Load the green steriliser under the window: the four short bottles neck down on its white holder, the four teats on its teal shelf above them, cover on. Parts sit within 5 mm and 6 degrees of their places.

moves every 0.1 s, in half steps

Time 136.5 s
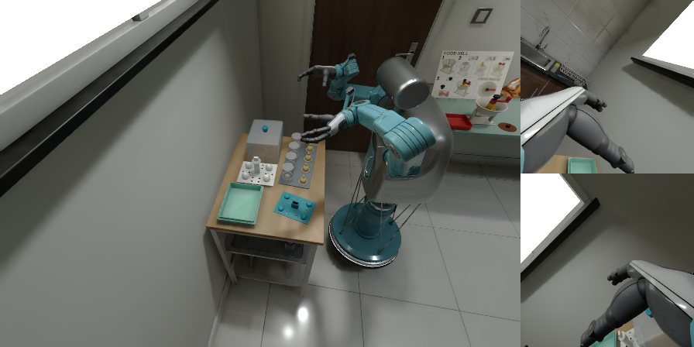C547 R546630503446509416416491553096t515488623i521606624m504606625e598685576 L530629421402508516516500599096t515512623i521394624m504394625e589607373

hold
R500494500 L500496500e510490503
R503484499e495498485 L503484499e530468508
R505470499e495492474 L505468499e540450512
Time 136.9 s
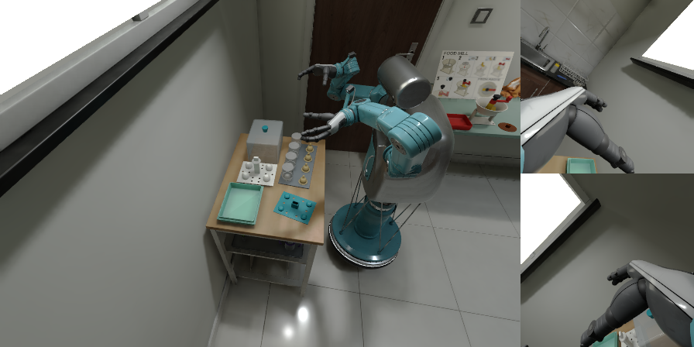C547 R547628503446509416416491553096t515488623i521606624m504606625e597684575 L530626421402508516516500599096t515512623i521394624m504394625e592604374

R505456499e499480474 L505456499e528448507
R503446499e499466474 L503448499e516454500
R500448500500500500500e500464477 L500448500500500500500e509458496
R500454500e504468481 L500454500e504460498
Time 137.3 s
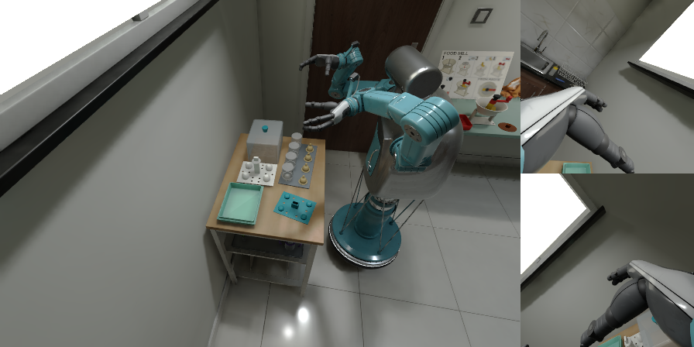C547 R547617503447509416416491553096t515488623i521606624m504606625e597678570 L531616421402508516516500599096t515512623i521394624m504394625e597594374

R500456500e506468482 L500456500e504462498
R498460499e506470485 L500458500e503462499
R498462499e508470486 L500462500e501462498
R499458502e506468485 L500460500e500462500
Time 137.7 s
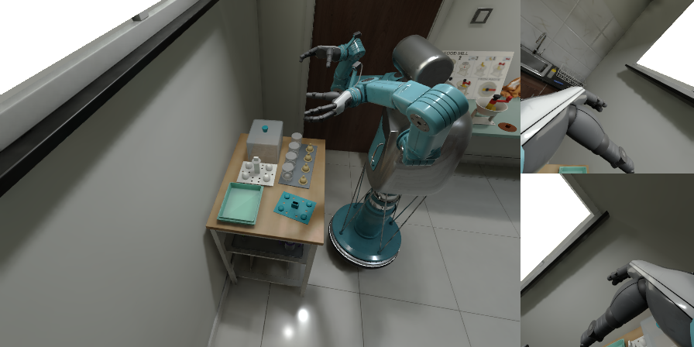C547 R547608503447509416415491553096t515488623i521606624m504606625e598671566 L531607421402508516516500599096t515512623i521394624m504394625e597586374

R499460502e506468485 L500460500e500462500
R498462499e508470486 L498462499e500462500
R498460499e506470482 L497460501e500460500
R497462501e505472480 L497462501e499460502
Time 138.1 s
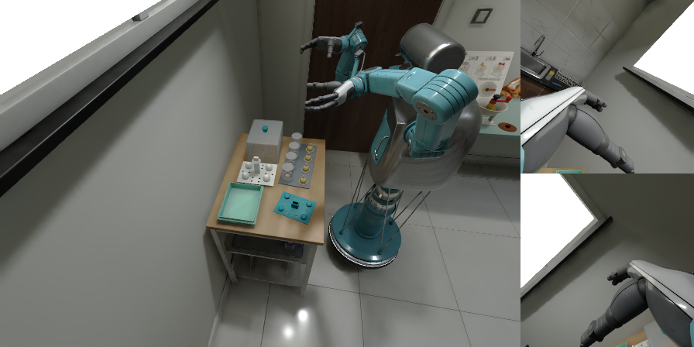C547 R547599503447509416416491553096t515488623i521606624m504606625e600664563 L530598421402508516516500599096t515512623i521394624m504394625e597577374

R497470501e508478482 L497468501e496462502
R497482501e506490482 L497482501e495474501
R497494501e500500484 L497496501
R497502501
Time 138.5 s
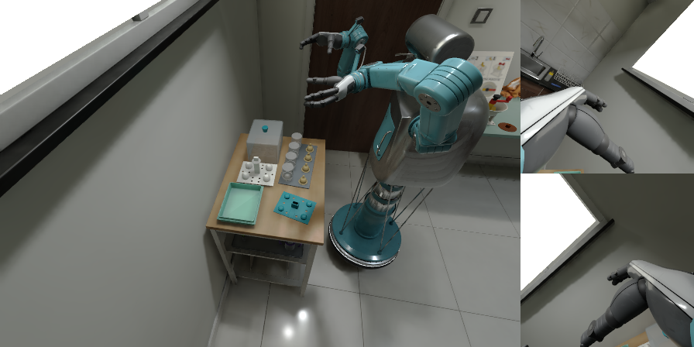C547 R546596503447509416416491553096t515488623i521606624m504606625e601661559 L530595421402508516516500599096t515512623i521394624m504394625e596572375

hold
hold
hold
B500501501
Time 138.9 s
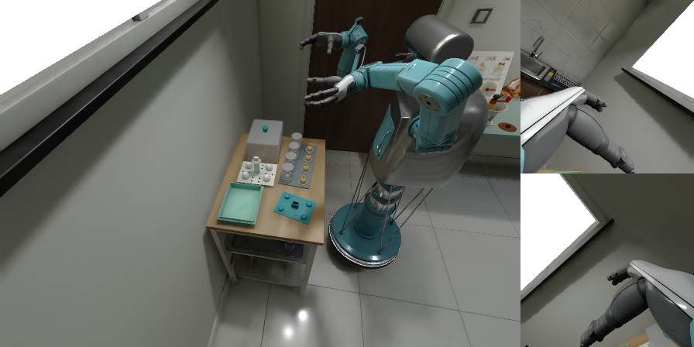C547 R546596503446509416416491553096t515488623i521606624m504606625e601662559 L530595421402508516516500599096t515512623i521394624m504394625e596572375

B501507504
B502517510
B504527516
B505536521
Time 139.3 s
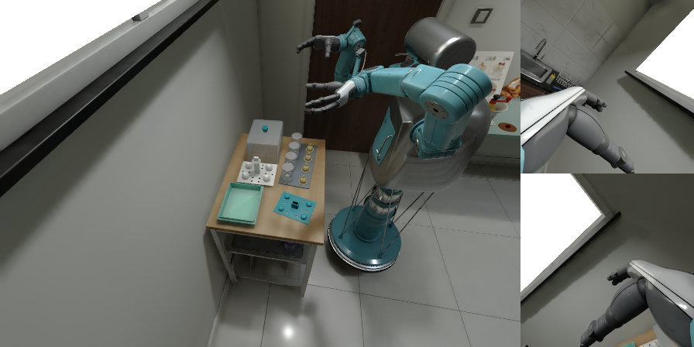C547 R542596491450509414414491550096t515488623i521606624m504606625e595662551 L528595409401508512512500599096t515512623i521394624m504394625e596572367

B506544526
B506551530
B507557534
R500498496 B507561537
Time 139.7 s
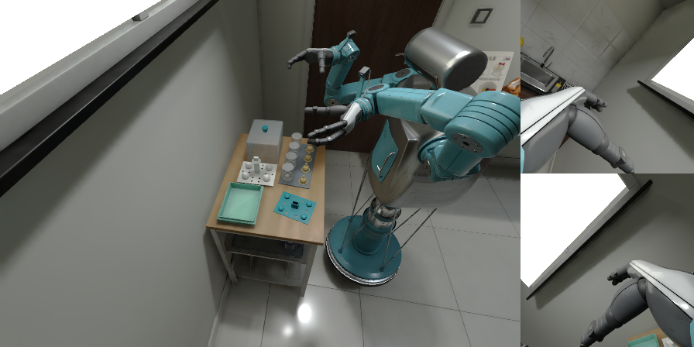C547 R531596457458509410409491541096t515488623i521606624m504606625e580662524 L525595374400508502502500600096t515512623i521394624m504394625e597572340

B507564538
B508566539
B508566540
B507565539
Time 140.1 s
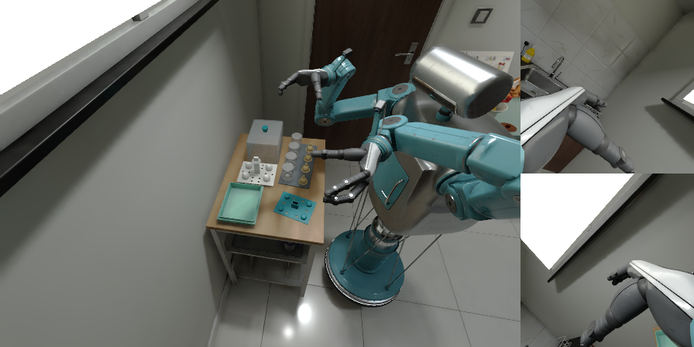C547 R522596413470509405405491530096t515488623i521606624m504606625e562661486 L527595330401508490490500600096t515512623i521394624m504394625e602572306

B507562537
B507558534
B506552531
B506545528
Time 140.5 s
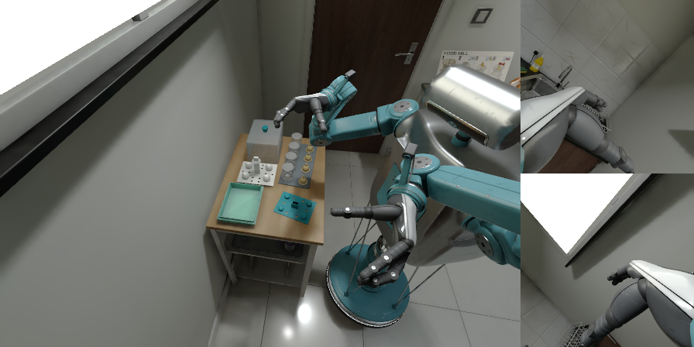C547 R519596376480509403402491520096t515488623i521606624m504606625e551661451 L533595293402508480480500598096t515512623i521394624m504394625e610572276

B505538523
B504530518
B503520512
B502510506
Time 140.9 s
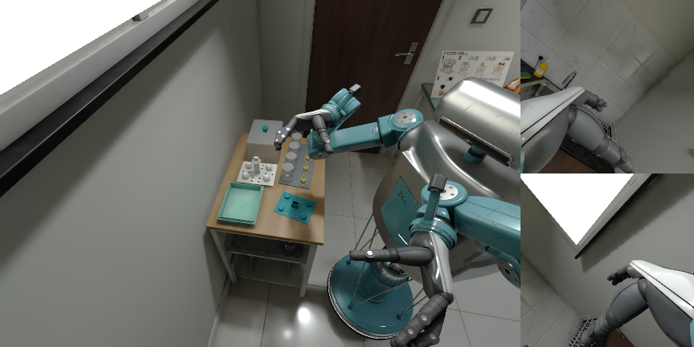C547 R519596357484509402402491515096t515488623i521606624m504606625e547661432 L537595276403508475475500597096t515512623i521394624m504394625e616572261

hold
hold
hold
hold
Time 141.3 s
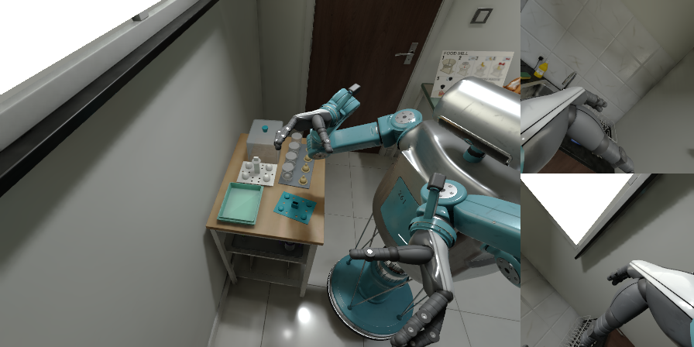C547 R519596358484509402402491515096t515488623i521606624m504606625e547661431 L537595277403508475475500597096t515512623i521394624m504394625e616572260

hold
hold
hold
R494518515501504498500t500505501i500495501m500494500
R486538531502510497500t500511501i500489501m500489500
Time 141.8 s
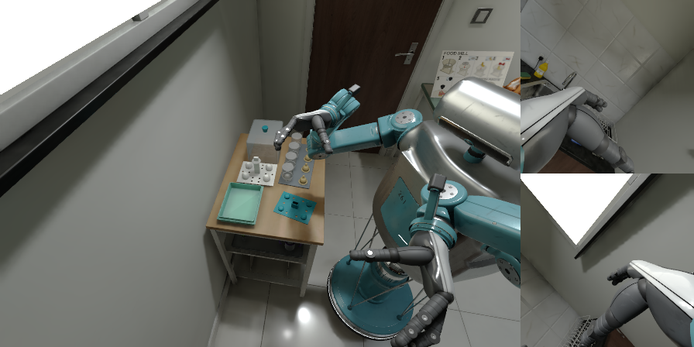C547 R519596358484509402402491515096t515488623i521606624m504606625e547662432 L537595276403508475475500597096t515512623i521394624m504394625e616572260

R480556549503516495500t500511501i500488501m500488500
R476568560504520493500t500513500i500488500m500488500
R473576565505522491500t500512500i500489500m500488500
R471576564506524490500t500512500i500489500m500488500
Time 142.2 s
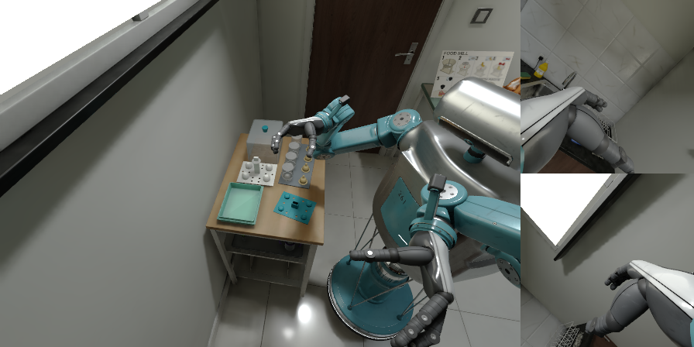C547 R514609370473512405404495527074t515502624i521590626m504592625e555673441 L537595276403508475475500597096t515512623i521394624m504394625e616572260

R472576563504528489500t500513500i500489500m500488500
R472576563505530487500t500512500i500489500m500488500
R472576563507530488500t500510500i500489500m500489500
R474576564507532488500t500502500i500497500m500499500e548528533
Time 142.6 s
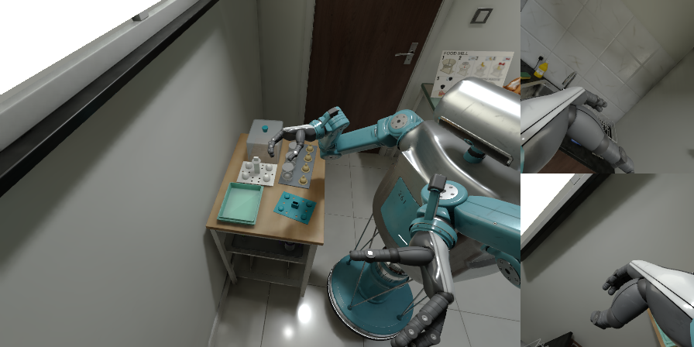C547 R507626384455519413411502546045t515517624i521577626m504577625e566681449 L537595276403508475475500597096t515512623i521394624m504394625e616572260

R474576564507532488500t501512498i500491498m500496499
R475576562508532486500t500502500i500498500m500498500
R478574561508534486500t500505499i500495499m500496499
R480572562507534488500t501512497i500491498m500493499
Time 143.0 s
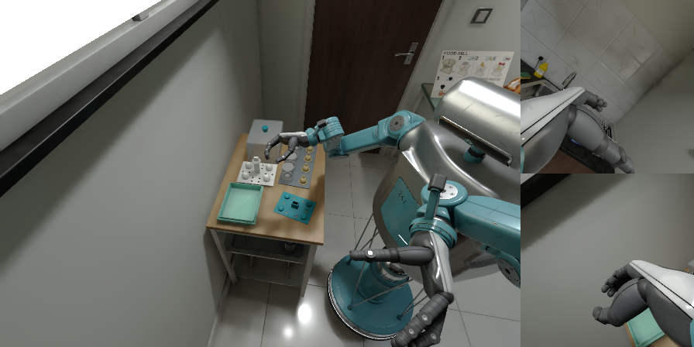C547 R501645400436529429427507568032t515524624i521570625m504572625e575687454 L537595276403508475475500597096t515512623i521394624m504394625e616572260

R482572562507534488500t500498500i500501500m500499500e535518511
R485572561505534487500i500504501m500501501e530514508
R485572561506534485500t499492502e527514505
R487572562508534486500e527514502
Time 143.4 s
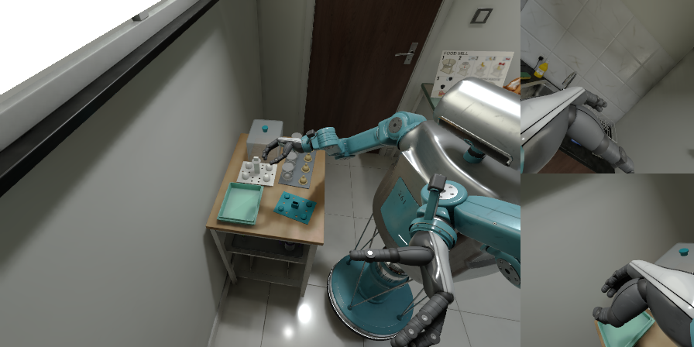C547 R497658412425537445444509582031t516524624i521570625m504570625e583690456 L537595276403508475475500597096t515512623i521394624m504394625e616572260

R490572564507534488500e528514500
R493574563507534488500e526514499
R492574565507532488500e523512497
R494576566506532485500e520512498
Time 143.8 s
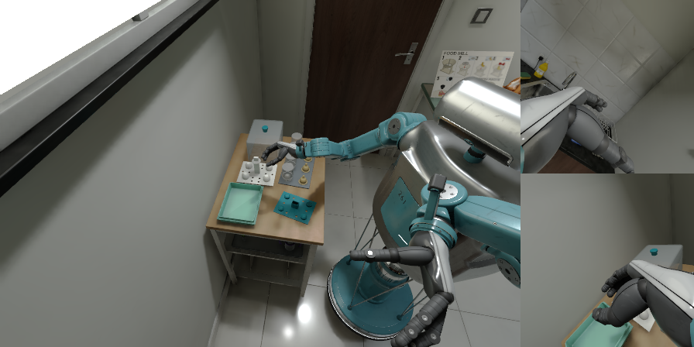C547 R494677428418548469470508595034t515522624i521571625m504571625e589693456 L537595276403508475475500597096t515512623i521394624m504394625e616572260

R494576569505532487500e518510497
R494576569507532488500e514508496
R494576569507530488500e512506495
R495576567506530490500e509506493
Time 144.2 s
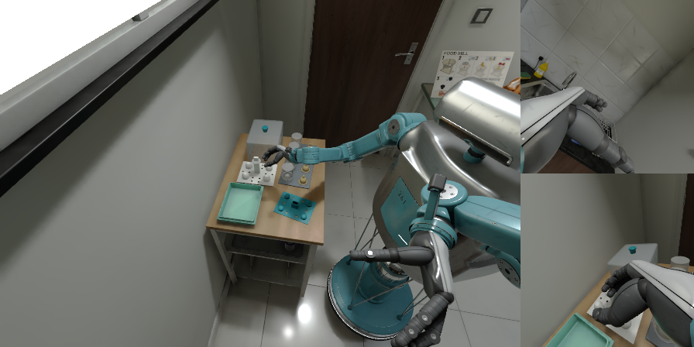C547 R493693444418557491493506600034t515522624i521571625m504571625e592695456 L537595276403508475475500597096t515512623i521394624m504394625e616572260

R494576569506528490500e506506494
R494574566506524490500e501504494
R492566558505520491500e495502492
R489556547504518493500e490502489
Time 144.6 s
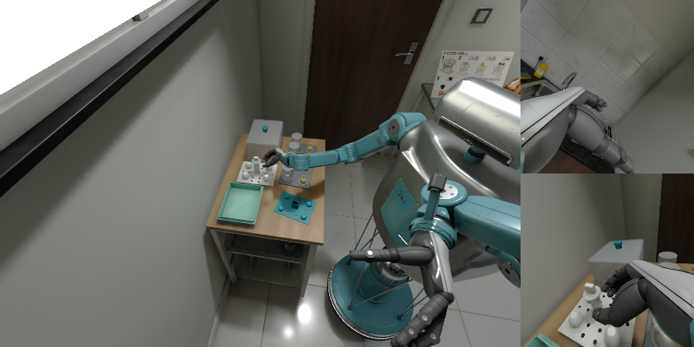C547 R492708457422562506509502600034t515522624i521571625m504571625e593696454 L537595276403508475475500597096t515512623i521394624m504394625e616572260

R484542530502512497500e484500488
R484528516501508498500
R489514507
hold
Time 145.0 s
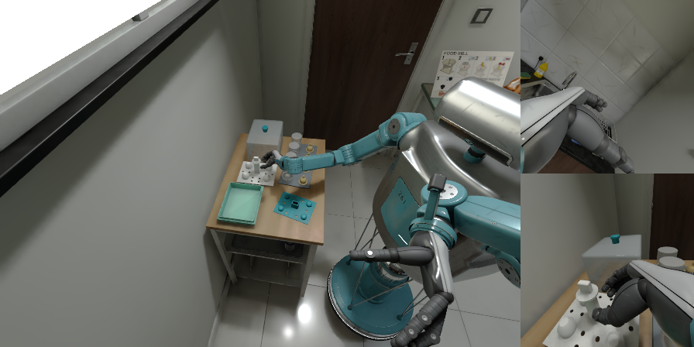C547 R489716463424564513517500598034t515522624i521571625m504571625e590696452 L537595276403508475475500597096t515512623i521394624m504394625e616572260

hold
hold
R487508502
R475518506t500504500i500498500m500497500
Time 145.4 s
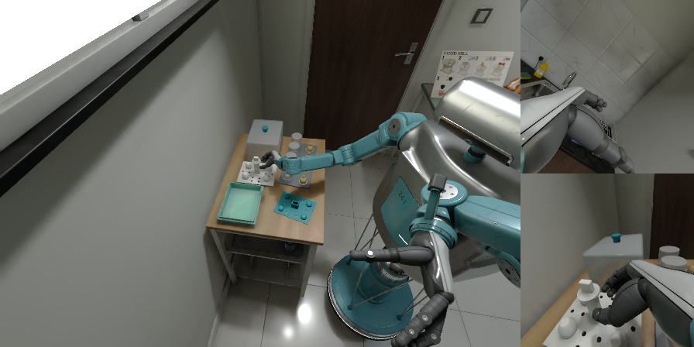C547 R487717464424564513518500598034t515522624i521571625m504571625e589696452 L537595276403508475475500597096t515512623i521394624m504394625e616572260

R470524508499500497500m500499500
R470524508t500507499i500496499m500497499
R475520506t500504500i500496500m500495500
R481516505t500502500i500499500m500499500
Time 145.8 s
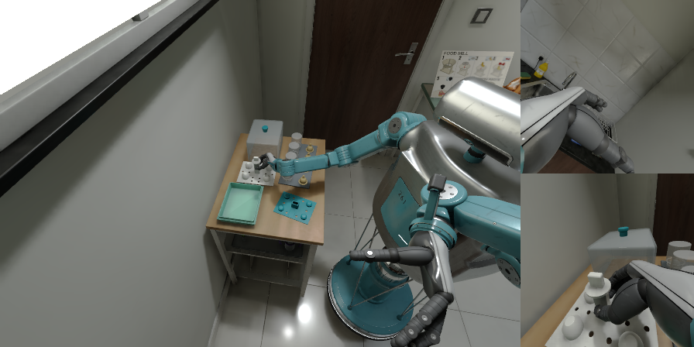C547 R481722465425565513518500598024t515528624i521567625m504567625e584695449 L537595276403508475475500597096t515512623i521394624m504394625e616572260

R489508503t500504499i500498500m500498500
Rt500501500i500498500m500498500
R500500500t500502500m500498500
Rt500499501i500499500
Rt500503500i500496500m500495500
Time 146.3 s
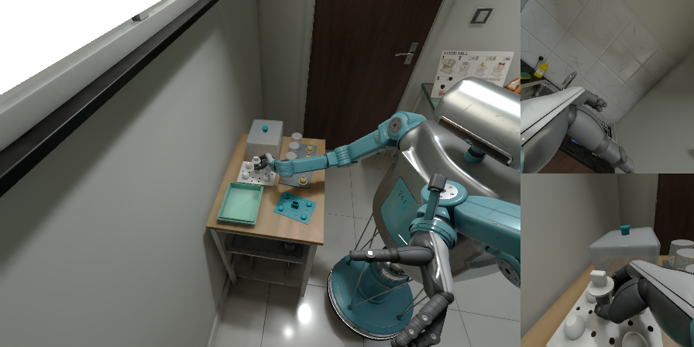C547 R480723465425565513518500598020t515530624i521565625m504565625e583695448 L537595276403508475475500597096t515512623i521394624m504394625e616572260

Rt500504500
Ri500496500m500495500
Rt500504500i500496500m500495500
Rt500499500i500496500m500495500
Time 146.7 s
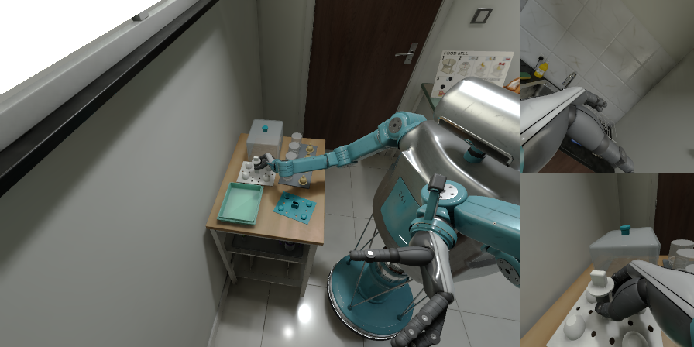C547 R480723465425565513518500598012t515533624i521561625m504560626e583695448 L537595276403508475475500597096t515512623i521394624m504394625e616572260

Ri500496500m500500499
Rt500503499i500499500m500499499
Rt500509498i500499499m500499499
Rt501512497i500497498m500496499
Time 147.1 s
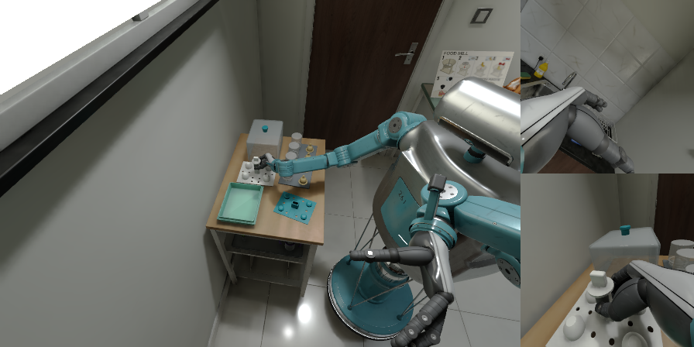C547 R480723465425565513518500598011t515534624i521559625m504559625e583695448 L537595276403508475475500597096t515512623i521394624m504394625e616572260

hold
Rt501509497i500495498
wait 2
R500478500i499496499
R500454500
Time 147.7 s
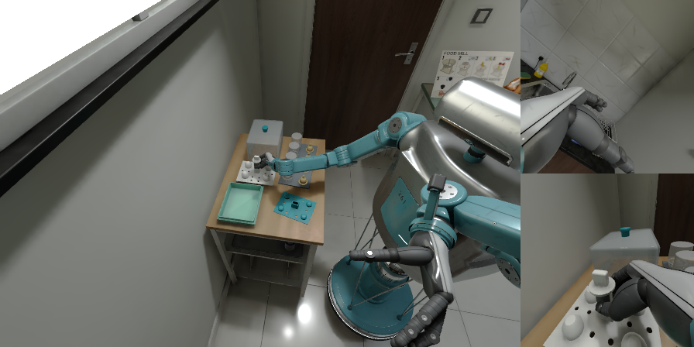C547 R480720466425565513518500598010t516534624i521559625m504559626e583695448 L536595276403508475475500597096t515512623i521394624m504394625e616572260

R499440502500492500500e501488526
R500442500500484500500
R495450488500480500500
R491460476500480500500
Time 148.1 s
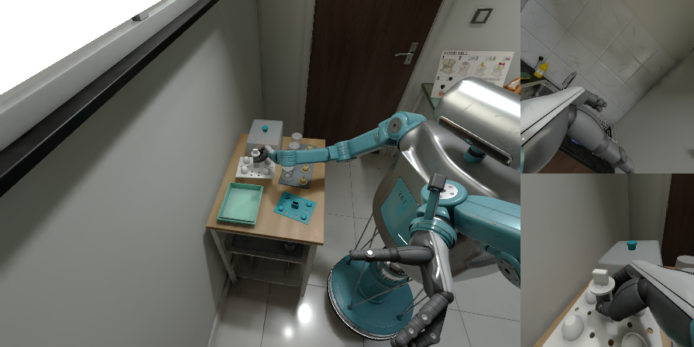C547 R480709464424565506508500600010t516535624i521560625m504559626e584692454 L537595277403508475475500597096t515512623i521394624m504394625e616572260

R488470472500480500500
R489482475499478502500t500507498i500495498m500495498
R491486476499474502500
R489486475500468500500
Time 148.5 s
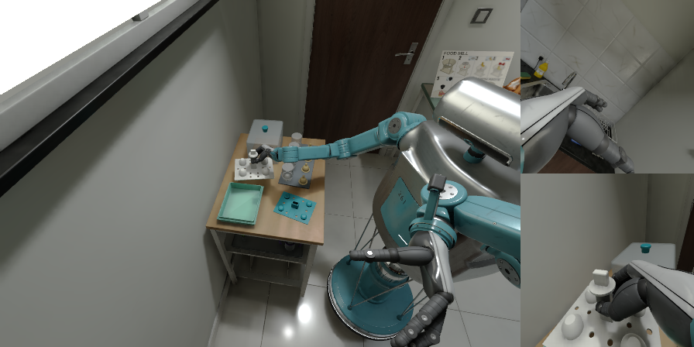C547 R477704458424565491489500599010t515534624i521559625m504559625e584691456 L537595276403508475475500597096t515512623i521394624m504394625e616572260

R487488471500464500500e508482533
R486488469500464500500e507480535
R487488467500464500500
R485488466500464500500
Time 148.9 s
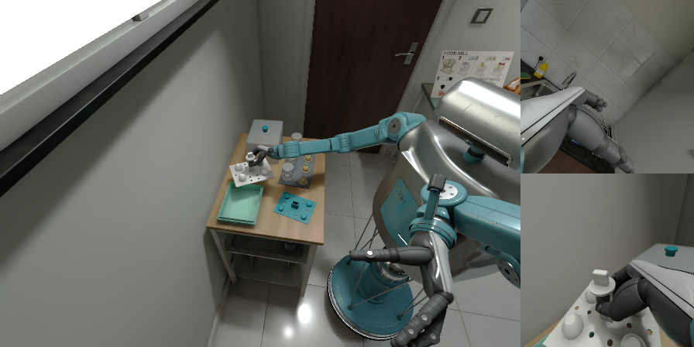C547 R475702451428565474466500594010t515534624i521559625m504558625e586687463 L537595276403508475475500597096t515512623i521394624m504394625e616572260

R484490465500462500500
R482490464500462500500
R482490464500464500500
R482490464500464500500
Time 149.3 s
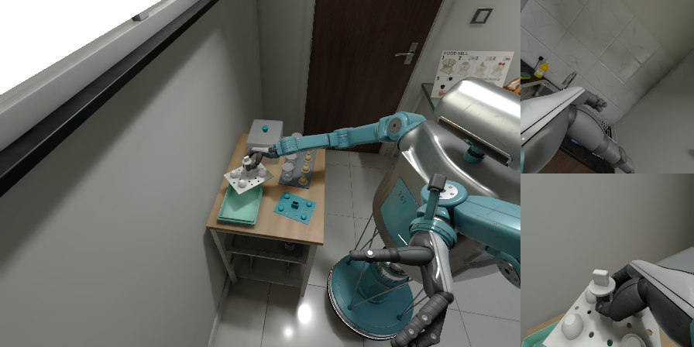C547 R471700441440565454439500579010t515534624i521559625m504558625e584683467 L537595276403508475475500597096t515512623i521394624m504394625e616572260

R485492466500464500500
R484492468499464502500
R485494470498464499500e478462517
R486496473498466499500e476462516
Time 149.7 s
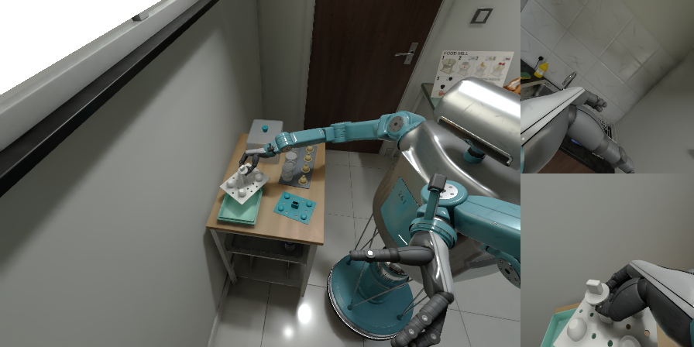C547 R468699434454565439420500561006t515536623i521557624m504557625e580677470 L537595276403508475475500597096t515512623i521394624m504394625e616572260

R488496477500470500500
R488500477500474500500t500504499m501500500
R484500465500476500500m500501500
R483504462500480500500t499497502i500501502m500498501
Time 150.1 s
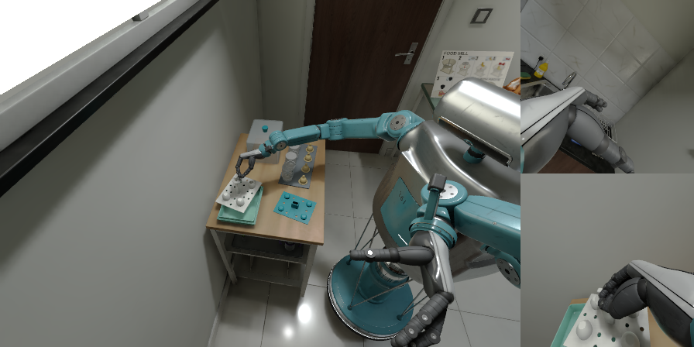C547 R466699428465565432411500546000t516542622i521555623m504555624e575672470 L537595276403508475475500597096t515512623i521394624m504394625e616572260

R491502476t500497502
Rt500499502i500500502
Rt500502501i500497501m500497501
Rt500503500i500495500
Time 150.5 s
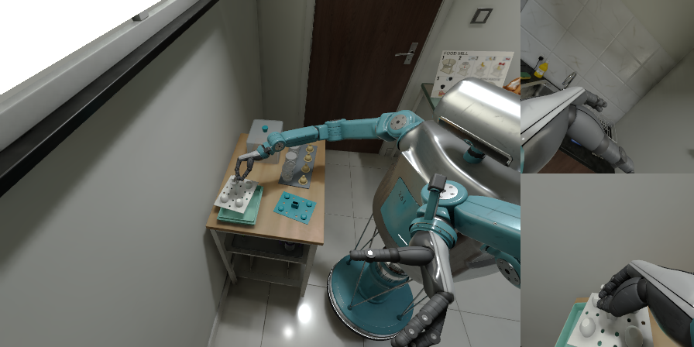C547 R465699425468565431409500542000t515540624i521555626m504552625e573672468 L537595276403508475475500597096t515512623i521394624m504394625e616572260

R503492511t500501500i500498499m500499500
R510480527t500504499i500496499m500498499
R506486536500498500500t500501499i500500499m500502499
R495506539500496500500t500492500i501509500m500511500
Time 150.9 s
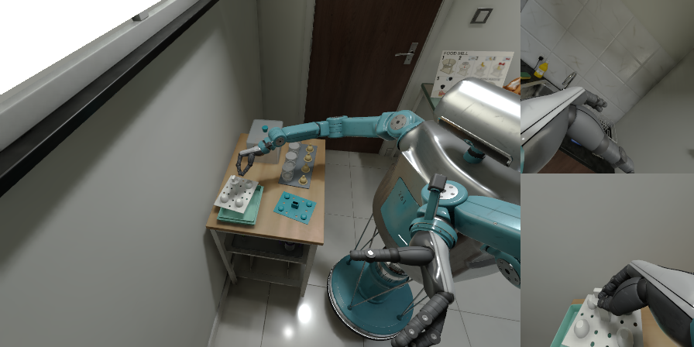C547 R466697431469565431409500541000t515541624i521553625m504551625e574670471 L537595276403508475475500597096t515512623i521394624m504394625e616572260

R481530535500494500500t500483501i500514501m500519501
R472548532500492500500t500482500i500517500m500514500
R474548517499492502500t500487500m500511500
R481538500500494500500
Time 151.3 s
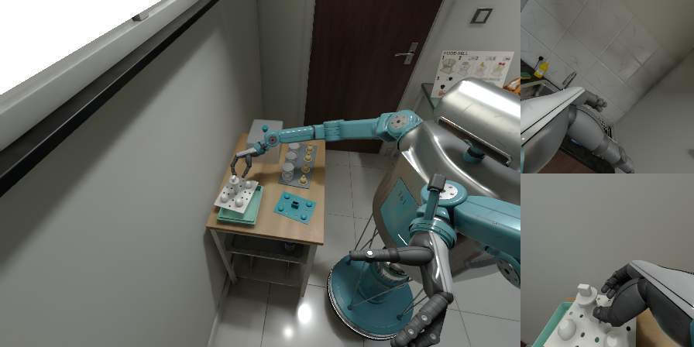C547 R461705436472564428407500536031t515524624i521570625m504569625e570671466 L536595276403508475475500597096t515512623i521394624m504394625e616572260

R490522494500498500500
R496510495
hold
R500500500
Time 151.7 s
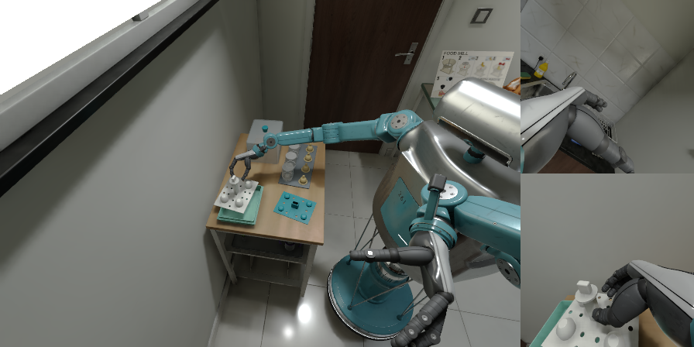C547 R460708435473564428407500536034t515522624i521571625m504571625e568672464 L537595276403508475475500597096t515512623i521394624m504394625e616572260

hold
R495506492
R491516481t500501500m500499500
R488524472500498500500m501500500
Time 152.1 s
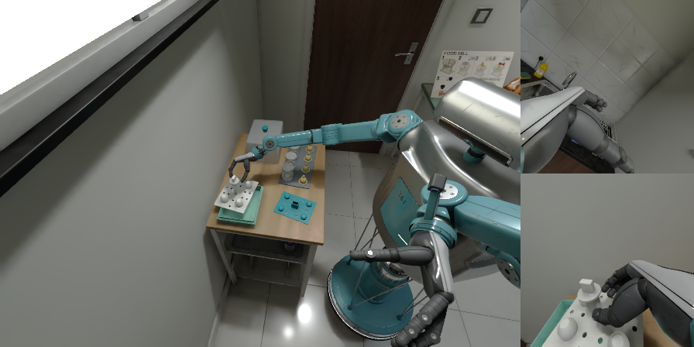C547 R459710432473564428406500535034t515522624i521571625m504571625e567673462 L537595276403508475475500597096t515512623i521394624m504394625e616572260

R487526471t500505500i500498500m500499500
R487522474500498500500t500503500m500497500
R490518478t500504500i500496500m500495500
R494512487t500503500i500496500
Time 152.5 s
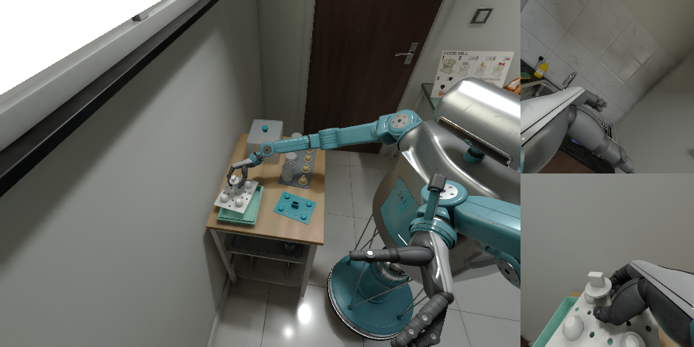C547 R457714427474564428406500534026t515526624i521568625m504567625e564674456 L537595276403508475475500597096t515512623i521394624m504394625e616572260

R497506494t500503500i500496500m500497500
Ri500499500m500499500
Rt500499500
Rt500504500i500496500m500495500
hold
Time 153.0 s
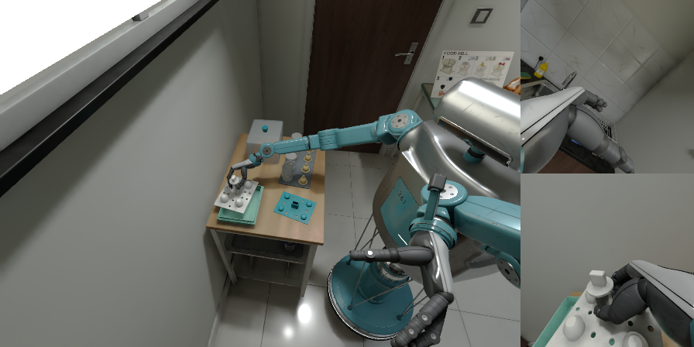C547 R456714427474564428406500534022t515528624i521566625m504565625e564675455 L537595276403508475475500597096t515512623i521394624m504394625e616572260

Rm500495500
Rt500504500i500496500m500495500
Rt500504500i500496500m500495500
Rt500499500i500496500m500495500
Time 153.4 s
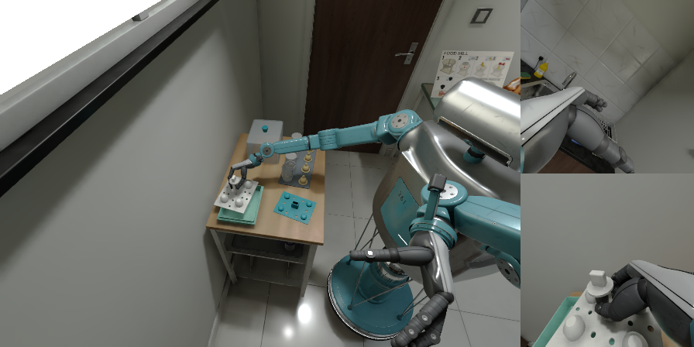C547 R456714427474564428406500534013t515532624i521561625m504559625e564675455 L537595276403508475475500597096t515512623i521394624m504394625e616572260

Ri500495500m500500499
Ri500495500m500501499
Ri500495500
Rt500506499i500499499m500497500
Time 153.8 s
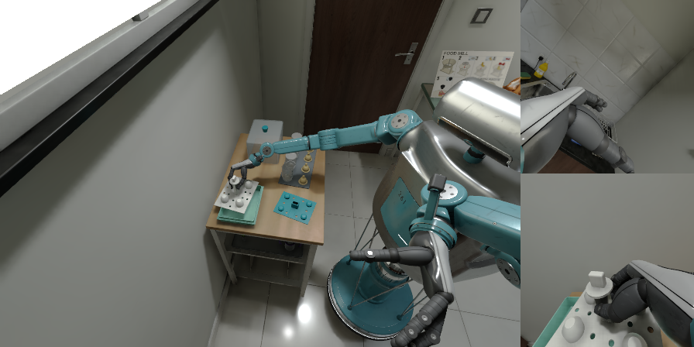C547 R456714427474564428406500534013t515530625i521556626m504559625e564675455 L537595276403508475475500597096t515512623i521394624m504394625e616572260

Rt500511497i500497498m500495499
Rt501515496i500495497m500494498
Rt501513496i499493497m500496498
hold
hold
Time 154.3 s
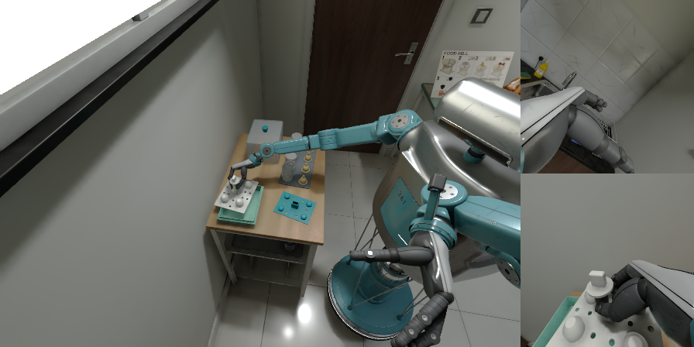C547 R456714427474564428406500534009t515532624i521557625m504557625e564675455 L537595276403508475475500597096t515512623i521394624m504394625e616572260

R501478498
R504460493500498500500
R512454479502492501500
R520464463500486500500
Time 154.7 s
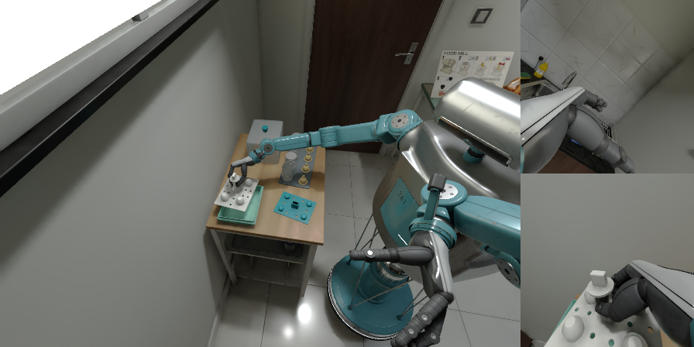C547 R458707423476565427405500531009t515533624i520557625m504557625e565673458 L537595276403508475475500597096t515512623i521394624m504394625e616572260

R520480458498482499500
R516496465498482499500
R511508477500484500500
R508518486500488500500
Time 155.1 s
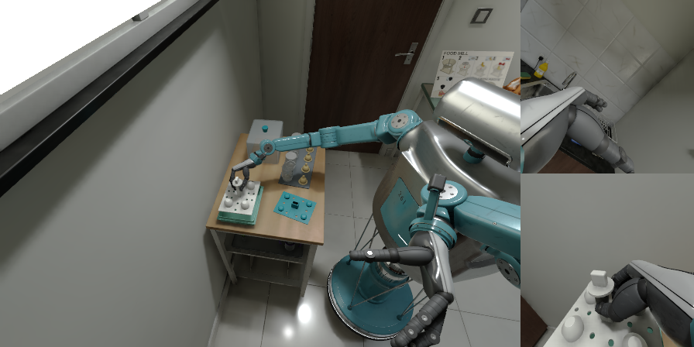C547 R462707417486564425402500519009t515533624i520557625m504557625e565673458 L537595276403508475475500597096t515512623i521394624m504394625e616572260

R503514495
R501506498
hold
hold
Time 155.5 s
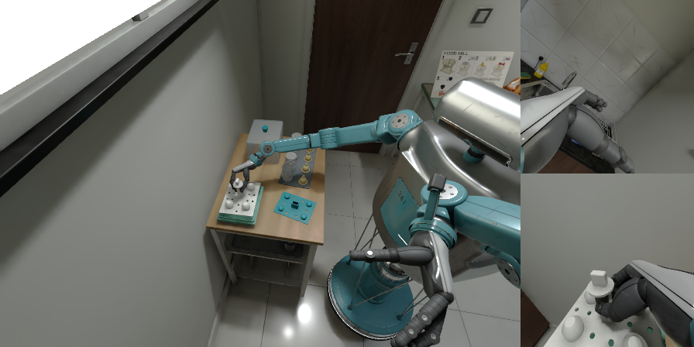C547 R462709416487564425402500518009t515533624i520557625m504557625e564674457 L537595276403508475475500597096t515512623i521394624m504394625e616572260

R500504500502500501500
R498508499
R498508499502502504500
R498506499
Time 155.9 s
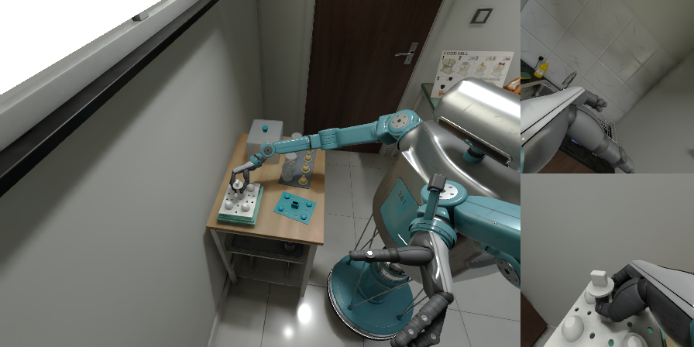C547 R462710416485565426402498518009t515533624i520557625m504557625e564675456 L536595276403508475475500597096t515512623i521394624m504394625e616572260

R500514500
R500522500
R500526500
R500526500
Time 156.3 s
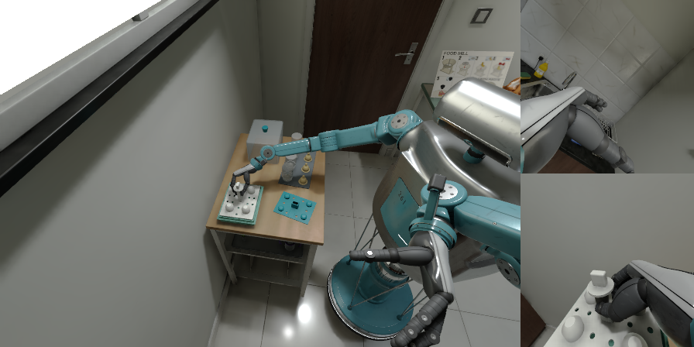C547 R462715416485565426402498518009t515533624i520557625m504557625e564676455 L536595276403508475475500597096t515512623i521394624m504394625e616572260

R501526498
R500526500t501511497m500495498
R500526500
R500522500
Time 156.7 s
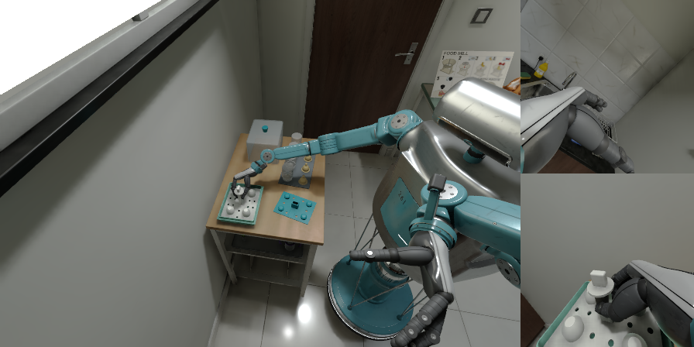C547 R462720416485565426402498518009t515532624i520557625m504557625e564678451 L537595276403508475475500597096t515512623i521394624m504394625e616572260

R502514501
R500504500
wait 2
R500502500t500509498i500495499m500496499
Rt500503499i500498499m500499499
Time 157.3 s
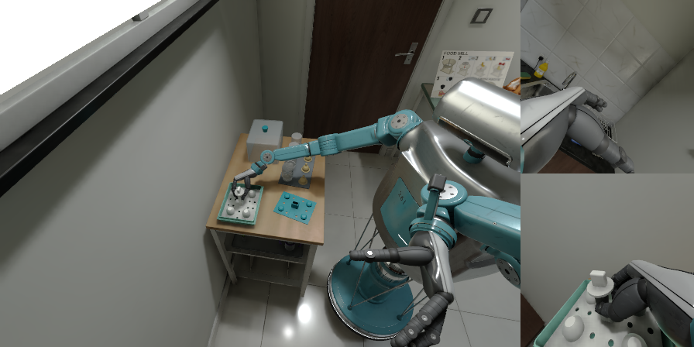C547 R462722416485565426402498518010t515532624i520557625m504557625e564678450 L537595276403508475475500597096t515512623i521394624m504394625e616572260

Rt500499500i500501500m500501500
Rt500499500i500501500m500502500
Rt500498500i500502500m500502500
R501498503t500498500i500503500m500503500
R505480519t500494500i500507500m500507500
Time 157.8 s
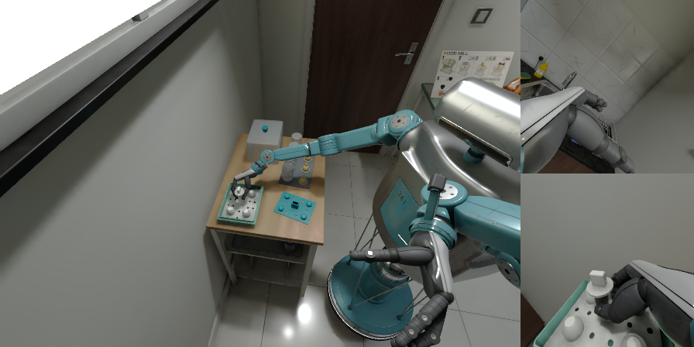C547 R462721417485565426402498518016t515529624i520560625m504560625e564678451 L537595276403508475475500597096t515512623i521394624m504394625e616572260

R510462538t500498500i500504500m500504500e515482546
R524450561500504500500t500494500i500508500m500508500e533478570
R540444574501510498500t500490500i500511500m500511500e554478585
R557446580501518498500t500485500i501516500m501516500e574472595
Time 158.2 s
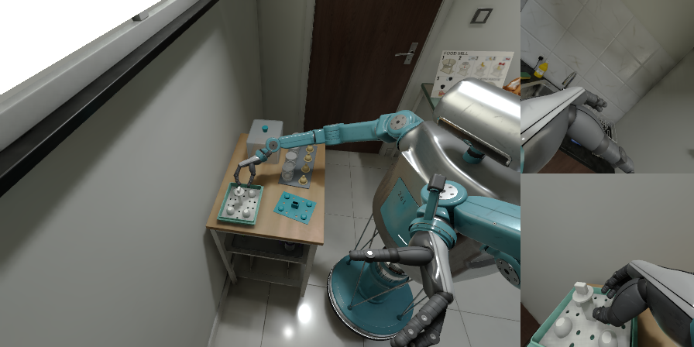C547 R468710430481566427403498524035t515521624i521571625m504571625e571674464 L536595276403508475475500597096t515512623i521394624m504394625e616572260

R567452579501524498500t500482500i501518500m501517500
R572456579501528498500t500485500i500516500m500516500
R571458577499528497500t500491500i500510500
R566460569499528497500
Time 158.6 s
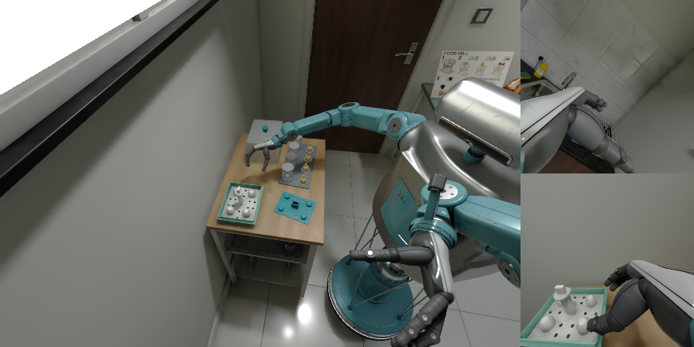C547 R483701448467567434410499543069t515505625i521588625m504589625e589663484 L537595276403508475475500597096t515512623i521394624m504394625e616572260

R562464564499528497500
R550472553498524499500e543414537
R534484534498516499500e525434521
R522492522498512499500e519464511
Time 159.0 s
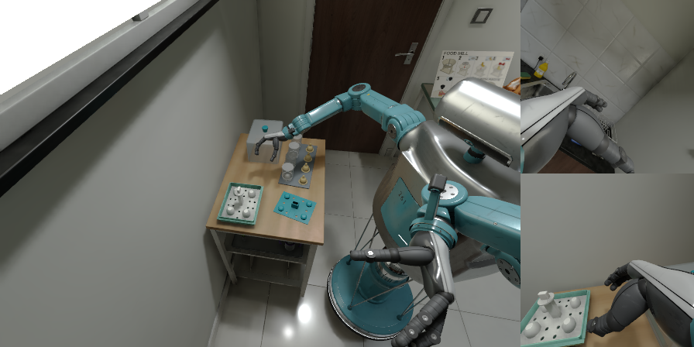C547 R492696457458567439418500557070t515504625i521589625m504589625e599646492 L537595276403508475475500597096t515512623i521394624m504394625e616572260

R518494520499512497500e521482508
R520494521501510498500e529502506
R522492522500510500500
R520492526500512500500
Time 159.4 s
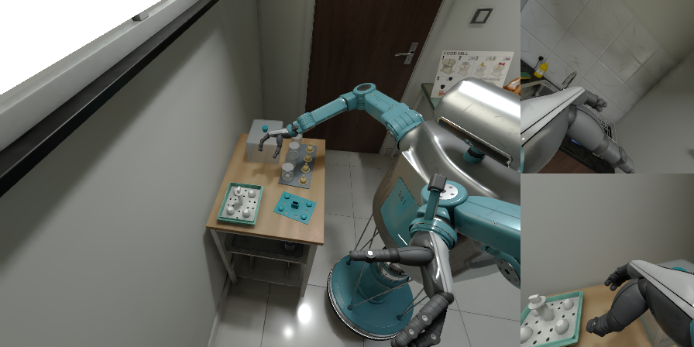C547 R495695461454567442422500562070t515504625i521589625m504589625e605646493 L537595276403508475475500597096t515512623i521394624m504394625e616572260

R527494532501514498500
R548494552501524498500
R567494572502534497500
R573498580502538497500
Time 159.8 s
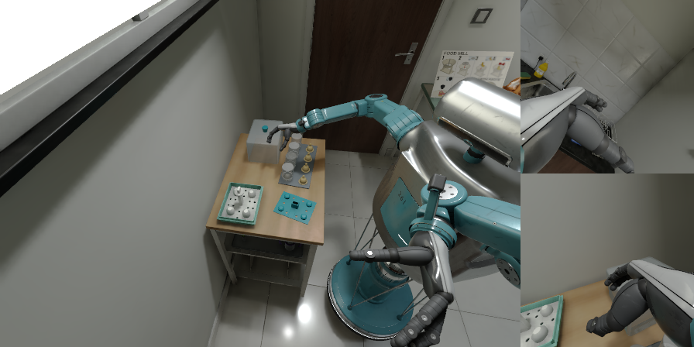C547 R507693475444569454436500577070t515504625i521589625m504589625e619657491 L537595276403508475475500597096t515512623i521394624m504394625e616572260

R573506580501538498500
R572516579501538498500e573538471
R573524580502538497500
R572528579502536497500
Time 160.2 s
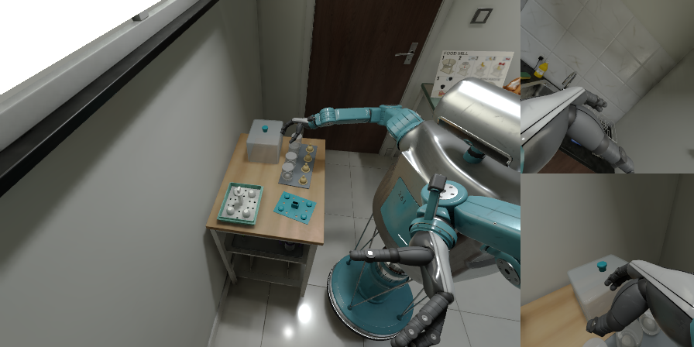C547 R520696490436570469457500590070t515504625i521589625m504589625e635666485 L537595276403508475475500597096t515512623i521394624m504394625e616572260

R572530579501534498500
R569532580501530498500e548518470
R566534576501528498500e540512475
R556532566501524498500
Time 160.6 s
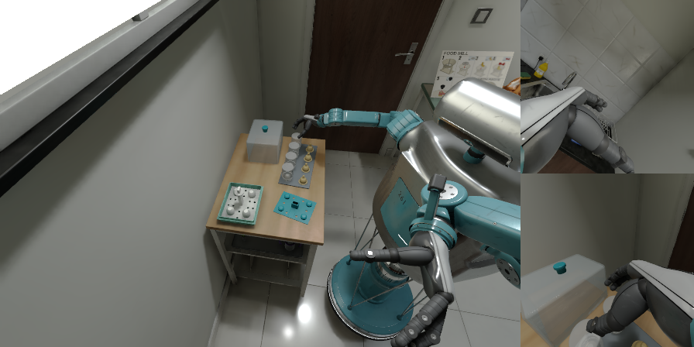C547 R537704510431571487481500598070t515504625i521589625m504589625e645671478 L537595276403508475475500597096t515512623i521394624m504394625e616572260

R542530550501520498500
R521530531501514498500
R505526515501508498500
R500514504
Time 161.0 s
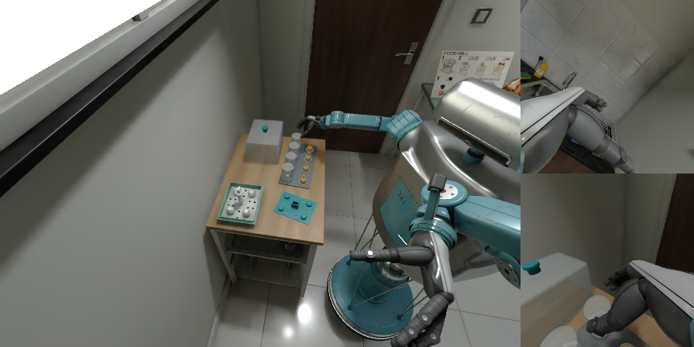C547 R540709516431572493490500599070t515504625i521589625m504589625e647674475 L537595276403508475475500597096t515512623i521394624m504394625e616572260

hold
hold
hold
R493514500
R487528499
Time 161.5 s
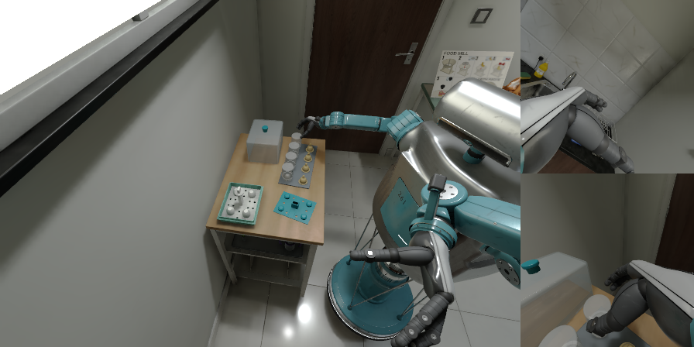C547 R540710516431572493490500599070t515504625i521589625m504589625e646675474 L537595276403508475475500597096t515512623i521394624m504394625e616572260

R485534498
R485534498t500502500i500497500m500497500
R487530499499500502500t500508500i500491500m500492500
R491524499t500511500i500488500m500488500e489508498
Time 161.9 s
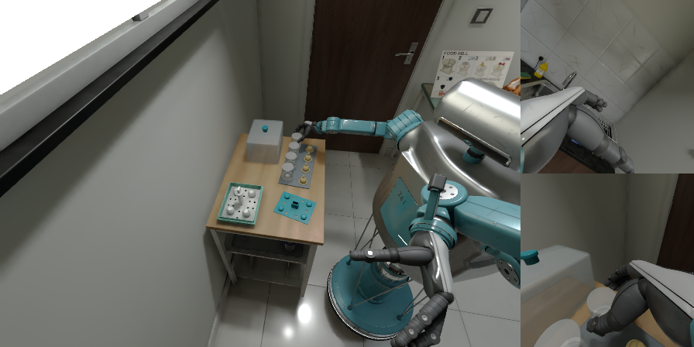C547 R537717516431572493490500599065t515506625i521586625m504587625e643680473 L537595276403508475475500597096t515512623i521394624m504394625e616572260

R496514500t500511500i500495500m500490500
R498506499t500503500i500495500m500495500
Ri500498500m501500500
Rt500508499i500493499m500498499
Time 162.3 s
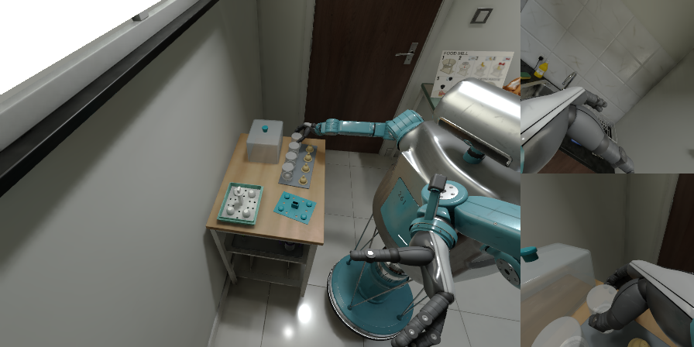C547 R536719515430571493490500599054t515511625i521580625m504580626e642680473 L537595276403508475475500597096t515512623i521394624m504394625e616572260

Rt500515498i499490499m500496499
Rm500495499
Rt500516498i499488499m500493499
hold
hold
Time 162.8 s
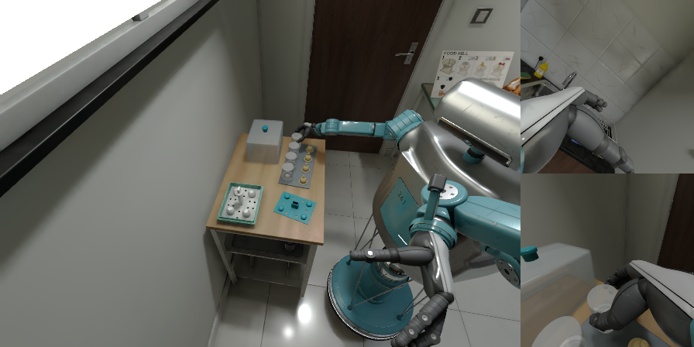C547 R536719515431572493490500599052t515513624i521579626m504580625e642680473 L537595276403508475475500597096t515512623i521394624m504394625e616572260

Re495522481
Re487544462
Re482552452
Re477552452
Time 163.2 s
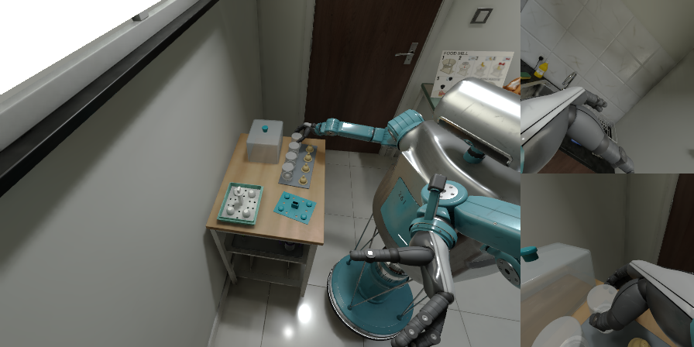C547 R536719515431572493490500599052t515513624i521579626m504580625e640687467 L537595276403508475475500597096t515512623i521394624m504394625e616572260

R500498500e474546454
R500476500e483524478
R498446499
R490420494500498500500
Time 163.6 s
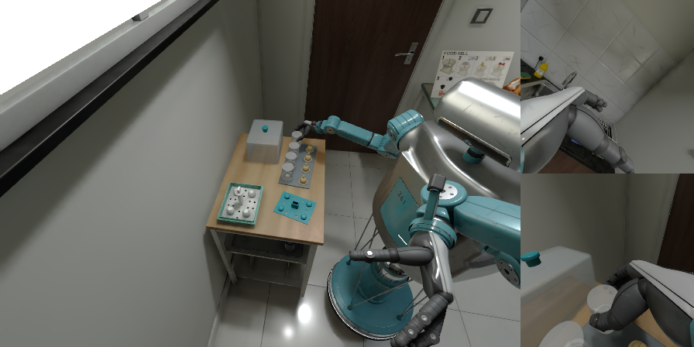C547 R536714515431572493490500599052t515513624i521579626m504580625e637693462 L536595276403508475475500597096t515512623i521394624m504394625e616572260

R479404488500494500500
R467400478500490500500
R457402470500486500500e468464551
R449410461500482500500e461460551
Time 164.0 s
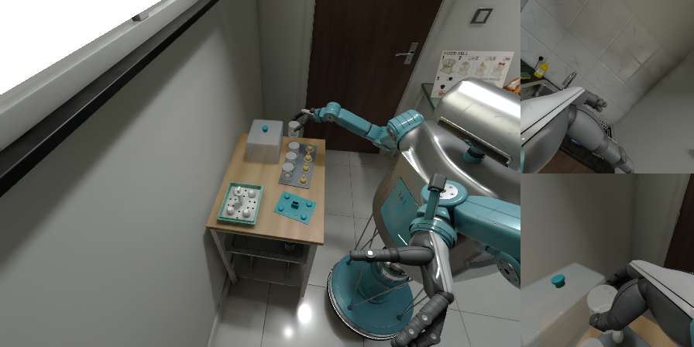C547 R530693511431572488483500599052t515513624i521579626m504580625e632687471 L537595276403508475475500597096t515512623i521394624m504394625e616572260

R442420452500480500500e452462546
R432442441500478500500e445468537
R425462430500476500500e444472532
R425482423500474500500e446476524
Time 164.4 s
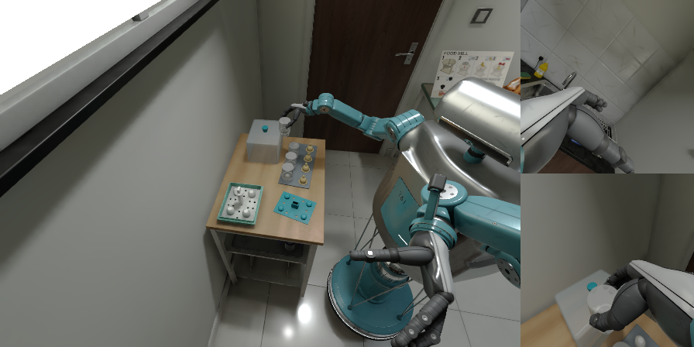C547 R516680498434572477468500595052t515513624i521579626m504580625e621679479 L537595276403508475475500597096t515512623i521394624m504394625e616572260

R426496421500474500500e448478518
R425506419499474502500e446480512
R425514419499474502500
R427520420499476502500
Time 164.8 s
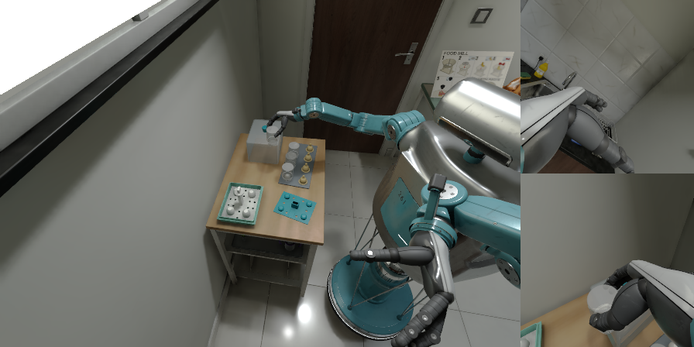C547 R500681480440572465450500587052t515513624i521579626m504580625e609675482 L537595276403508475475500597096t515512623i521394624m504394625e616572260

R428520418499476502500
R426520417500476500500
R426522417500476500500
R425524419499474502500
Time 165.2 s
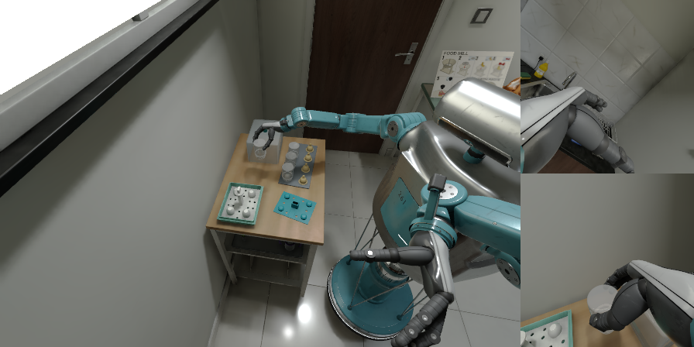C547 R485686462447572456436500577052t515513624i521579626m504580625e594673480 L537595276403508475475500597096t515512623i521394624m504394625e616572260

R427528420499472502500
R430534422499478502500
R434540426499486502500
R437550430499488502500
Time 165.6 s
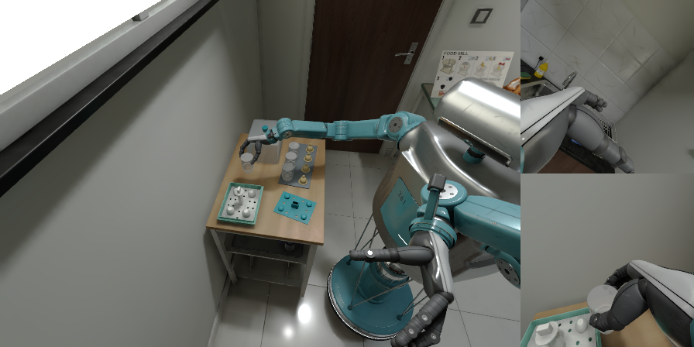C547 R472691448454572448425501567052t515513624i521579626m504580625e580677470 L537595276403508475475500597096t515512623i521394624m504394625e616572260

R440556437499486502500
R443554443499486502500
R448546451502488501500
R464540467502492501500
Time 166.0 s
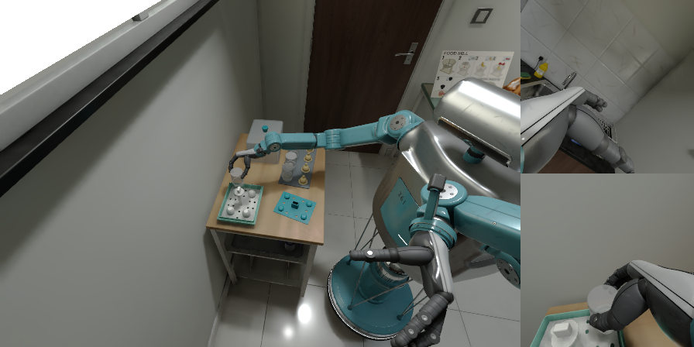C547 R458703434460572443419500558052t515513624i521579626m504580625e569679458 L537595276403508475475500597096t515512623i521394624m504394625e616572260

R482534483499494502500
R495522492
R499508497500500500500
hold
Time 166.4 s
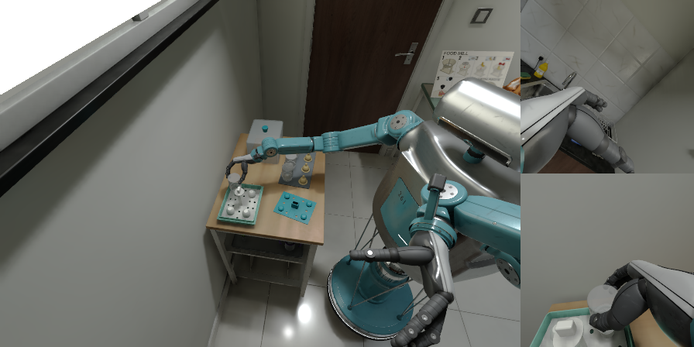C547 R456708432461572442417500556052t515513624i521579626m504580625e567679455 L537595276403508475475500597096t515512623i521394624m504394625e616572260

R500500500
hold
hold
R500502500499500502500
R498510499
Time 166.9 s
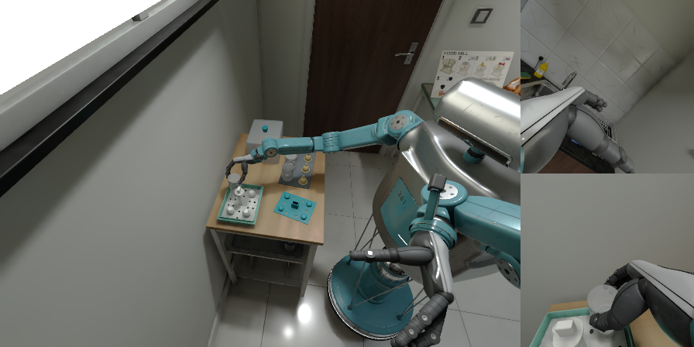C547 R456708432461571442417500556052t515513624i521579626m504580625e568679455 L537595276403508475475500597096t515512623i521394624m504394625e616572260

R500520500
R500526500
R500526500
R500524500
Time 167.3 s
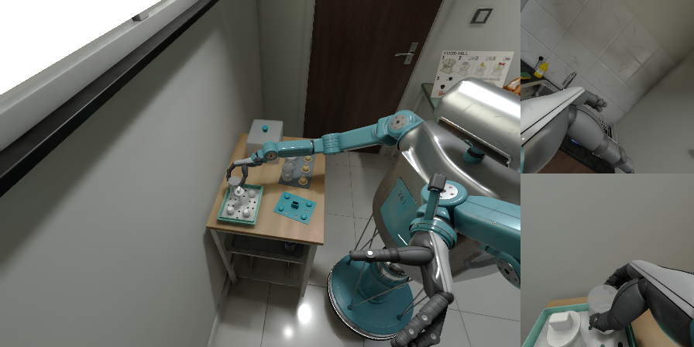C547 R456714432461571442417500556052t515513624i521579626m504580625e568681454 L537595276403508475475500597096t515512623i521394624m504394625e616572260

R500520500
R500512500
R500504500
hold
hold
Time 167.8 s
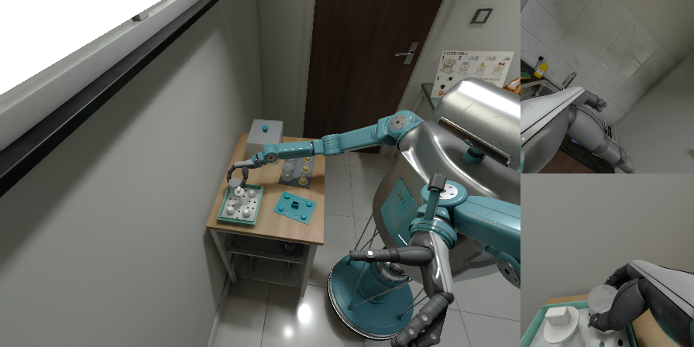C547 R456716432460571442417500556052t515512624i521579626m504580625e568681453 L537595276403508475475500597096t515512623i521394624m504394625e616572260

Rt501512499i500491499m500495499
Rt500504500i500497500m500498500
R500502500t500499500i500501500m500501500
Rt500499500i500502500m500502500
Rt500499500i500502500m500502500
Rt500498500i500502500m500503500
Rt500495500i500506500m500505500
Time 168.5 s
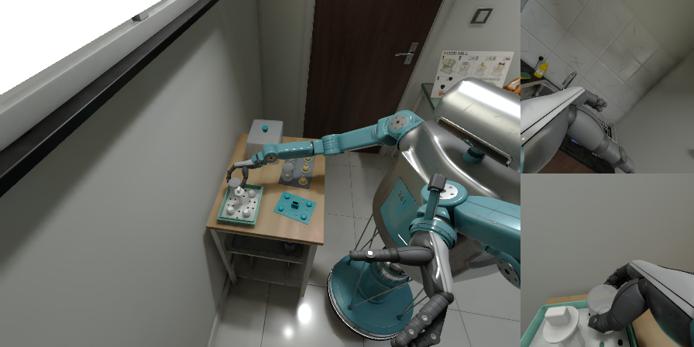C547 R456716432460571442417500556056t515510624i521581626m504582625e568681453 L537595276403508475475500597096t515512623i521394624m504394625e616572260

Rt500495500i500507500m500506500
Ri500505500
Rt500499500
hold
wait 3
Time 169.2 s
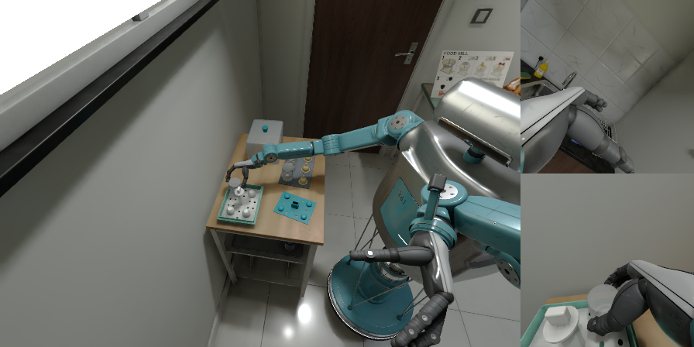C547 R456716432460571442417500556067t515506624i521588626m504588625e568681453 L537595276403508475475500597096t515512623i521394624m504394625e616572260

R499496502
R505476508
R512452514t500499500i500502500m501501500
R523442523500502500500
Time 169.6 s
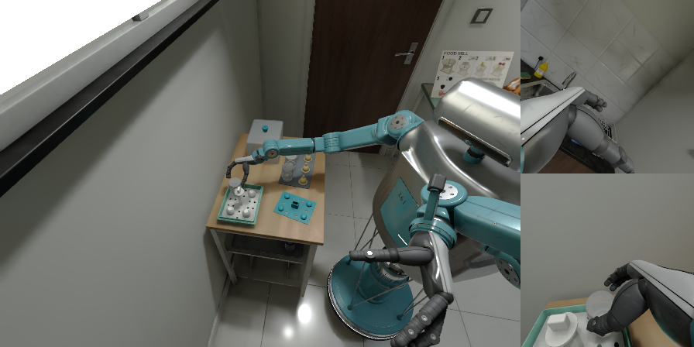C547 R457709434460571442417500556068t515505624i521589626m504588625e569680456 L537595276403508475475500597096t515512623i521394624m504394625e616572260

R537446529498504499500e533490547
R559456535497508501500m500501500e554496558
R579468540499512502500
R590472544499514502500
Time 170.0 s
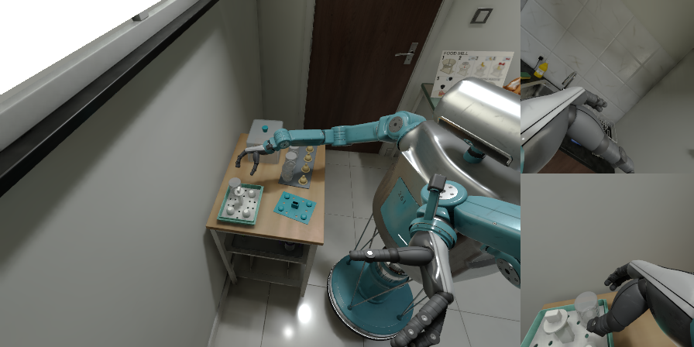C547 R471701442455570445422499562070t515505624i521589626m504589625e580680467 L537595276403508475475500597096t515512623i521394624m504394625e616572260

R594472546499516502500
R593474548497520501500
R593478550497522501500
R593484555499522502500
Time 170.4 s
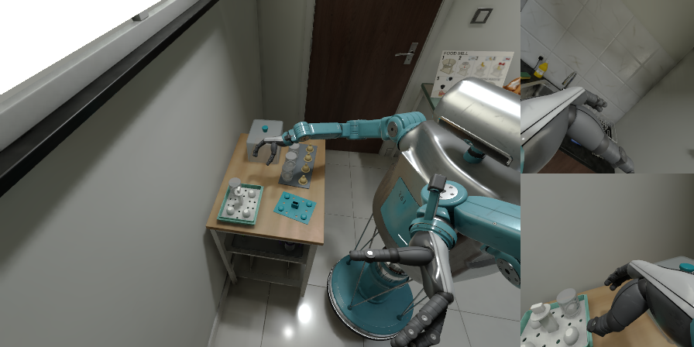C547 R491695453446569451432499573070t515505624i521589626m504589625e600679477 L537595276403508475475500597096t515512623i521394624m504394625e616572260

R591490558498522503500
R589498562496524502500
R586506567497526501500
R583514572499526502500
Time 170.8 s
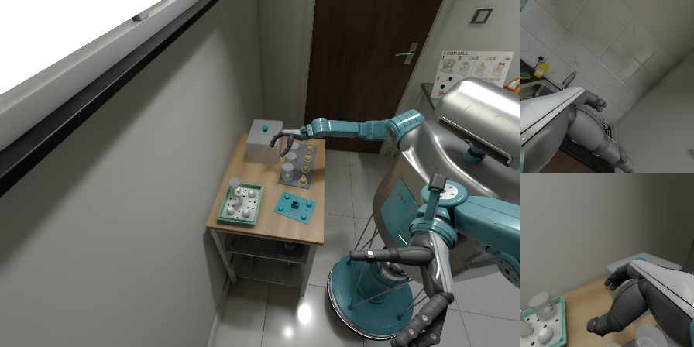C547 R507694464438567459444499583070t515505624i521589626m504589625e620682477 L537595276403508475475500597096t515512623i521394624m504394625e616572260

R579520575499524502500e589510476
R575528577499522502500e582504474
R570532578499522502500e576504470
R568534577499522502500e567502470
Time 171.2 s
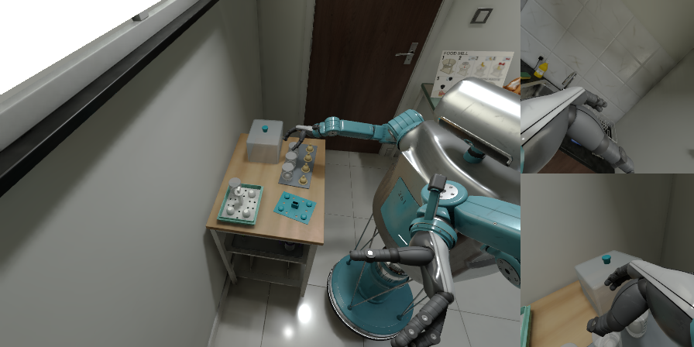C547 R525700483430565471461499592070t515505624i521589626m504589625e638683471 L537595276403508475475500597096t515512623i521394624m504394625e616572260

R566532574499520502500
R556532566499516502500
R543530553499512502500
R523530532499510502500
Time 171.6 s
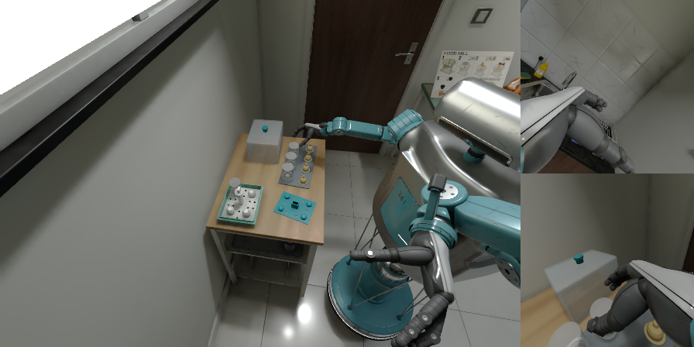C547 R535706495427564477470500595070t515505624i521589626m504589625e648683466 L537595276403508475475500597096t515512623i521394624m504394625e616572260

R507528516500506500500
R500518504
hold
R500500500
hold
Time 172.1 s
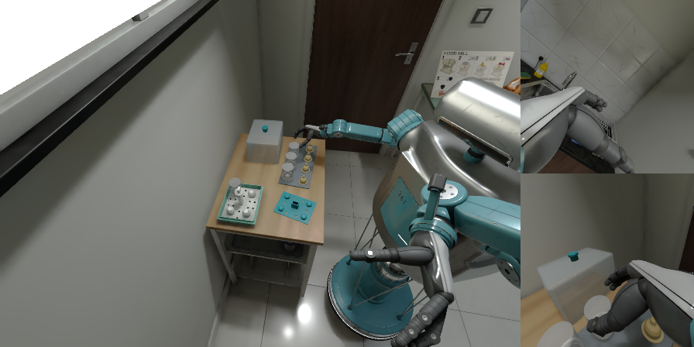C547 R536710497426564479472500596070t515505624i521589626m504589625e648685464 L537595276403508475475500597096t515512623i521394624m504394625e616572260

R498502499
R494514499
R488526497
R484532495
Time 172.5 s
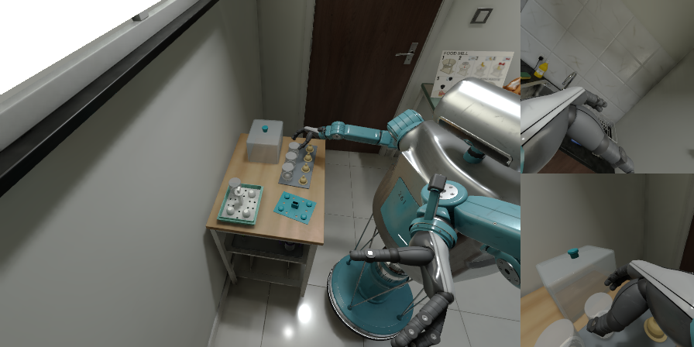C547 R534712497426564479472500596070t515505624i521589626m504589625e647686464 L537595276403508475475500597096t515512623i521394624m504394625e616572260

R482534494498502499500t501502500i500499500m500497500
R486528496t501508500i500493500m500492500
R490522497t500512500i500490500m500488500
R494514499i500490500m500490500
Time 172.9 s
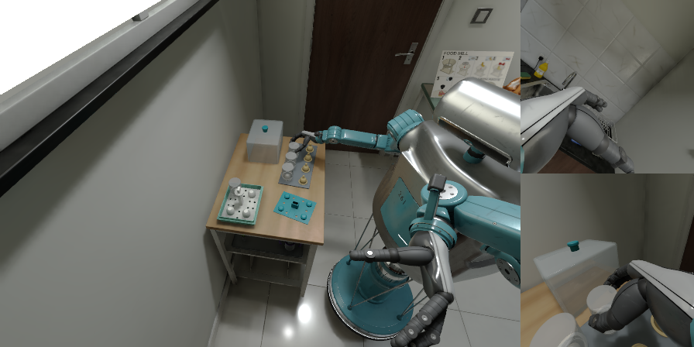C547 R531719496426564479473500596055t515512625i521582626m504581625e643690461 L537595276403508475475500597096t515512623i521394624m504394625e616572260

Rt500503500i500496500m500499500
Ri500500499m500499500
Rt500508499i500496499m500497499
R498502499t500514498i499492499m500494499
Rt500516498i499491499
Rt500517498i499490499m500492499
hold
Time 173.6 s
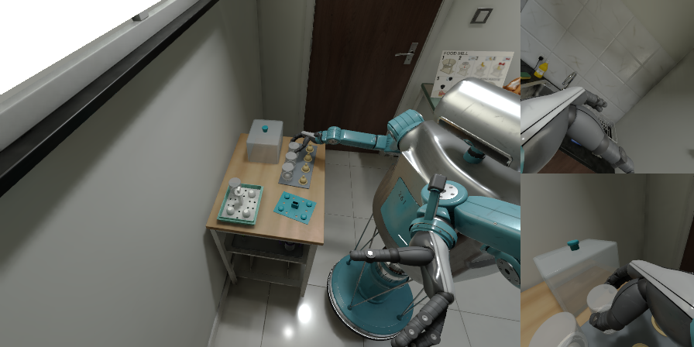C547 R531719496426565479473500596052t515514624i521580625m504581625e643690461 L537595276403508475475500597096t515512623i521394624m504394625e616572260

R500496500i500490499
R500474500
R500446500e506480522
R500422500e506470534
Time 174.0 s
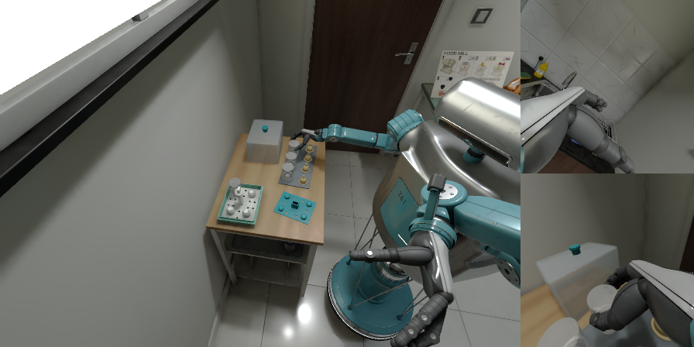C547 R531714496426565479473501596052t515513624i521580625m504581625e643689463 L537595276403508475475500597096t515512623i521394624m504394625e616572260

R498412499500498500500e502468536
R494422494e496474530
R489438484e490486522
R475452460500496500500e475498515
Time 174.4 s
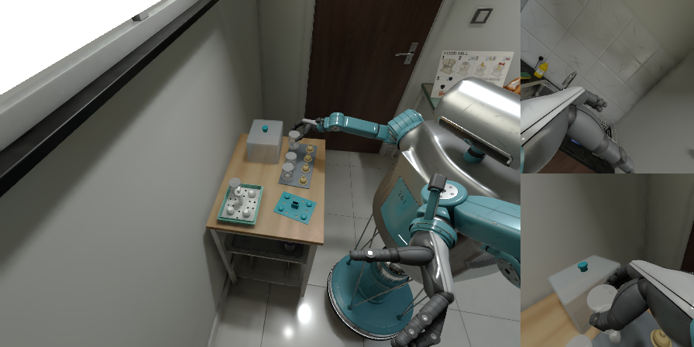C547 R530697494427565479473500596052t515513624i521580625m504581625e643683469 L537595276403508475475500597096t515512623i521394624m504394625e616572260

R458462433e456510511
R448474416502494501500e442518508
R443484408500492500500e432520504
R440490404500492500500e426520500
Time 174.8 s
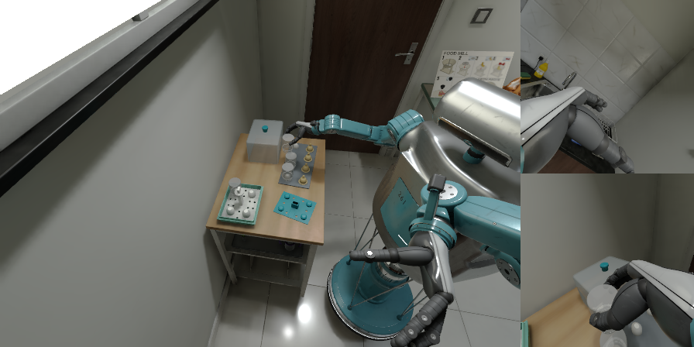C547 R521692480427565476469500595052t515513624i521580625m504581625e631687471 L537595276403508475475500597096t515512623i521394624m504394625e616572260

R440492404500494500500e420518494
R440496404500494500500e416518490
R440496404500492500500e413518481
R438500405500492500500e414518473
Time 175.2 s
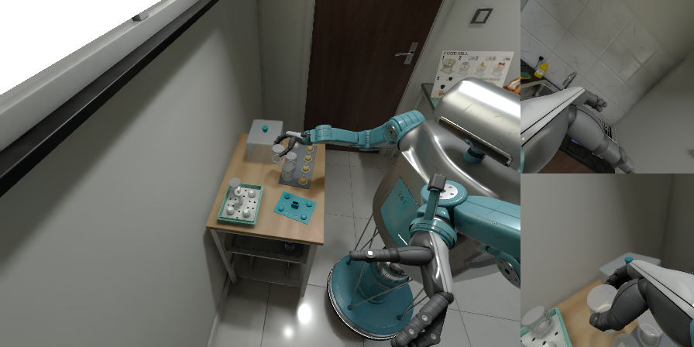C547 R508690459429565473465500594052t515513624i521580625m504581625e613691469 L537595276403508475475500597096t515512623i521394624m504394625e616572260

R436504409500492500500e413518463
R431512413500492500500e418518454
R428520418497494501500e423516445
R424532432497494501500e435512445
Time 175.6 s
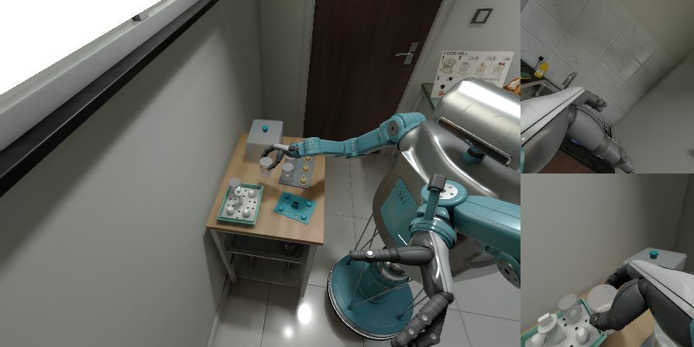C547 R492693438430565469460500592052t515513624i521580625m504581625e595694459 L537595276403508475475500597096t515512623i521394624m504394625e616572260

R422544447500494500500e444508449
R429552463e458506457
R443554475499496502500e472504465
R466550487e489504480
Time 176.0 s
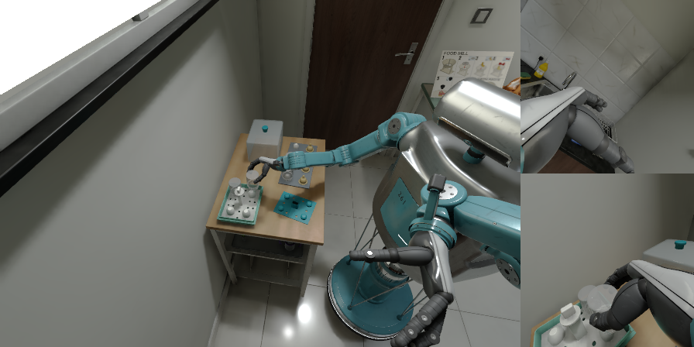C547 R477703429431565467457500590052t515513624i521580625m504581625e585696449 L536595276403508475475500597096t515512623i521394624m504394625e616572260

R484540495
R497524501
hold
hold
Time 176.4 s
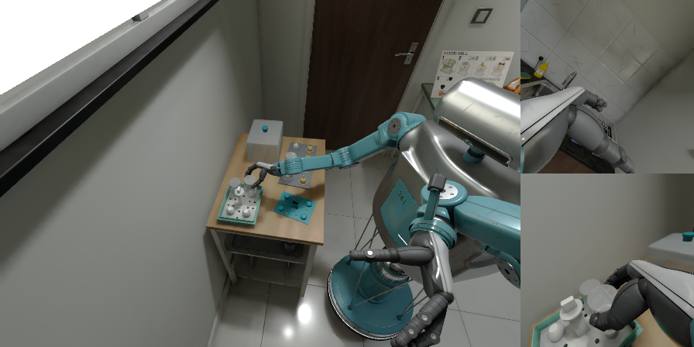C547 R475708428431564467456500590052t515513624i521580625m504581625e585696448 L537595276403508475475500597096t515512623i521394624m504394625e616572260

hold
R499498502501500498500
R499496502502500497500
R500494500502500497500
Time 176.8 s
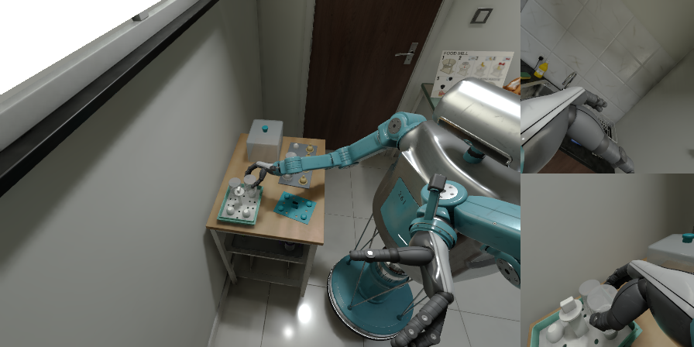C547 R475708428432566467456500590052t515513624i521580625m504581625e584696448 L537595276403508475475500597096t515512623i521394624m504394625e616572260

hold
R500508500503500499500
R500522500
R500528500
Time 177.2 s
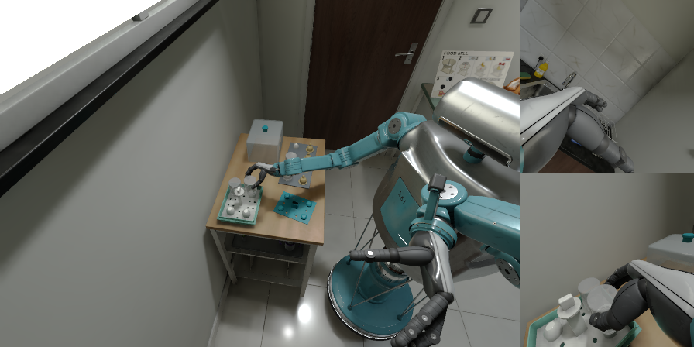C547 R475710428432566468456499590052t515513624i521580625m504581625e584696447 L537595276403508475475500597096t515512623i521394624m504394625e616572260

R500528500
R500528500
R500524500
R500514500
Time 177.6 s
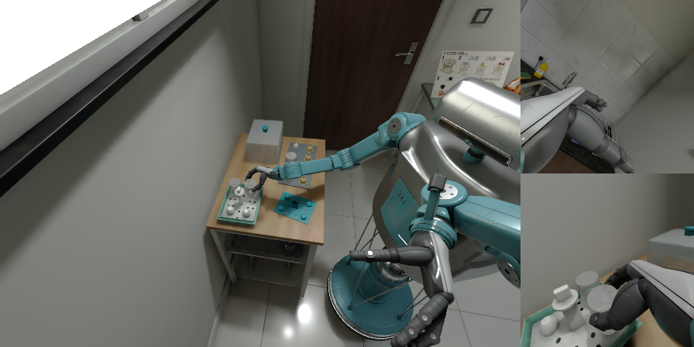C547 R475716428432566468456499590052t515513624i521580625m504581625e586697446 L537595276403508475475500597096t515512623i521394624m504394625e616572260

hold
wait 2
R500500500t501508499i500495500m500496499
R500502500t500499500i500499500m500499500
Ri500501500m500501500
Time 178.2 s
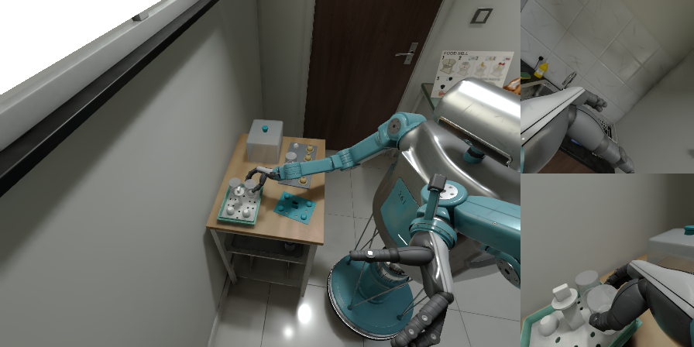C547 R475716428432566468457499590053t515512624i521580625m504581625e586697446 L537595276403508475475500597096t515512623i521394624m504394625e616572260

Rt500499500i500502500m500502500
Rt500499500i500503500m500503500
R502496501t500498500i500503500m500503500
R509476505t500494500i500506500m500506500
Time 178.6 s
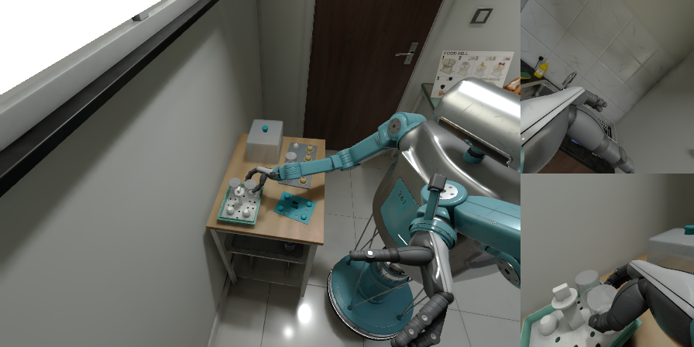C547 R475716428432566468456499590058t515510624i521583625m504583626e586698446 L537595276403508475475500597096t515512623i521394624m504394625e616572260

R517454510t500498500i500502500m500502500
R528448516501498498500t500495500i500505500m500505500e510488534
R538456522501494498500m500503500e521486547
R554474539503488495500e541482564
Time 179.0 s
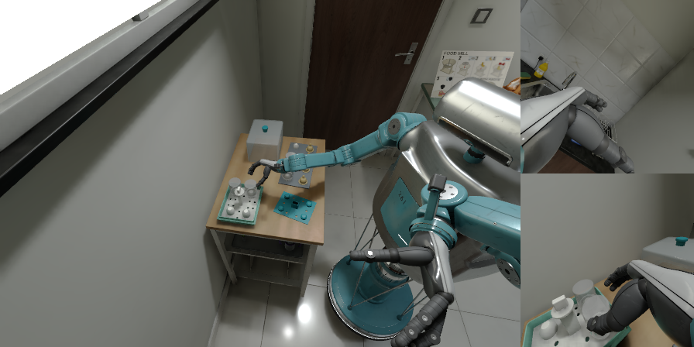C547 R481706432433567467455499589068t515505624i521588625m504589626e589696453 L537595276403508475475500597096t515512623i521394624m504394625e616572260

R568490550505482491500e561472582
R578496557509474489500
R583498560511470486500
R583500560511468486500
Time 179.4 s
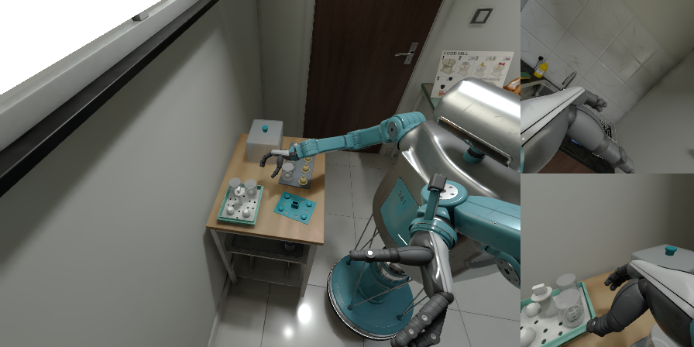C547 R497705443445574461440498580070t515504624i521589625m504589626e604687472 L537595276403508475475500597096t515512623i521394624m504394625e616572260

R579500558511468486500
R576500556510468487500
R570500551510472487500
R557502541509478489500
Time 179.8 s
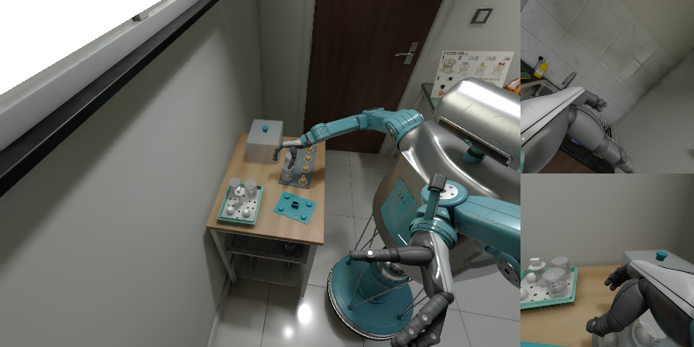C547 R514705455462581456424499564070t515504624i521589625m504589626e620669486 L537595276403508475475500597096t515512623i521394624m504394625e616572260

R543508530507482492500
R526516520505488496500e523474509
R513522510502494497500e509486505
R505516503502496497500e502498501
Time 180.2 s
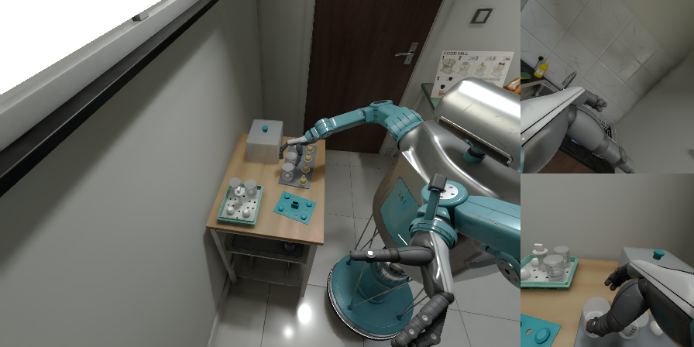C547 R521708459469584456418500557070t515504624i521589625m504589626e626663488 L537595276403508475475500597096t515512623i521394624m504394625e616572260

hold
hold
hold
R498514496
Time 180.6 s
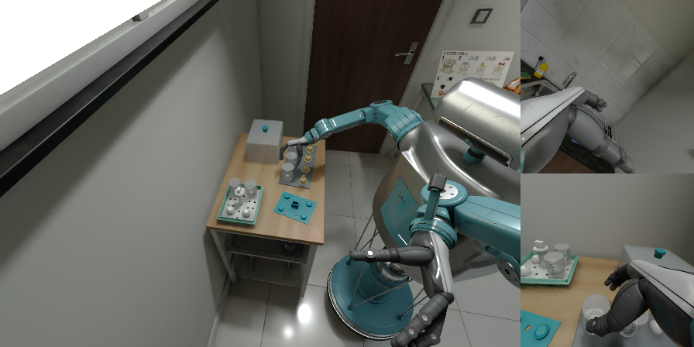C547 R521709459470585456417500556070t515504624i521589625m504589626e626664488 L537595276403508475475500597096t515512623i521394624m504394625e616572260

R495530492
R493536491
R496536491t500503500i500497500m500497500
R498532492t500509500i500491500m500492500e494514494
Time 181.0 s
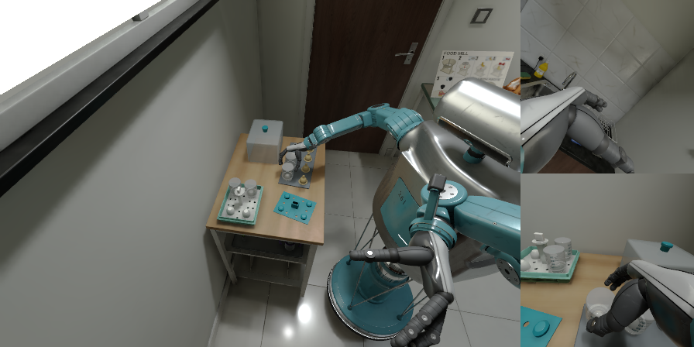C547 R520717457470585456417500556068t515505624i521588625m504588626e624667486 L537595276403508475475500597096t515512623i521394624m504394625e616572260

R497524494500502500500t500512500i500488500m500488500e493510496
R497514498t500502500i500499500m500499500
Rt500506500i500496500m500498500
Rt500512499i499493499m500498499
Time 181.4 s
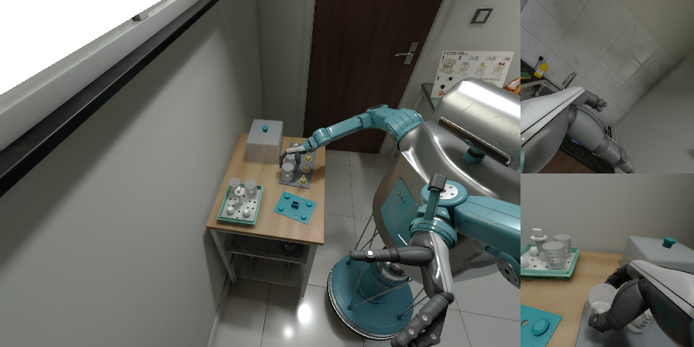C547 R520719457470585456418500557055t515512625i521581625m504582626e624669486 L537595276403508475475500597096t515512623i521394624m504394625e616572260

Rt501517498i499489499m500494499
Rt501515498
Rt501516498i500488499m500494499
hold
hold
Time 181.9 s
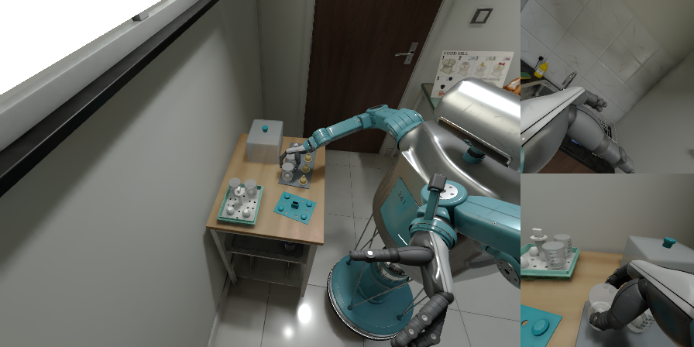C547 R520719457470585457418500557051t515514624i521580625m504581625e624669486 L537595276403508475475500597096t515512623i521394624m504394625e616572260

R500474500
R499450497
R501442491
R501446479
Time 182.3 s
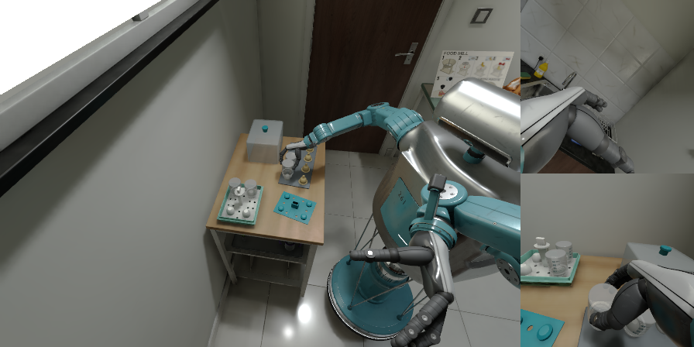C547 R520711456470585457418500557051t515514624i521580625m504581625e624666487 L537595276403508475475500597096t515512623i521394624m504394625e616572260

R500458453500498500500
R497470426500496500500e466500503
R490478406498496499500e443502501
R481480398498496499500
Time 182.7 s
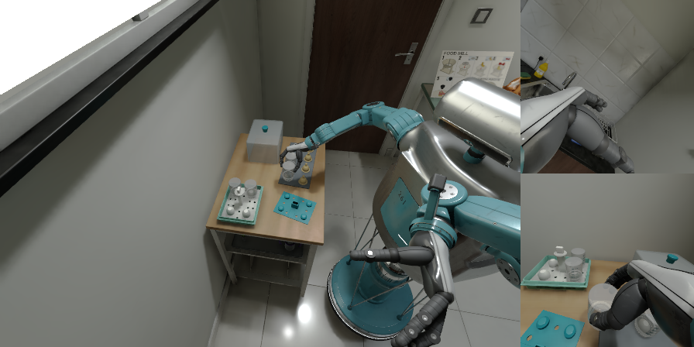C547 R519704442471585456417500555051t515514624i521580625m504581625e616666488 L537595276403508475475500597096t515512623i521394624m504394625e616572260

R467484406500496500500
R455488418500494500500e419556457
R440492421499494502500e420576434
R427494420499492502500e412566425
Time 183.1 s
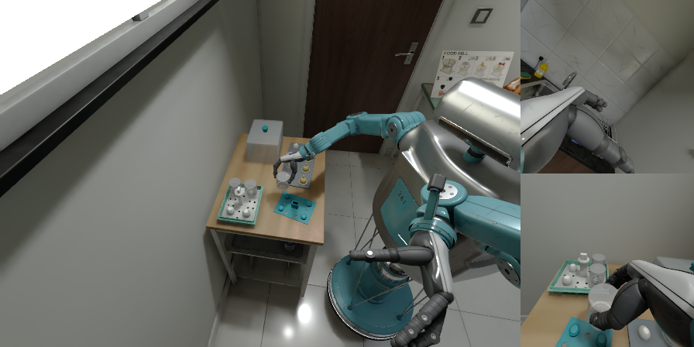C547 R510701423473585455415500552051t515514624i521580625m504581625e598676479 L537595276403508475475500597096t515512623i521394624m504394625e616572260

R416496425500492500500
R412498429500492500500
R408498436499494502500
R404498443499494502500
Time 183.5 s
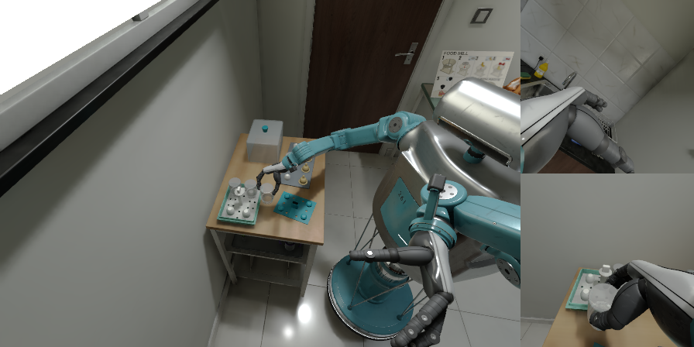C547 R491701408476585454412501547051t515514624i521580625m504581625e579683463 L537595276403508475475500597096t515512623i521394624m504394625e616572260

R399502454499494502500
R394504468499494502500
R392506490499496502500
R392508510501496503500
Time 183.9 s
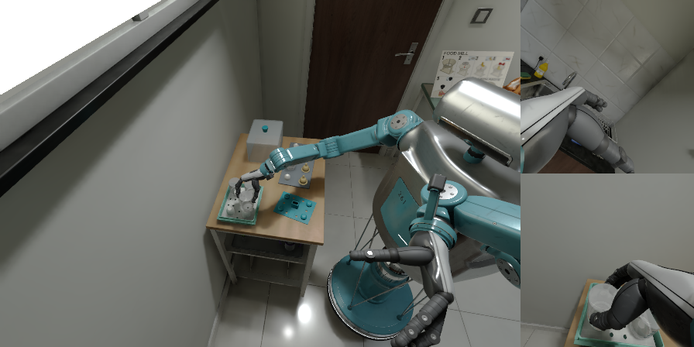C547 R469702400478585453410501543051t515514624i521580625m504581625e564680448 L537595276403508475475500597096t515512623i521394624m504394625e616572260

R404514520
R420518522499498502500
R445524519
R470528512499500502500
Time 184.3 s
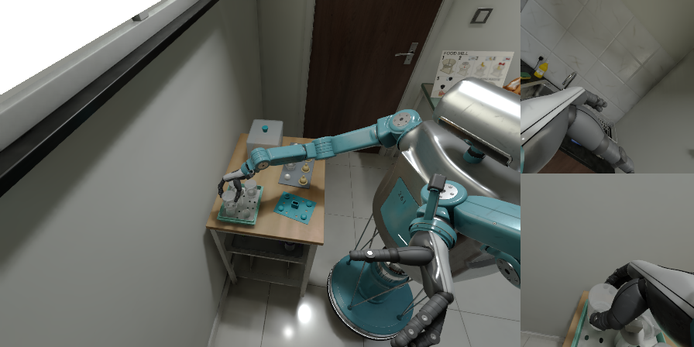C547 R452705403479585452409501541051t515514624i521580625m504581625e554673439 L536595276403508475475500597096t515512623i521394624m504394625e616572260

R488524509
hold
hold
hold
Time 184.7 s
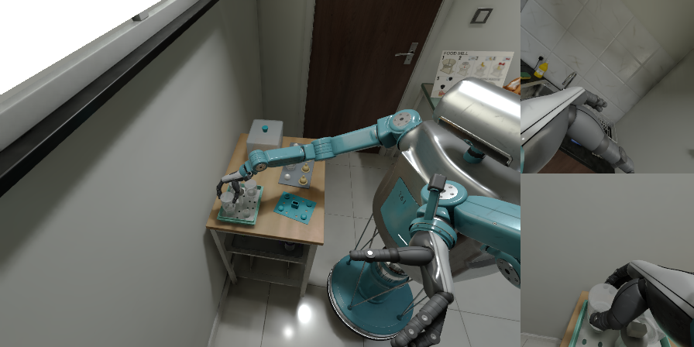C547 R451708404479585452409500541051t515514624i521580625m504581625e554673438 L537595276403508475475500597096t515512623i521394624m504394625e616572260

hold
R500510500
R500518500501500503500
R500526500
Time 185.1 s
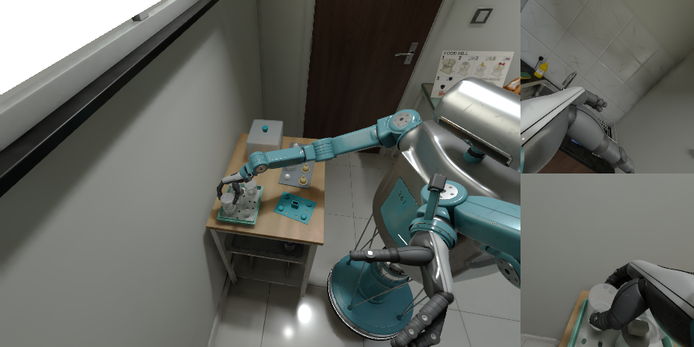C547 R451711404478585452409499541051t515514624i521580625m504581625e554674437 L537595276403508475475500597096t515512623i521394624m504394625e616572260

R500526500
R500526500
R500524500
R500514500
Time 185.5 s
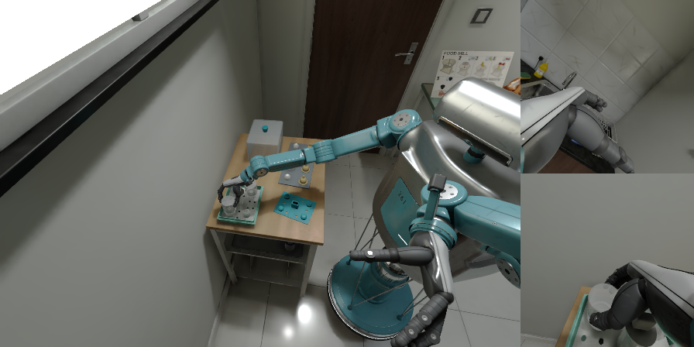C547 R451715404477585452409499541051t515514624i521580625m504581625e555675436 L537595276403508475475500597096t515512623i521394624m504394625e616572260

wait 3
R500500500t501508499i499494499m500497499
R500502500t499500500i500499500m500499500
Rt500499500i500501500m500501500
Rt500499500i500502500m500502500
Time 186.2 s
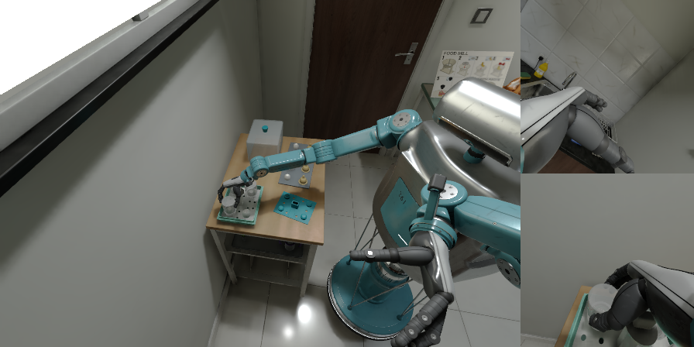C547 R451716404477585452409499541054t515512624i521581625m504581625e555675436 L537595276403508475475500597096t515512623i521394624m504394625e616572260

Rt500499500i500503500m500503500
R500496500t500498500i500503500m500503500
R501474505t500493500i500506500m500506500
R506452513t500497500i500502500m500502500e502490529
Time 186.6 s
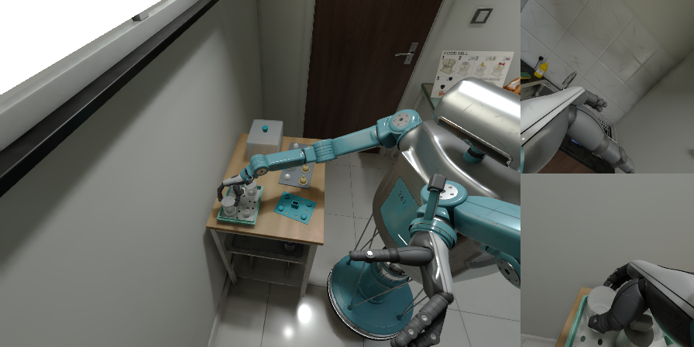C547 R451713405477585452409499541063t515508625i521586625m504586625e555675437 L536595276403508475475500597096t515512623i521394624m504394625e616572260

R516446521500502500500t500494500i500505500m500504500e508494542
R527452530498506499500t500497500
R548470545497512501500
R566486557497518505500
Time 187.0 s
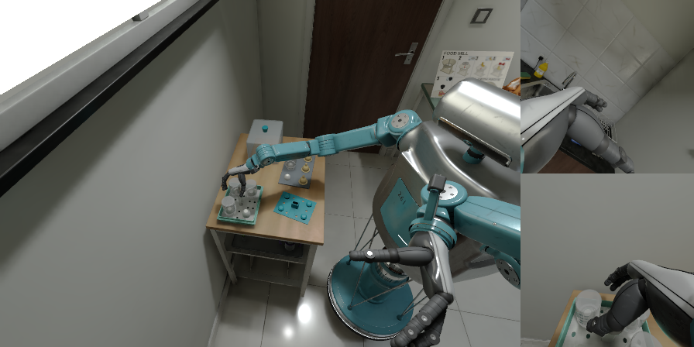C547 R457704411475584453411499545069t515505625i521589625m504589625e560676447 L536595276403508475475500597096t515512623i521394624m504394625e616572260

R580496568494522506500
R586496571494526506500
R587498572493530508500
R587500572493532508500
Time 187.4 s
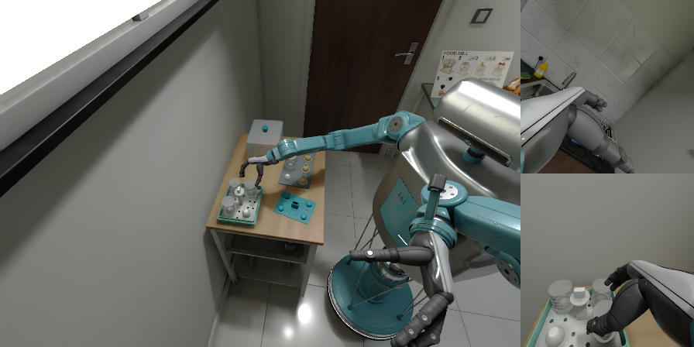C547 R474703426461581456421496562070t515505625i521589625m504589625e577682462 L537595276403508475475500597096t515512623i521394624m504394625e616572260

R587500572493534508500
R587500572493536508500e592504545
R586504571493536508500e592502538
R585506573492536509500
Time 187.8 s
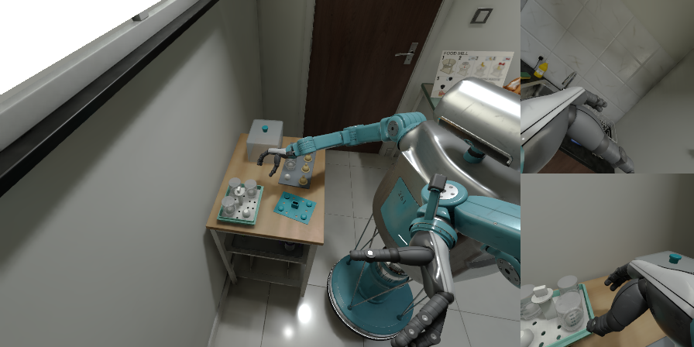C547 R494703444444575465442495582070t515505625i521589625m504589625e597684472 L537595276403508475475500597096t515512623i521394624m504394625e616572260

R585508573492536509500
R587508572493536508500
R587510572493536508500e597508497
R586510574495534509500e597504490
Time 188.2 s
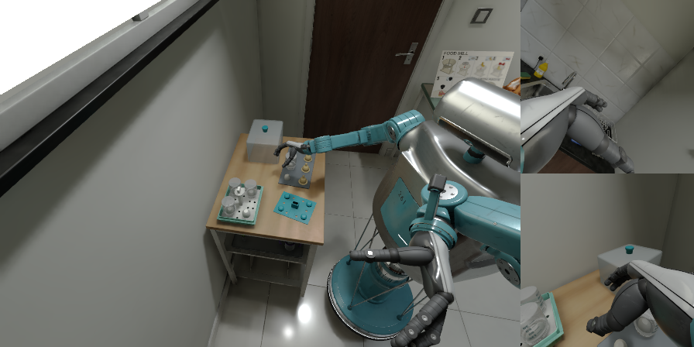C547 R510704457433570475463497593070t515505625i521589625m504589625e618686474 L537595276403508475475500597096t515512623i521394624m504394625e616572260

R585512573496532507500e595504481
R580512568494530506500e590502474
R568514559495524504500e575500472
R553516548498520503500e556502475
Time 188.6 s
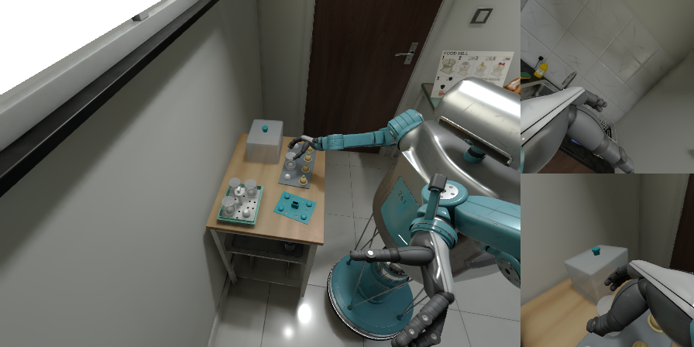C547 R528706473425565488484500599070t515505625i521589625m504589625e637686469 L537595276403508475475500597096t515512623i521394624m504394625e616572260

R530520532498514503500e531506479
R510524518499510502500e512510484
R500516507
hold
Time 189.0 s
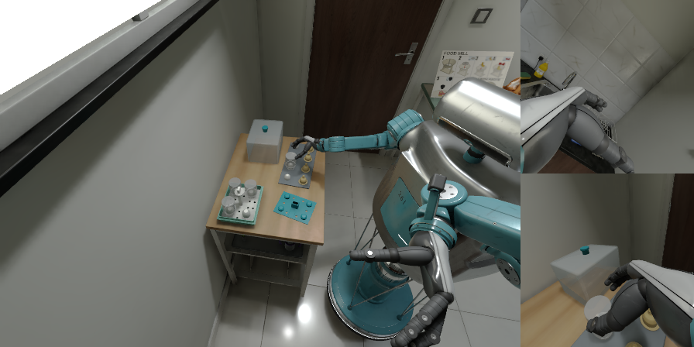C547 R530710476424564492490500599070t515505625i521589625m504589625e641687466 L537595276403508475475500597096t515512623i521394624m504394625e616572260

R500502500
hold
R500502500
R494514499
R487526499
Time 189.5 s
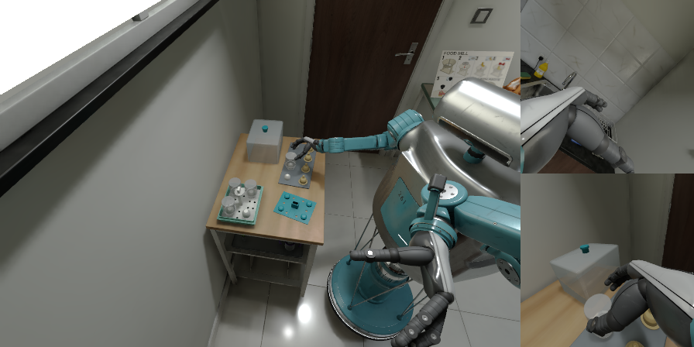C547 R529712476424565492490500599070t515505625i521589625m504589625e641688466 L537595276403508475475500597096t515512623i521394624m504394625e616572260

R482532499
R482534499t500502500i500497500m501497500
R485530498t500508500i500492500m501492500
R489522498t500511500i500488500m500488500
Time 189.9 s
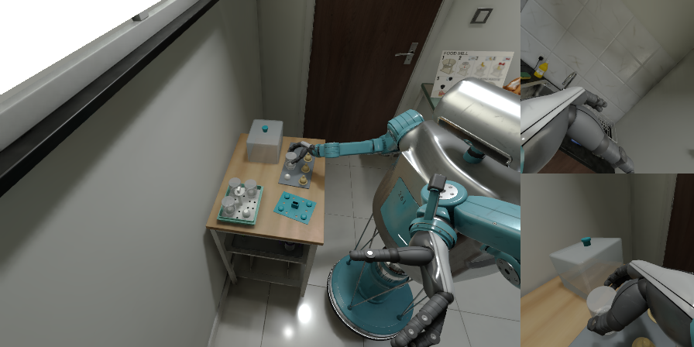C547 R526718476424565492490500599061t515509625i521584625m504584625e638691463 L537595276403508475475500597096t515512623i521394624m504394625e616572260

R496514500t500511500i500490500m500495500
R497506501499500502500t500503500i500495500
Ri500499500m500499500
Rt500508499i499495499m500496499
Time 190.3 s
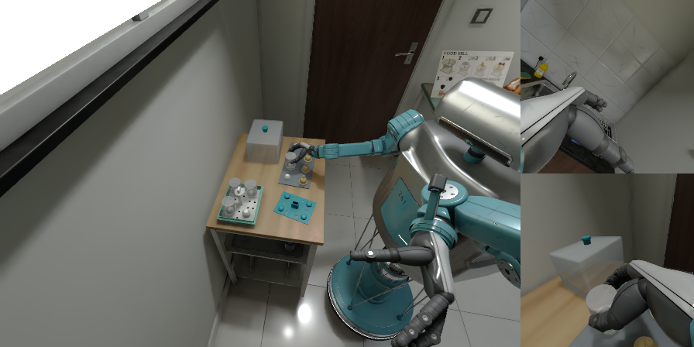C547 R525719476423564492490500599054t515511625i522580626m504581625e637692462 L537595276403508475475500597096t515512623i521394624m504394625e616572260

Rt500515498i499491499m500494499
Rt500515498i499490499
Rt500516498i500489499m500493499
hold
R500498500e498494508
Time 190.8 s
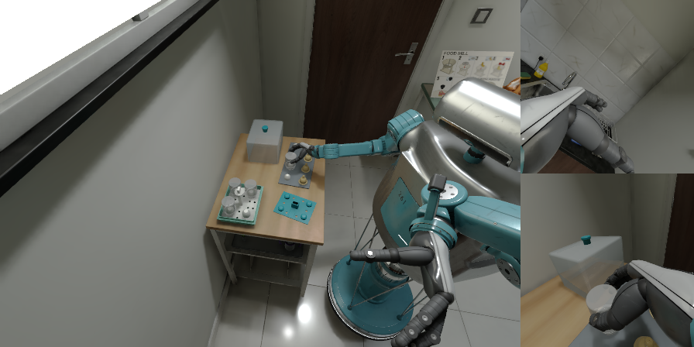C547 R525719476424564492490500599052t515513624i522579625m504580625e637692462 L537595276403508475475500597096t515512623i521394624m504394625e616572260

R500478500
R498454499
R497444494
R492448486e484494516
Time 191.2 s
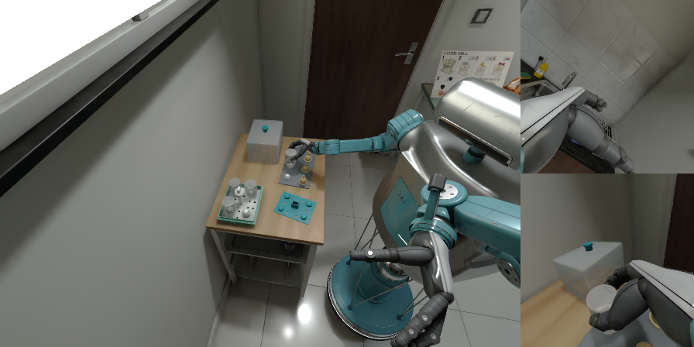C547 R525712476424564492490500599052t515513624i522579625m504580625e636690465 L537595276403508475475500597096t515512623i521394624m504394625e616572260

R482464468e466506506
R469482447500502500500e452524488
R459492424500504500500e432538469
R452494412500504500500e421542456
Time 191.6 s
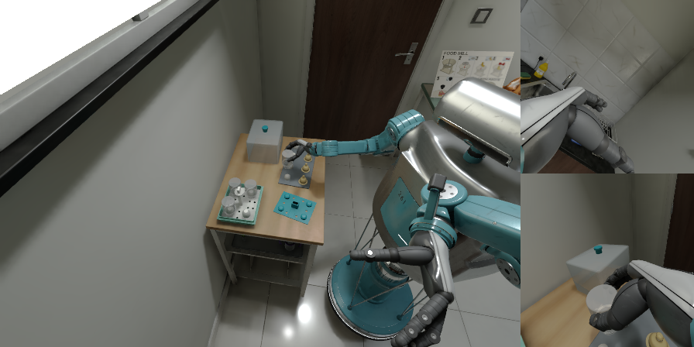C547 R519707465424564493491500600052t515513624i522579625m504580625e626694463 L537595276403508475475500597096t515512623i521394624m504394625e616572260

R450496408500504500500e417542444
R448496407500506500500e417536437
R449498405500506500500e418530431
R449496405500504500500e421522425
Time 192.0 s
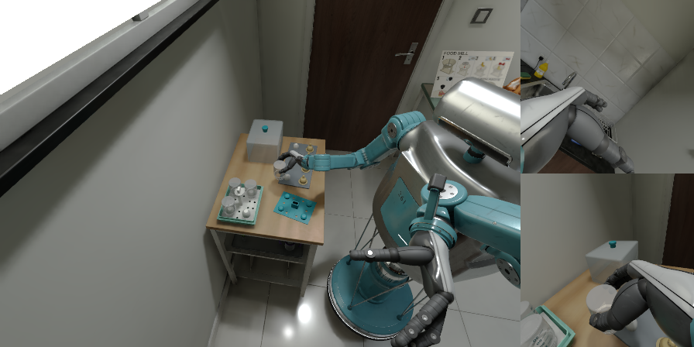C547 R508706445423564497496500600052t515513624i522579625m504580625e608702450 L537595276403508475475500597096t515512623i521394624m504394625e616572260

R448496407498504499500e426514421
R448496407499506502500e427506420
R445496407499506502500e428498418
R444496409500506500500e430490417
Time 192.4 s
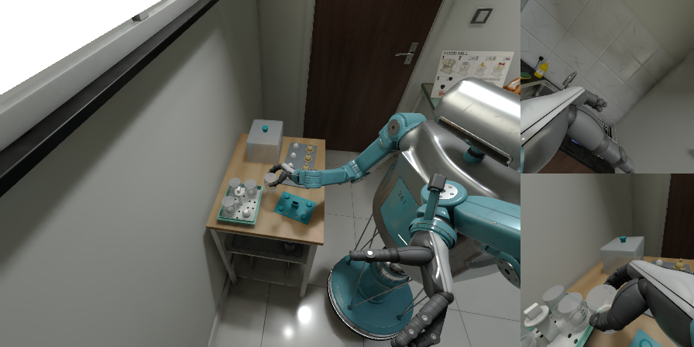C547 R497705425423564500500500600052t515513624i522579625m504580625e592704432 L537595276403508475475500597096t515512623i521394624m504394625e616572260

R440496413500506500500e431480420
R435496417500506500500e432472423
R429496428e432464430
R424498439497502501500e435458441
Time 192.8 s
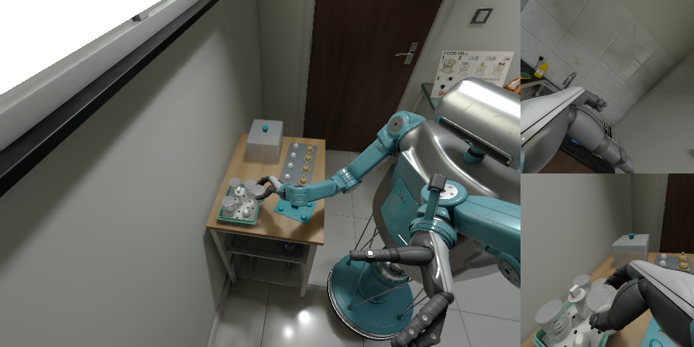C547 R483704408423564504505500600052t515513624i522579625m504580625e577698416 L537595276403508475475500597096t515512623i521394624m504394625e616572260

R430502457497502501500
R443508471500502500500
R464518483500502500500
R482524492
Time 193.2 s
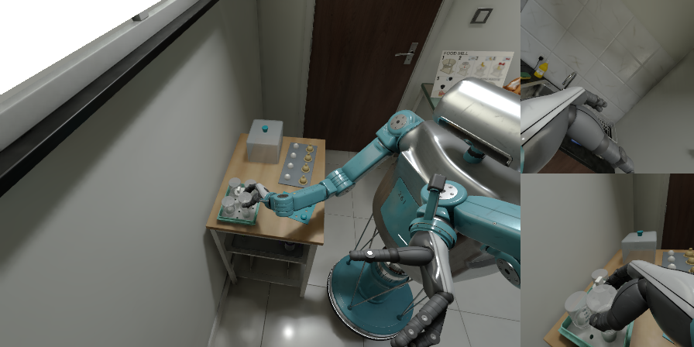C547 R471706401423564505507500600052t515513624i522579625m504580625e568690407 L536595276403508475475500597096t515512623i521394624m504394625e616572260

R494518499
hold
R502502501
hold
hold
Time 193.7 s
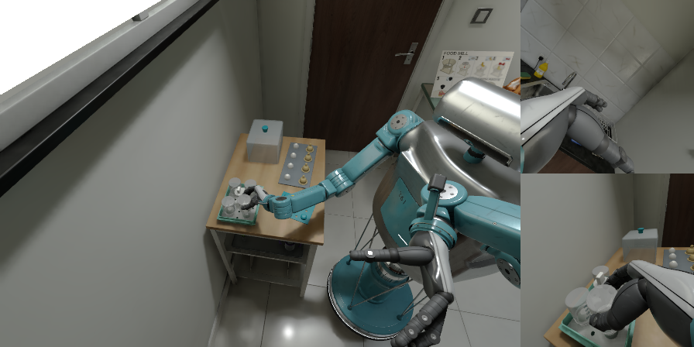C547 R470708400423564505507500600052t515513624i522579625m504580625e568690407 L537595276403508475475500597096t515512623i521394624m504394625e616572260

hold
R501500503502502501500
R501510503t502516498i499489499
R500520500
R500526500
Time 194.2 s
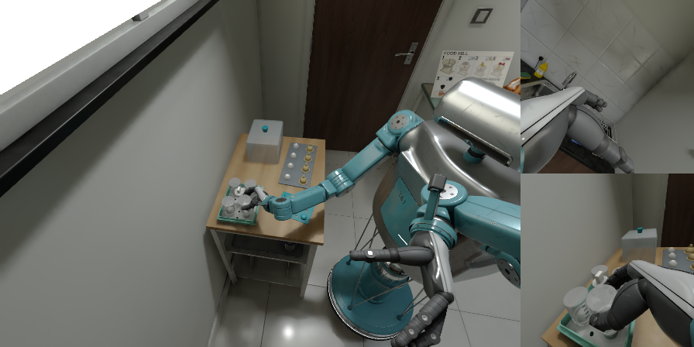C547 R470710401423563506508500600052t515513624i521579626m504580625e568690407 L537595276403508475475500597096t515512623i521394624m504394625e616572260

R500526500
R500526500
R500520500
R500512500
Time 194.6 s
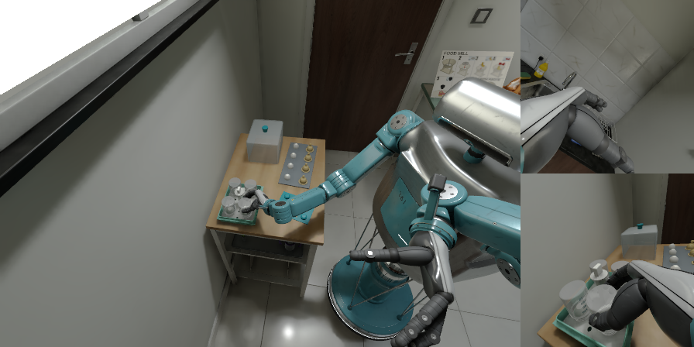C547 R470716401423563506508500600052t516512624i521579626m504580625e569691406 L537595276403508475475500597096t515512623i521394624m504394625e616572260

hold
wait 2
R500500500t500508499i500495499m500497499
R500502500t501500500i500499500m500499500
Rt500499500i500501500m500501500
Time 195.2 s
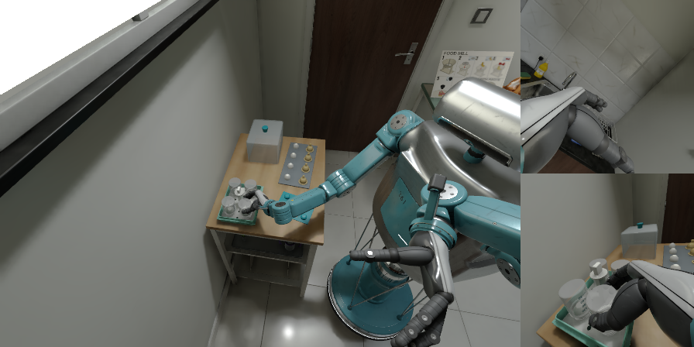C547 R470716401423563506508500600053t516512624i521579625m504580625e569691406 L537595276403508475475500597096t515512623i521394624m504394625e616572260

Rt500499500i500502500m500502500
Rt500499500i500503500m500503500
R503496499t500498500i500503500m500503500
R510476499t500494500i500507500m500506500
R519456500t499496500
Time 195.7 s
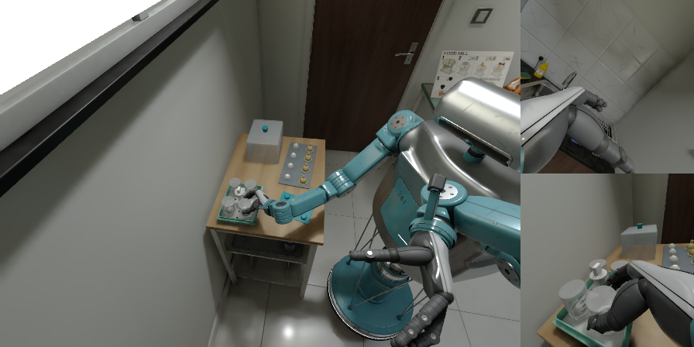C547 R471714401423563506508500600061t516508624i521584626m504584625e569691406 L536595276403508475475500597096t515512623i521394624m504394625e616572260

R528452503500498500500i500504500
R538464506500494500500
R548484517501484498500e538534553
R557504525502474497500e553540580
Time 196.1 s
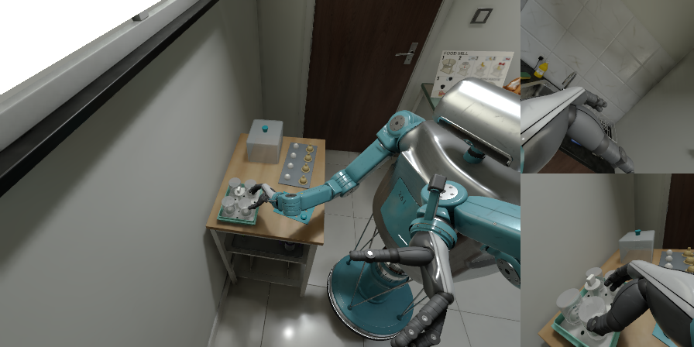C547 R479707402423564502502500600067t515506624i521588626m504587625e575696412 L537595276403508475475500597096t515512623i521394624m504394625e616572260

R564516526502466497500e565540590
R564518526502464497500t500503500i500498500m500497500e571532588
R559518526502464497500t500509500i500493500m500492500e571520588
R555516525502462497500t500502500i499500500m501500500e568508589
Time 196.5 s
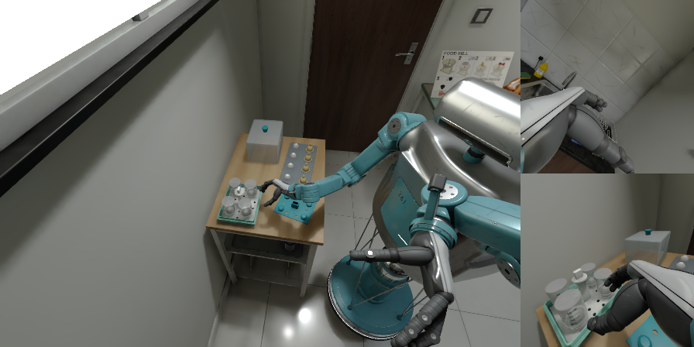C547 R492710407427566483476498597062t515508624i521586626m504585625e589703431 L537595276403508475475500597096t515512623i521394624m504394625e616572260

R553516524502462497500t500506500i500497500m500499500e564498591
R553514524502464497500t500501500i500498500m500498500e560488591
R551514523502464497500t500504500i500496500m500495500e557478592
R550514522502462497500t500504500i500495500m500495500e555466593
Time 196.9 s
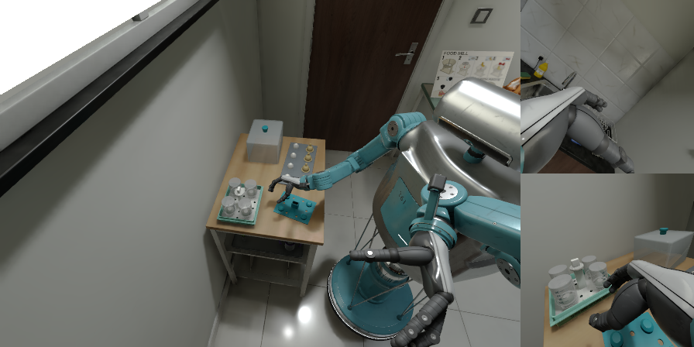C547 R504713411436568465450498587055t515512624i521582626m504582625e602701451 L537595276403508475475500597096t515512623i521394624m504394625e616572260

R550516522500462496500t500504500i500495500m500495500e552454593
R551516523500464496500i500498500m500499500e547444593
R553516524502464497500t500509499i500494499m500497499e544434591
R553516524502464497500t500501500i500498500m500499500e541424584
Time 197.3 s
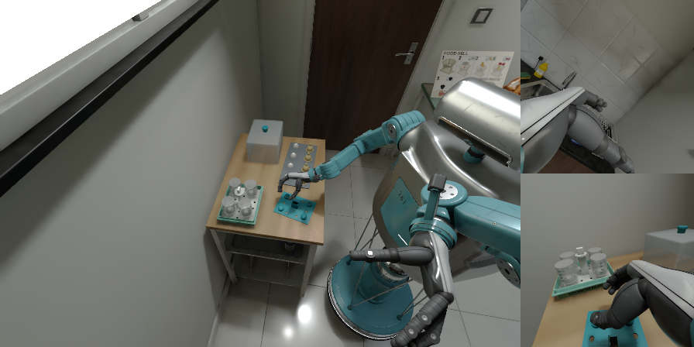C547 R514716415447570451431499572047t515516624i521578626m504578625e613689470 L537595276403508475475500597096t515512623i521394624m504394625e616572260

R552516522501464498500t500506499i500494499m500497500e533420573
R549516520501468498500t500497500i500501500m500500501
R537516515502474497500
R525514508499480497500m500501500
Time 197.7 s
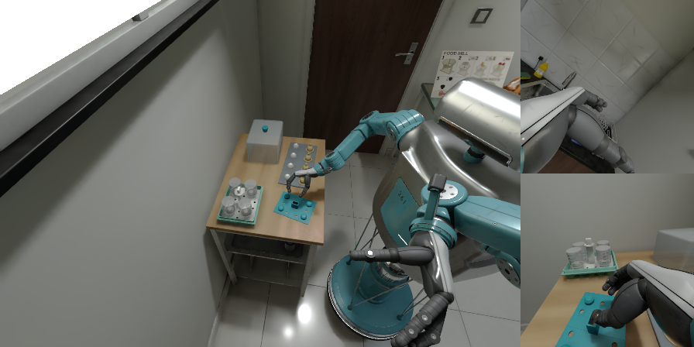C547 R526720419462571441415499553041t515520624i521574625m504576625e619674483 L537595276403508475475500597096t515512623i521394624m504394625e616572260

R514518499499484497500
R508522495501488498500i500501500
R502514497
hold
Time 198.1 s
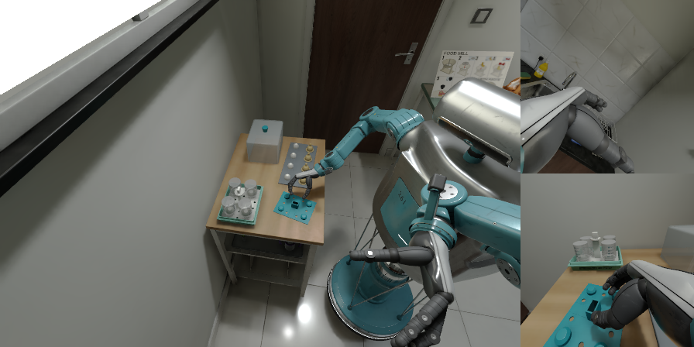C547 R529724419470572437410500543044t515517624i521577625m504577625e618672485 L537595276403508475475500597096t515512623i521394624m504394625e616572260

hold
R496514491
R492526482t500501500i500498500m500498500
R489532480t500504500m500499500
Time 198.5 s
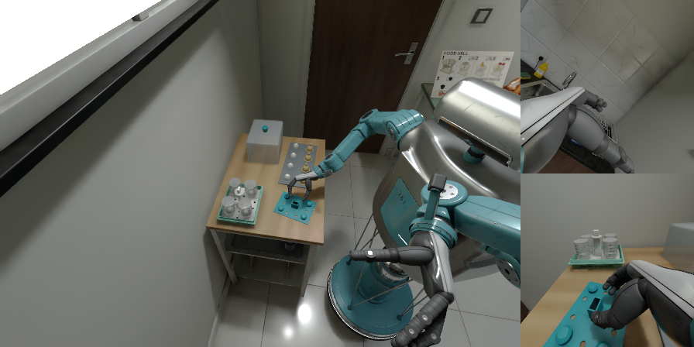C547 R528727417470572437410500544044t515517624i521577625m504577625e618675482 L537595276403508475475500597096t515512623i521394624m504394625e616572260

R489532480t500502500m500498500
R492528482
R495522485t500507499i500495499m500497499
R496512491t500501500i500500501m500499500
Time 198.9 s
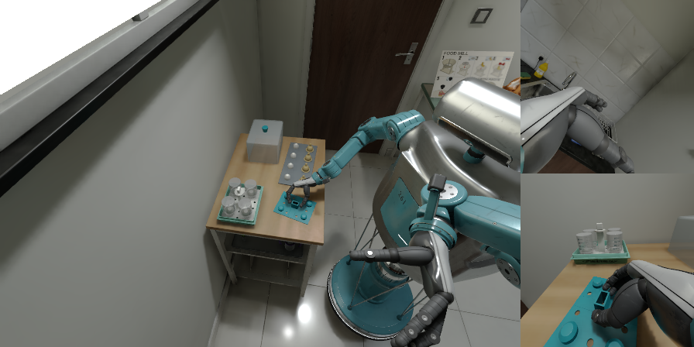C547 R526733413470572437410500544039t515520624i521574625m504574625e617682478 L537595276403508475475500597096t515512623i521394624m504394625e616572260

Rt500507499i500496500m500498500
Rt500498501i500500501
Rt500503500i500497499
Rt500508499i500494499m500497500
Rt501516497i500490498m500495499
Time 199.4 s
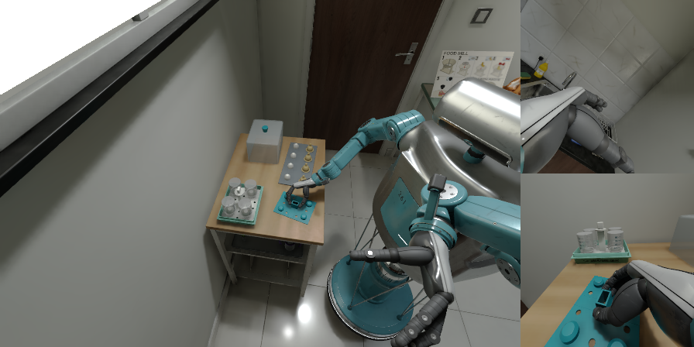C547 R526733412470572438410500544031t515525624i521570625m504572625e617682477 L537595276403508475475500597096t515512623i521394624m504394625e616572260

Rt501516496i500490498m500494499
Rt502515496i500488498m500494499
Rt502515496i499488497
Rm500494498
Ri499488497
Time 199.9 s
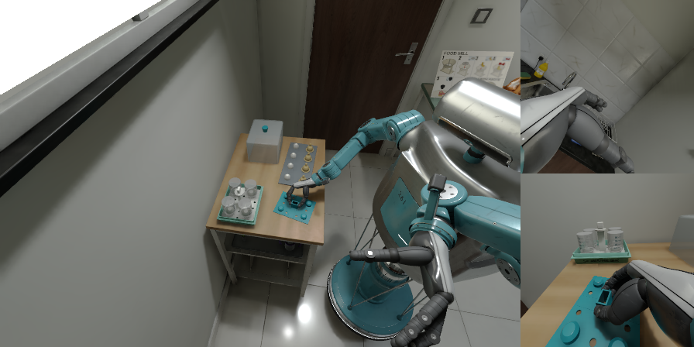C547 R526733412470572438410500544027t515527624i521569625m504569625e617682477 L537595276403508475475500597096t515512623i521394624m504394625e616572260

R500502500t502516495
R500498500
R498476499
R492450498e479474520
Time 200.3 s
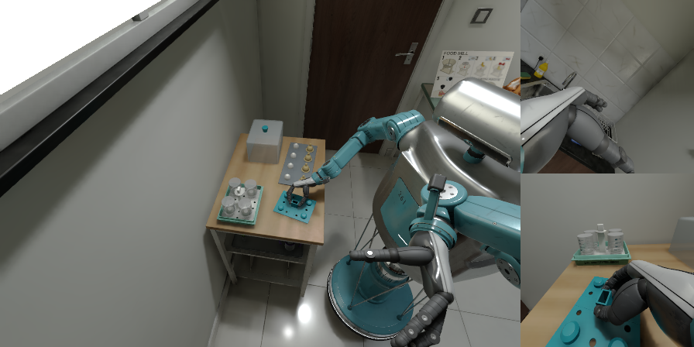C547 R526730412470572437410500544027t515527624i521569625m504569625e617681478 L537595276403508475475500597096t515512623i521394624m504394625e616572260

R472436493500512500500e468490507
R453432486500524500500
R444432481500532500500
R444436481500536500500
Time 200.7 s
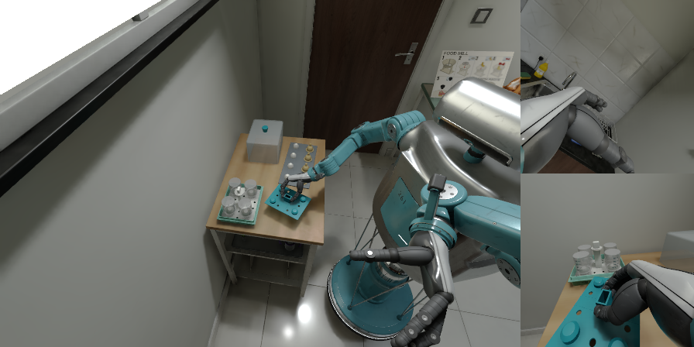C547 R515716410459572444420500559027t515527624i521569625m504569625e609684475 L537595276403508475475500597096t515512623i521394624m504394625e616572260

R445442484500538500500
R446446485500538500500
R450454487500538500500e433538421
R452458488500538500500e430526422
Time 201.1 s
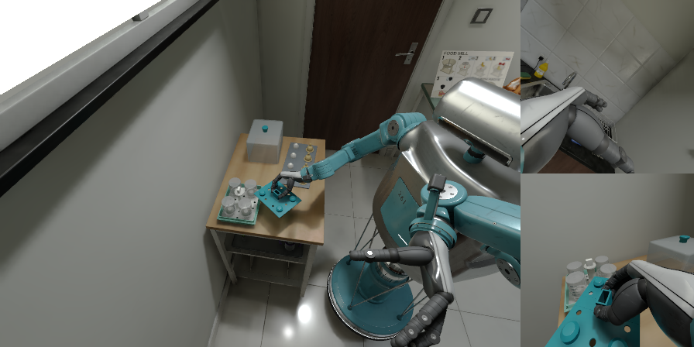C547 R504705407445572458439501579027t515527624i521569625m504569625e596695458 L537595276403508475475500597096t515512623i521394624m504394625e616572260

R454462491500538500500e434516424
R455466494502536501500
R454472496502534501500
R453474498500534500500
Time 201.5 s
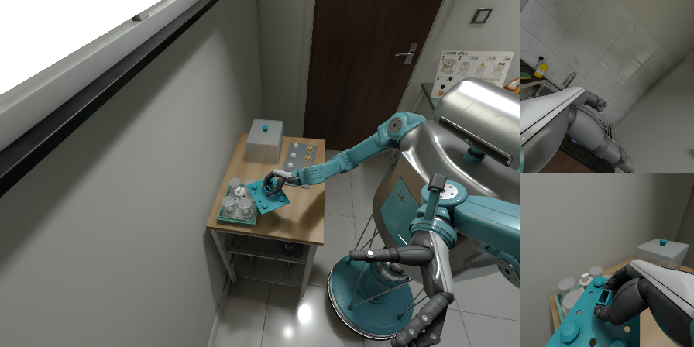C547 R494699407437572472459500591027t515527624i521569625m504569625e582697443 L537595276403508475475500597096t515512623i521394624m504394625e616572260

R445476502500534500500
R438478507500536500500
R432482513500538500500e438466445
R429486518500538500500e437458449
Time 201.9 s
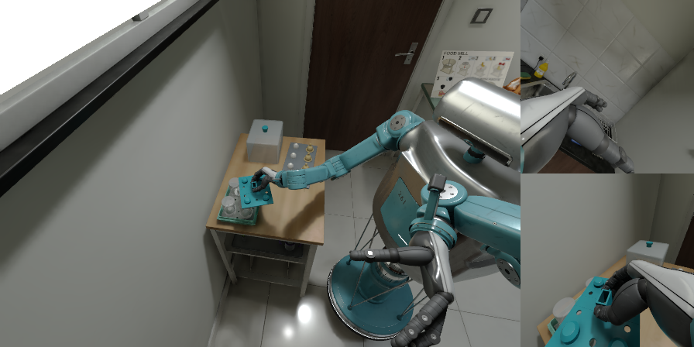C547 R479694409431572492489500599027t515527624i521569625m504569625e569692429 L537595276403508475475500597096t515512623i521394624m504394625e616572260

R427492522502536501500
R430496524500532500500
R442500519500526500500
R457506514499522502500
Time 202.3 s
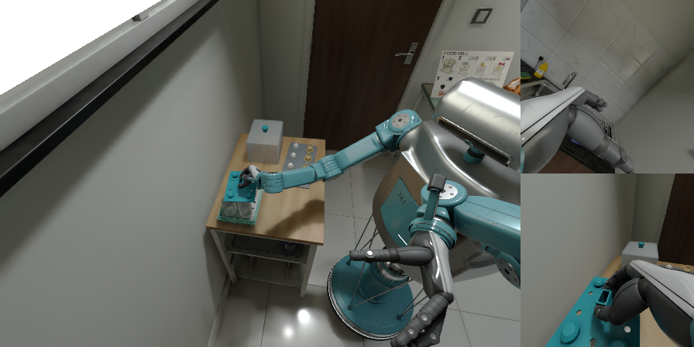C547 R466693414432572508511500599027t515527624i521569625m504569625e558682419 L536595276403508475475500597096t515512623i521394624m504394625e616572260

R474518508501516503500
R485524505502510501500
R495518501500506500500t501516496
hold
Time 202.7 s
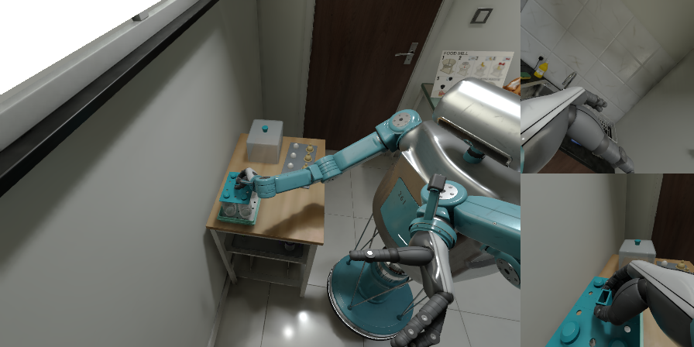C547 R463697415432572513518500598027t515527624i521569625m504569625e555678414 L537595276403508475475500597096t515512623i521394624m504394625e616572260

hold
hold
R499502502502500501500
R499504502502502504500
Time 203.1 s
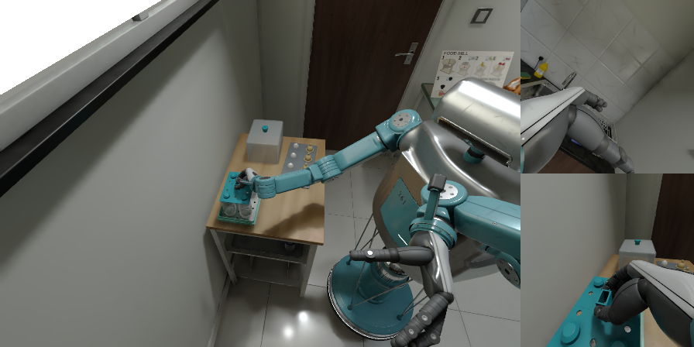C547 R463697415431572513518500598027t515527624i521568625m504569625e555678414 L537595276403508475475500597096t515512623i521394624m504394625e616572260

R499512502
R500520500
R500524500
R500524500
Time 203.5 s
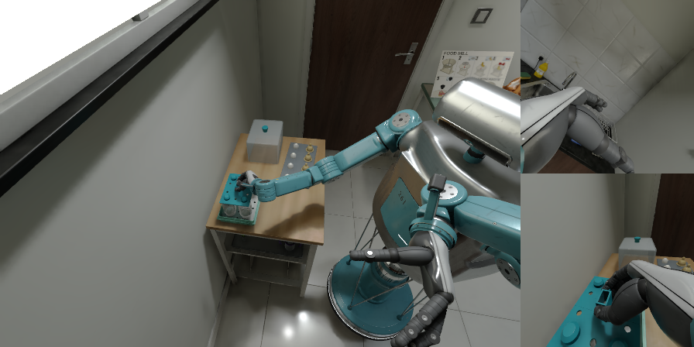C547 R462702416431571514519499598027t515527624i521568625m504569625e556679414 L537595276403508475475500597096t515512623i521394624m504394625e616572260

R500522500
R501518498
R501510498
R500504500
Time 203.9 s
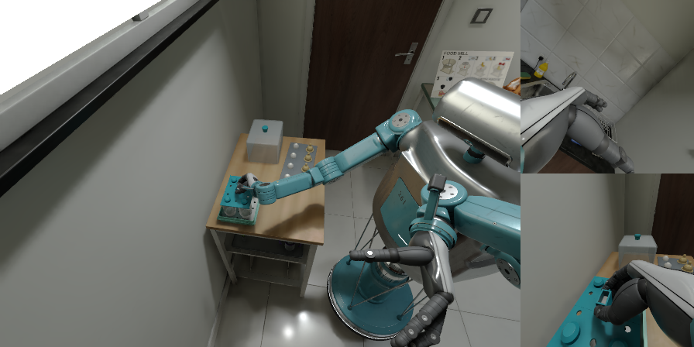C547 R463705415431571514519499598027t515527624i521568625m504569625e556680413 L537595276403508475475500597096t515512623i521394624m504394625e616572260

hold
hold
Rt501512497i500491498m500497500
R500500500t500504499i500497499m500499500
Rt500499500i500501500m500501500
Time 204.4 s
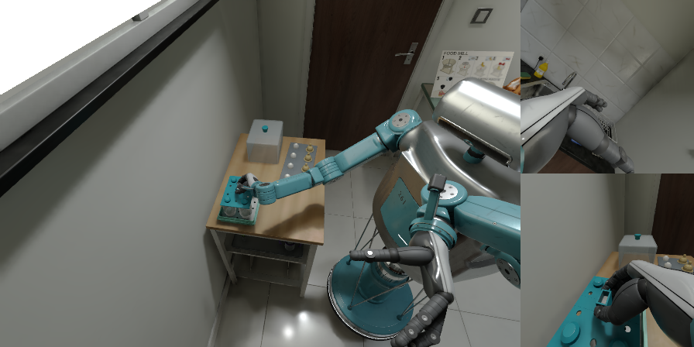C547 R462705416431571514519499598027t515527624i521569625m504570625e556680413 L537595276403508475475500597096t515512623i521394624m504394625e616572260

Rt500499500i500501500
Rt500498500i500502500m500502500
Rt500498500i500502500m500502500
Rt500496500i500504500m500504500
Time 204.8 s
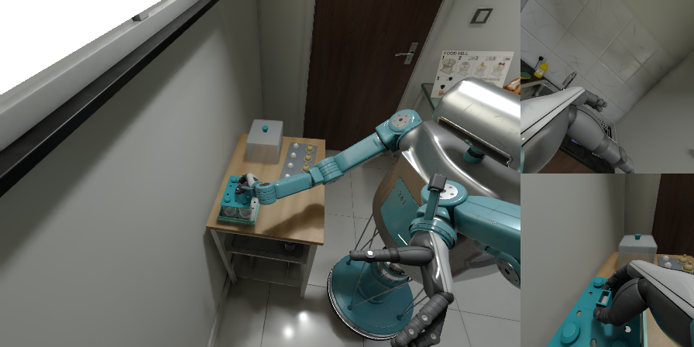C547 R462705416431571514519499598033t514524624i521571625m504572625e556680413 L537595276403508475475500597096t515512623i521394624m504394625e616572260

Rt500496500i500503500m500502500
R500502500t501496500
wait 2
Rm500501500
hold
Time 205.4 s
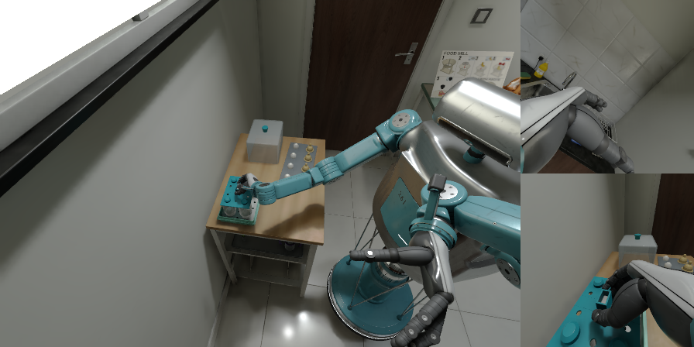C547 R462705416431571514519499598039t515520624i521574625m504574625e556680413 L537595276403508475475500597096t515512623i521394624m504394625e616572260

hold
R503496499
R513478498
R525460496t500497500i500503500m500503500
R535456500
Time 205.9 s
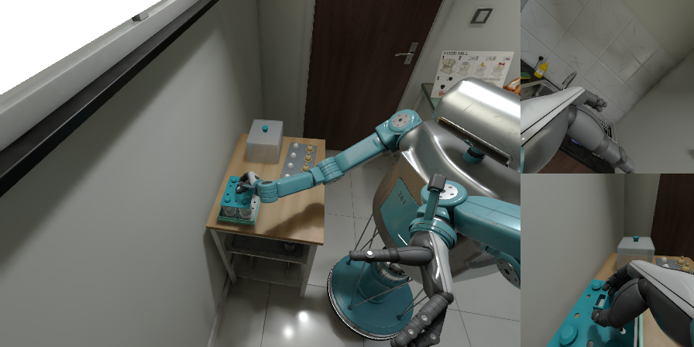C547 R464702415431571514519499598040t515520624i521574625m504575625e557681414 L536595276403508475475500597096t515512623i521394624m504394625e616572260

R541462510t500497500e513518529
R548484528e523526544
R557504545503502499500
R567516560503504499500
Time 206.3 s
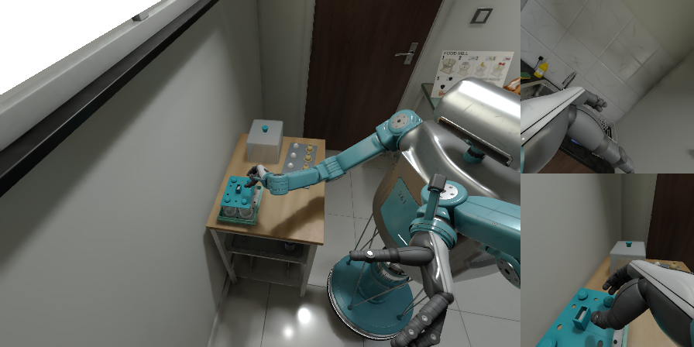C547 R474696419431571514519499598045t515517624i521577625m504578625e563687423 L536595276403508475475500597096t515512623i521394624m504394625e616572260

R574520567503504502500e565552543
R576520568503506502500e579558523
R578522569504506500500e584554510
R577522571504506500500e585546509
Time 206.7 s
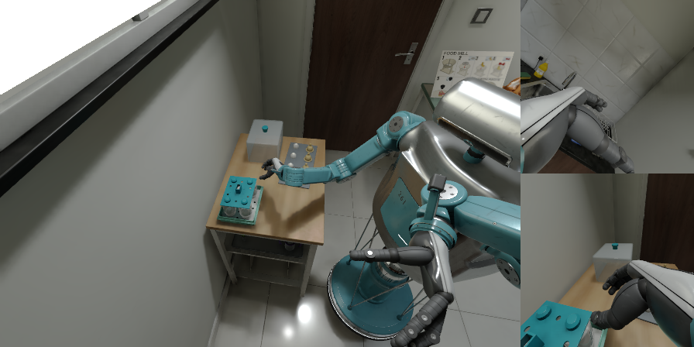C547 R492701435431570518522497597046t515517624i521577625m504578625e579699430 L537595276403508475475500597096t515512623i521394624m504394625e616572260

R577522571504506500500e586536516
R577522571504508500500
R577522571506508501500
R577522571506508501500
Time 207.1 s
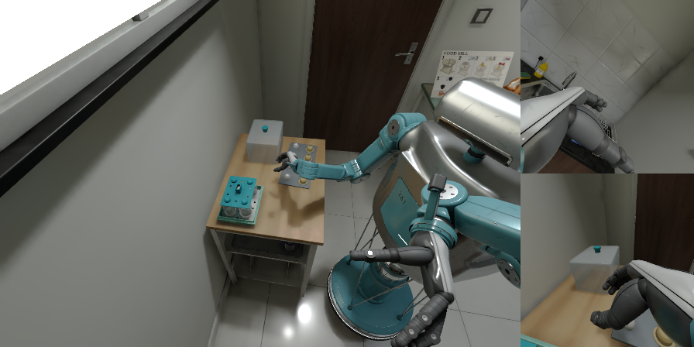C547 R509705450431569523527494596046t515517624i521577625m504578625e597705436 L537595276403508475475500597096t515512623i521394624m504394625e616572260

R577522571504506500500
R578522569504506500500e586496546
R578522569504506500500e586490546
R578520569503508502500e589484538
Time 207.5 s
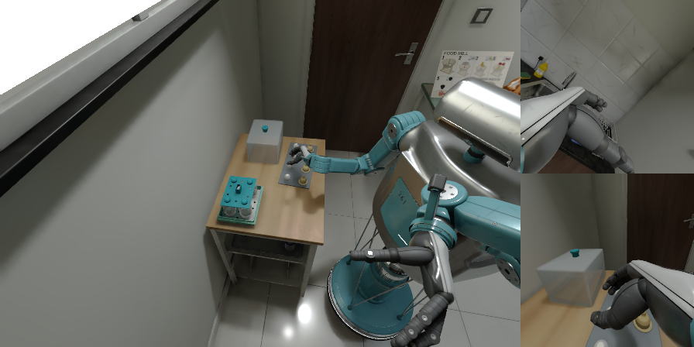C547 R525710466432567528531491595046t515517624i521577625m504578625e617704446 L537595276403508475475500597096t515512623i521394624m504394625e616572260

R575520570503508502500e590478532
R575520570504506500500e590472528
R578522569504506500500e589468522
R578522569504506500500e587464519
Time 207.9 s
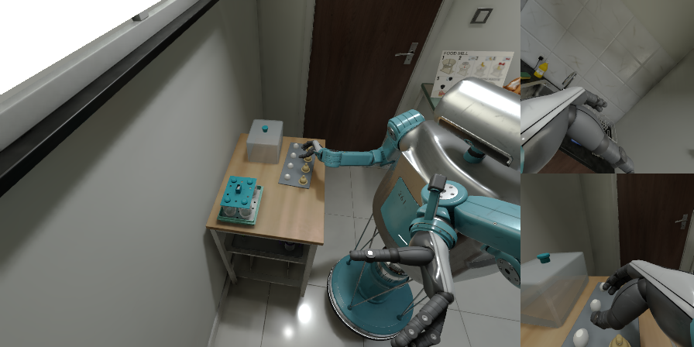C547 R542714481432566533535489593046t515517624i521577625m504578625e636698452 L537595276403508475475500597096t515512623i521394624m504394625e616572260

R578522569504506500500e582460514
R576522568504506500500e576458510
R573522566e569458506
R560522559502504501500e552466503
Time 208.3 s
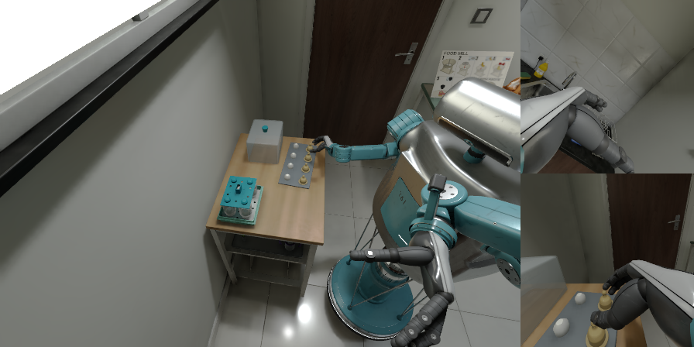C547 R558719496433565537538487592046t515517624i521577625m504578625e653689454 L537595276403508475475500597096t515512623i521394624m504394625e616572260

R545522550502504501500e532476500
R521522536502504501500e509492501
R500520523
R494512510
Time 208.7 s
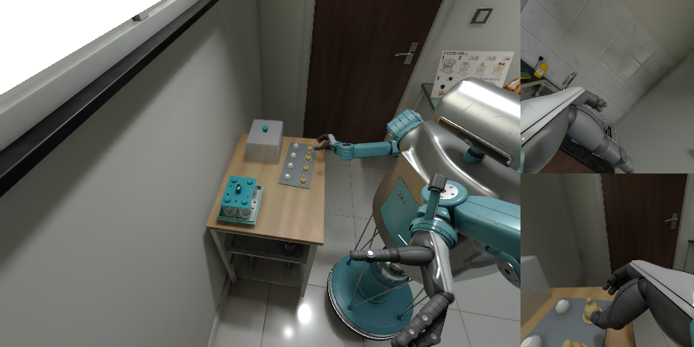C547 R564723503433564539540487591046t515517624i521577625m504578625e656687455 L537595276403508475475500597096t515512623i521394624m504394625e616572260

R498504503
hold
hold
R490512506501500498500
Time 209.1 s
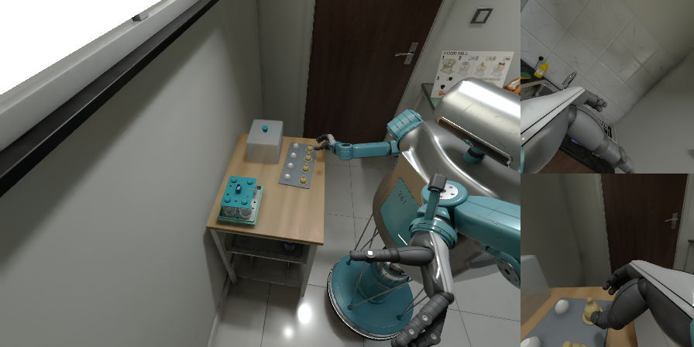C547 R563724504434564539540487590046t515517624i521577625m504578625e656687455 L537595276403508475475500597096t515512623i521394624m504394625e616572260

R477526512
R470532515
R472532516502500501500t500502500i500498500m500498500
R476526514t500505500m501499500e472512509
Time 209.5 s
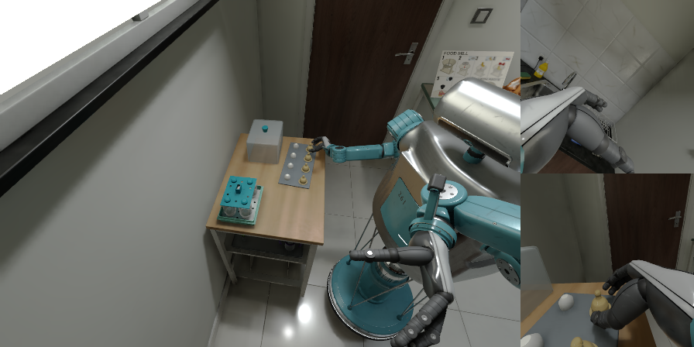C547 R558730507434564540540486590045t515517624i521577625m504577625e650691455 L537595276403508475475500597096t515512623i521394624m504394625e616572260

R482520510t500502500m500498500
R490512506t500507500i500493500m500493500
R496506502t500510500i500488500m500488500
Rt500507500i500492500m500491500
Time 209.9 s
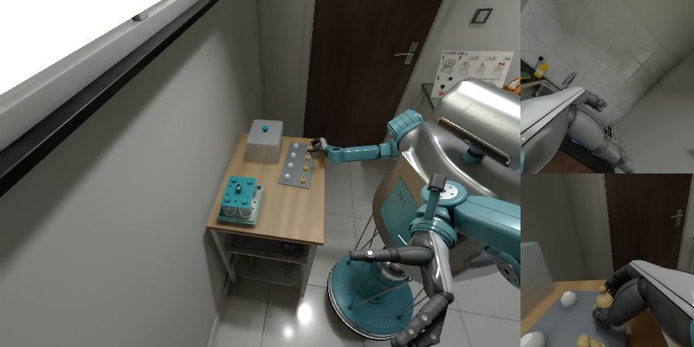C547 R555733509434563540540485590029t515525624i521568626m504570626e647692456 L537595276403508475475500597096t515512623i521394624m504394625e616572260

Rt500503499i500499499m500500499
Rt500505499i500500499m500501499
hold
Rt500506499i500496499m500496499
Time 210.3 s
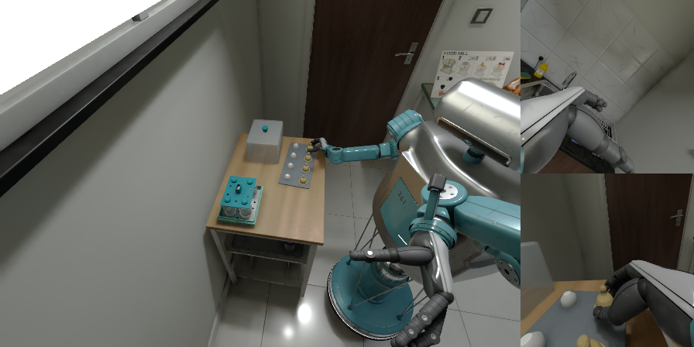C547 R555733509434563540540485590029t515526624i521568625m504571625e647692456 L537595276403508475475500597096t515512623i521394624m504394625e616572260

Rt500504499
Rt500503500i500497500
Ri500498500
R500496500t500504499i500499500m501498500
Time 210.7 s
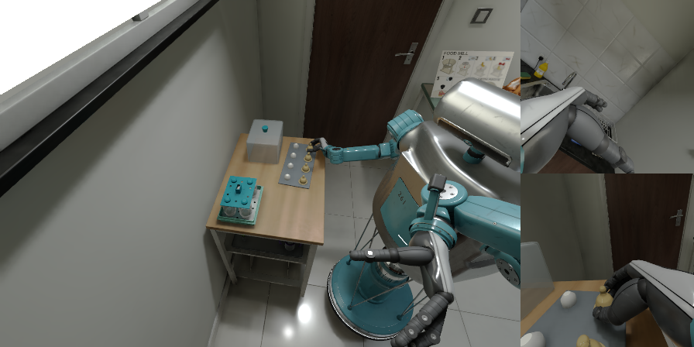C547 R555733509434563540540485590029t515525625i521567625m504570625e647692456 L537595276403508475475500597096t515512623i521394624m504394625e616572260

R498476499t500505499
R495454497
R484446484500496500500e501490514
R470448468500492500500e493492517
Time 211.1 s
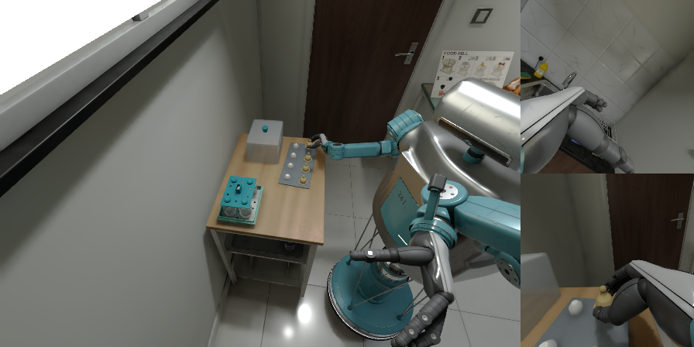C547 R553724506433563539539485591029t516525624i521567625m504570626e647691458 L537595276403508475475500597096t515512623i521394624m504394625e616572260

R453448449500486500500e482498515
R441448439500480500500e472502516
R435448434500476500500e467504517
R434446431500474500500e460502521
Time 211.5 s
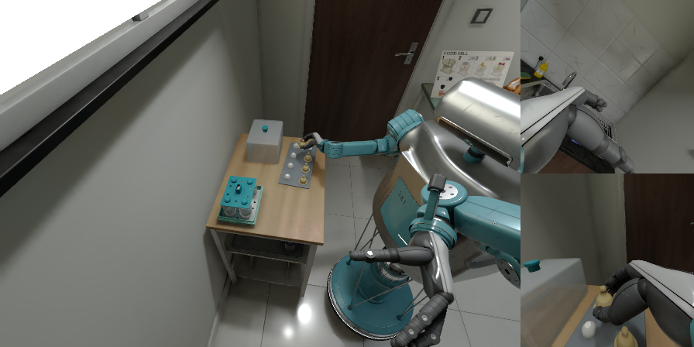C547 R540712493428563528525485596029t516525624i521567625m504570626e642691461 L537595276403508475475500597096t515512623i521394624m504394625e616572260

R434446431500472500500e456500523
R434448431500470500500e454498524
R433450433500470500500e448496525
R430452433500468500500e444494525
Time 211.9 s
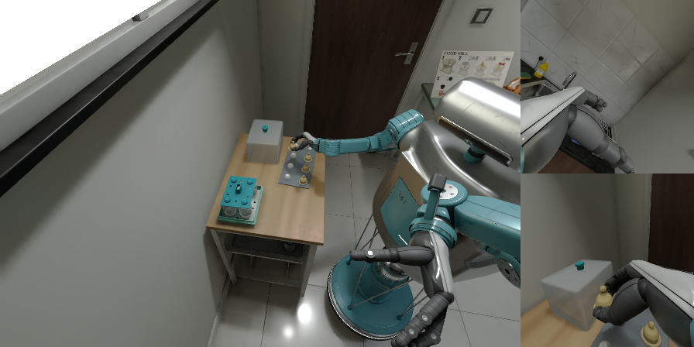C547 R527703479424564515507485599029t516525624i521567625m504570626e631691466 L537595276403508475475500597096t515512623i521394624m504394625e616572260

R426456436500466500500e439492524
R422462435499464502500m500496499e434490521
R418470435499464502500t500506499i500497500e431490519
R414478438500464500500e427488513
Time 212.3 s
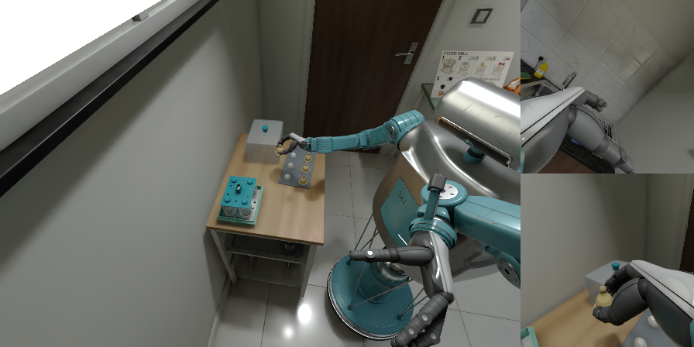C547 R511695465423563495482485597028t516525624i521567625m504570626e617689471 L537595276403508475475500597096t515512623i521394624m504394625e616572260

R412486441498464499500t500507499e428486508
R408492443497466501500e427486501
R406500447499468502500e427490494
R403506448500468500500e426492487
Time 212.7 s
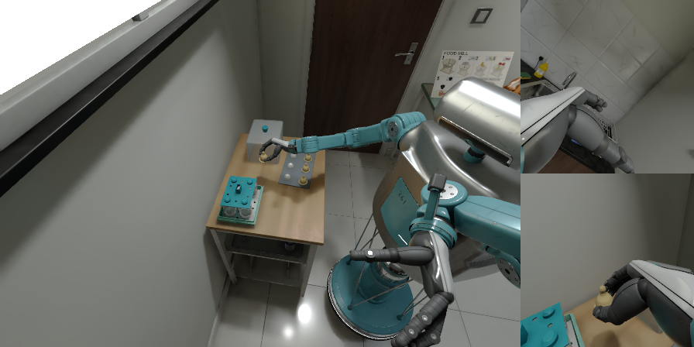C547 R491693452427564476458485590028t516526625i521567626m504570626e601686471 L537595276403508475475500597096t515512623i521394624m504394625e616572260

R403510448500468500500e426492480
R402512449499470502500e427490473
R404514450499474502500e424490467
R406514451499476502500
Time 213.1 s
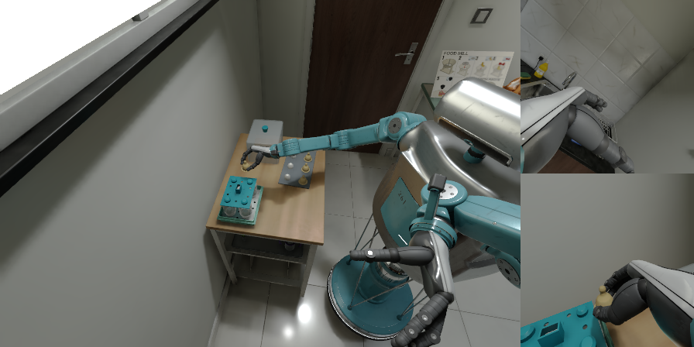C547 R468695439434564460438485577028t516526625i521567626m504570626e584684465 L537595276403508475475500597096t515512623i521394624m504394625e616572260

R417518456497478501500
R433520465500482500500
R458526477500488500500
R479528488499492502500
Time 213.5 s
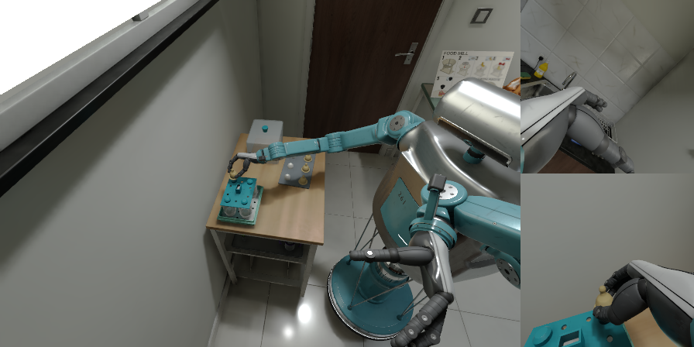C547 R456700432439564452430485569028t516526625i521567626m504570626e573682458 L537595276403508475475500597096t515512623i521394624m504394625e616572260

R493522496
Rt500504499i500499499
hold
hold
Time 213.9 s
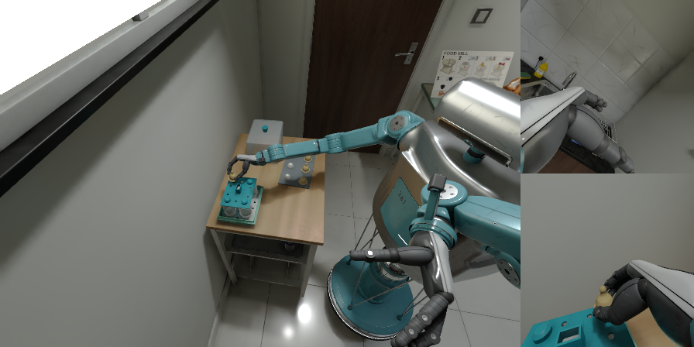C547 R456702432439563451429485569028t516525624i521567625m504570626e572682457 L537595276403508475475500597096t515512623i521394624m504394625e616572260

R501502498498500499500
R501504498496502500500
R501512498
R500516500500500500500
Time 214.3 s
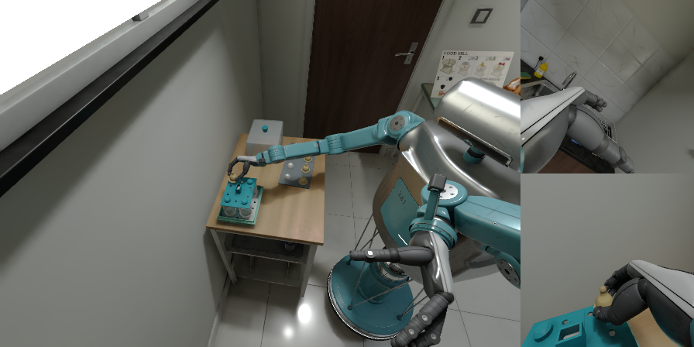C547 R456703431439562451429486570028t516525624i521567625m504570626e573683457 L537595276403508475475500597096t515512623i521394624m504394625e616572260

R500518500
R500516500
hold
hold
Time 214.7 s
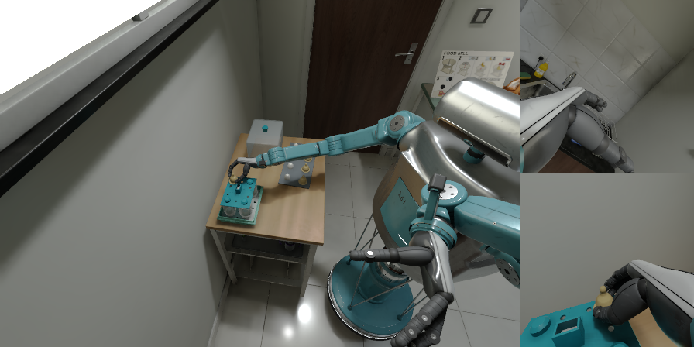C547 R456706431439563451429486569028t516525624i521567625m504570626e573684456 L537595276403508475475500597096t515512623i521394624m504394625e616572260

hold
R500502500t500503499i500499500m500498499
Rt500499500i500499500m500499500
R500502500i500501500m500501500
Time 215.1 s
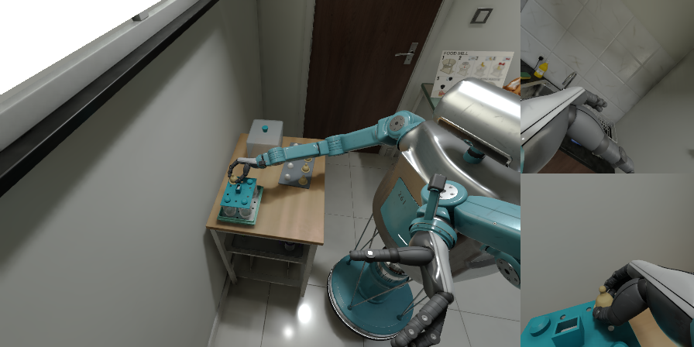C547 R456706431439563451429486569030t516524624i522567625m504570626e573684456 L537595276403508475475500597096t515512623i521394624m504394625e616572260

Rt500498500i500502500m500502500
Rt500498500i500503500m500503500
R501498503t500497500i500504500m500503500
R513478510t500496500i500505500m500503500
R526458520t500498500i500503500m500501500
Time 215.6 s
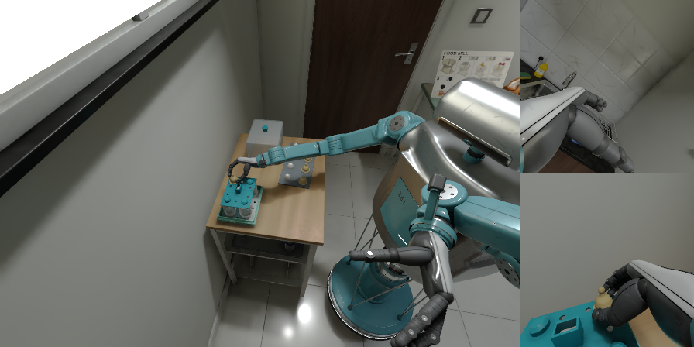C547 R457704432439563451429486569037t515521624i522572625m504574626e574684457 L536595276403508475475500597096t515512623i521394624m504394625e616572260

R535448528t500495500i500505500m500504500e526478550
R542452532500502500500e533476554
R557474534500506500500
R572500535498512499500
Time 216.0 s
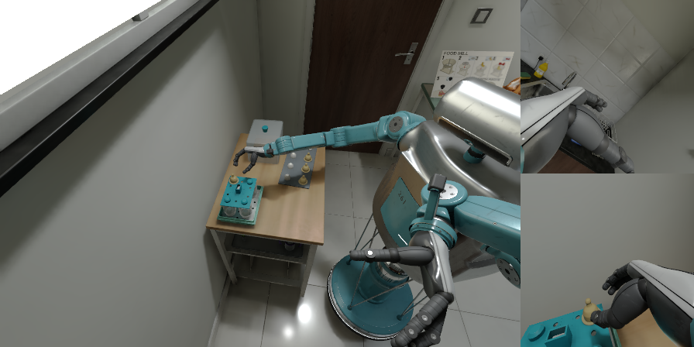C547 R466695439438563452431486571045t515517624i522576625m504577626e582680467 L537595276403508475475500597096t515512623i521394624m504394625e616572260

R585516541500518500500
R593524543500524500500
R597528544500528500500
R599528545500528500500e591520507
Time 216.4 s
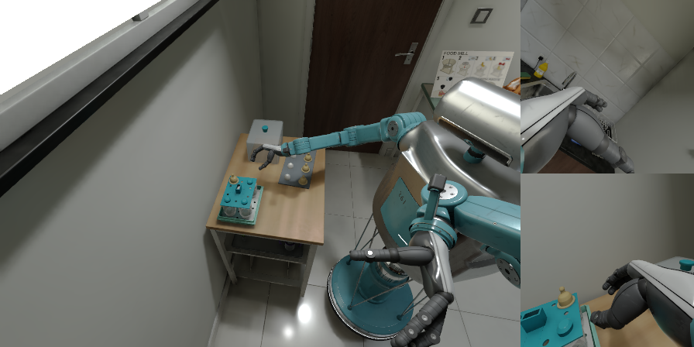C547 R485700448431562463444486581046t515516624i522577625m504578626e600685472 L537595276403508475475500597096t515512623i521394624m504394625e616572260

R598528546501530498500e591518500
R598528546501532498500e590520488
R599528545500534500500e589522478
R599530545500536500500e589520471
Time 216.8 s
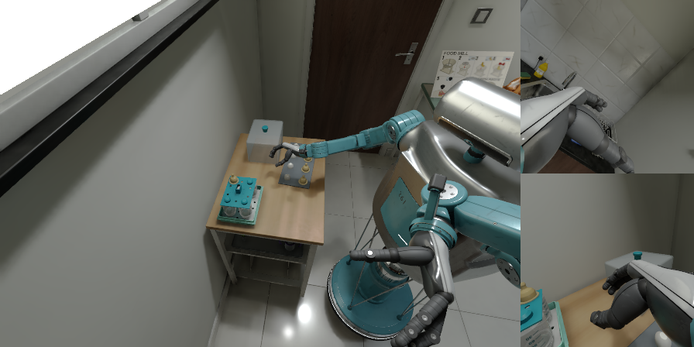C547 R506705458425563479463486592046t515516624i522577625m504578626e619689471 L537595276403508475475500597096t515512623i521394624m504394625e616572260

R598530546501536498500e586518465
R598528546501534498500e584512459
R597530544501534498500e583506458
R597530544500534500500e579502456
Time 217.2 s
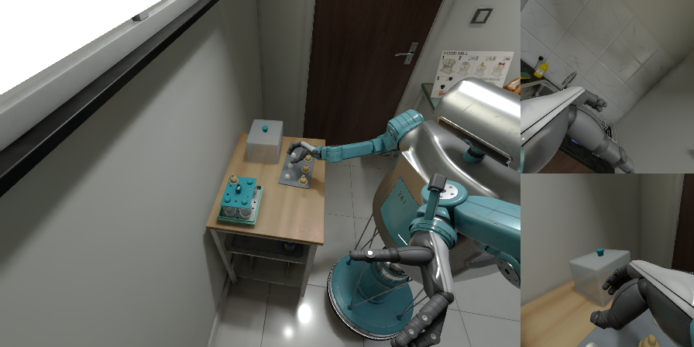C547 R527711468423563499487486598046t515516624i522577625m504578626e638691463 L537595276403508475475500597096t515512623i521394624m504394625e616572260

R598530546500534500500e578496455
R596528545501532498500e575490456
R593526543501528498500e568484459
R588526543500526500500e562482462
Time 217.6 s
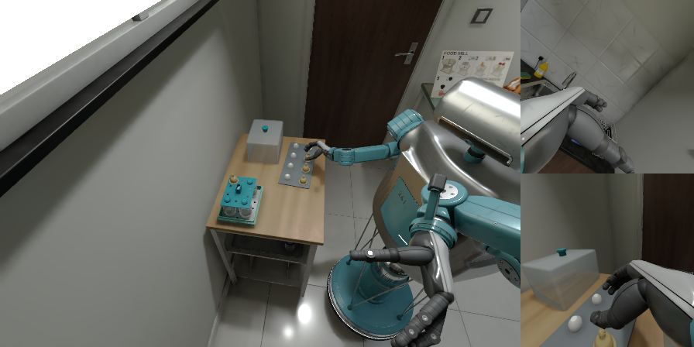C547 R548717479424564516509486599046t515516624i522577625m504578626e654689454 L537595276403508475475500597096t515512623i521394624m504394625e616572260

R573526538500522500500e547484467
R553526532501518498500e529492475
R526526522501514498500e507504483
R504524514500508500500
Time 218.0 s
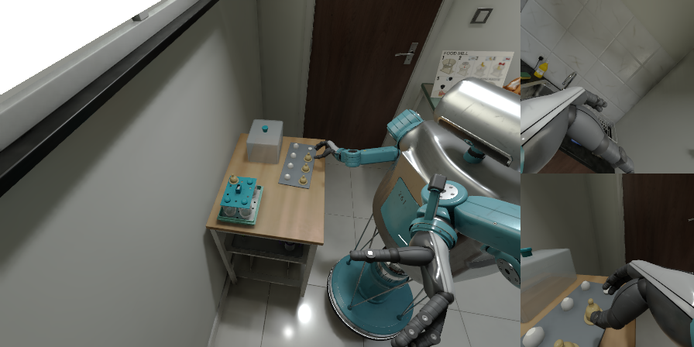C547 R560722486428564526523486596046t515516624i522577625m504578626e661687449 L537595276403508475475500597096t515512623i521394624m504394625e616572260

R494514506500504500500
R496506502
hold
R500500500
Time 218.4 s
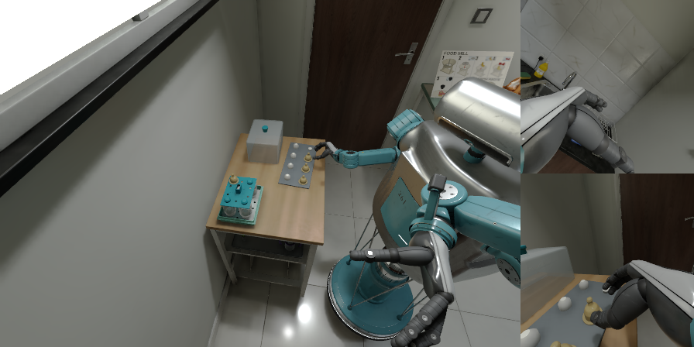C547 R559724487428564528524486596046t515516624i522577625m504578626e659688448 L537595276403508475475500597096t515512623i521394624m504394625e616572260

R497502501
R488512505
R477524507
R471530511
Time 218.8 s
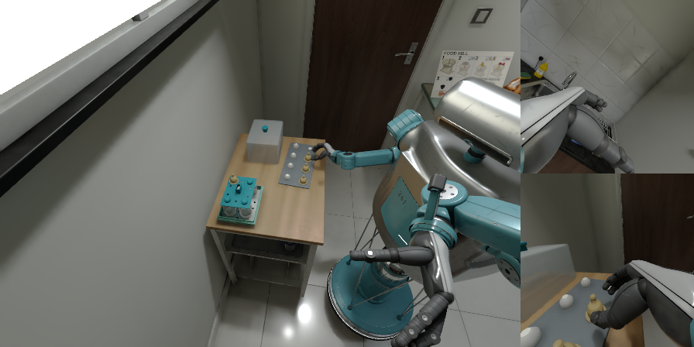C547 R556727488428564528524486596046t515516624i522577625m504578626e657690448 L537595276403508475475500597096t515512623i521394624m504394625e616572260

R470530512t500502500i499499501m500498500
R473526510t500506499i499498500m500498499e472514509
R480522507t500504500m500497500
R488514505t500508500i500493500m500493500
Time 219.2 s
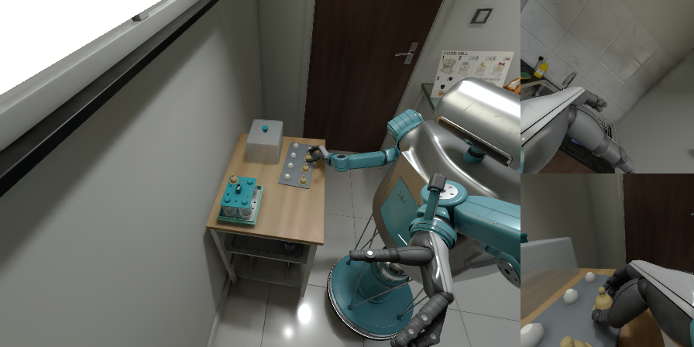C547 R550733490428564528524486596039t515521624i521575625m504575625e650693449 L537595276403508475475500597096t515512623i521394624m504394625e616572260

Rt500510500i500489500m500488500
Rt500501500i500499500m500499500
Rt500504499i500498499m500499499
Rt500505499i500500499
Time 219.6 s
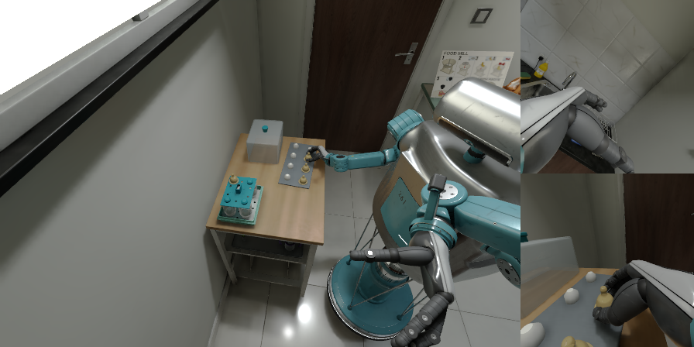C547 R550733490428564528524486596031t515524624i521570625m504571626e650694449 L537595276403508475475500597096t515512623i521394624m504394625e616572260

Rt500506499i500497499m500497499
hold
Ri500498500m500496499
Rt500503499
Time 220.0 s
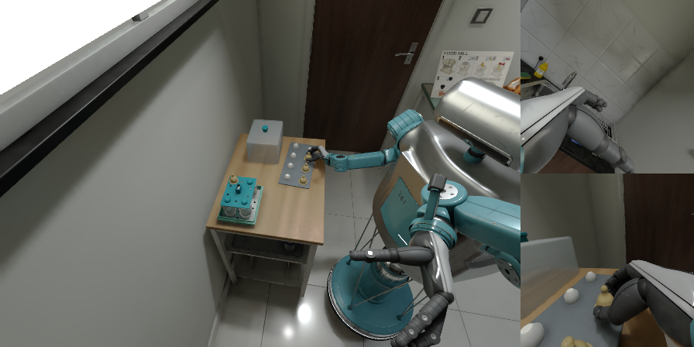C547 R550733490428564528524486596028t516526624i521568625m504571625e650694449 L537595276403508475475500597096t515512623i521394624m504394625e616572260

Rt500502499i500499500m500497499
R500496500
R500478500m500498500
R497458498
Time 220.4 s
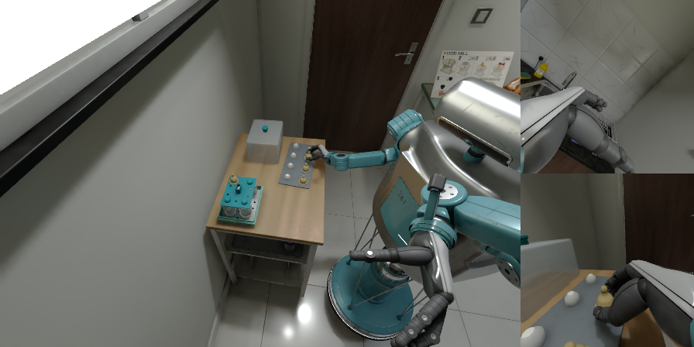C547 R550730490428564528524486596029t516526624i521568625m504571625e650693450 L537595276403508475475500597096t515512623i521394624m504394625e616572260

R484452488500496500500e497494517
R469456477500492500500e486498520
R451464462500484500500e472506516
R434466447500478500500e459510518
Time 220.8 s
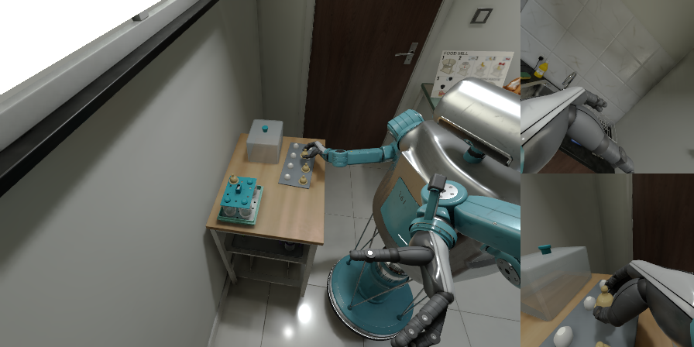C547 R542721484426564521516486598029t516526624i521568625m504571626e647693453 L537595276403508475475500597096t515512623i521394624m504394625e616572260

R426466440500474500500e452510523
R424466439500472500500e448508525
R423466441499468502500e445504526
R422466440499466502500e443498529
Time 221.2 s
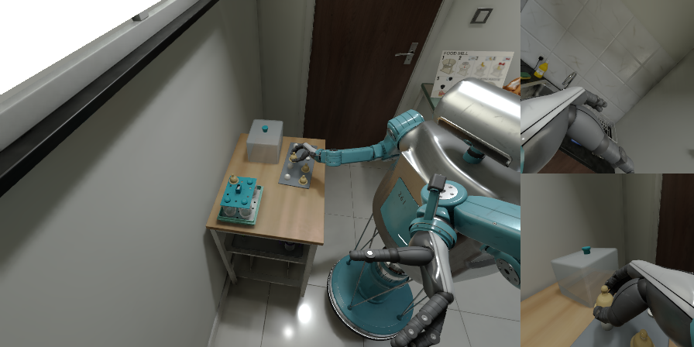C547 R528715472423564508498486599029t516526624i521568625m504571626e636695458 L537595276403508475475500597096t515512623i521394624m504394625e616572260

R422468440500466500500e440494532
R422470440500464500500t499504500m500497499e435492531
R422472440500464500500i500499500e434490529
R422472440500464500500t499505500e431488527
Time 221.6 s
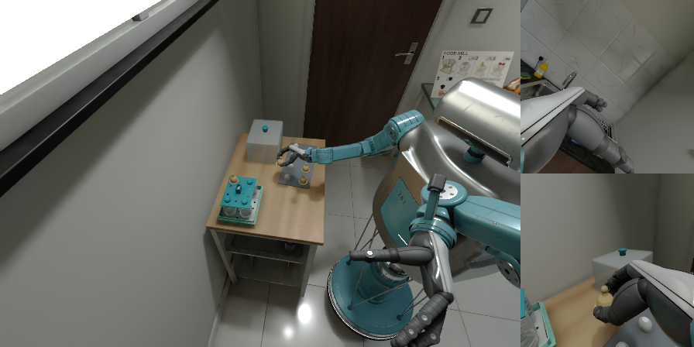C547 R511708458424564488473485595028t515526624i521568625m504571625e622694464 L537595276403508475475500597096t515512623i521394624m504394625e616572260

R422472440500464500500t500505499i500498500m501496499e427484522
R420474439498464499500t500506499e424482518
R418476438497466501500i500497500e421482512
R420478439499468502500
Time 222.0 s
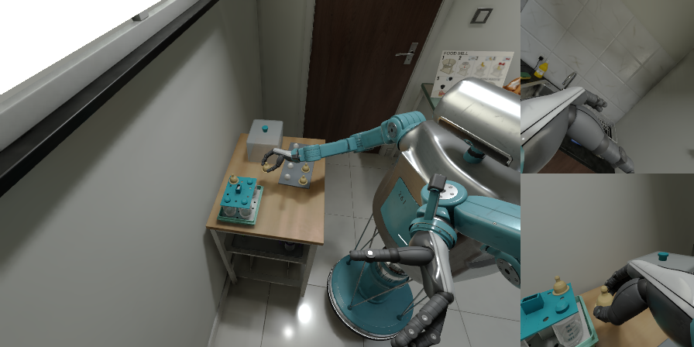C547 R492702442430564467447486584028t515526624i521567625m504571625e605691467 L537595276403508475475500597096t515512623i521394624m504394625e616572260

R421478442500470500500
R426480445500472500500
R438486452500478500500
R452498463500482500500
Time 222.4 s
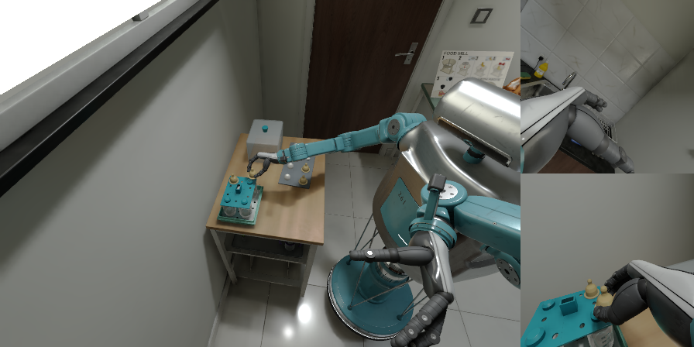C547 R478699432437564456434485574028t515526624i521567625m505570625e590688465 L537595276403508475475500597096t515512623i521394624m504394625e616572260

R469512477498488499500
R486520489497492501500
R496516495t501505499i500499499m500496499
R501508498500498500500t501504499
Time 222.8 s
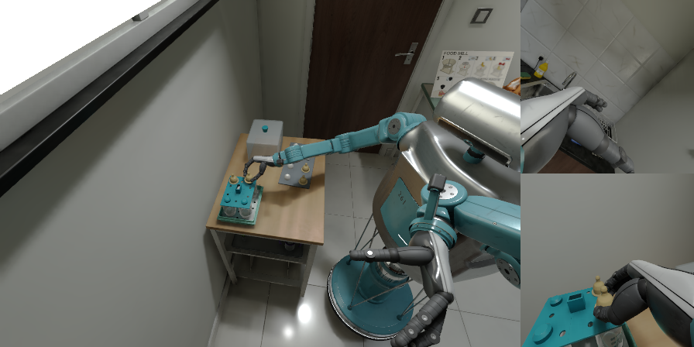C547 R474702428440564451429486569028t515526624i521567625m504570625e587688463 L537595276403508475475500597096t515512623i521394624m504394625e616572260

hold
Ri500499500
Rm500497499
R499498497
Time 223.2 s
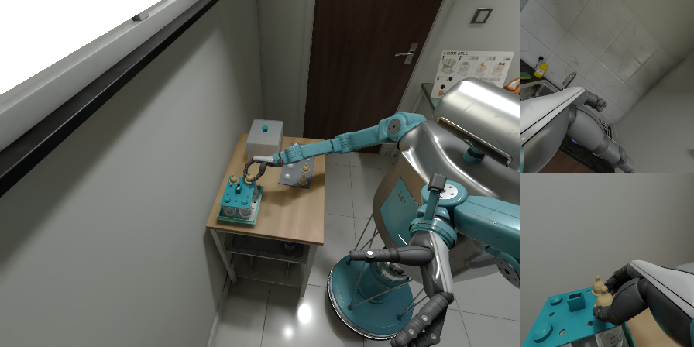C547 R474702428440564451429486569028t516526624i521567625m504570625e587687464 L537595276403508475475500597096t515512623i521394624m504394625e616572260

R500498496499500497500
R499506497
R500516500e500500500
R500520500e503502499
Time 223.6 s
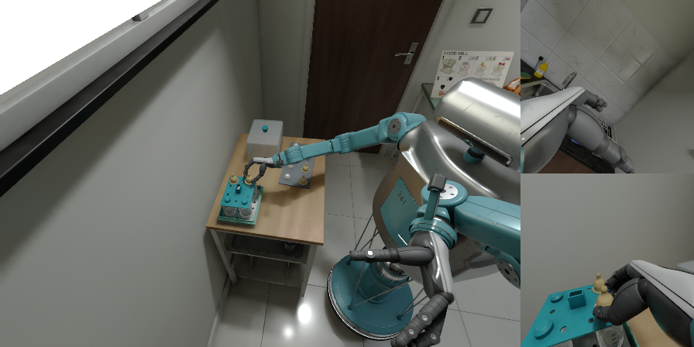C547 R474703428441564451429487569028t516526624i521567625m504570625e587688463 L537595276403508475475500597096t515512623i521394624m504394625e616572260

R500518500e502504497
R500512500
hold
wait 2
R500500500t500502500i500499500m500498500
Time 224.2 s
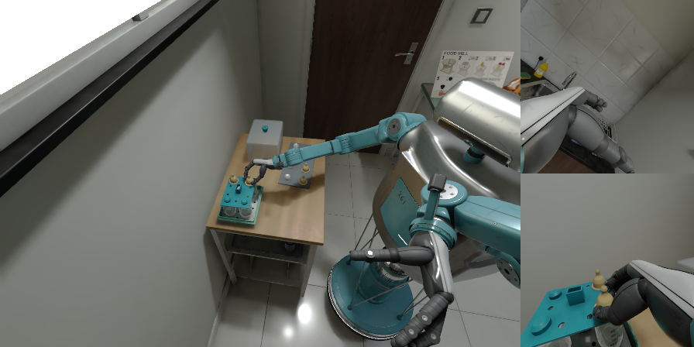C547 R474706428441564451429487569028t516526624i521567625m504570625e587688463 L537595276403508475475500597096t515512623i521394624m504394625e616572260

Rt501500500i500499500m500499500
Rt500499500i500501500m500501500
Rt500498500i500502500m500502500
Rt500498500i500503500m500503500
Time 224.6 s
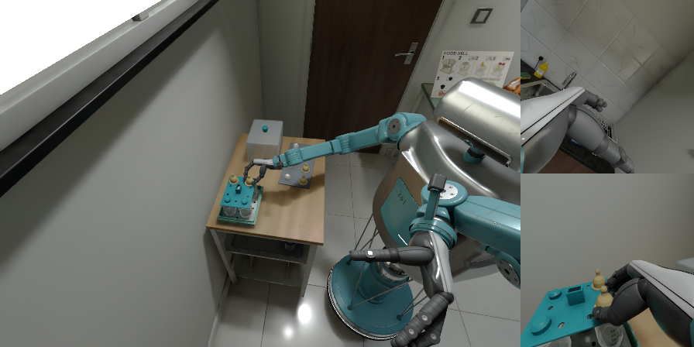C547 R474706428441564451429487569031t516524624i521568625m504571626e587688463 L537595276403508475475500597096t515512623i521394624m504394625e616572260

R502498501t500497500i500504500m500503500
R511480509t499496500i500505500m500503500
R522460518t499496500
R531450525i500503500
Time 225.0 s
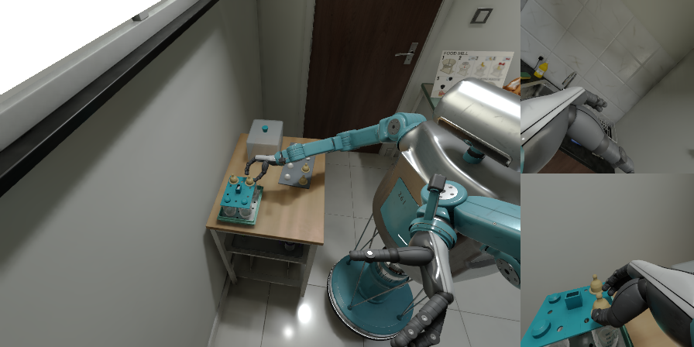C547 R477701430441564451429487569039t516520624i521573625m504575626e589686466 L536595276403508475475500597096t515512623i521394624m504394625e616572260

R538452530500502500500t499498500i500502500
R548472528500508500500t500497500i500503500m500502499
R561498527500514500500e553498524
R577520531500522500500i500502500m500502500
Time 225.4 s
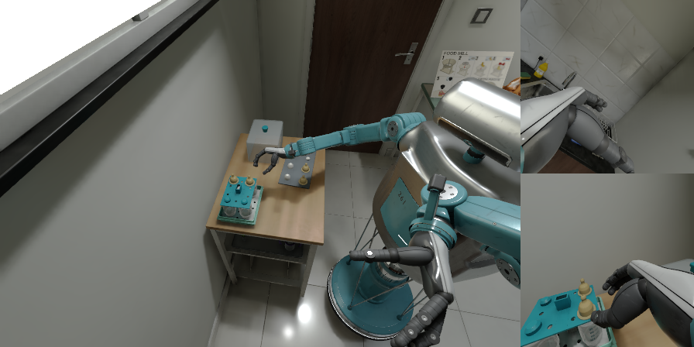C547 R489696437437564456434487574044t515517624i521576625m504577625e597684473 L536595276403508475475500597096t515512623i521394624m504394625e616572260

R586530535500528500500
R591534535500534500500t500499500
R591534535500536500500e586532472
R587532533500538500500e582528467
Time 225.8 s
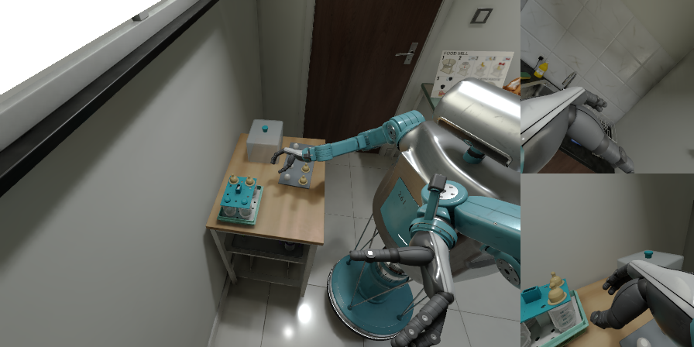C547 R508703445429564472454487588046t515517624i521577625m504577626e615690470 L537595276403508475475500597096t515512623i521394624m504394625e616572260

R583532533500538500500e576526461
R581532532500536500500e573524455
R581532532502536501500e571520454
R581532532502538501500e568516452
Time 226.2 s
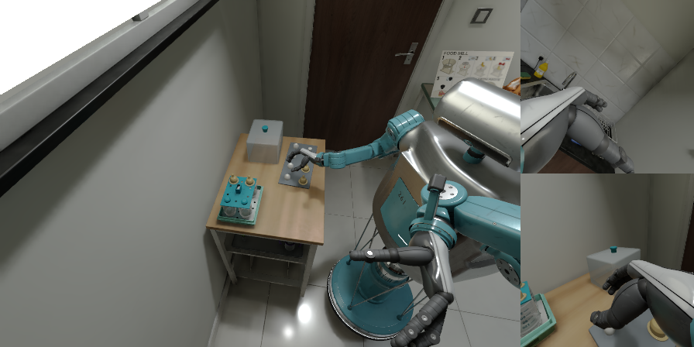C547 R525709453423564492479486597046t515516624i521577625m504577626e632694462 L537595276403508475475500597096t515512623i521394624m504394625e616572260

R580532529500538500500e564510450
R584532531501538498500e564504450
R586532532501536498500e565498453
R581532532500532500500e561492459
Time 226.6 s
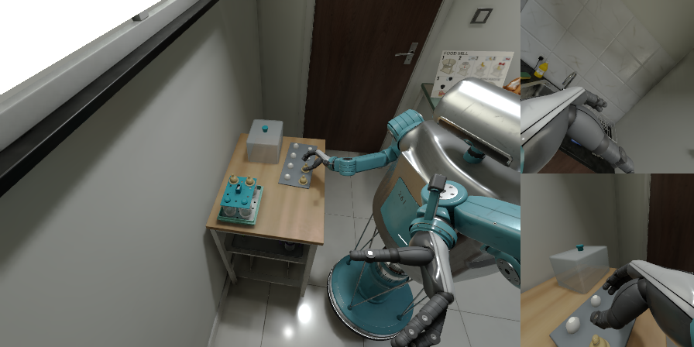C547 R543715460424564513505486599046t515516624i521577625m504577626e646695452 L537595276403508475475500597096t515512623i521394624m504394625e616572260

R575532530502530501500e554488464
R556530526502524501500
R537526520500518500500
R514524515500514500500
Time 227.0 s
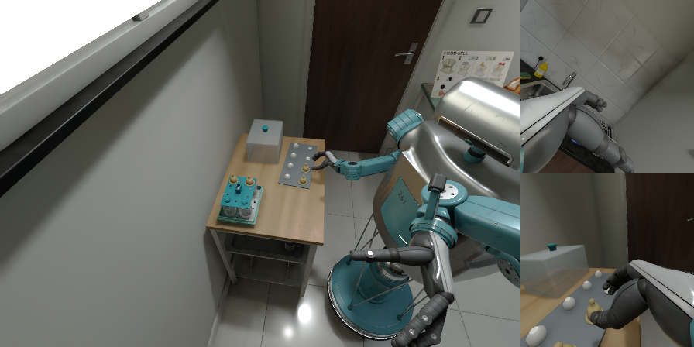C547 R554721466427564525521486597046t515516624i521577625m504577626e654693445 L537595276403508475475500597096t515512623i521394624m504394625e616572260

R498522511500510500500
R494514506
hold
hold
R500500500
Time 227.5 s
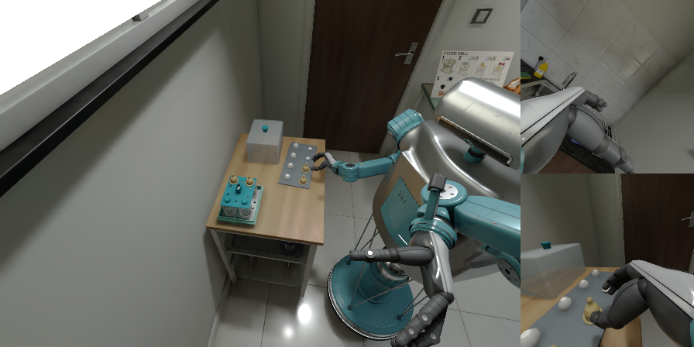C547 R554724467428563527524486596046t515516624i521577625m504577626e653694444 L537595276403508475475500597096t515512623i521394624m504394625e616572260

R497502501
R488514505
R476524509
R470530512
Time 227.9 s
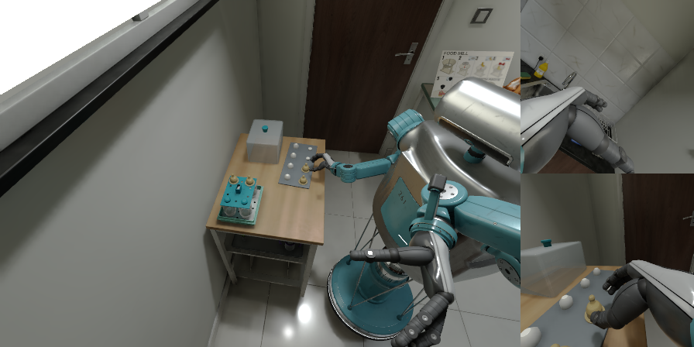C547 R552726468428563527524486596046t515516624i521577625m504577626e651696444 L537595276403508475475500597096t515512623i521394624m504394625e616572260

R470532512499500497500t500502500i500498500m500498500e467516508
R473528510t500504500e470512508
R479522508t500502500m500498500e477510503
R488512505t500507500i500494500m500493500e487504499
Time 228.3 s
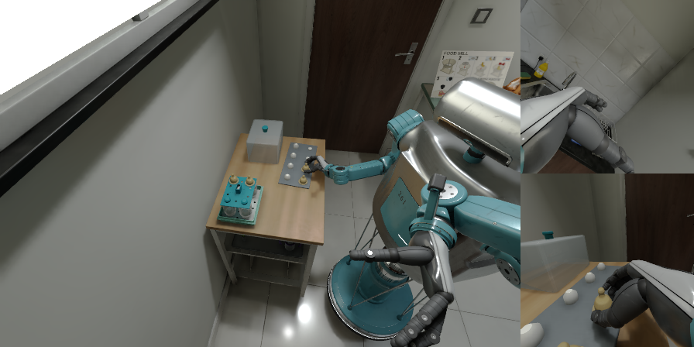C547 R545732470428564527524486596042t515519624i521575625m504576625e644699445 L537595276403508475475500597096t515512623i521394624m504394625e616572260

Rt500511500i500489500m500488500e496502500
R500500500t500508500i500492500m500492500
Rt500504499i500498500m500499499
Rt500505498i500500499m500499498
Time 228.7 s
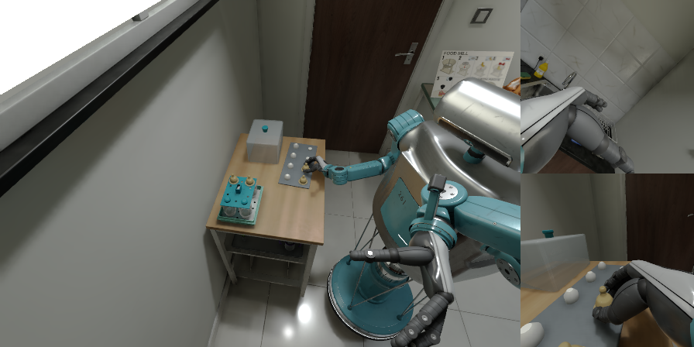C547 R545733470428564527524486596029t516524625i521567625m504569626e644699445 L537595276403508475475500597096t515512623i521394624m504394625e616572260

hold
Rt500507499i500496499m500495499
hold
Rt499505499i500497500
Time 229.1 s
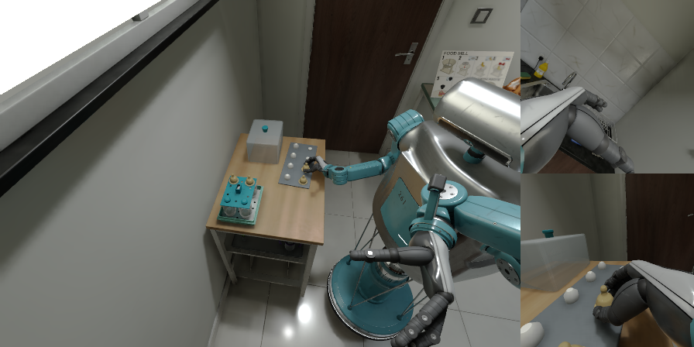C547 R545733470428564527524486596028t516526624i521567625m504570625e644699445 L537595276403508475475500597096t515512623i521394624m504394625e616572260

Rt499504499i499499500
R500496500
R498474499t500505499
R496450495i500499500
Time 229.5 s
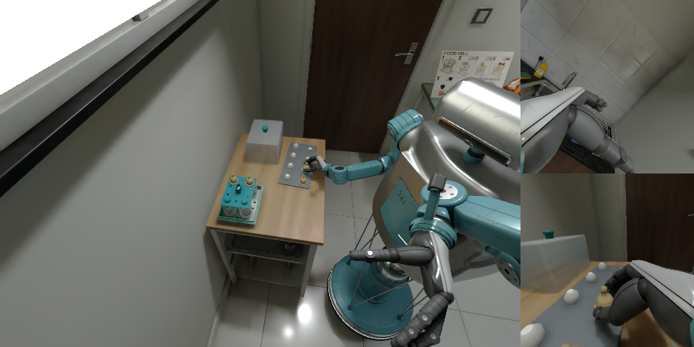C547 R545731470428564527524486596028t515525624i521567625m504569625e644699445 L537595276403508475475500597096t515512623i521394624m504394625e616572260

R487438478500498500500e488502505
R475436460500494500500e475510499
R464432444502490501500e461518491
R455432431500488500500e447524483
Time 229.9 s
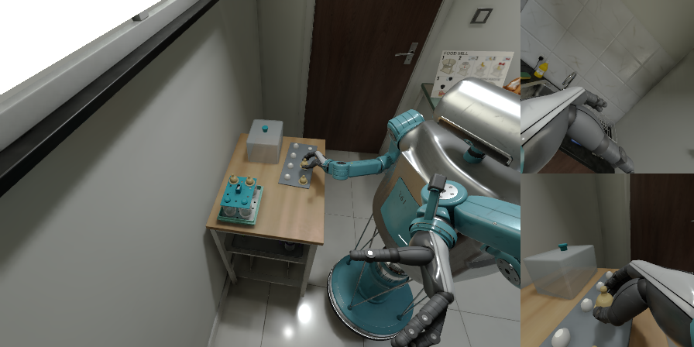C547 R541719464428564525521486597028t515525624i521567625m504569626e639701444 L537595276403508475475500597096t515512623i521394624m504394625e616572260

R445436428500486500500e430526477
R436444427500486500500e419526476
R428452430500482500500e413522474
R421458433500480500500e412514476
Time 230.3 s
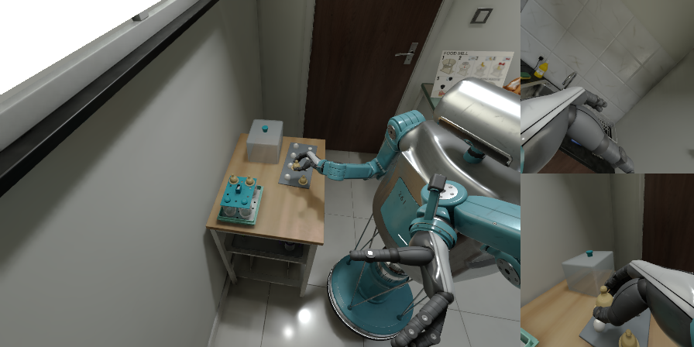C547 R527705447425564516509486599028t515525624i521567625m504569626e623706439 L537595276403508475475500597096t515512623i521394624m504394625e616572260

R418462435499478502500t500506499i500498500e414506477
R415466436499478502500e415500478
R414472438500478500500t500507499e416496476
R411474438500478500500i500498499e417492475
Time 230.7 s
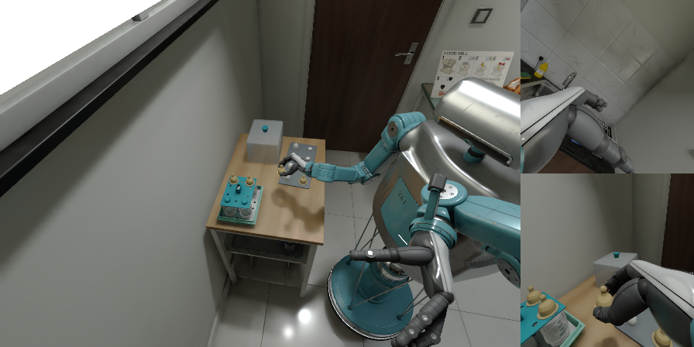C547 R508697433424564505494486599028t515525624i521567625m504569626e604707433 L537595276403508475475500597096t515512623i521394624m504394625e616572260

R411474438500478500500e420486474
R409474437499478502500e420480478
R407478441499476502500e421472493
R405484444500476500500e421466500
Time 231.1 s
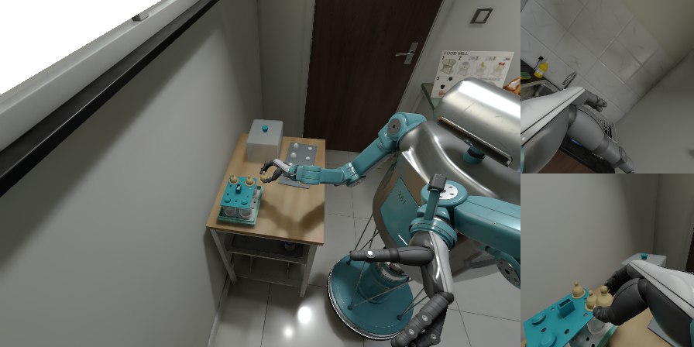C547 R489692419424564492478485597028t515525624i521567625m504569626e586702429 L537595276403508475475500597096t515512623i521394624m504394625e616572260

R403490448498478499500e427462490
R401498451497482501500e434462478
R399512459499484502500e438460480
R398526468500484500500e439454494
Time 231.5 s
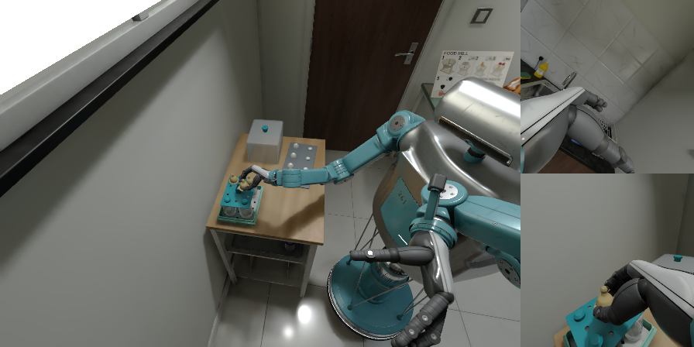C547 R467692408426564482465485593028t515525624i521567625m504569626e571694425 L537595276403508475475500597096t515512623i521394624m504394625e616572260

R410534479498486499500e448458497
R428538488497490501500e461466491
R456540492499492502500
R479536497
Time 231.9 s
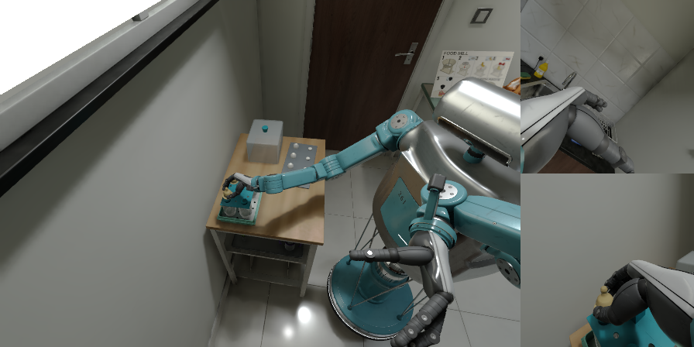C547 R452699404427564476458486590028t515525624i521567625m504569626e562686424 L536595276403508475475500597096t515512623i521394624m504394625e616572260

R493524500
R499510502498498499500t500504499i500499500
hold
R502502501500500500500
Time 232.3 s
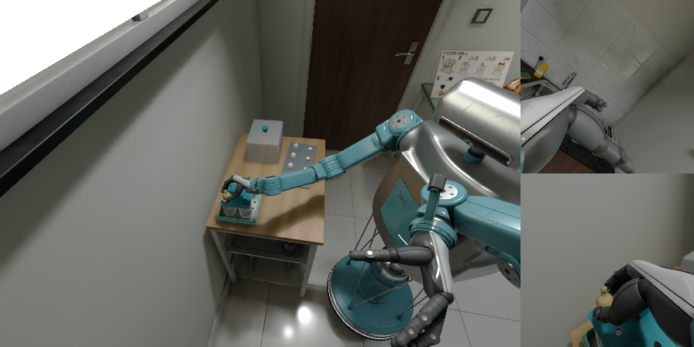C547 R451702404428565475457486589028t515525624i521567625m504569626e562686424 L537595276403508475475500597096t515512623i521394624m504394625e616572260

R500500500i500499500
hold
hold
R501500498501500498500
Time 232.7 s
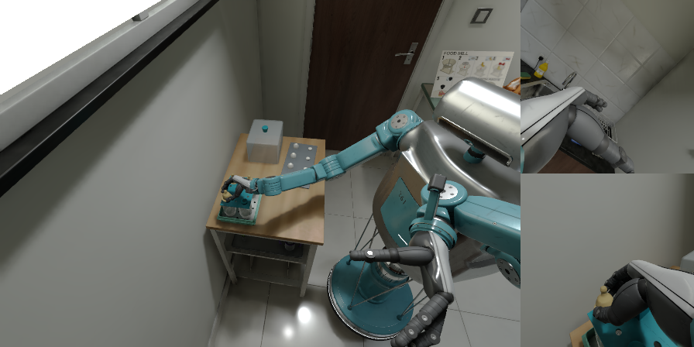C547 R451702404428564475457486589028t515525624i521567625m504569626e562686423 L537595276403508475475500597096t515512623i521394624m504394625e616572260

R499500497502500497500
hold
R499502497504500498500
R501508498
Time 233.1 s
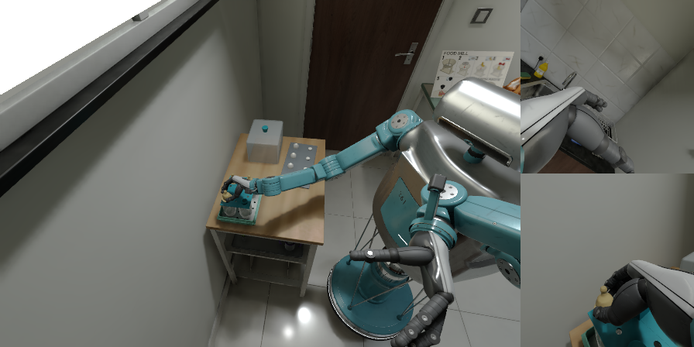C547 R451702404429566476456486589028t515525624i521567625m504569626e562686423 L537595276403508475475500597096t515512623i521394624m504394625e616572260

R500514500
R500518500
R500516500
R500510500
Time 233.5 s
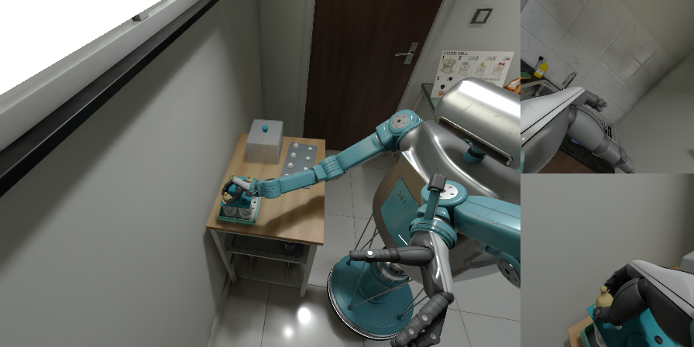C547 R451705404429567477456485589028t515525624i521567625m504569626e562686422 L537595276403508475475500597096t515512623i521394624m504394625e616572260

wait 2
R500500500t500504499m500497499
R500502500t500501500i500499500m500499500
Rt500499500i500501500m500501500
Rt500499500i500502500
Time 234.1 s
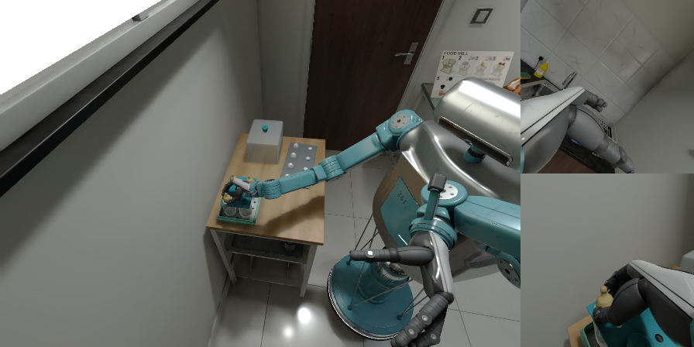C547 R451706404429567477456485589029t515524624i521567625m504570626e562686422 L537595276403508475475500597096t515512623i521394624m504394625e616572260

Rt500498500i500503500m500502500
R502496501t500497500i500503500m500503500
R514478504t500495500i500505500m500505500
R527458509t500498500i500503500m500502500
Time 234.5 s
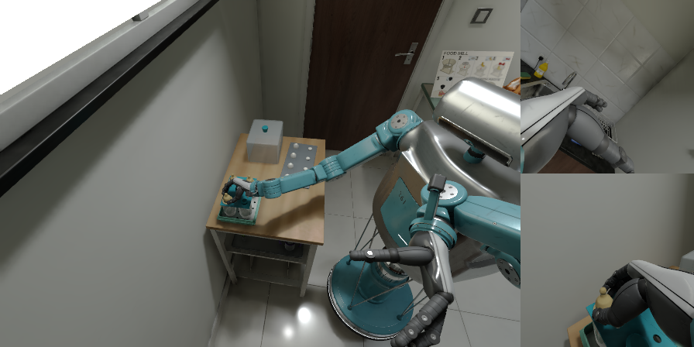C547 R451705404429567477456485589034t515522624i521570625m504572626e563687423 L537595276403508475475500597096t515512623i521394624m504394625e616572260

R540446514t500495500i500506500m500504499
R551448516i500505500
R564466517499502502500e533524535
R577488520499504502500e545530538
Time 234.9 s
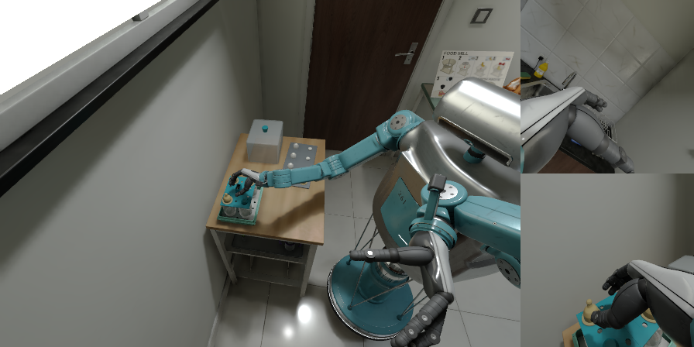C547 R463694407429566477457485589045t515517624i521577625m504577625e568691429 L537595276403508475475500597096t515512623i521394624m504394625e616572260

R591502523499506502500e559538537
R600508524499508502500e570538534
R604512524498510503500e577534534
R605512527500510504500e580530533
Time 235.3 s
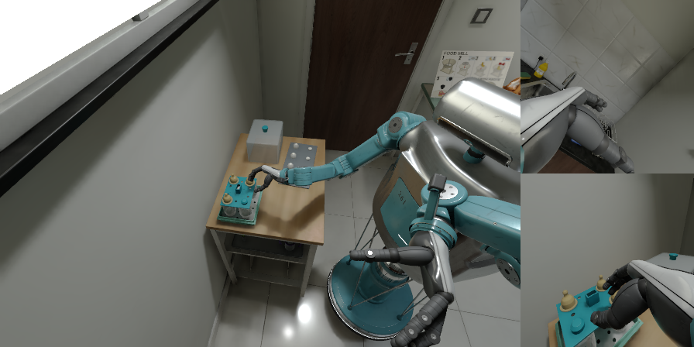C547 R483695412426564480462485591046t515516624i521577625m504577625e583699437 L537595276403508475475500597096t515512623i521394624m504394625e616572260

R605516531500510504500e585526534
R601520534498510503500e589520534
R599524537498512503500e593510536
R597528541500512504500e596504538
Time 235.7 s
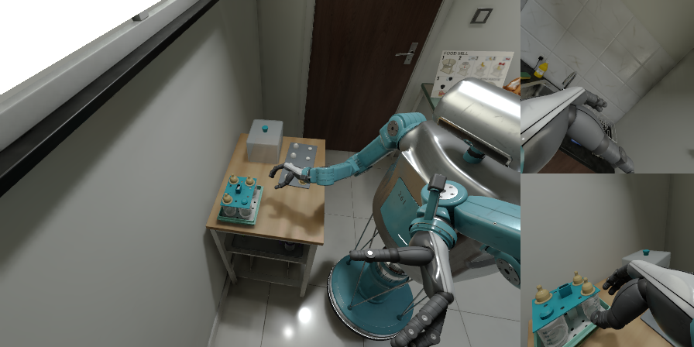C547 R505699419423562485469485594046t515516624i521577625m504577625e602703445 L537595276403508475475500597096t515512623i521394624m504394625e616572260

R595534544500512504500e599496540
R591538547500512504500e602486539
R587540549500512504500e602476539
R585542553498512503500e599466540
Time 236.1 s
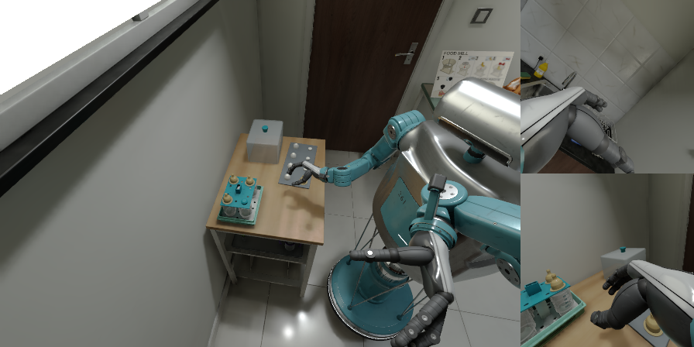C547 R522705428420559490477484596046t515516624i521577625m504577625e623700454 L537595276403508475475500597096t515512623i521394624m504394625e616572260

R583544556498510503500e596458538
R580546557500510504500e591452535
R577546555501510503500e580450529
R572542552501508503500e567450524
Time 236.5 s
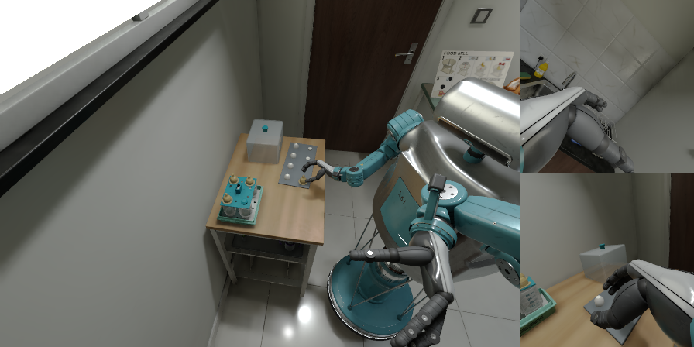C547 R540714440418557496484485598046t515516624i521577625m504577625e643690461 L537595276403508475475500597096t515512623i521394624m504394625e616572260

R558540543499506502500e551458516
R540536535499506502500e533472508
R516532521e510492499
R497526510500504500500e496508495
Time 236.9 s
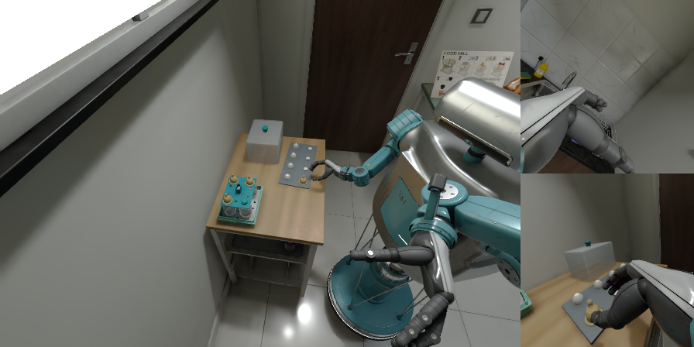C547 R551723449417555499489485598046t515516624i521577625m504577625e651684464 L537595276403508475475500597096t515512623i521394624m504394625e616572260

R492514505
hold
R500500500
hold
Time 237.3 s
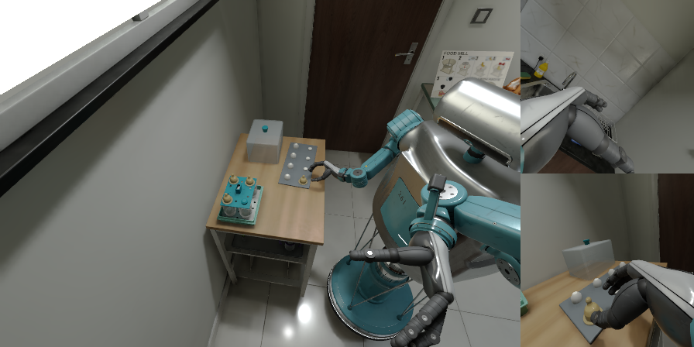C547 R550725450417556500490485598046t515516624i521577625m504577625e650685463 L537595276403508475475500597096t515512623i521394624m504394625e616572260

R498502499
R487510499
R472522500
R465528500
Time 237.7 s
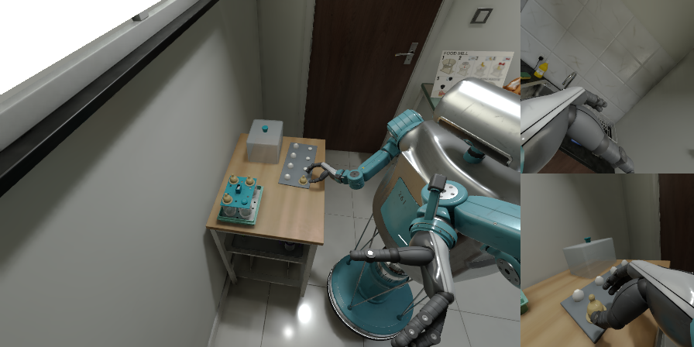C547 R546728450417556500490485598046t515516624i521577625m504577625e647687462 L537595276403508475475500597096t515512623i521394624m504394625e616572260

R463528499t500502500i500498500m501498500
R469524501t500505500m501499500
R477520500501500503500t500503500m500499500
R486512501t500507500i500494500m500494500
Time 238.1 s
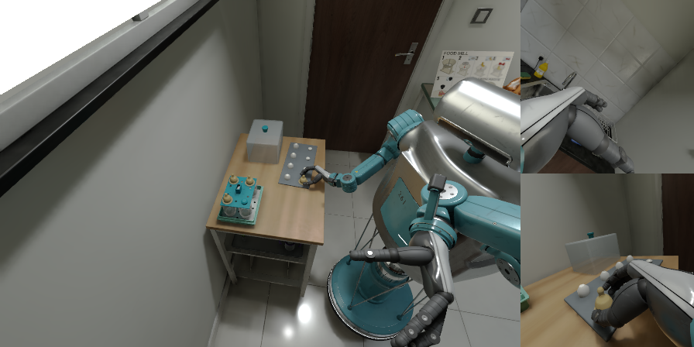C547 R540733450416555500490485598041t515520624i521575625m504576625e642692459 L537595276403508475475500597096t515512623i521394624m504394625e616572260

R493504500500500500500t500510500i500489500m500489500
Rt500510500i500489500m500489500
R500500500t500502500i500499500m500501500
Rt500505498i500501499m500501499
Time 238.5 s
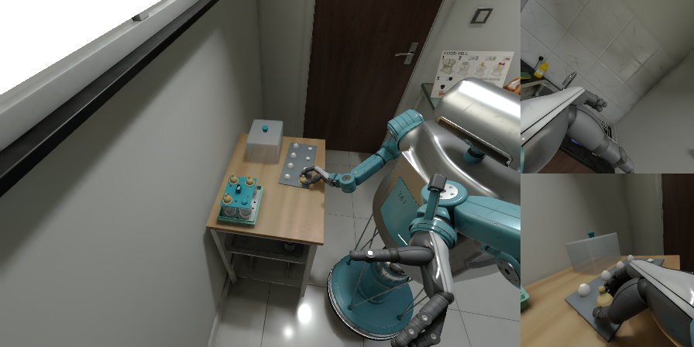C547 R539733450416555500490485598028t515525625i521566626m504569626e642692459 L537595276403508475475500597096t515512623i521394624m504394625e616572260

hold
Rt500508498i500496499m500495499
Rt500506499i499495499m500494499
Rt500504500i499496500
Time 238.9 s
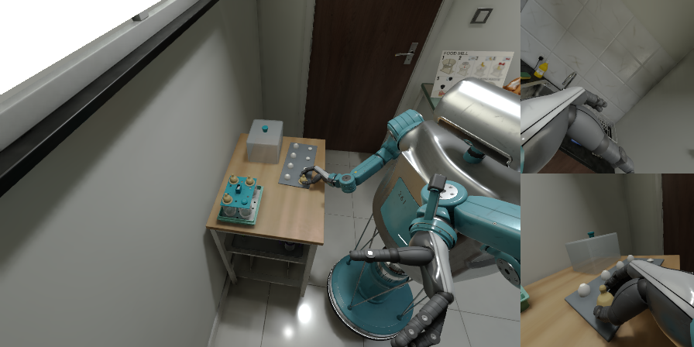C547 R539733450416555500490485598027t515526624i521567625m504570625e642692459 L537595276403508475475500597096t515512623i521394624m504394625e616572260

Ri500498500
R500496500m500496499
R500478500e498492511
R497458498e497490517
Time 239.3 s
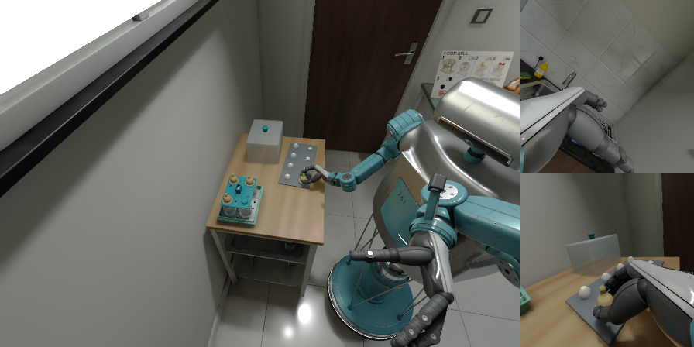C547 R539730450416555500490485598028t515526625i521567625m504570625e642692460 L537595276403508475475500597096t515512623i521394624m504394625e616572260

R486450489500498500500
R469452477500496500500
R447454464500494500500
R432458453500492500500e437532481
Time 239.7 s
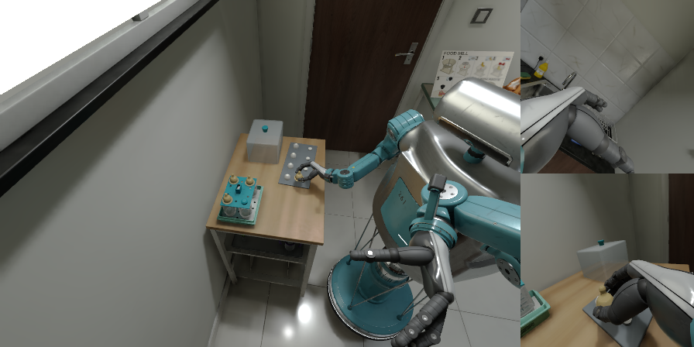C547 R531720444417555497487485598028t515526625i521567625m504570625e636694460 L537595276403508475475500597096t515512623i521394624m504394625e616572260

R424458448500490500500e424532479
R422456447500488500500e422530475
R422456447500488500500e419524473
R421460444500488500500e418518470
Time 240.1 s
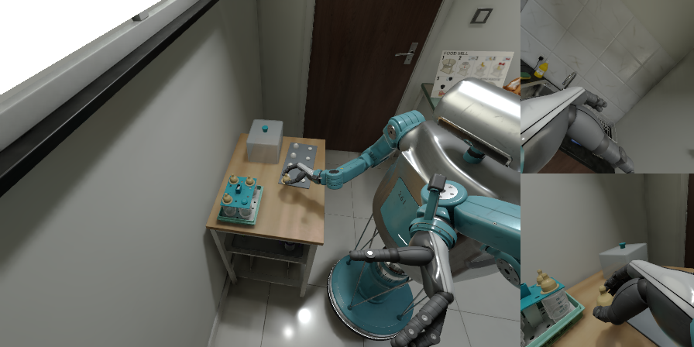C547 R516712434417555492480485597028t515526625i521567625m504570625e620700454 L537595276403508475475500597096t515512623i521394624m504394625e616572260

R421462444500486500500t499506499e419514468
R420466446500486500500t499507498e419508468
R419470445499486502500i499497499e418504466
R417472444499486502500e420498462
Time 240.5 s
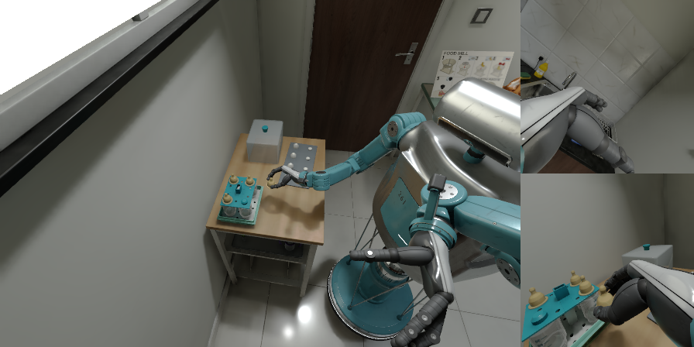C547 R497704420418555483470485594027t515526624i521566625m504570625e602702447 L537595276403508475475500597096t515512623i521394624m504394625e616572260

R416476441500486500500e422494459
R418478442500486500500t500507499i500498500e425488458
R420482443500488500500e429484458
R424484448500490500500e434480459
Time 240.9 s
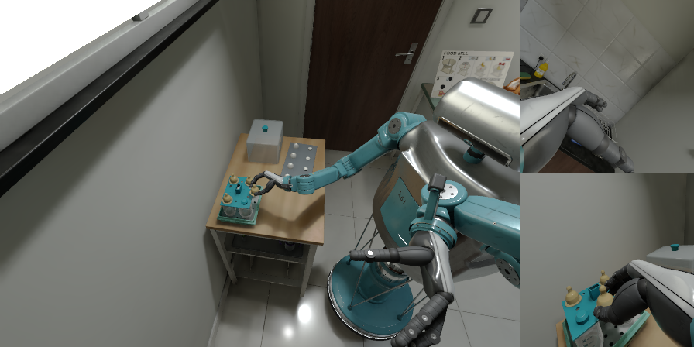C547 R479699407420555476462484591027t515526624i521567625m504570625e585700438 L537595276403508475475500597096t515512623i521394624m504394625e616572260

R436492455500492500500
R452502467497492501500
R471514478
R486522492500496500500
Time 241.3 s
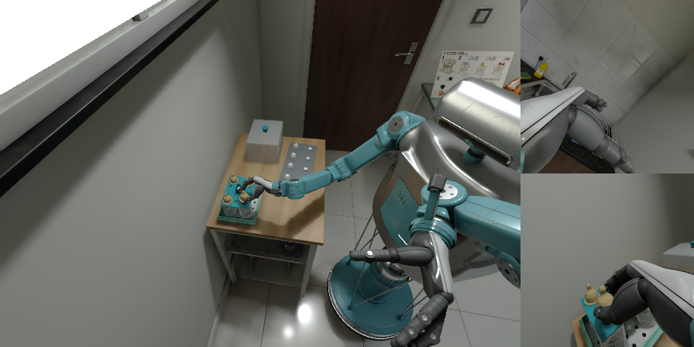C547 R470700401421555472457485589027t515526624i521567625m504570625e577697431 L537595276403508475475500597096t515512623i521394624m504394625e616572260

R495516497
hold
hold
hold
R500502500502502501500
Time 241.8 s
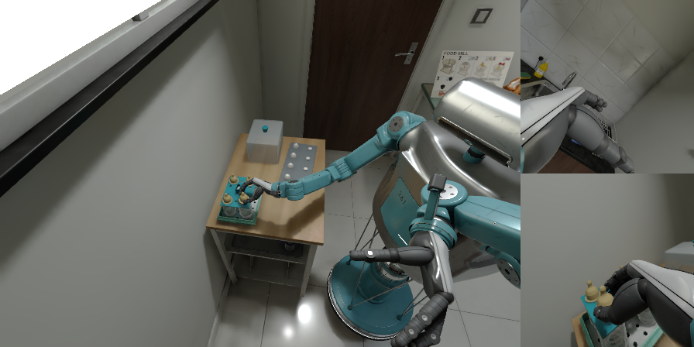C547 R469702401421555471457484589027t515526624i521567625m504570625e577697431 L537595276403508475475500597096t515512623i521394624m504394625e616572260

R499506497503502502500
R499512497503500502500
R498516499
R500518500
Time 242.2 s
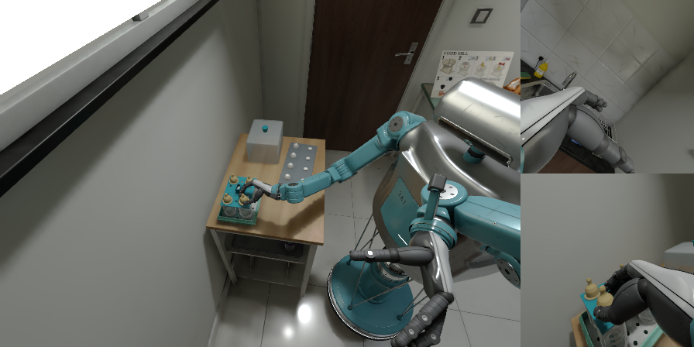C547 R469704400421555473457482589027t515526624i521567625m504570625e578698430 L537595276403508475475500597096t515512623i521394624m504394625e616572260

R500516500
hold
hold
hold
R500502500t500503499i500499499m500498499
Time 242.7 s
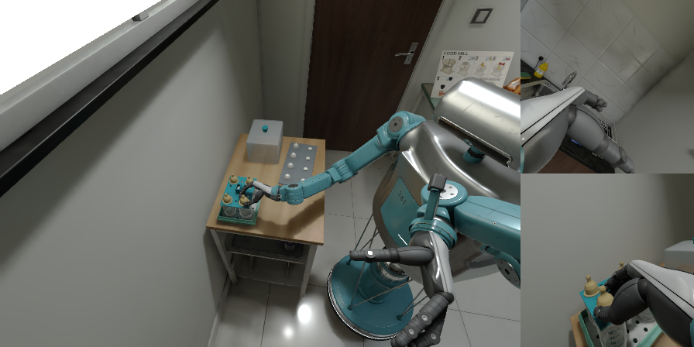C547 R469706400421555473457482589027t515526624i521567625m504570625e578698430 L537595276403508475475500597096t515512623i521394624m504394625e616572260

Rt499500500i500499500m500499500
R500502500t500499500i500501500m500501500
Rt500498500i500502500m500502500
Rt500498500i500503500m500503500
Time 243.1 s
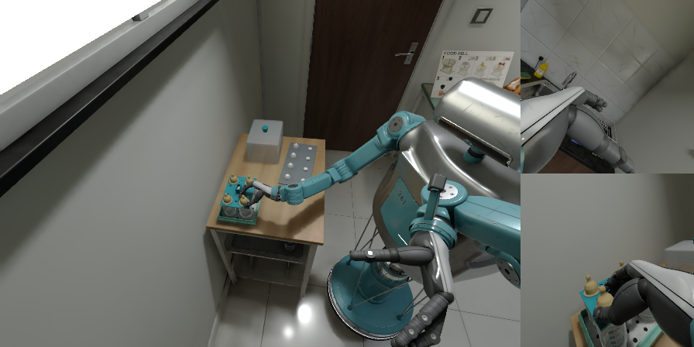C547 R469706400421555473457482589030t515524625i521568625m503571625e578698430 L537595276403508475475500597096t515512623i521394624m504394625e616572260

R503498502t500497500i500503500m500503500
R516482505t500495500i500506500m500504500
R531462511t500497500i500503500m500501500e510502522
R540450519t500493500i500507500m501505500e514500531
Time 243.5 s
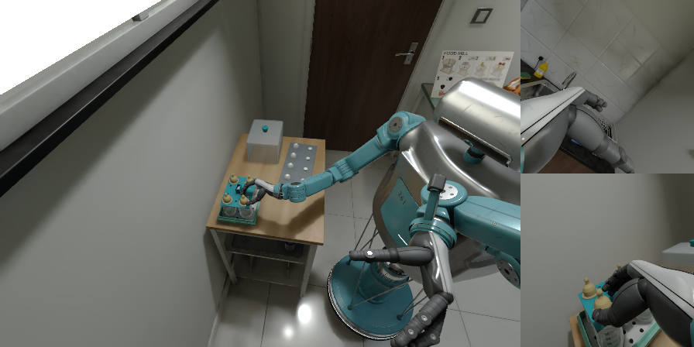C547 R472704401421555473457482589038t515521625i521572625m503575625e580698432 L536595276403508475475500597096t515512623i521394624m504394625e616572260

R542448527m501503500e516500535
R534456548t501496500e519498546
R523468567499498497500m500501500e520492561
R518476587498496496500e524484574
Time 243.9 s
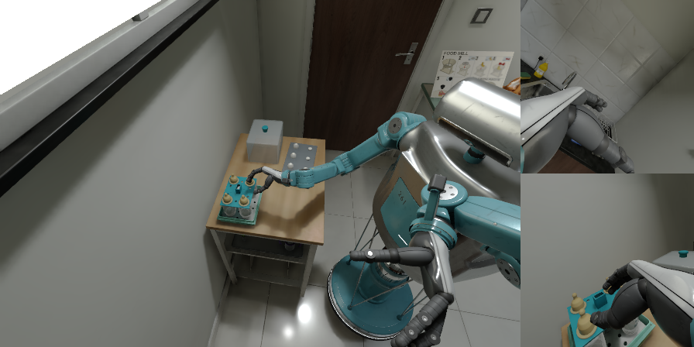C547 R480693411421555472457483588047t515516625i521578625m504578625e584698442 L537595276403508475475500597096t515512623i521394624m504394625e616572260

R518478599498496496500e529476585
R518476603499494495500
R516476602499494495500
R516478602498494496500
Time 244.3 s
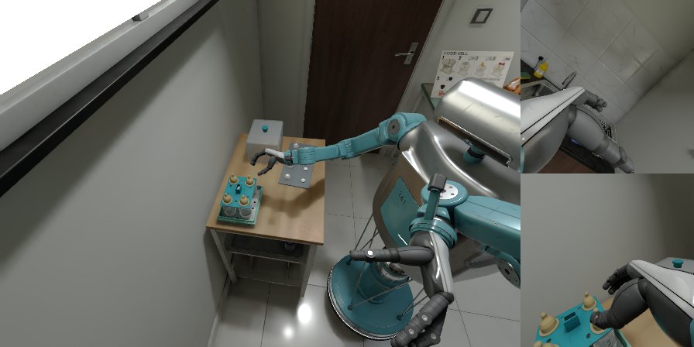C547 R484688432425557468453486587048t515516625i521578625m504578625e591692461 L537595276403508475475500597096t515512623i521394624m504394625e616572260

R518480603498494496500e543446584
R520482604499494495500
R519486606497492494500
R517490605497492494500
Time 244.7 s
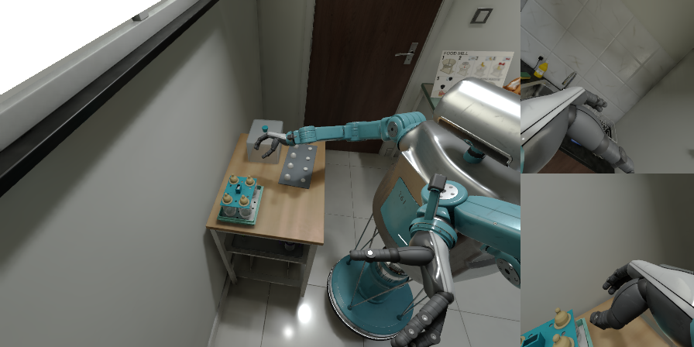C547 R488685455429559463447490584048t515516625i521578625m504578625e601679477 L537595276403508475475500597096t515512623i521394624m504394625e616572260

R517494605499494495500
R517498605499494495500e542440543
R519500606497494494500e538438538
R519504606497494494500e530442532
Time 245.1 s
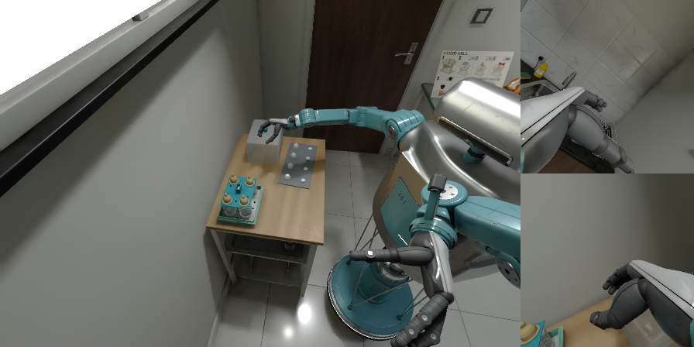C547 R492684477433562458443493582048t515516625i521578625m504578625e610666487 L537595276403508475475500597096t515512623i521394624m504394625e616572260

R517508605499494495500e522446525
R517510605499494495500
R517510605496494495500
R517512601498496496500
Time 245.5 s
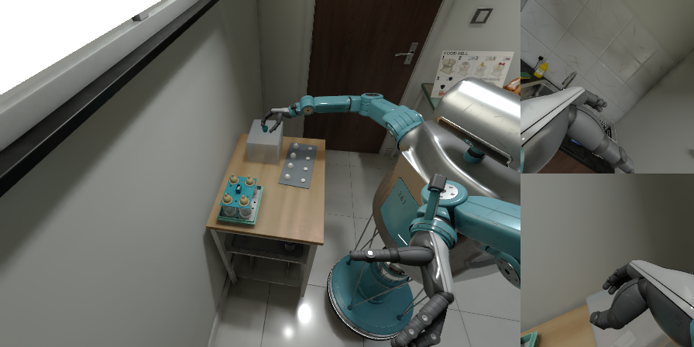C547 R496686499438563453438497579048t515516625i521578625m504578625e613655492 L537595276403508475475500597096t515512623i521394624m504394625e616572260

R516510595499496497500
R513512580499496497500
R507514560499496497500
R499518534499498497500
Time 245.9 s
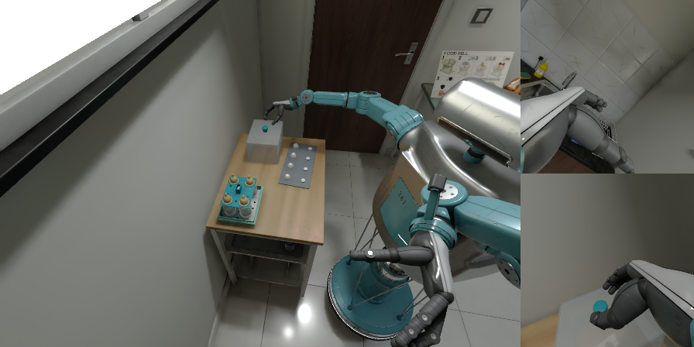C547 R499688517441564451436499577048t515516625i521578625m504578625e609654492 L537595276403508475475500597096t515512623i521394624m504394625e616572260

R494518515
R495512504
hold
R500502500
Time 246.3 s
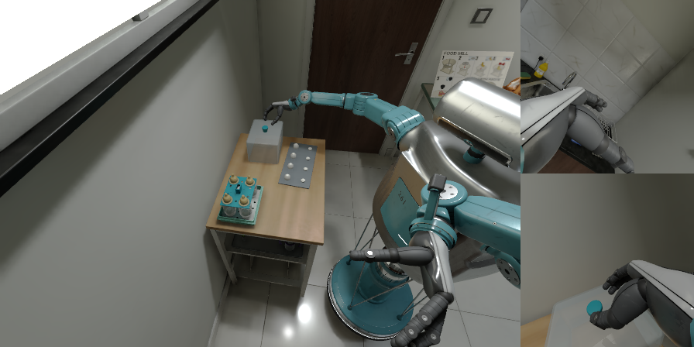C547 R498691519441564451436500577048t515516625i521578625m504578625e606655491 L537595276403508475475500597096t515512623i521394624m504394625e616572260

hold
hold
Re496518495
Re495540485
Re492552479
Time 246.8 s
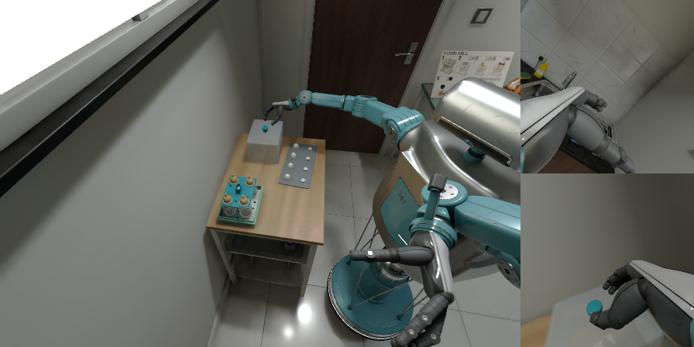C547 R498691519441564451436500577048t515516625i521578625m504578625e606659490 L537595276403508475475500597096t515512623i521394624m504394625e616572260

Re485554475
Re478556471
Re473550470
Re468546467
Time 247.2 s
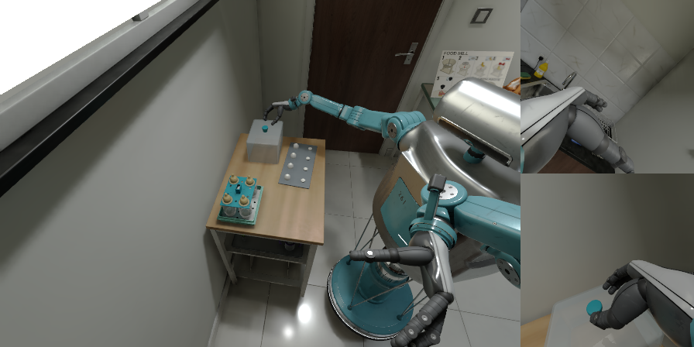C547 R498691519441564451436500577048t515516625i521578625m504578625e602670484 L537595276403508475475500597096t515512623i521394624m504394625e616572260

Re463540464
Re470528473
hold
hold
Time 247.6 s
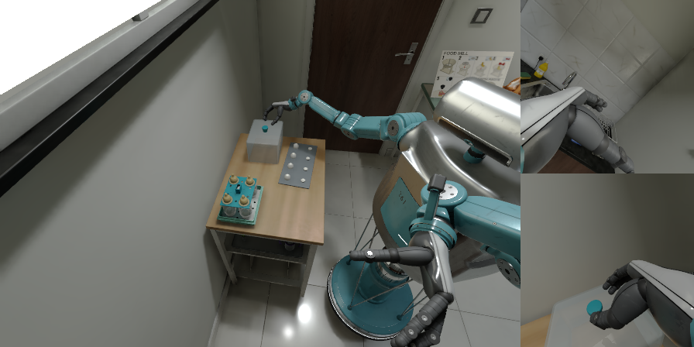C547 R498691519441564451436500577048t515516625i521578625m504578625e596676478 L537595276403508475475500597096t515512623i521394624m504394625e616572260

hold
R492510493
R485522486t500502500i500498500m500498500
R481528484t500505500
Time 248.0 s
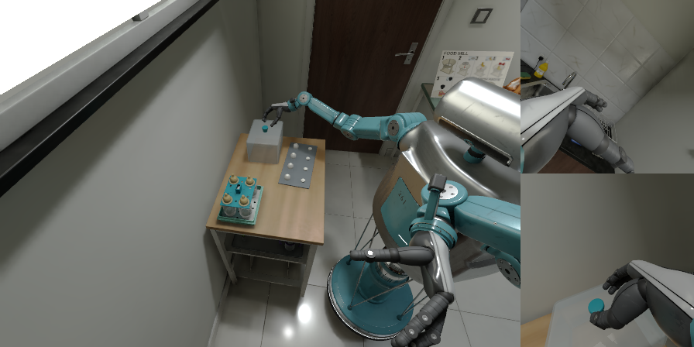C547 R496693517441564451436500577047t515516625i521578625m504578625e596677478 L537595276403508475475500597096t515512623i521394624m504394625e616572260

R481528484t500503500m500498500
R484524488501498498500t500504500i500498500
R486520489t500510498i500493499m500496499
R492510493500500500500t500502500i500499500m500499500
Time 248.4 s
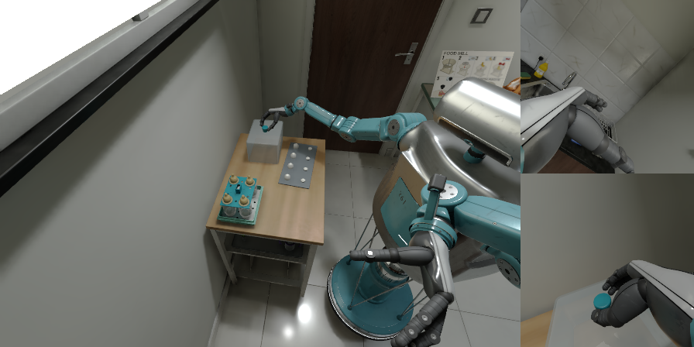C547 R493698514442565451435500576039t515521624i521574625m504576625e593678476 L537595276403508475475500597096t515512623i521394624m504394625e616572260

Rt500507499i500496500m500497500
Rt500495501i500502501m500500501
Rt500500501i500499500m500498500
Rt500498500i500496500m500495500
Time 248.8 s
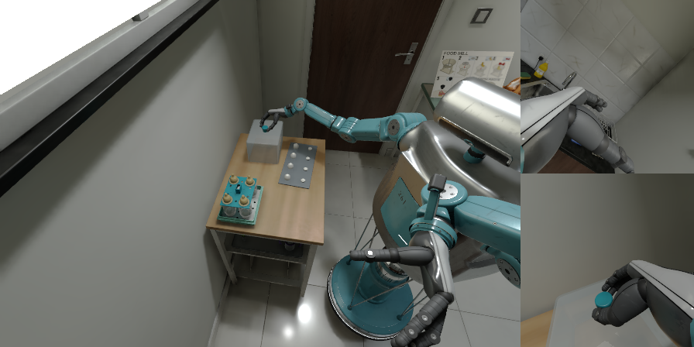C547 R492699514442565451435500576036t515522625i521573625m504574626e593679476 L537595276403508475475500597096t515512623i521394624m504394625e616572260

Ri500495500
Rm500495500
Ri500495500m500495500
Rt500503500i500498500m500499500
Rt501513498i500492498m500497499
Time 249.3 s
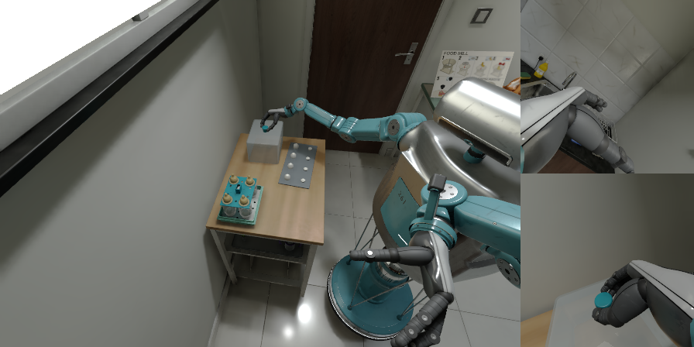C547 R492699514442565451435500576030t515523624i521567626m504567625e593678476 L537595276403508475475500597096t515512623i521394624m504394625e616572260

Rt502523493i499487495m500495497
Rt501518495i499489496m500496498
Rt501514496
Rt501516496i500488497m500496499
Ri500487496
Rt501519495i500485496m500493498
R500496500i499485496
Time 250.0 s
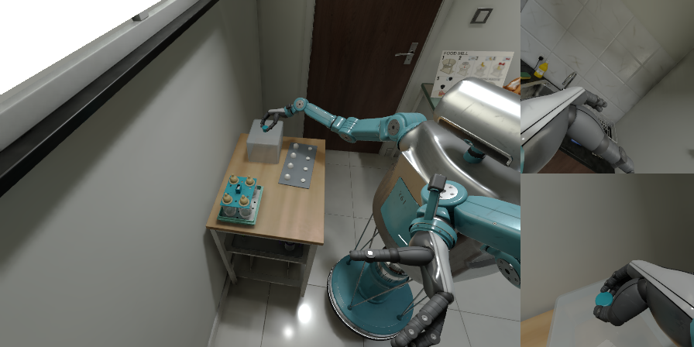C547 R492699514442565451435500576024t515527624i522566625m504566625e593678476 L537595276403508475475500597096t515512623i521394624m504394625e616572260

R499476497
R496452491
R489436471t503520494
R485432447
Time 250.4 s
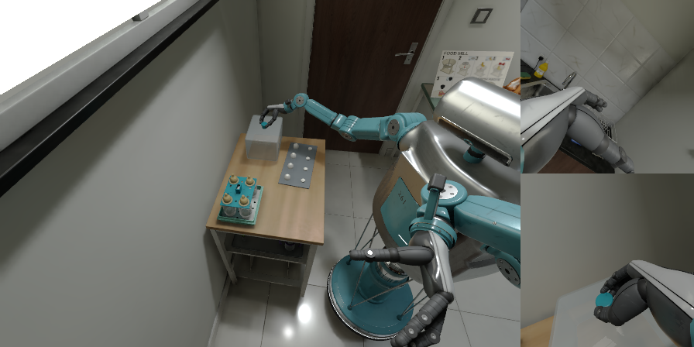C547 R491691511442565451435500576024t514526624i521565625m504565624e594677477 L537595277403508475475500597096t515512623i521394624m504394625e616572260

R481428431
R477428421t503519494i499488496m501495498
R474428418t503518495
R475428416
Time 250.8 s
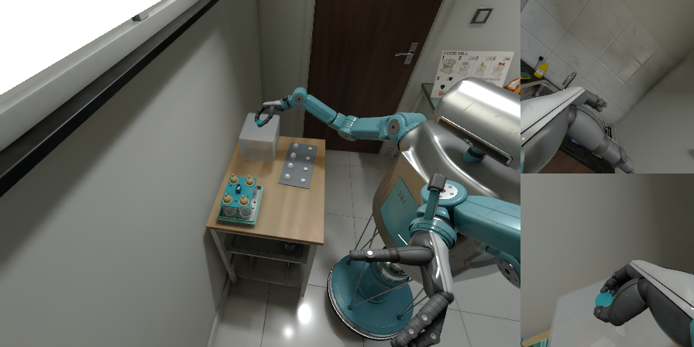C547 R486674493442565451436500577024t515526624i521565625m504565624e592677476 L537595276403508475475500597096t515512623i521394624m504394625e616572260

R475428416t503517496i499488497m500495499
R475432413i499489497
R474436410
R473442408t502516495
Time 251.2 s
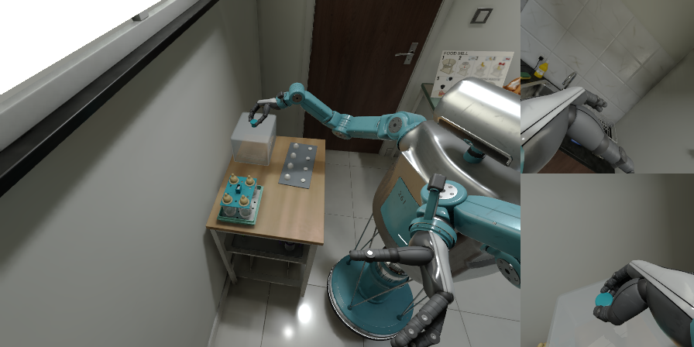C547 R480660474442565451436500577024t515526624i521566625m504565625e585673475 L537595276403508475475500597096t515512623i521394624m504394625e616572260

R471450404t502515496i500489497m501496499
R470458401t502514496i500490497
R469468398t501513497i500491497
R469476396
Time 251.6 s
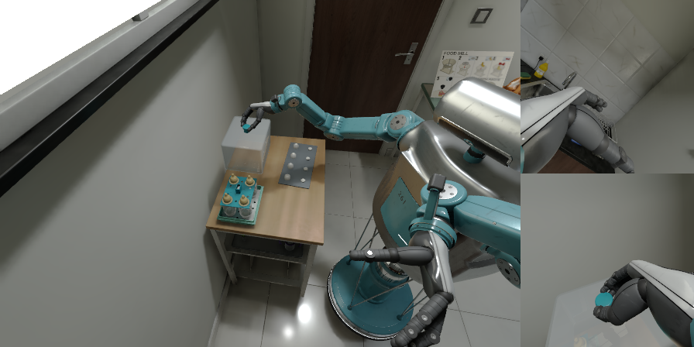C547 R474652453442565451436500577024t515526624i522565625m504566625e573670470 L537595276403508475475500597096t515512623i521394624m504394625e616572260

R470486394m500496498
R471494392
R470498394
R470500397
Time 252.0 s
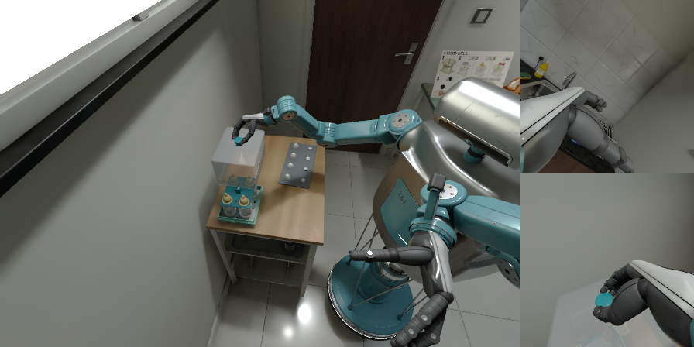C547 R467651430442565451436500576024t515526624i522565625m504565625e562670457 L537595276403508475475500597096t515512623i521394624m504394625e616572260

R474506410t503515496i499491497
R480510428
R487518455
R494524478t502516495i499490497
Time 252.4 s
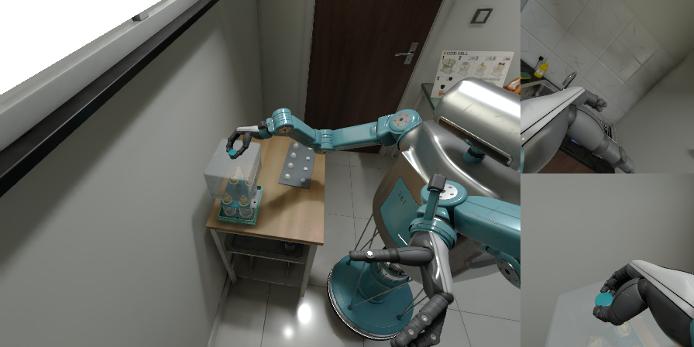C547 R463654416442565451435500576024t516526624i521565625m504565625e556671447 L536595276403508475475500597096t515512623i521394624m504394625e616572260

R499520495t502517495i499489497
Rm501495498
R500498500t502518495i499488496
hold
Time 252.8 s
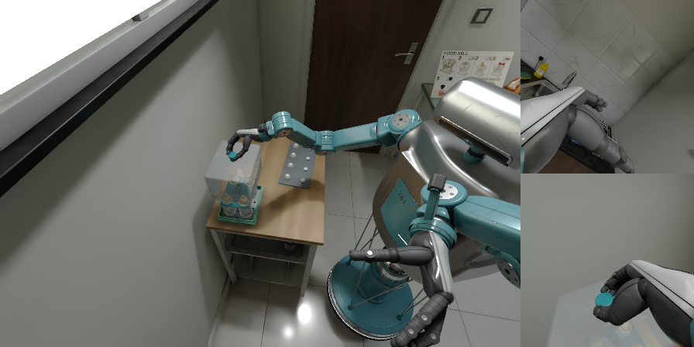C547 R463655416442565451435500576024t516527624i521566625m504565625e557672447 L537595276403508475475500597096t515512623i521394624m504394625e616572260

hold
hold
R499504502501496498500
R496516502499494497500
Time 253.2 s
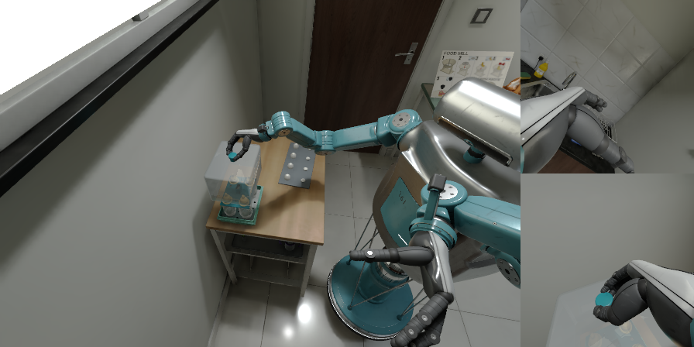C547 R463656416443565450434500575024t516527624i521565625m504565625e557672447 L537595276403508475475500597096t515512623i521394624m504394625e616572260

R496540502501496498500
R500564500e524528510
R500580500e531534511
R502586501
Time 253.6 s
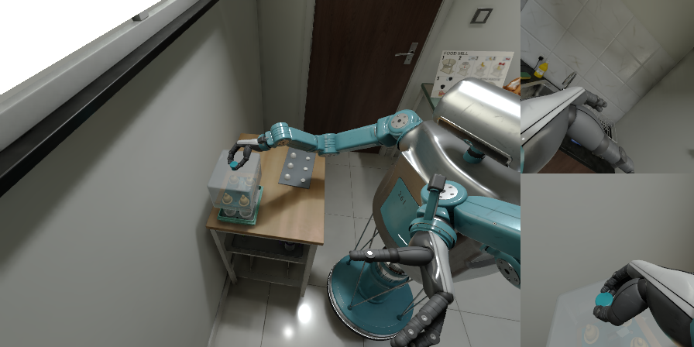C547 R462671416444566449433500574024t516527624i521565625m504565625e562677448 L536595276403508475475500597096t515512623i521394624m504394625e616572260

R502584501
R502576501
R500560500
R500544500
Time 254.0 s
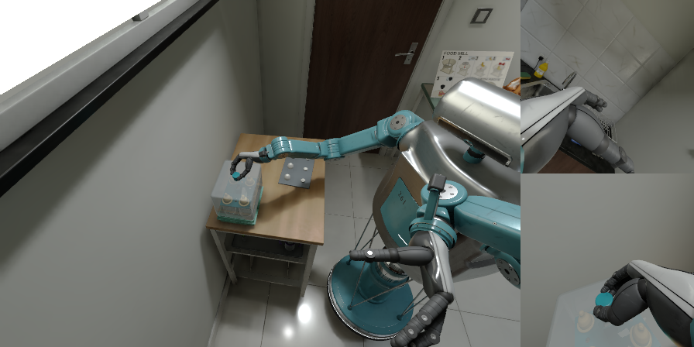C547 R463686416444566449433500574024t516527624i521565625m504565625e568684448 L537595276403508475475500597096t515512623i521394624m504394625e616572260

R502534501
R502526501
R500516500t501519494
hold
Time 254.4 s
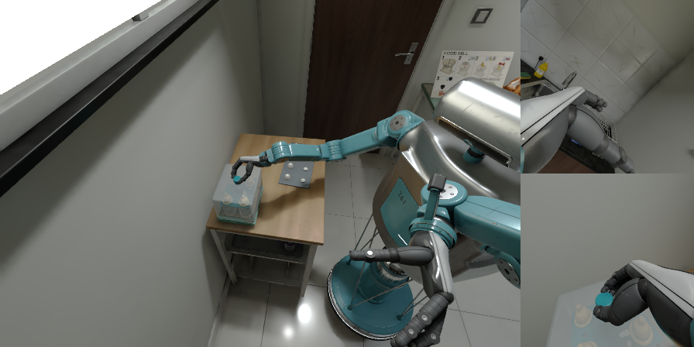C547 R463691416444566449433501574024t516527624i521566625m504565625e570686448 L537595276403508475475500597096t515512623i521394624m504394625e616572260

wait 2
R500500500t501510498i500493499m500497500
Rt500499500i500499500m500499500
Ri500501500m500501500
R502500501t500498500i500501500m500502500
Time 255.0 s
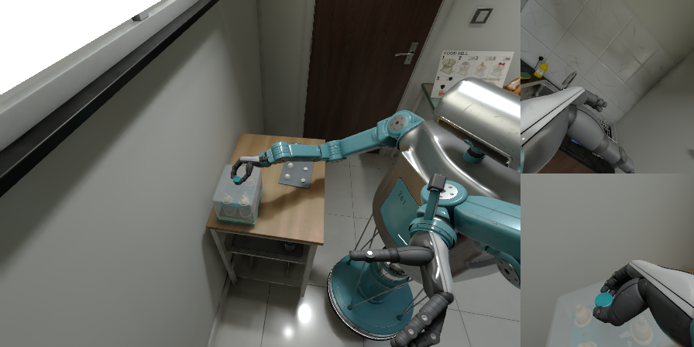C547 R463691416444566449433501574027t515525624i521567625m504566625e570686448 L537595276403508475475500597096t515512623i521394624m504394625e616572260

Rt500499500i500502500
R502498501t500498500i500503500m500503500
R509484508t500494500i500508500m500508500
R516466516t500498500i500503500m500503500
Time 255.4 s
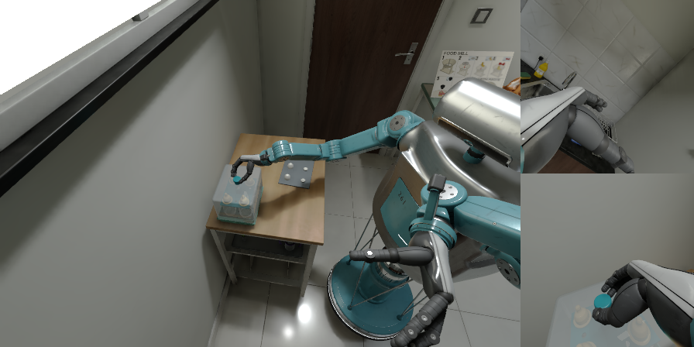C547 R463689417444566450433500575033t515523624i521571625m504571625e570686448 L536595276403508475475500597096t515512623i521394624m504394625e616572260

R525446524t500494500i500506500m500507500e504482533
R532434528t500490500i500510500m500510500e503478539
R532426528t500485500i500515500m500515500e500476535
R530426524t500482500i500518500m500517500
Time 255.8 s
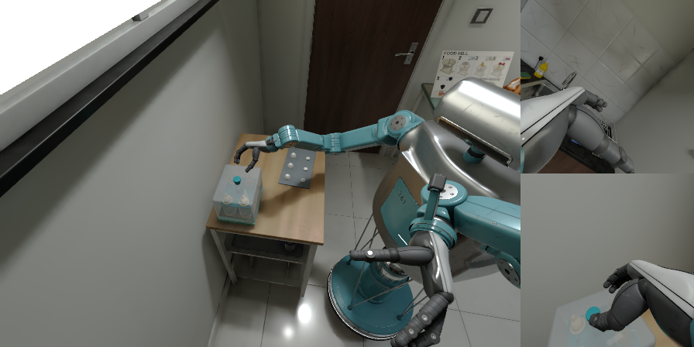C547 R470676423444566450433500575055t515512624i521582626m504582625e571682455 L537595276403508475475500597096t515512623i521394624m504394625e616572260

R525434521
R519448518
R514460515
R510472511
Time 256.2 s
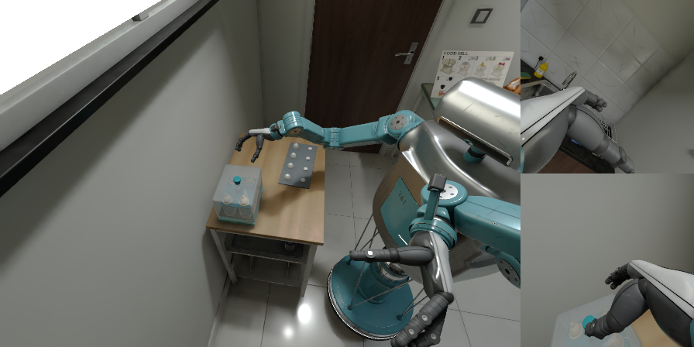C547 R474664427444566450433500575079t515500624i521594625m504594625e569678459 L537595276403508475475500597096t515512623i521394624m504394625e616572260

R505486503
R502496501
R500500500
hold
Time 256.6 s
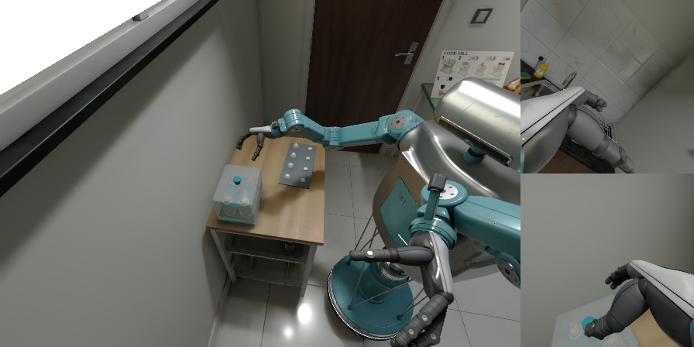C547 R475662427444566449433500574080t515499624i521594625m504594625e569677460 L537595276403508475475500597096t515512623i521394624m504394625e616572260

hold
hold
hold
hold
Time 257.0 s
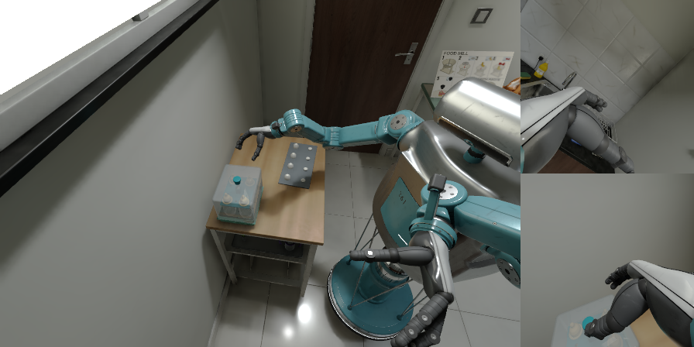C547 R475662427444566449433500574080t515499624i521594625m504594625e569677460 L537595276403508475475500597096t515512623i521394624m504394625e616572260

done
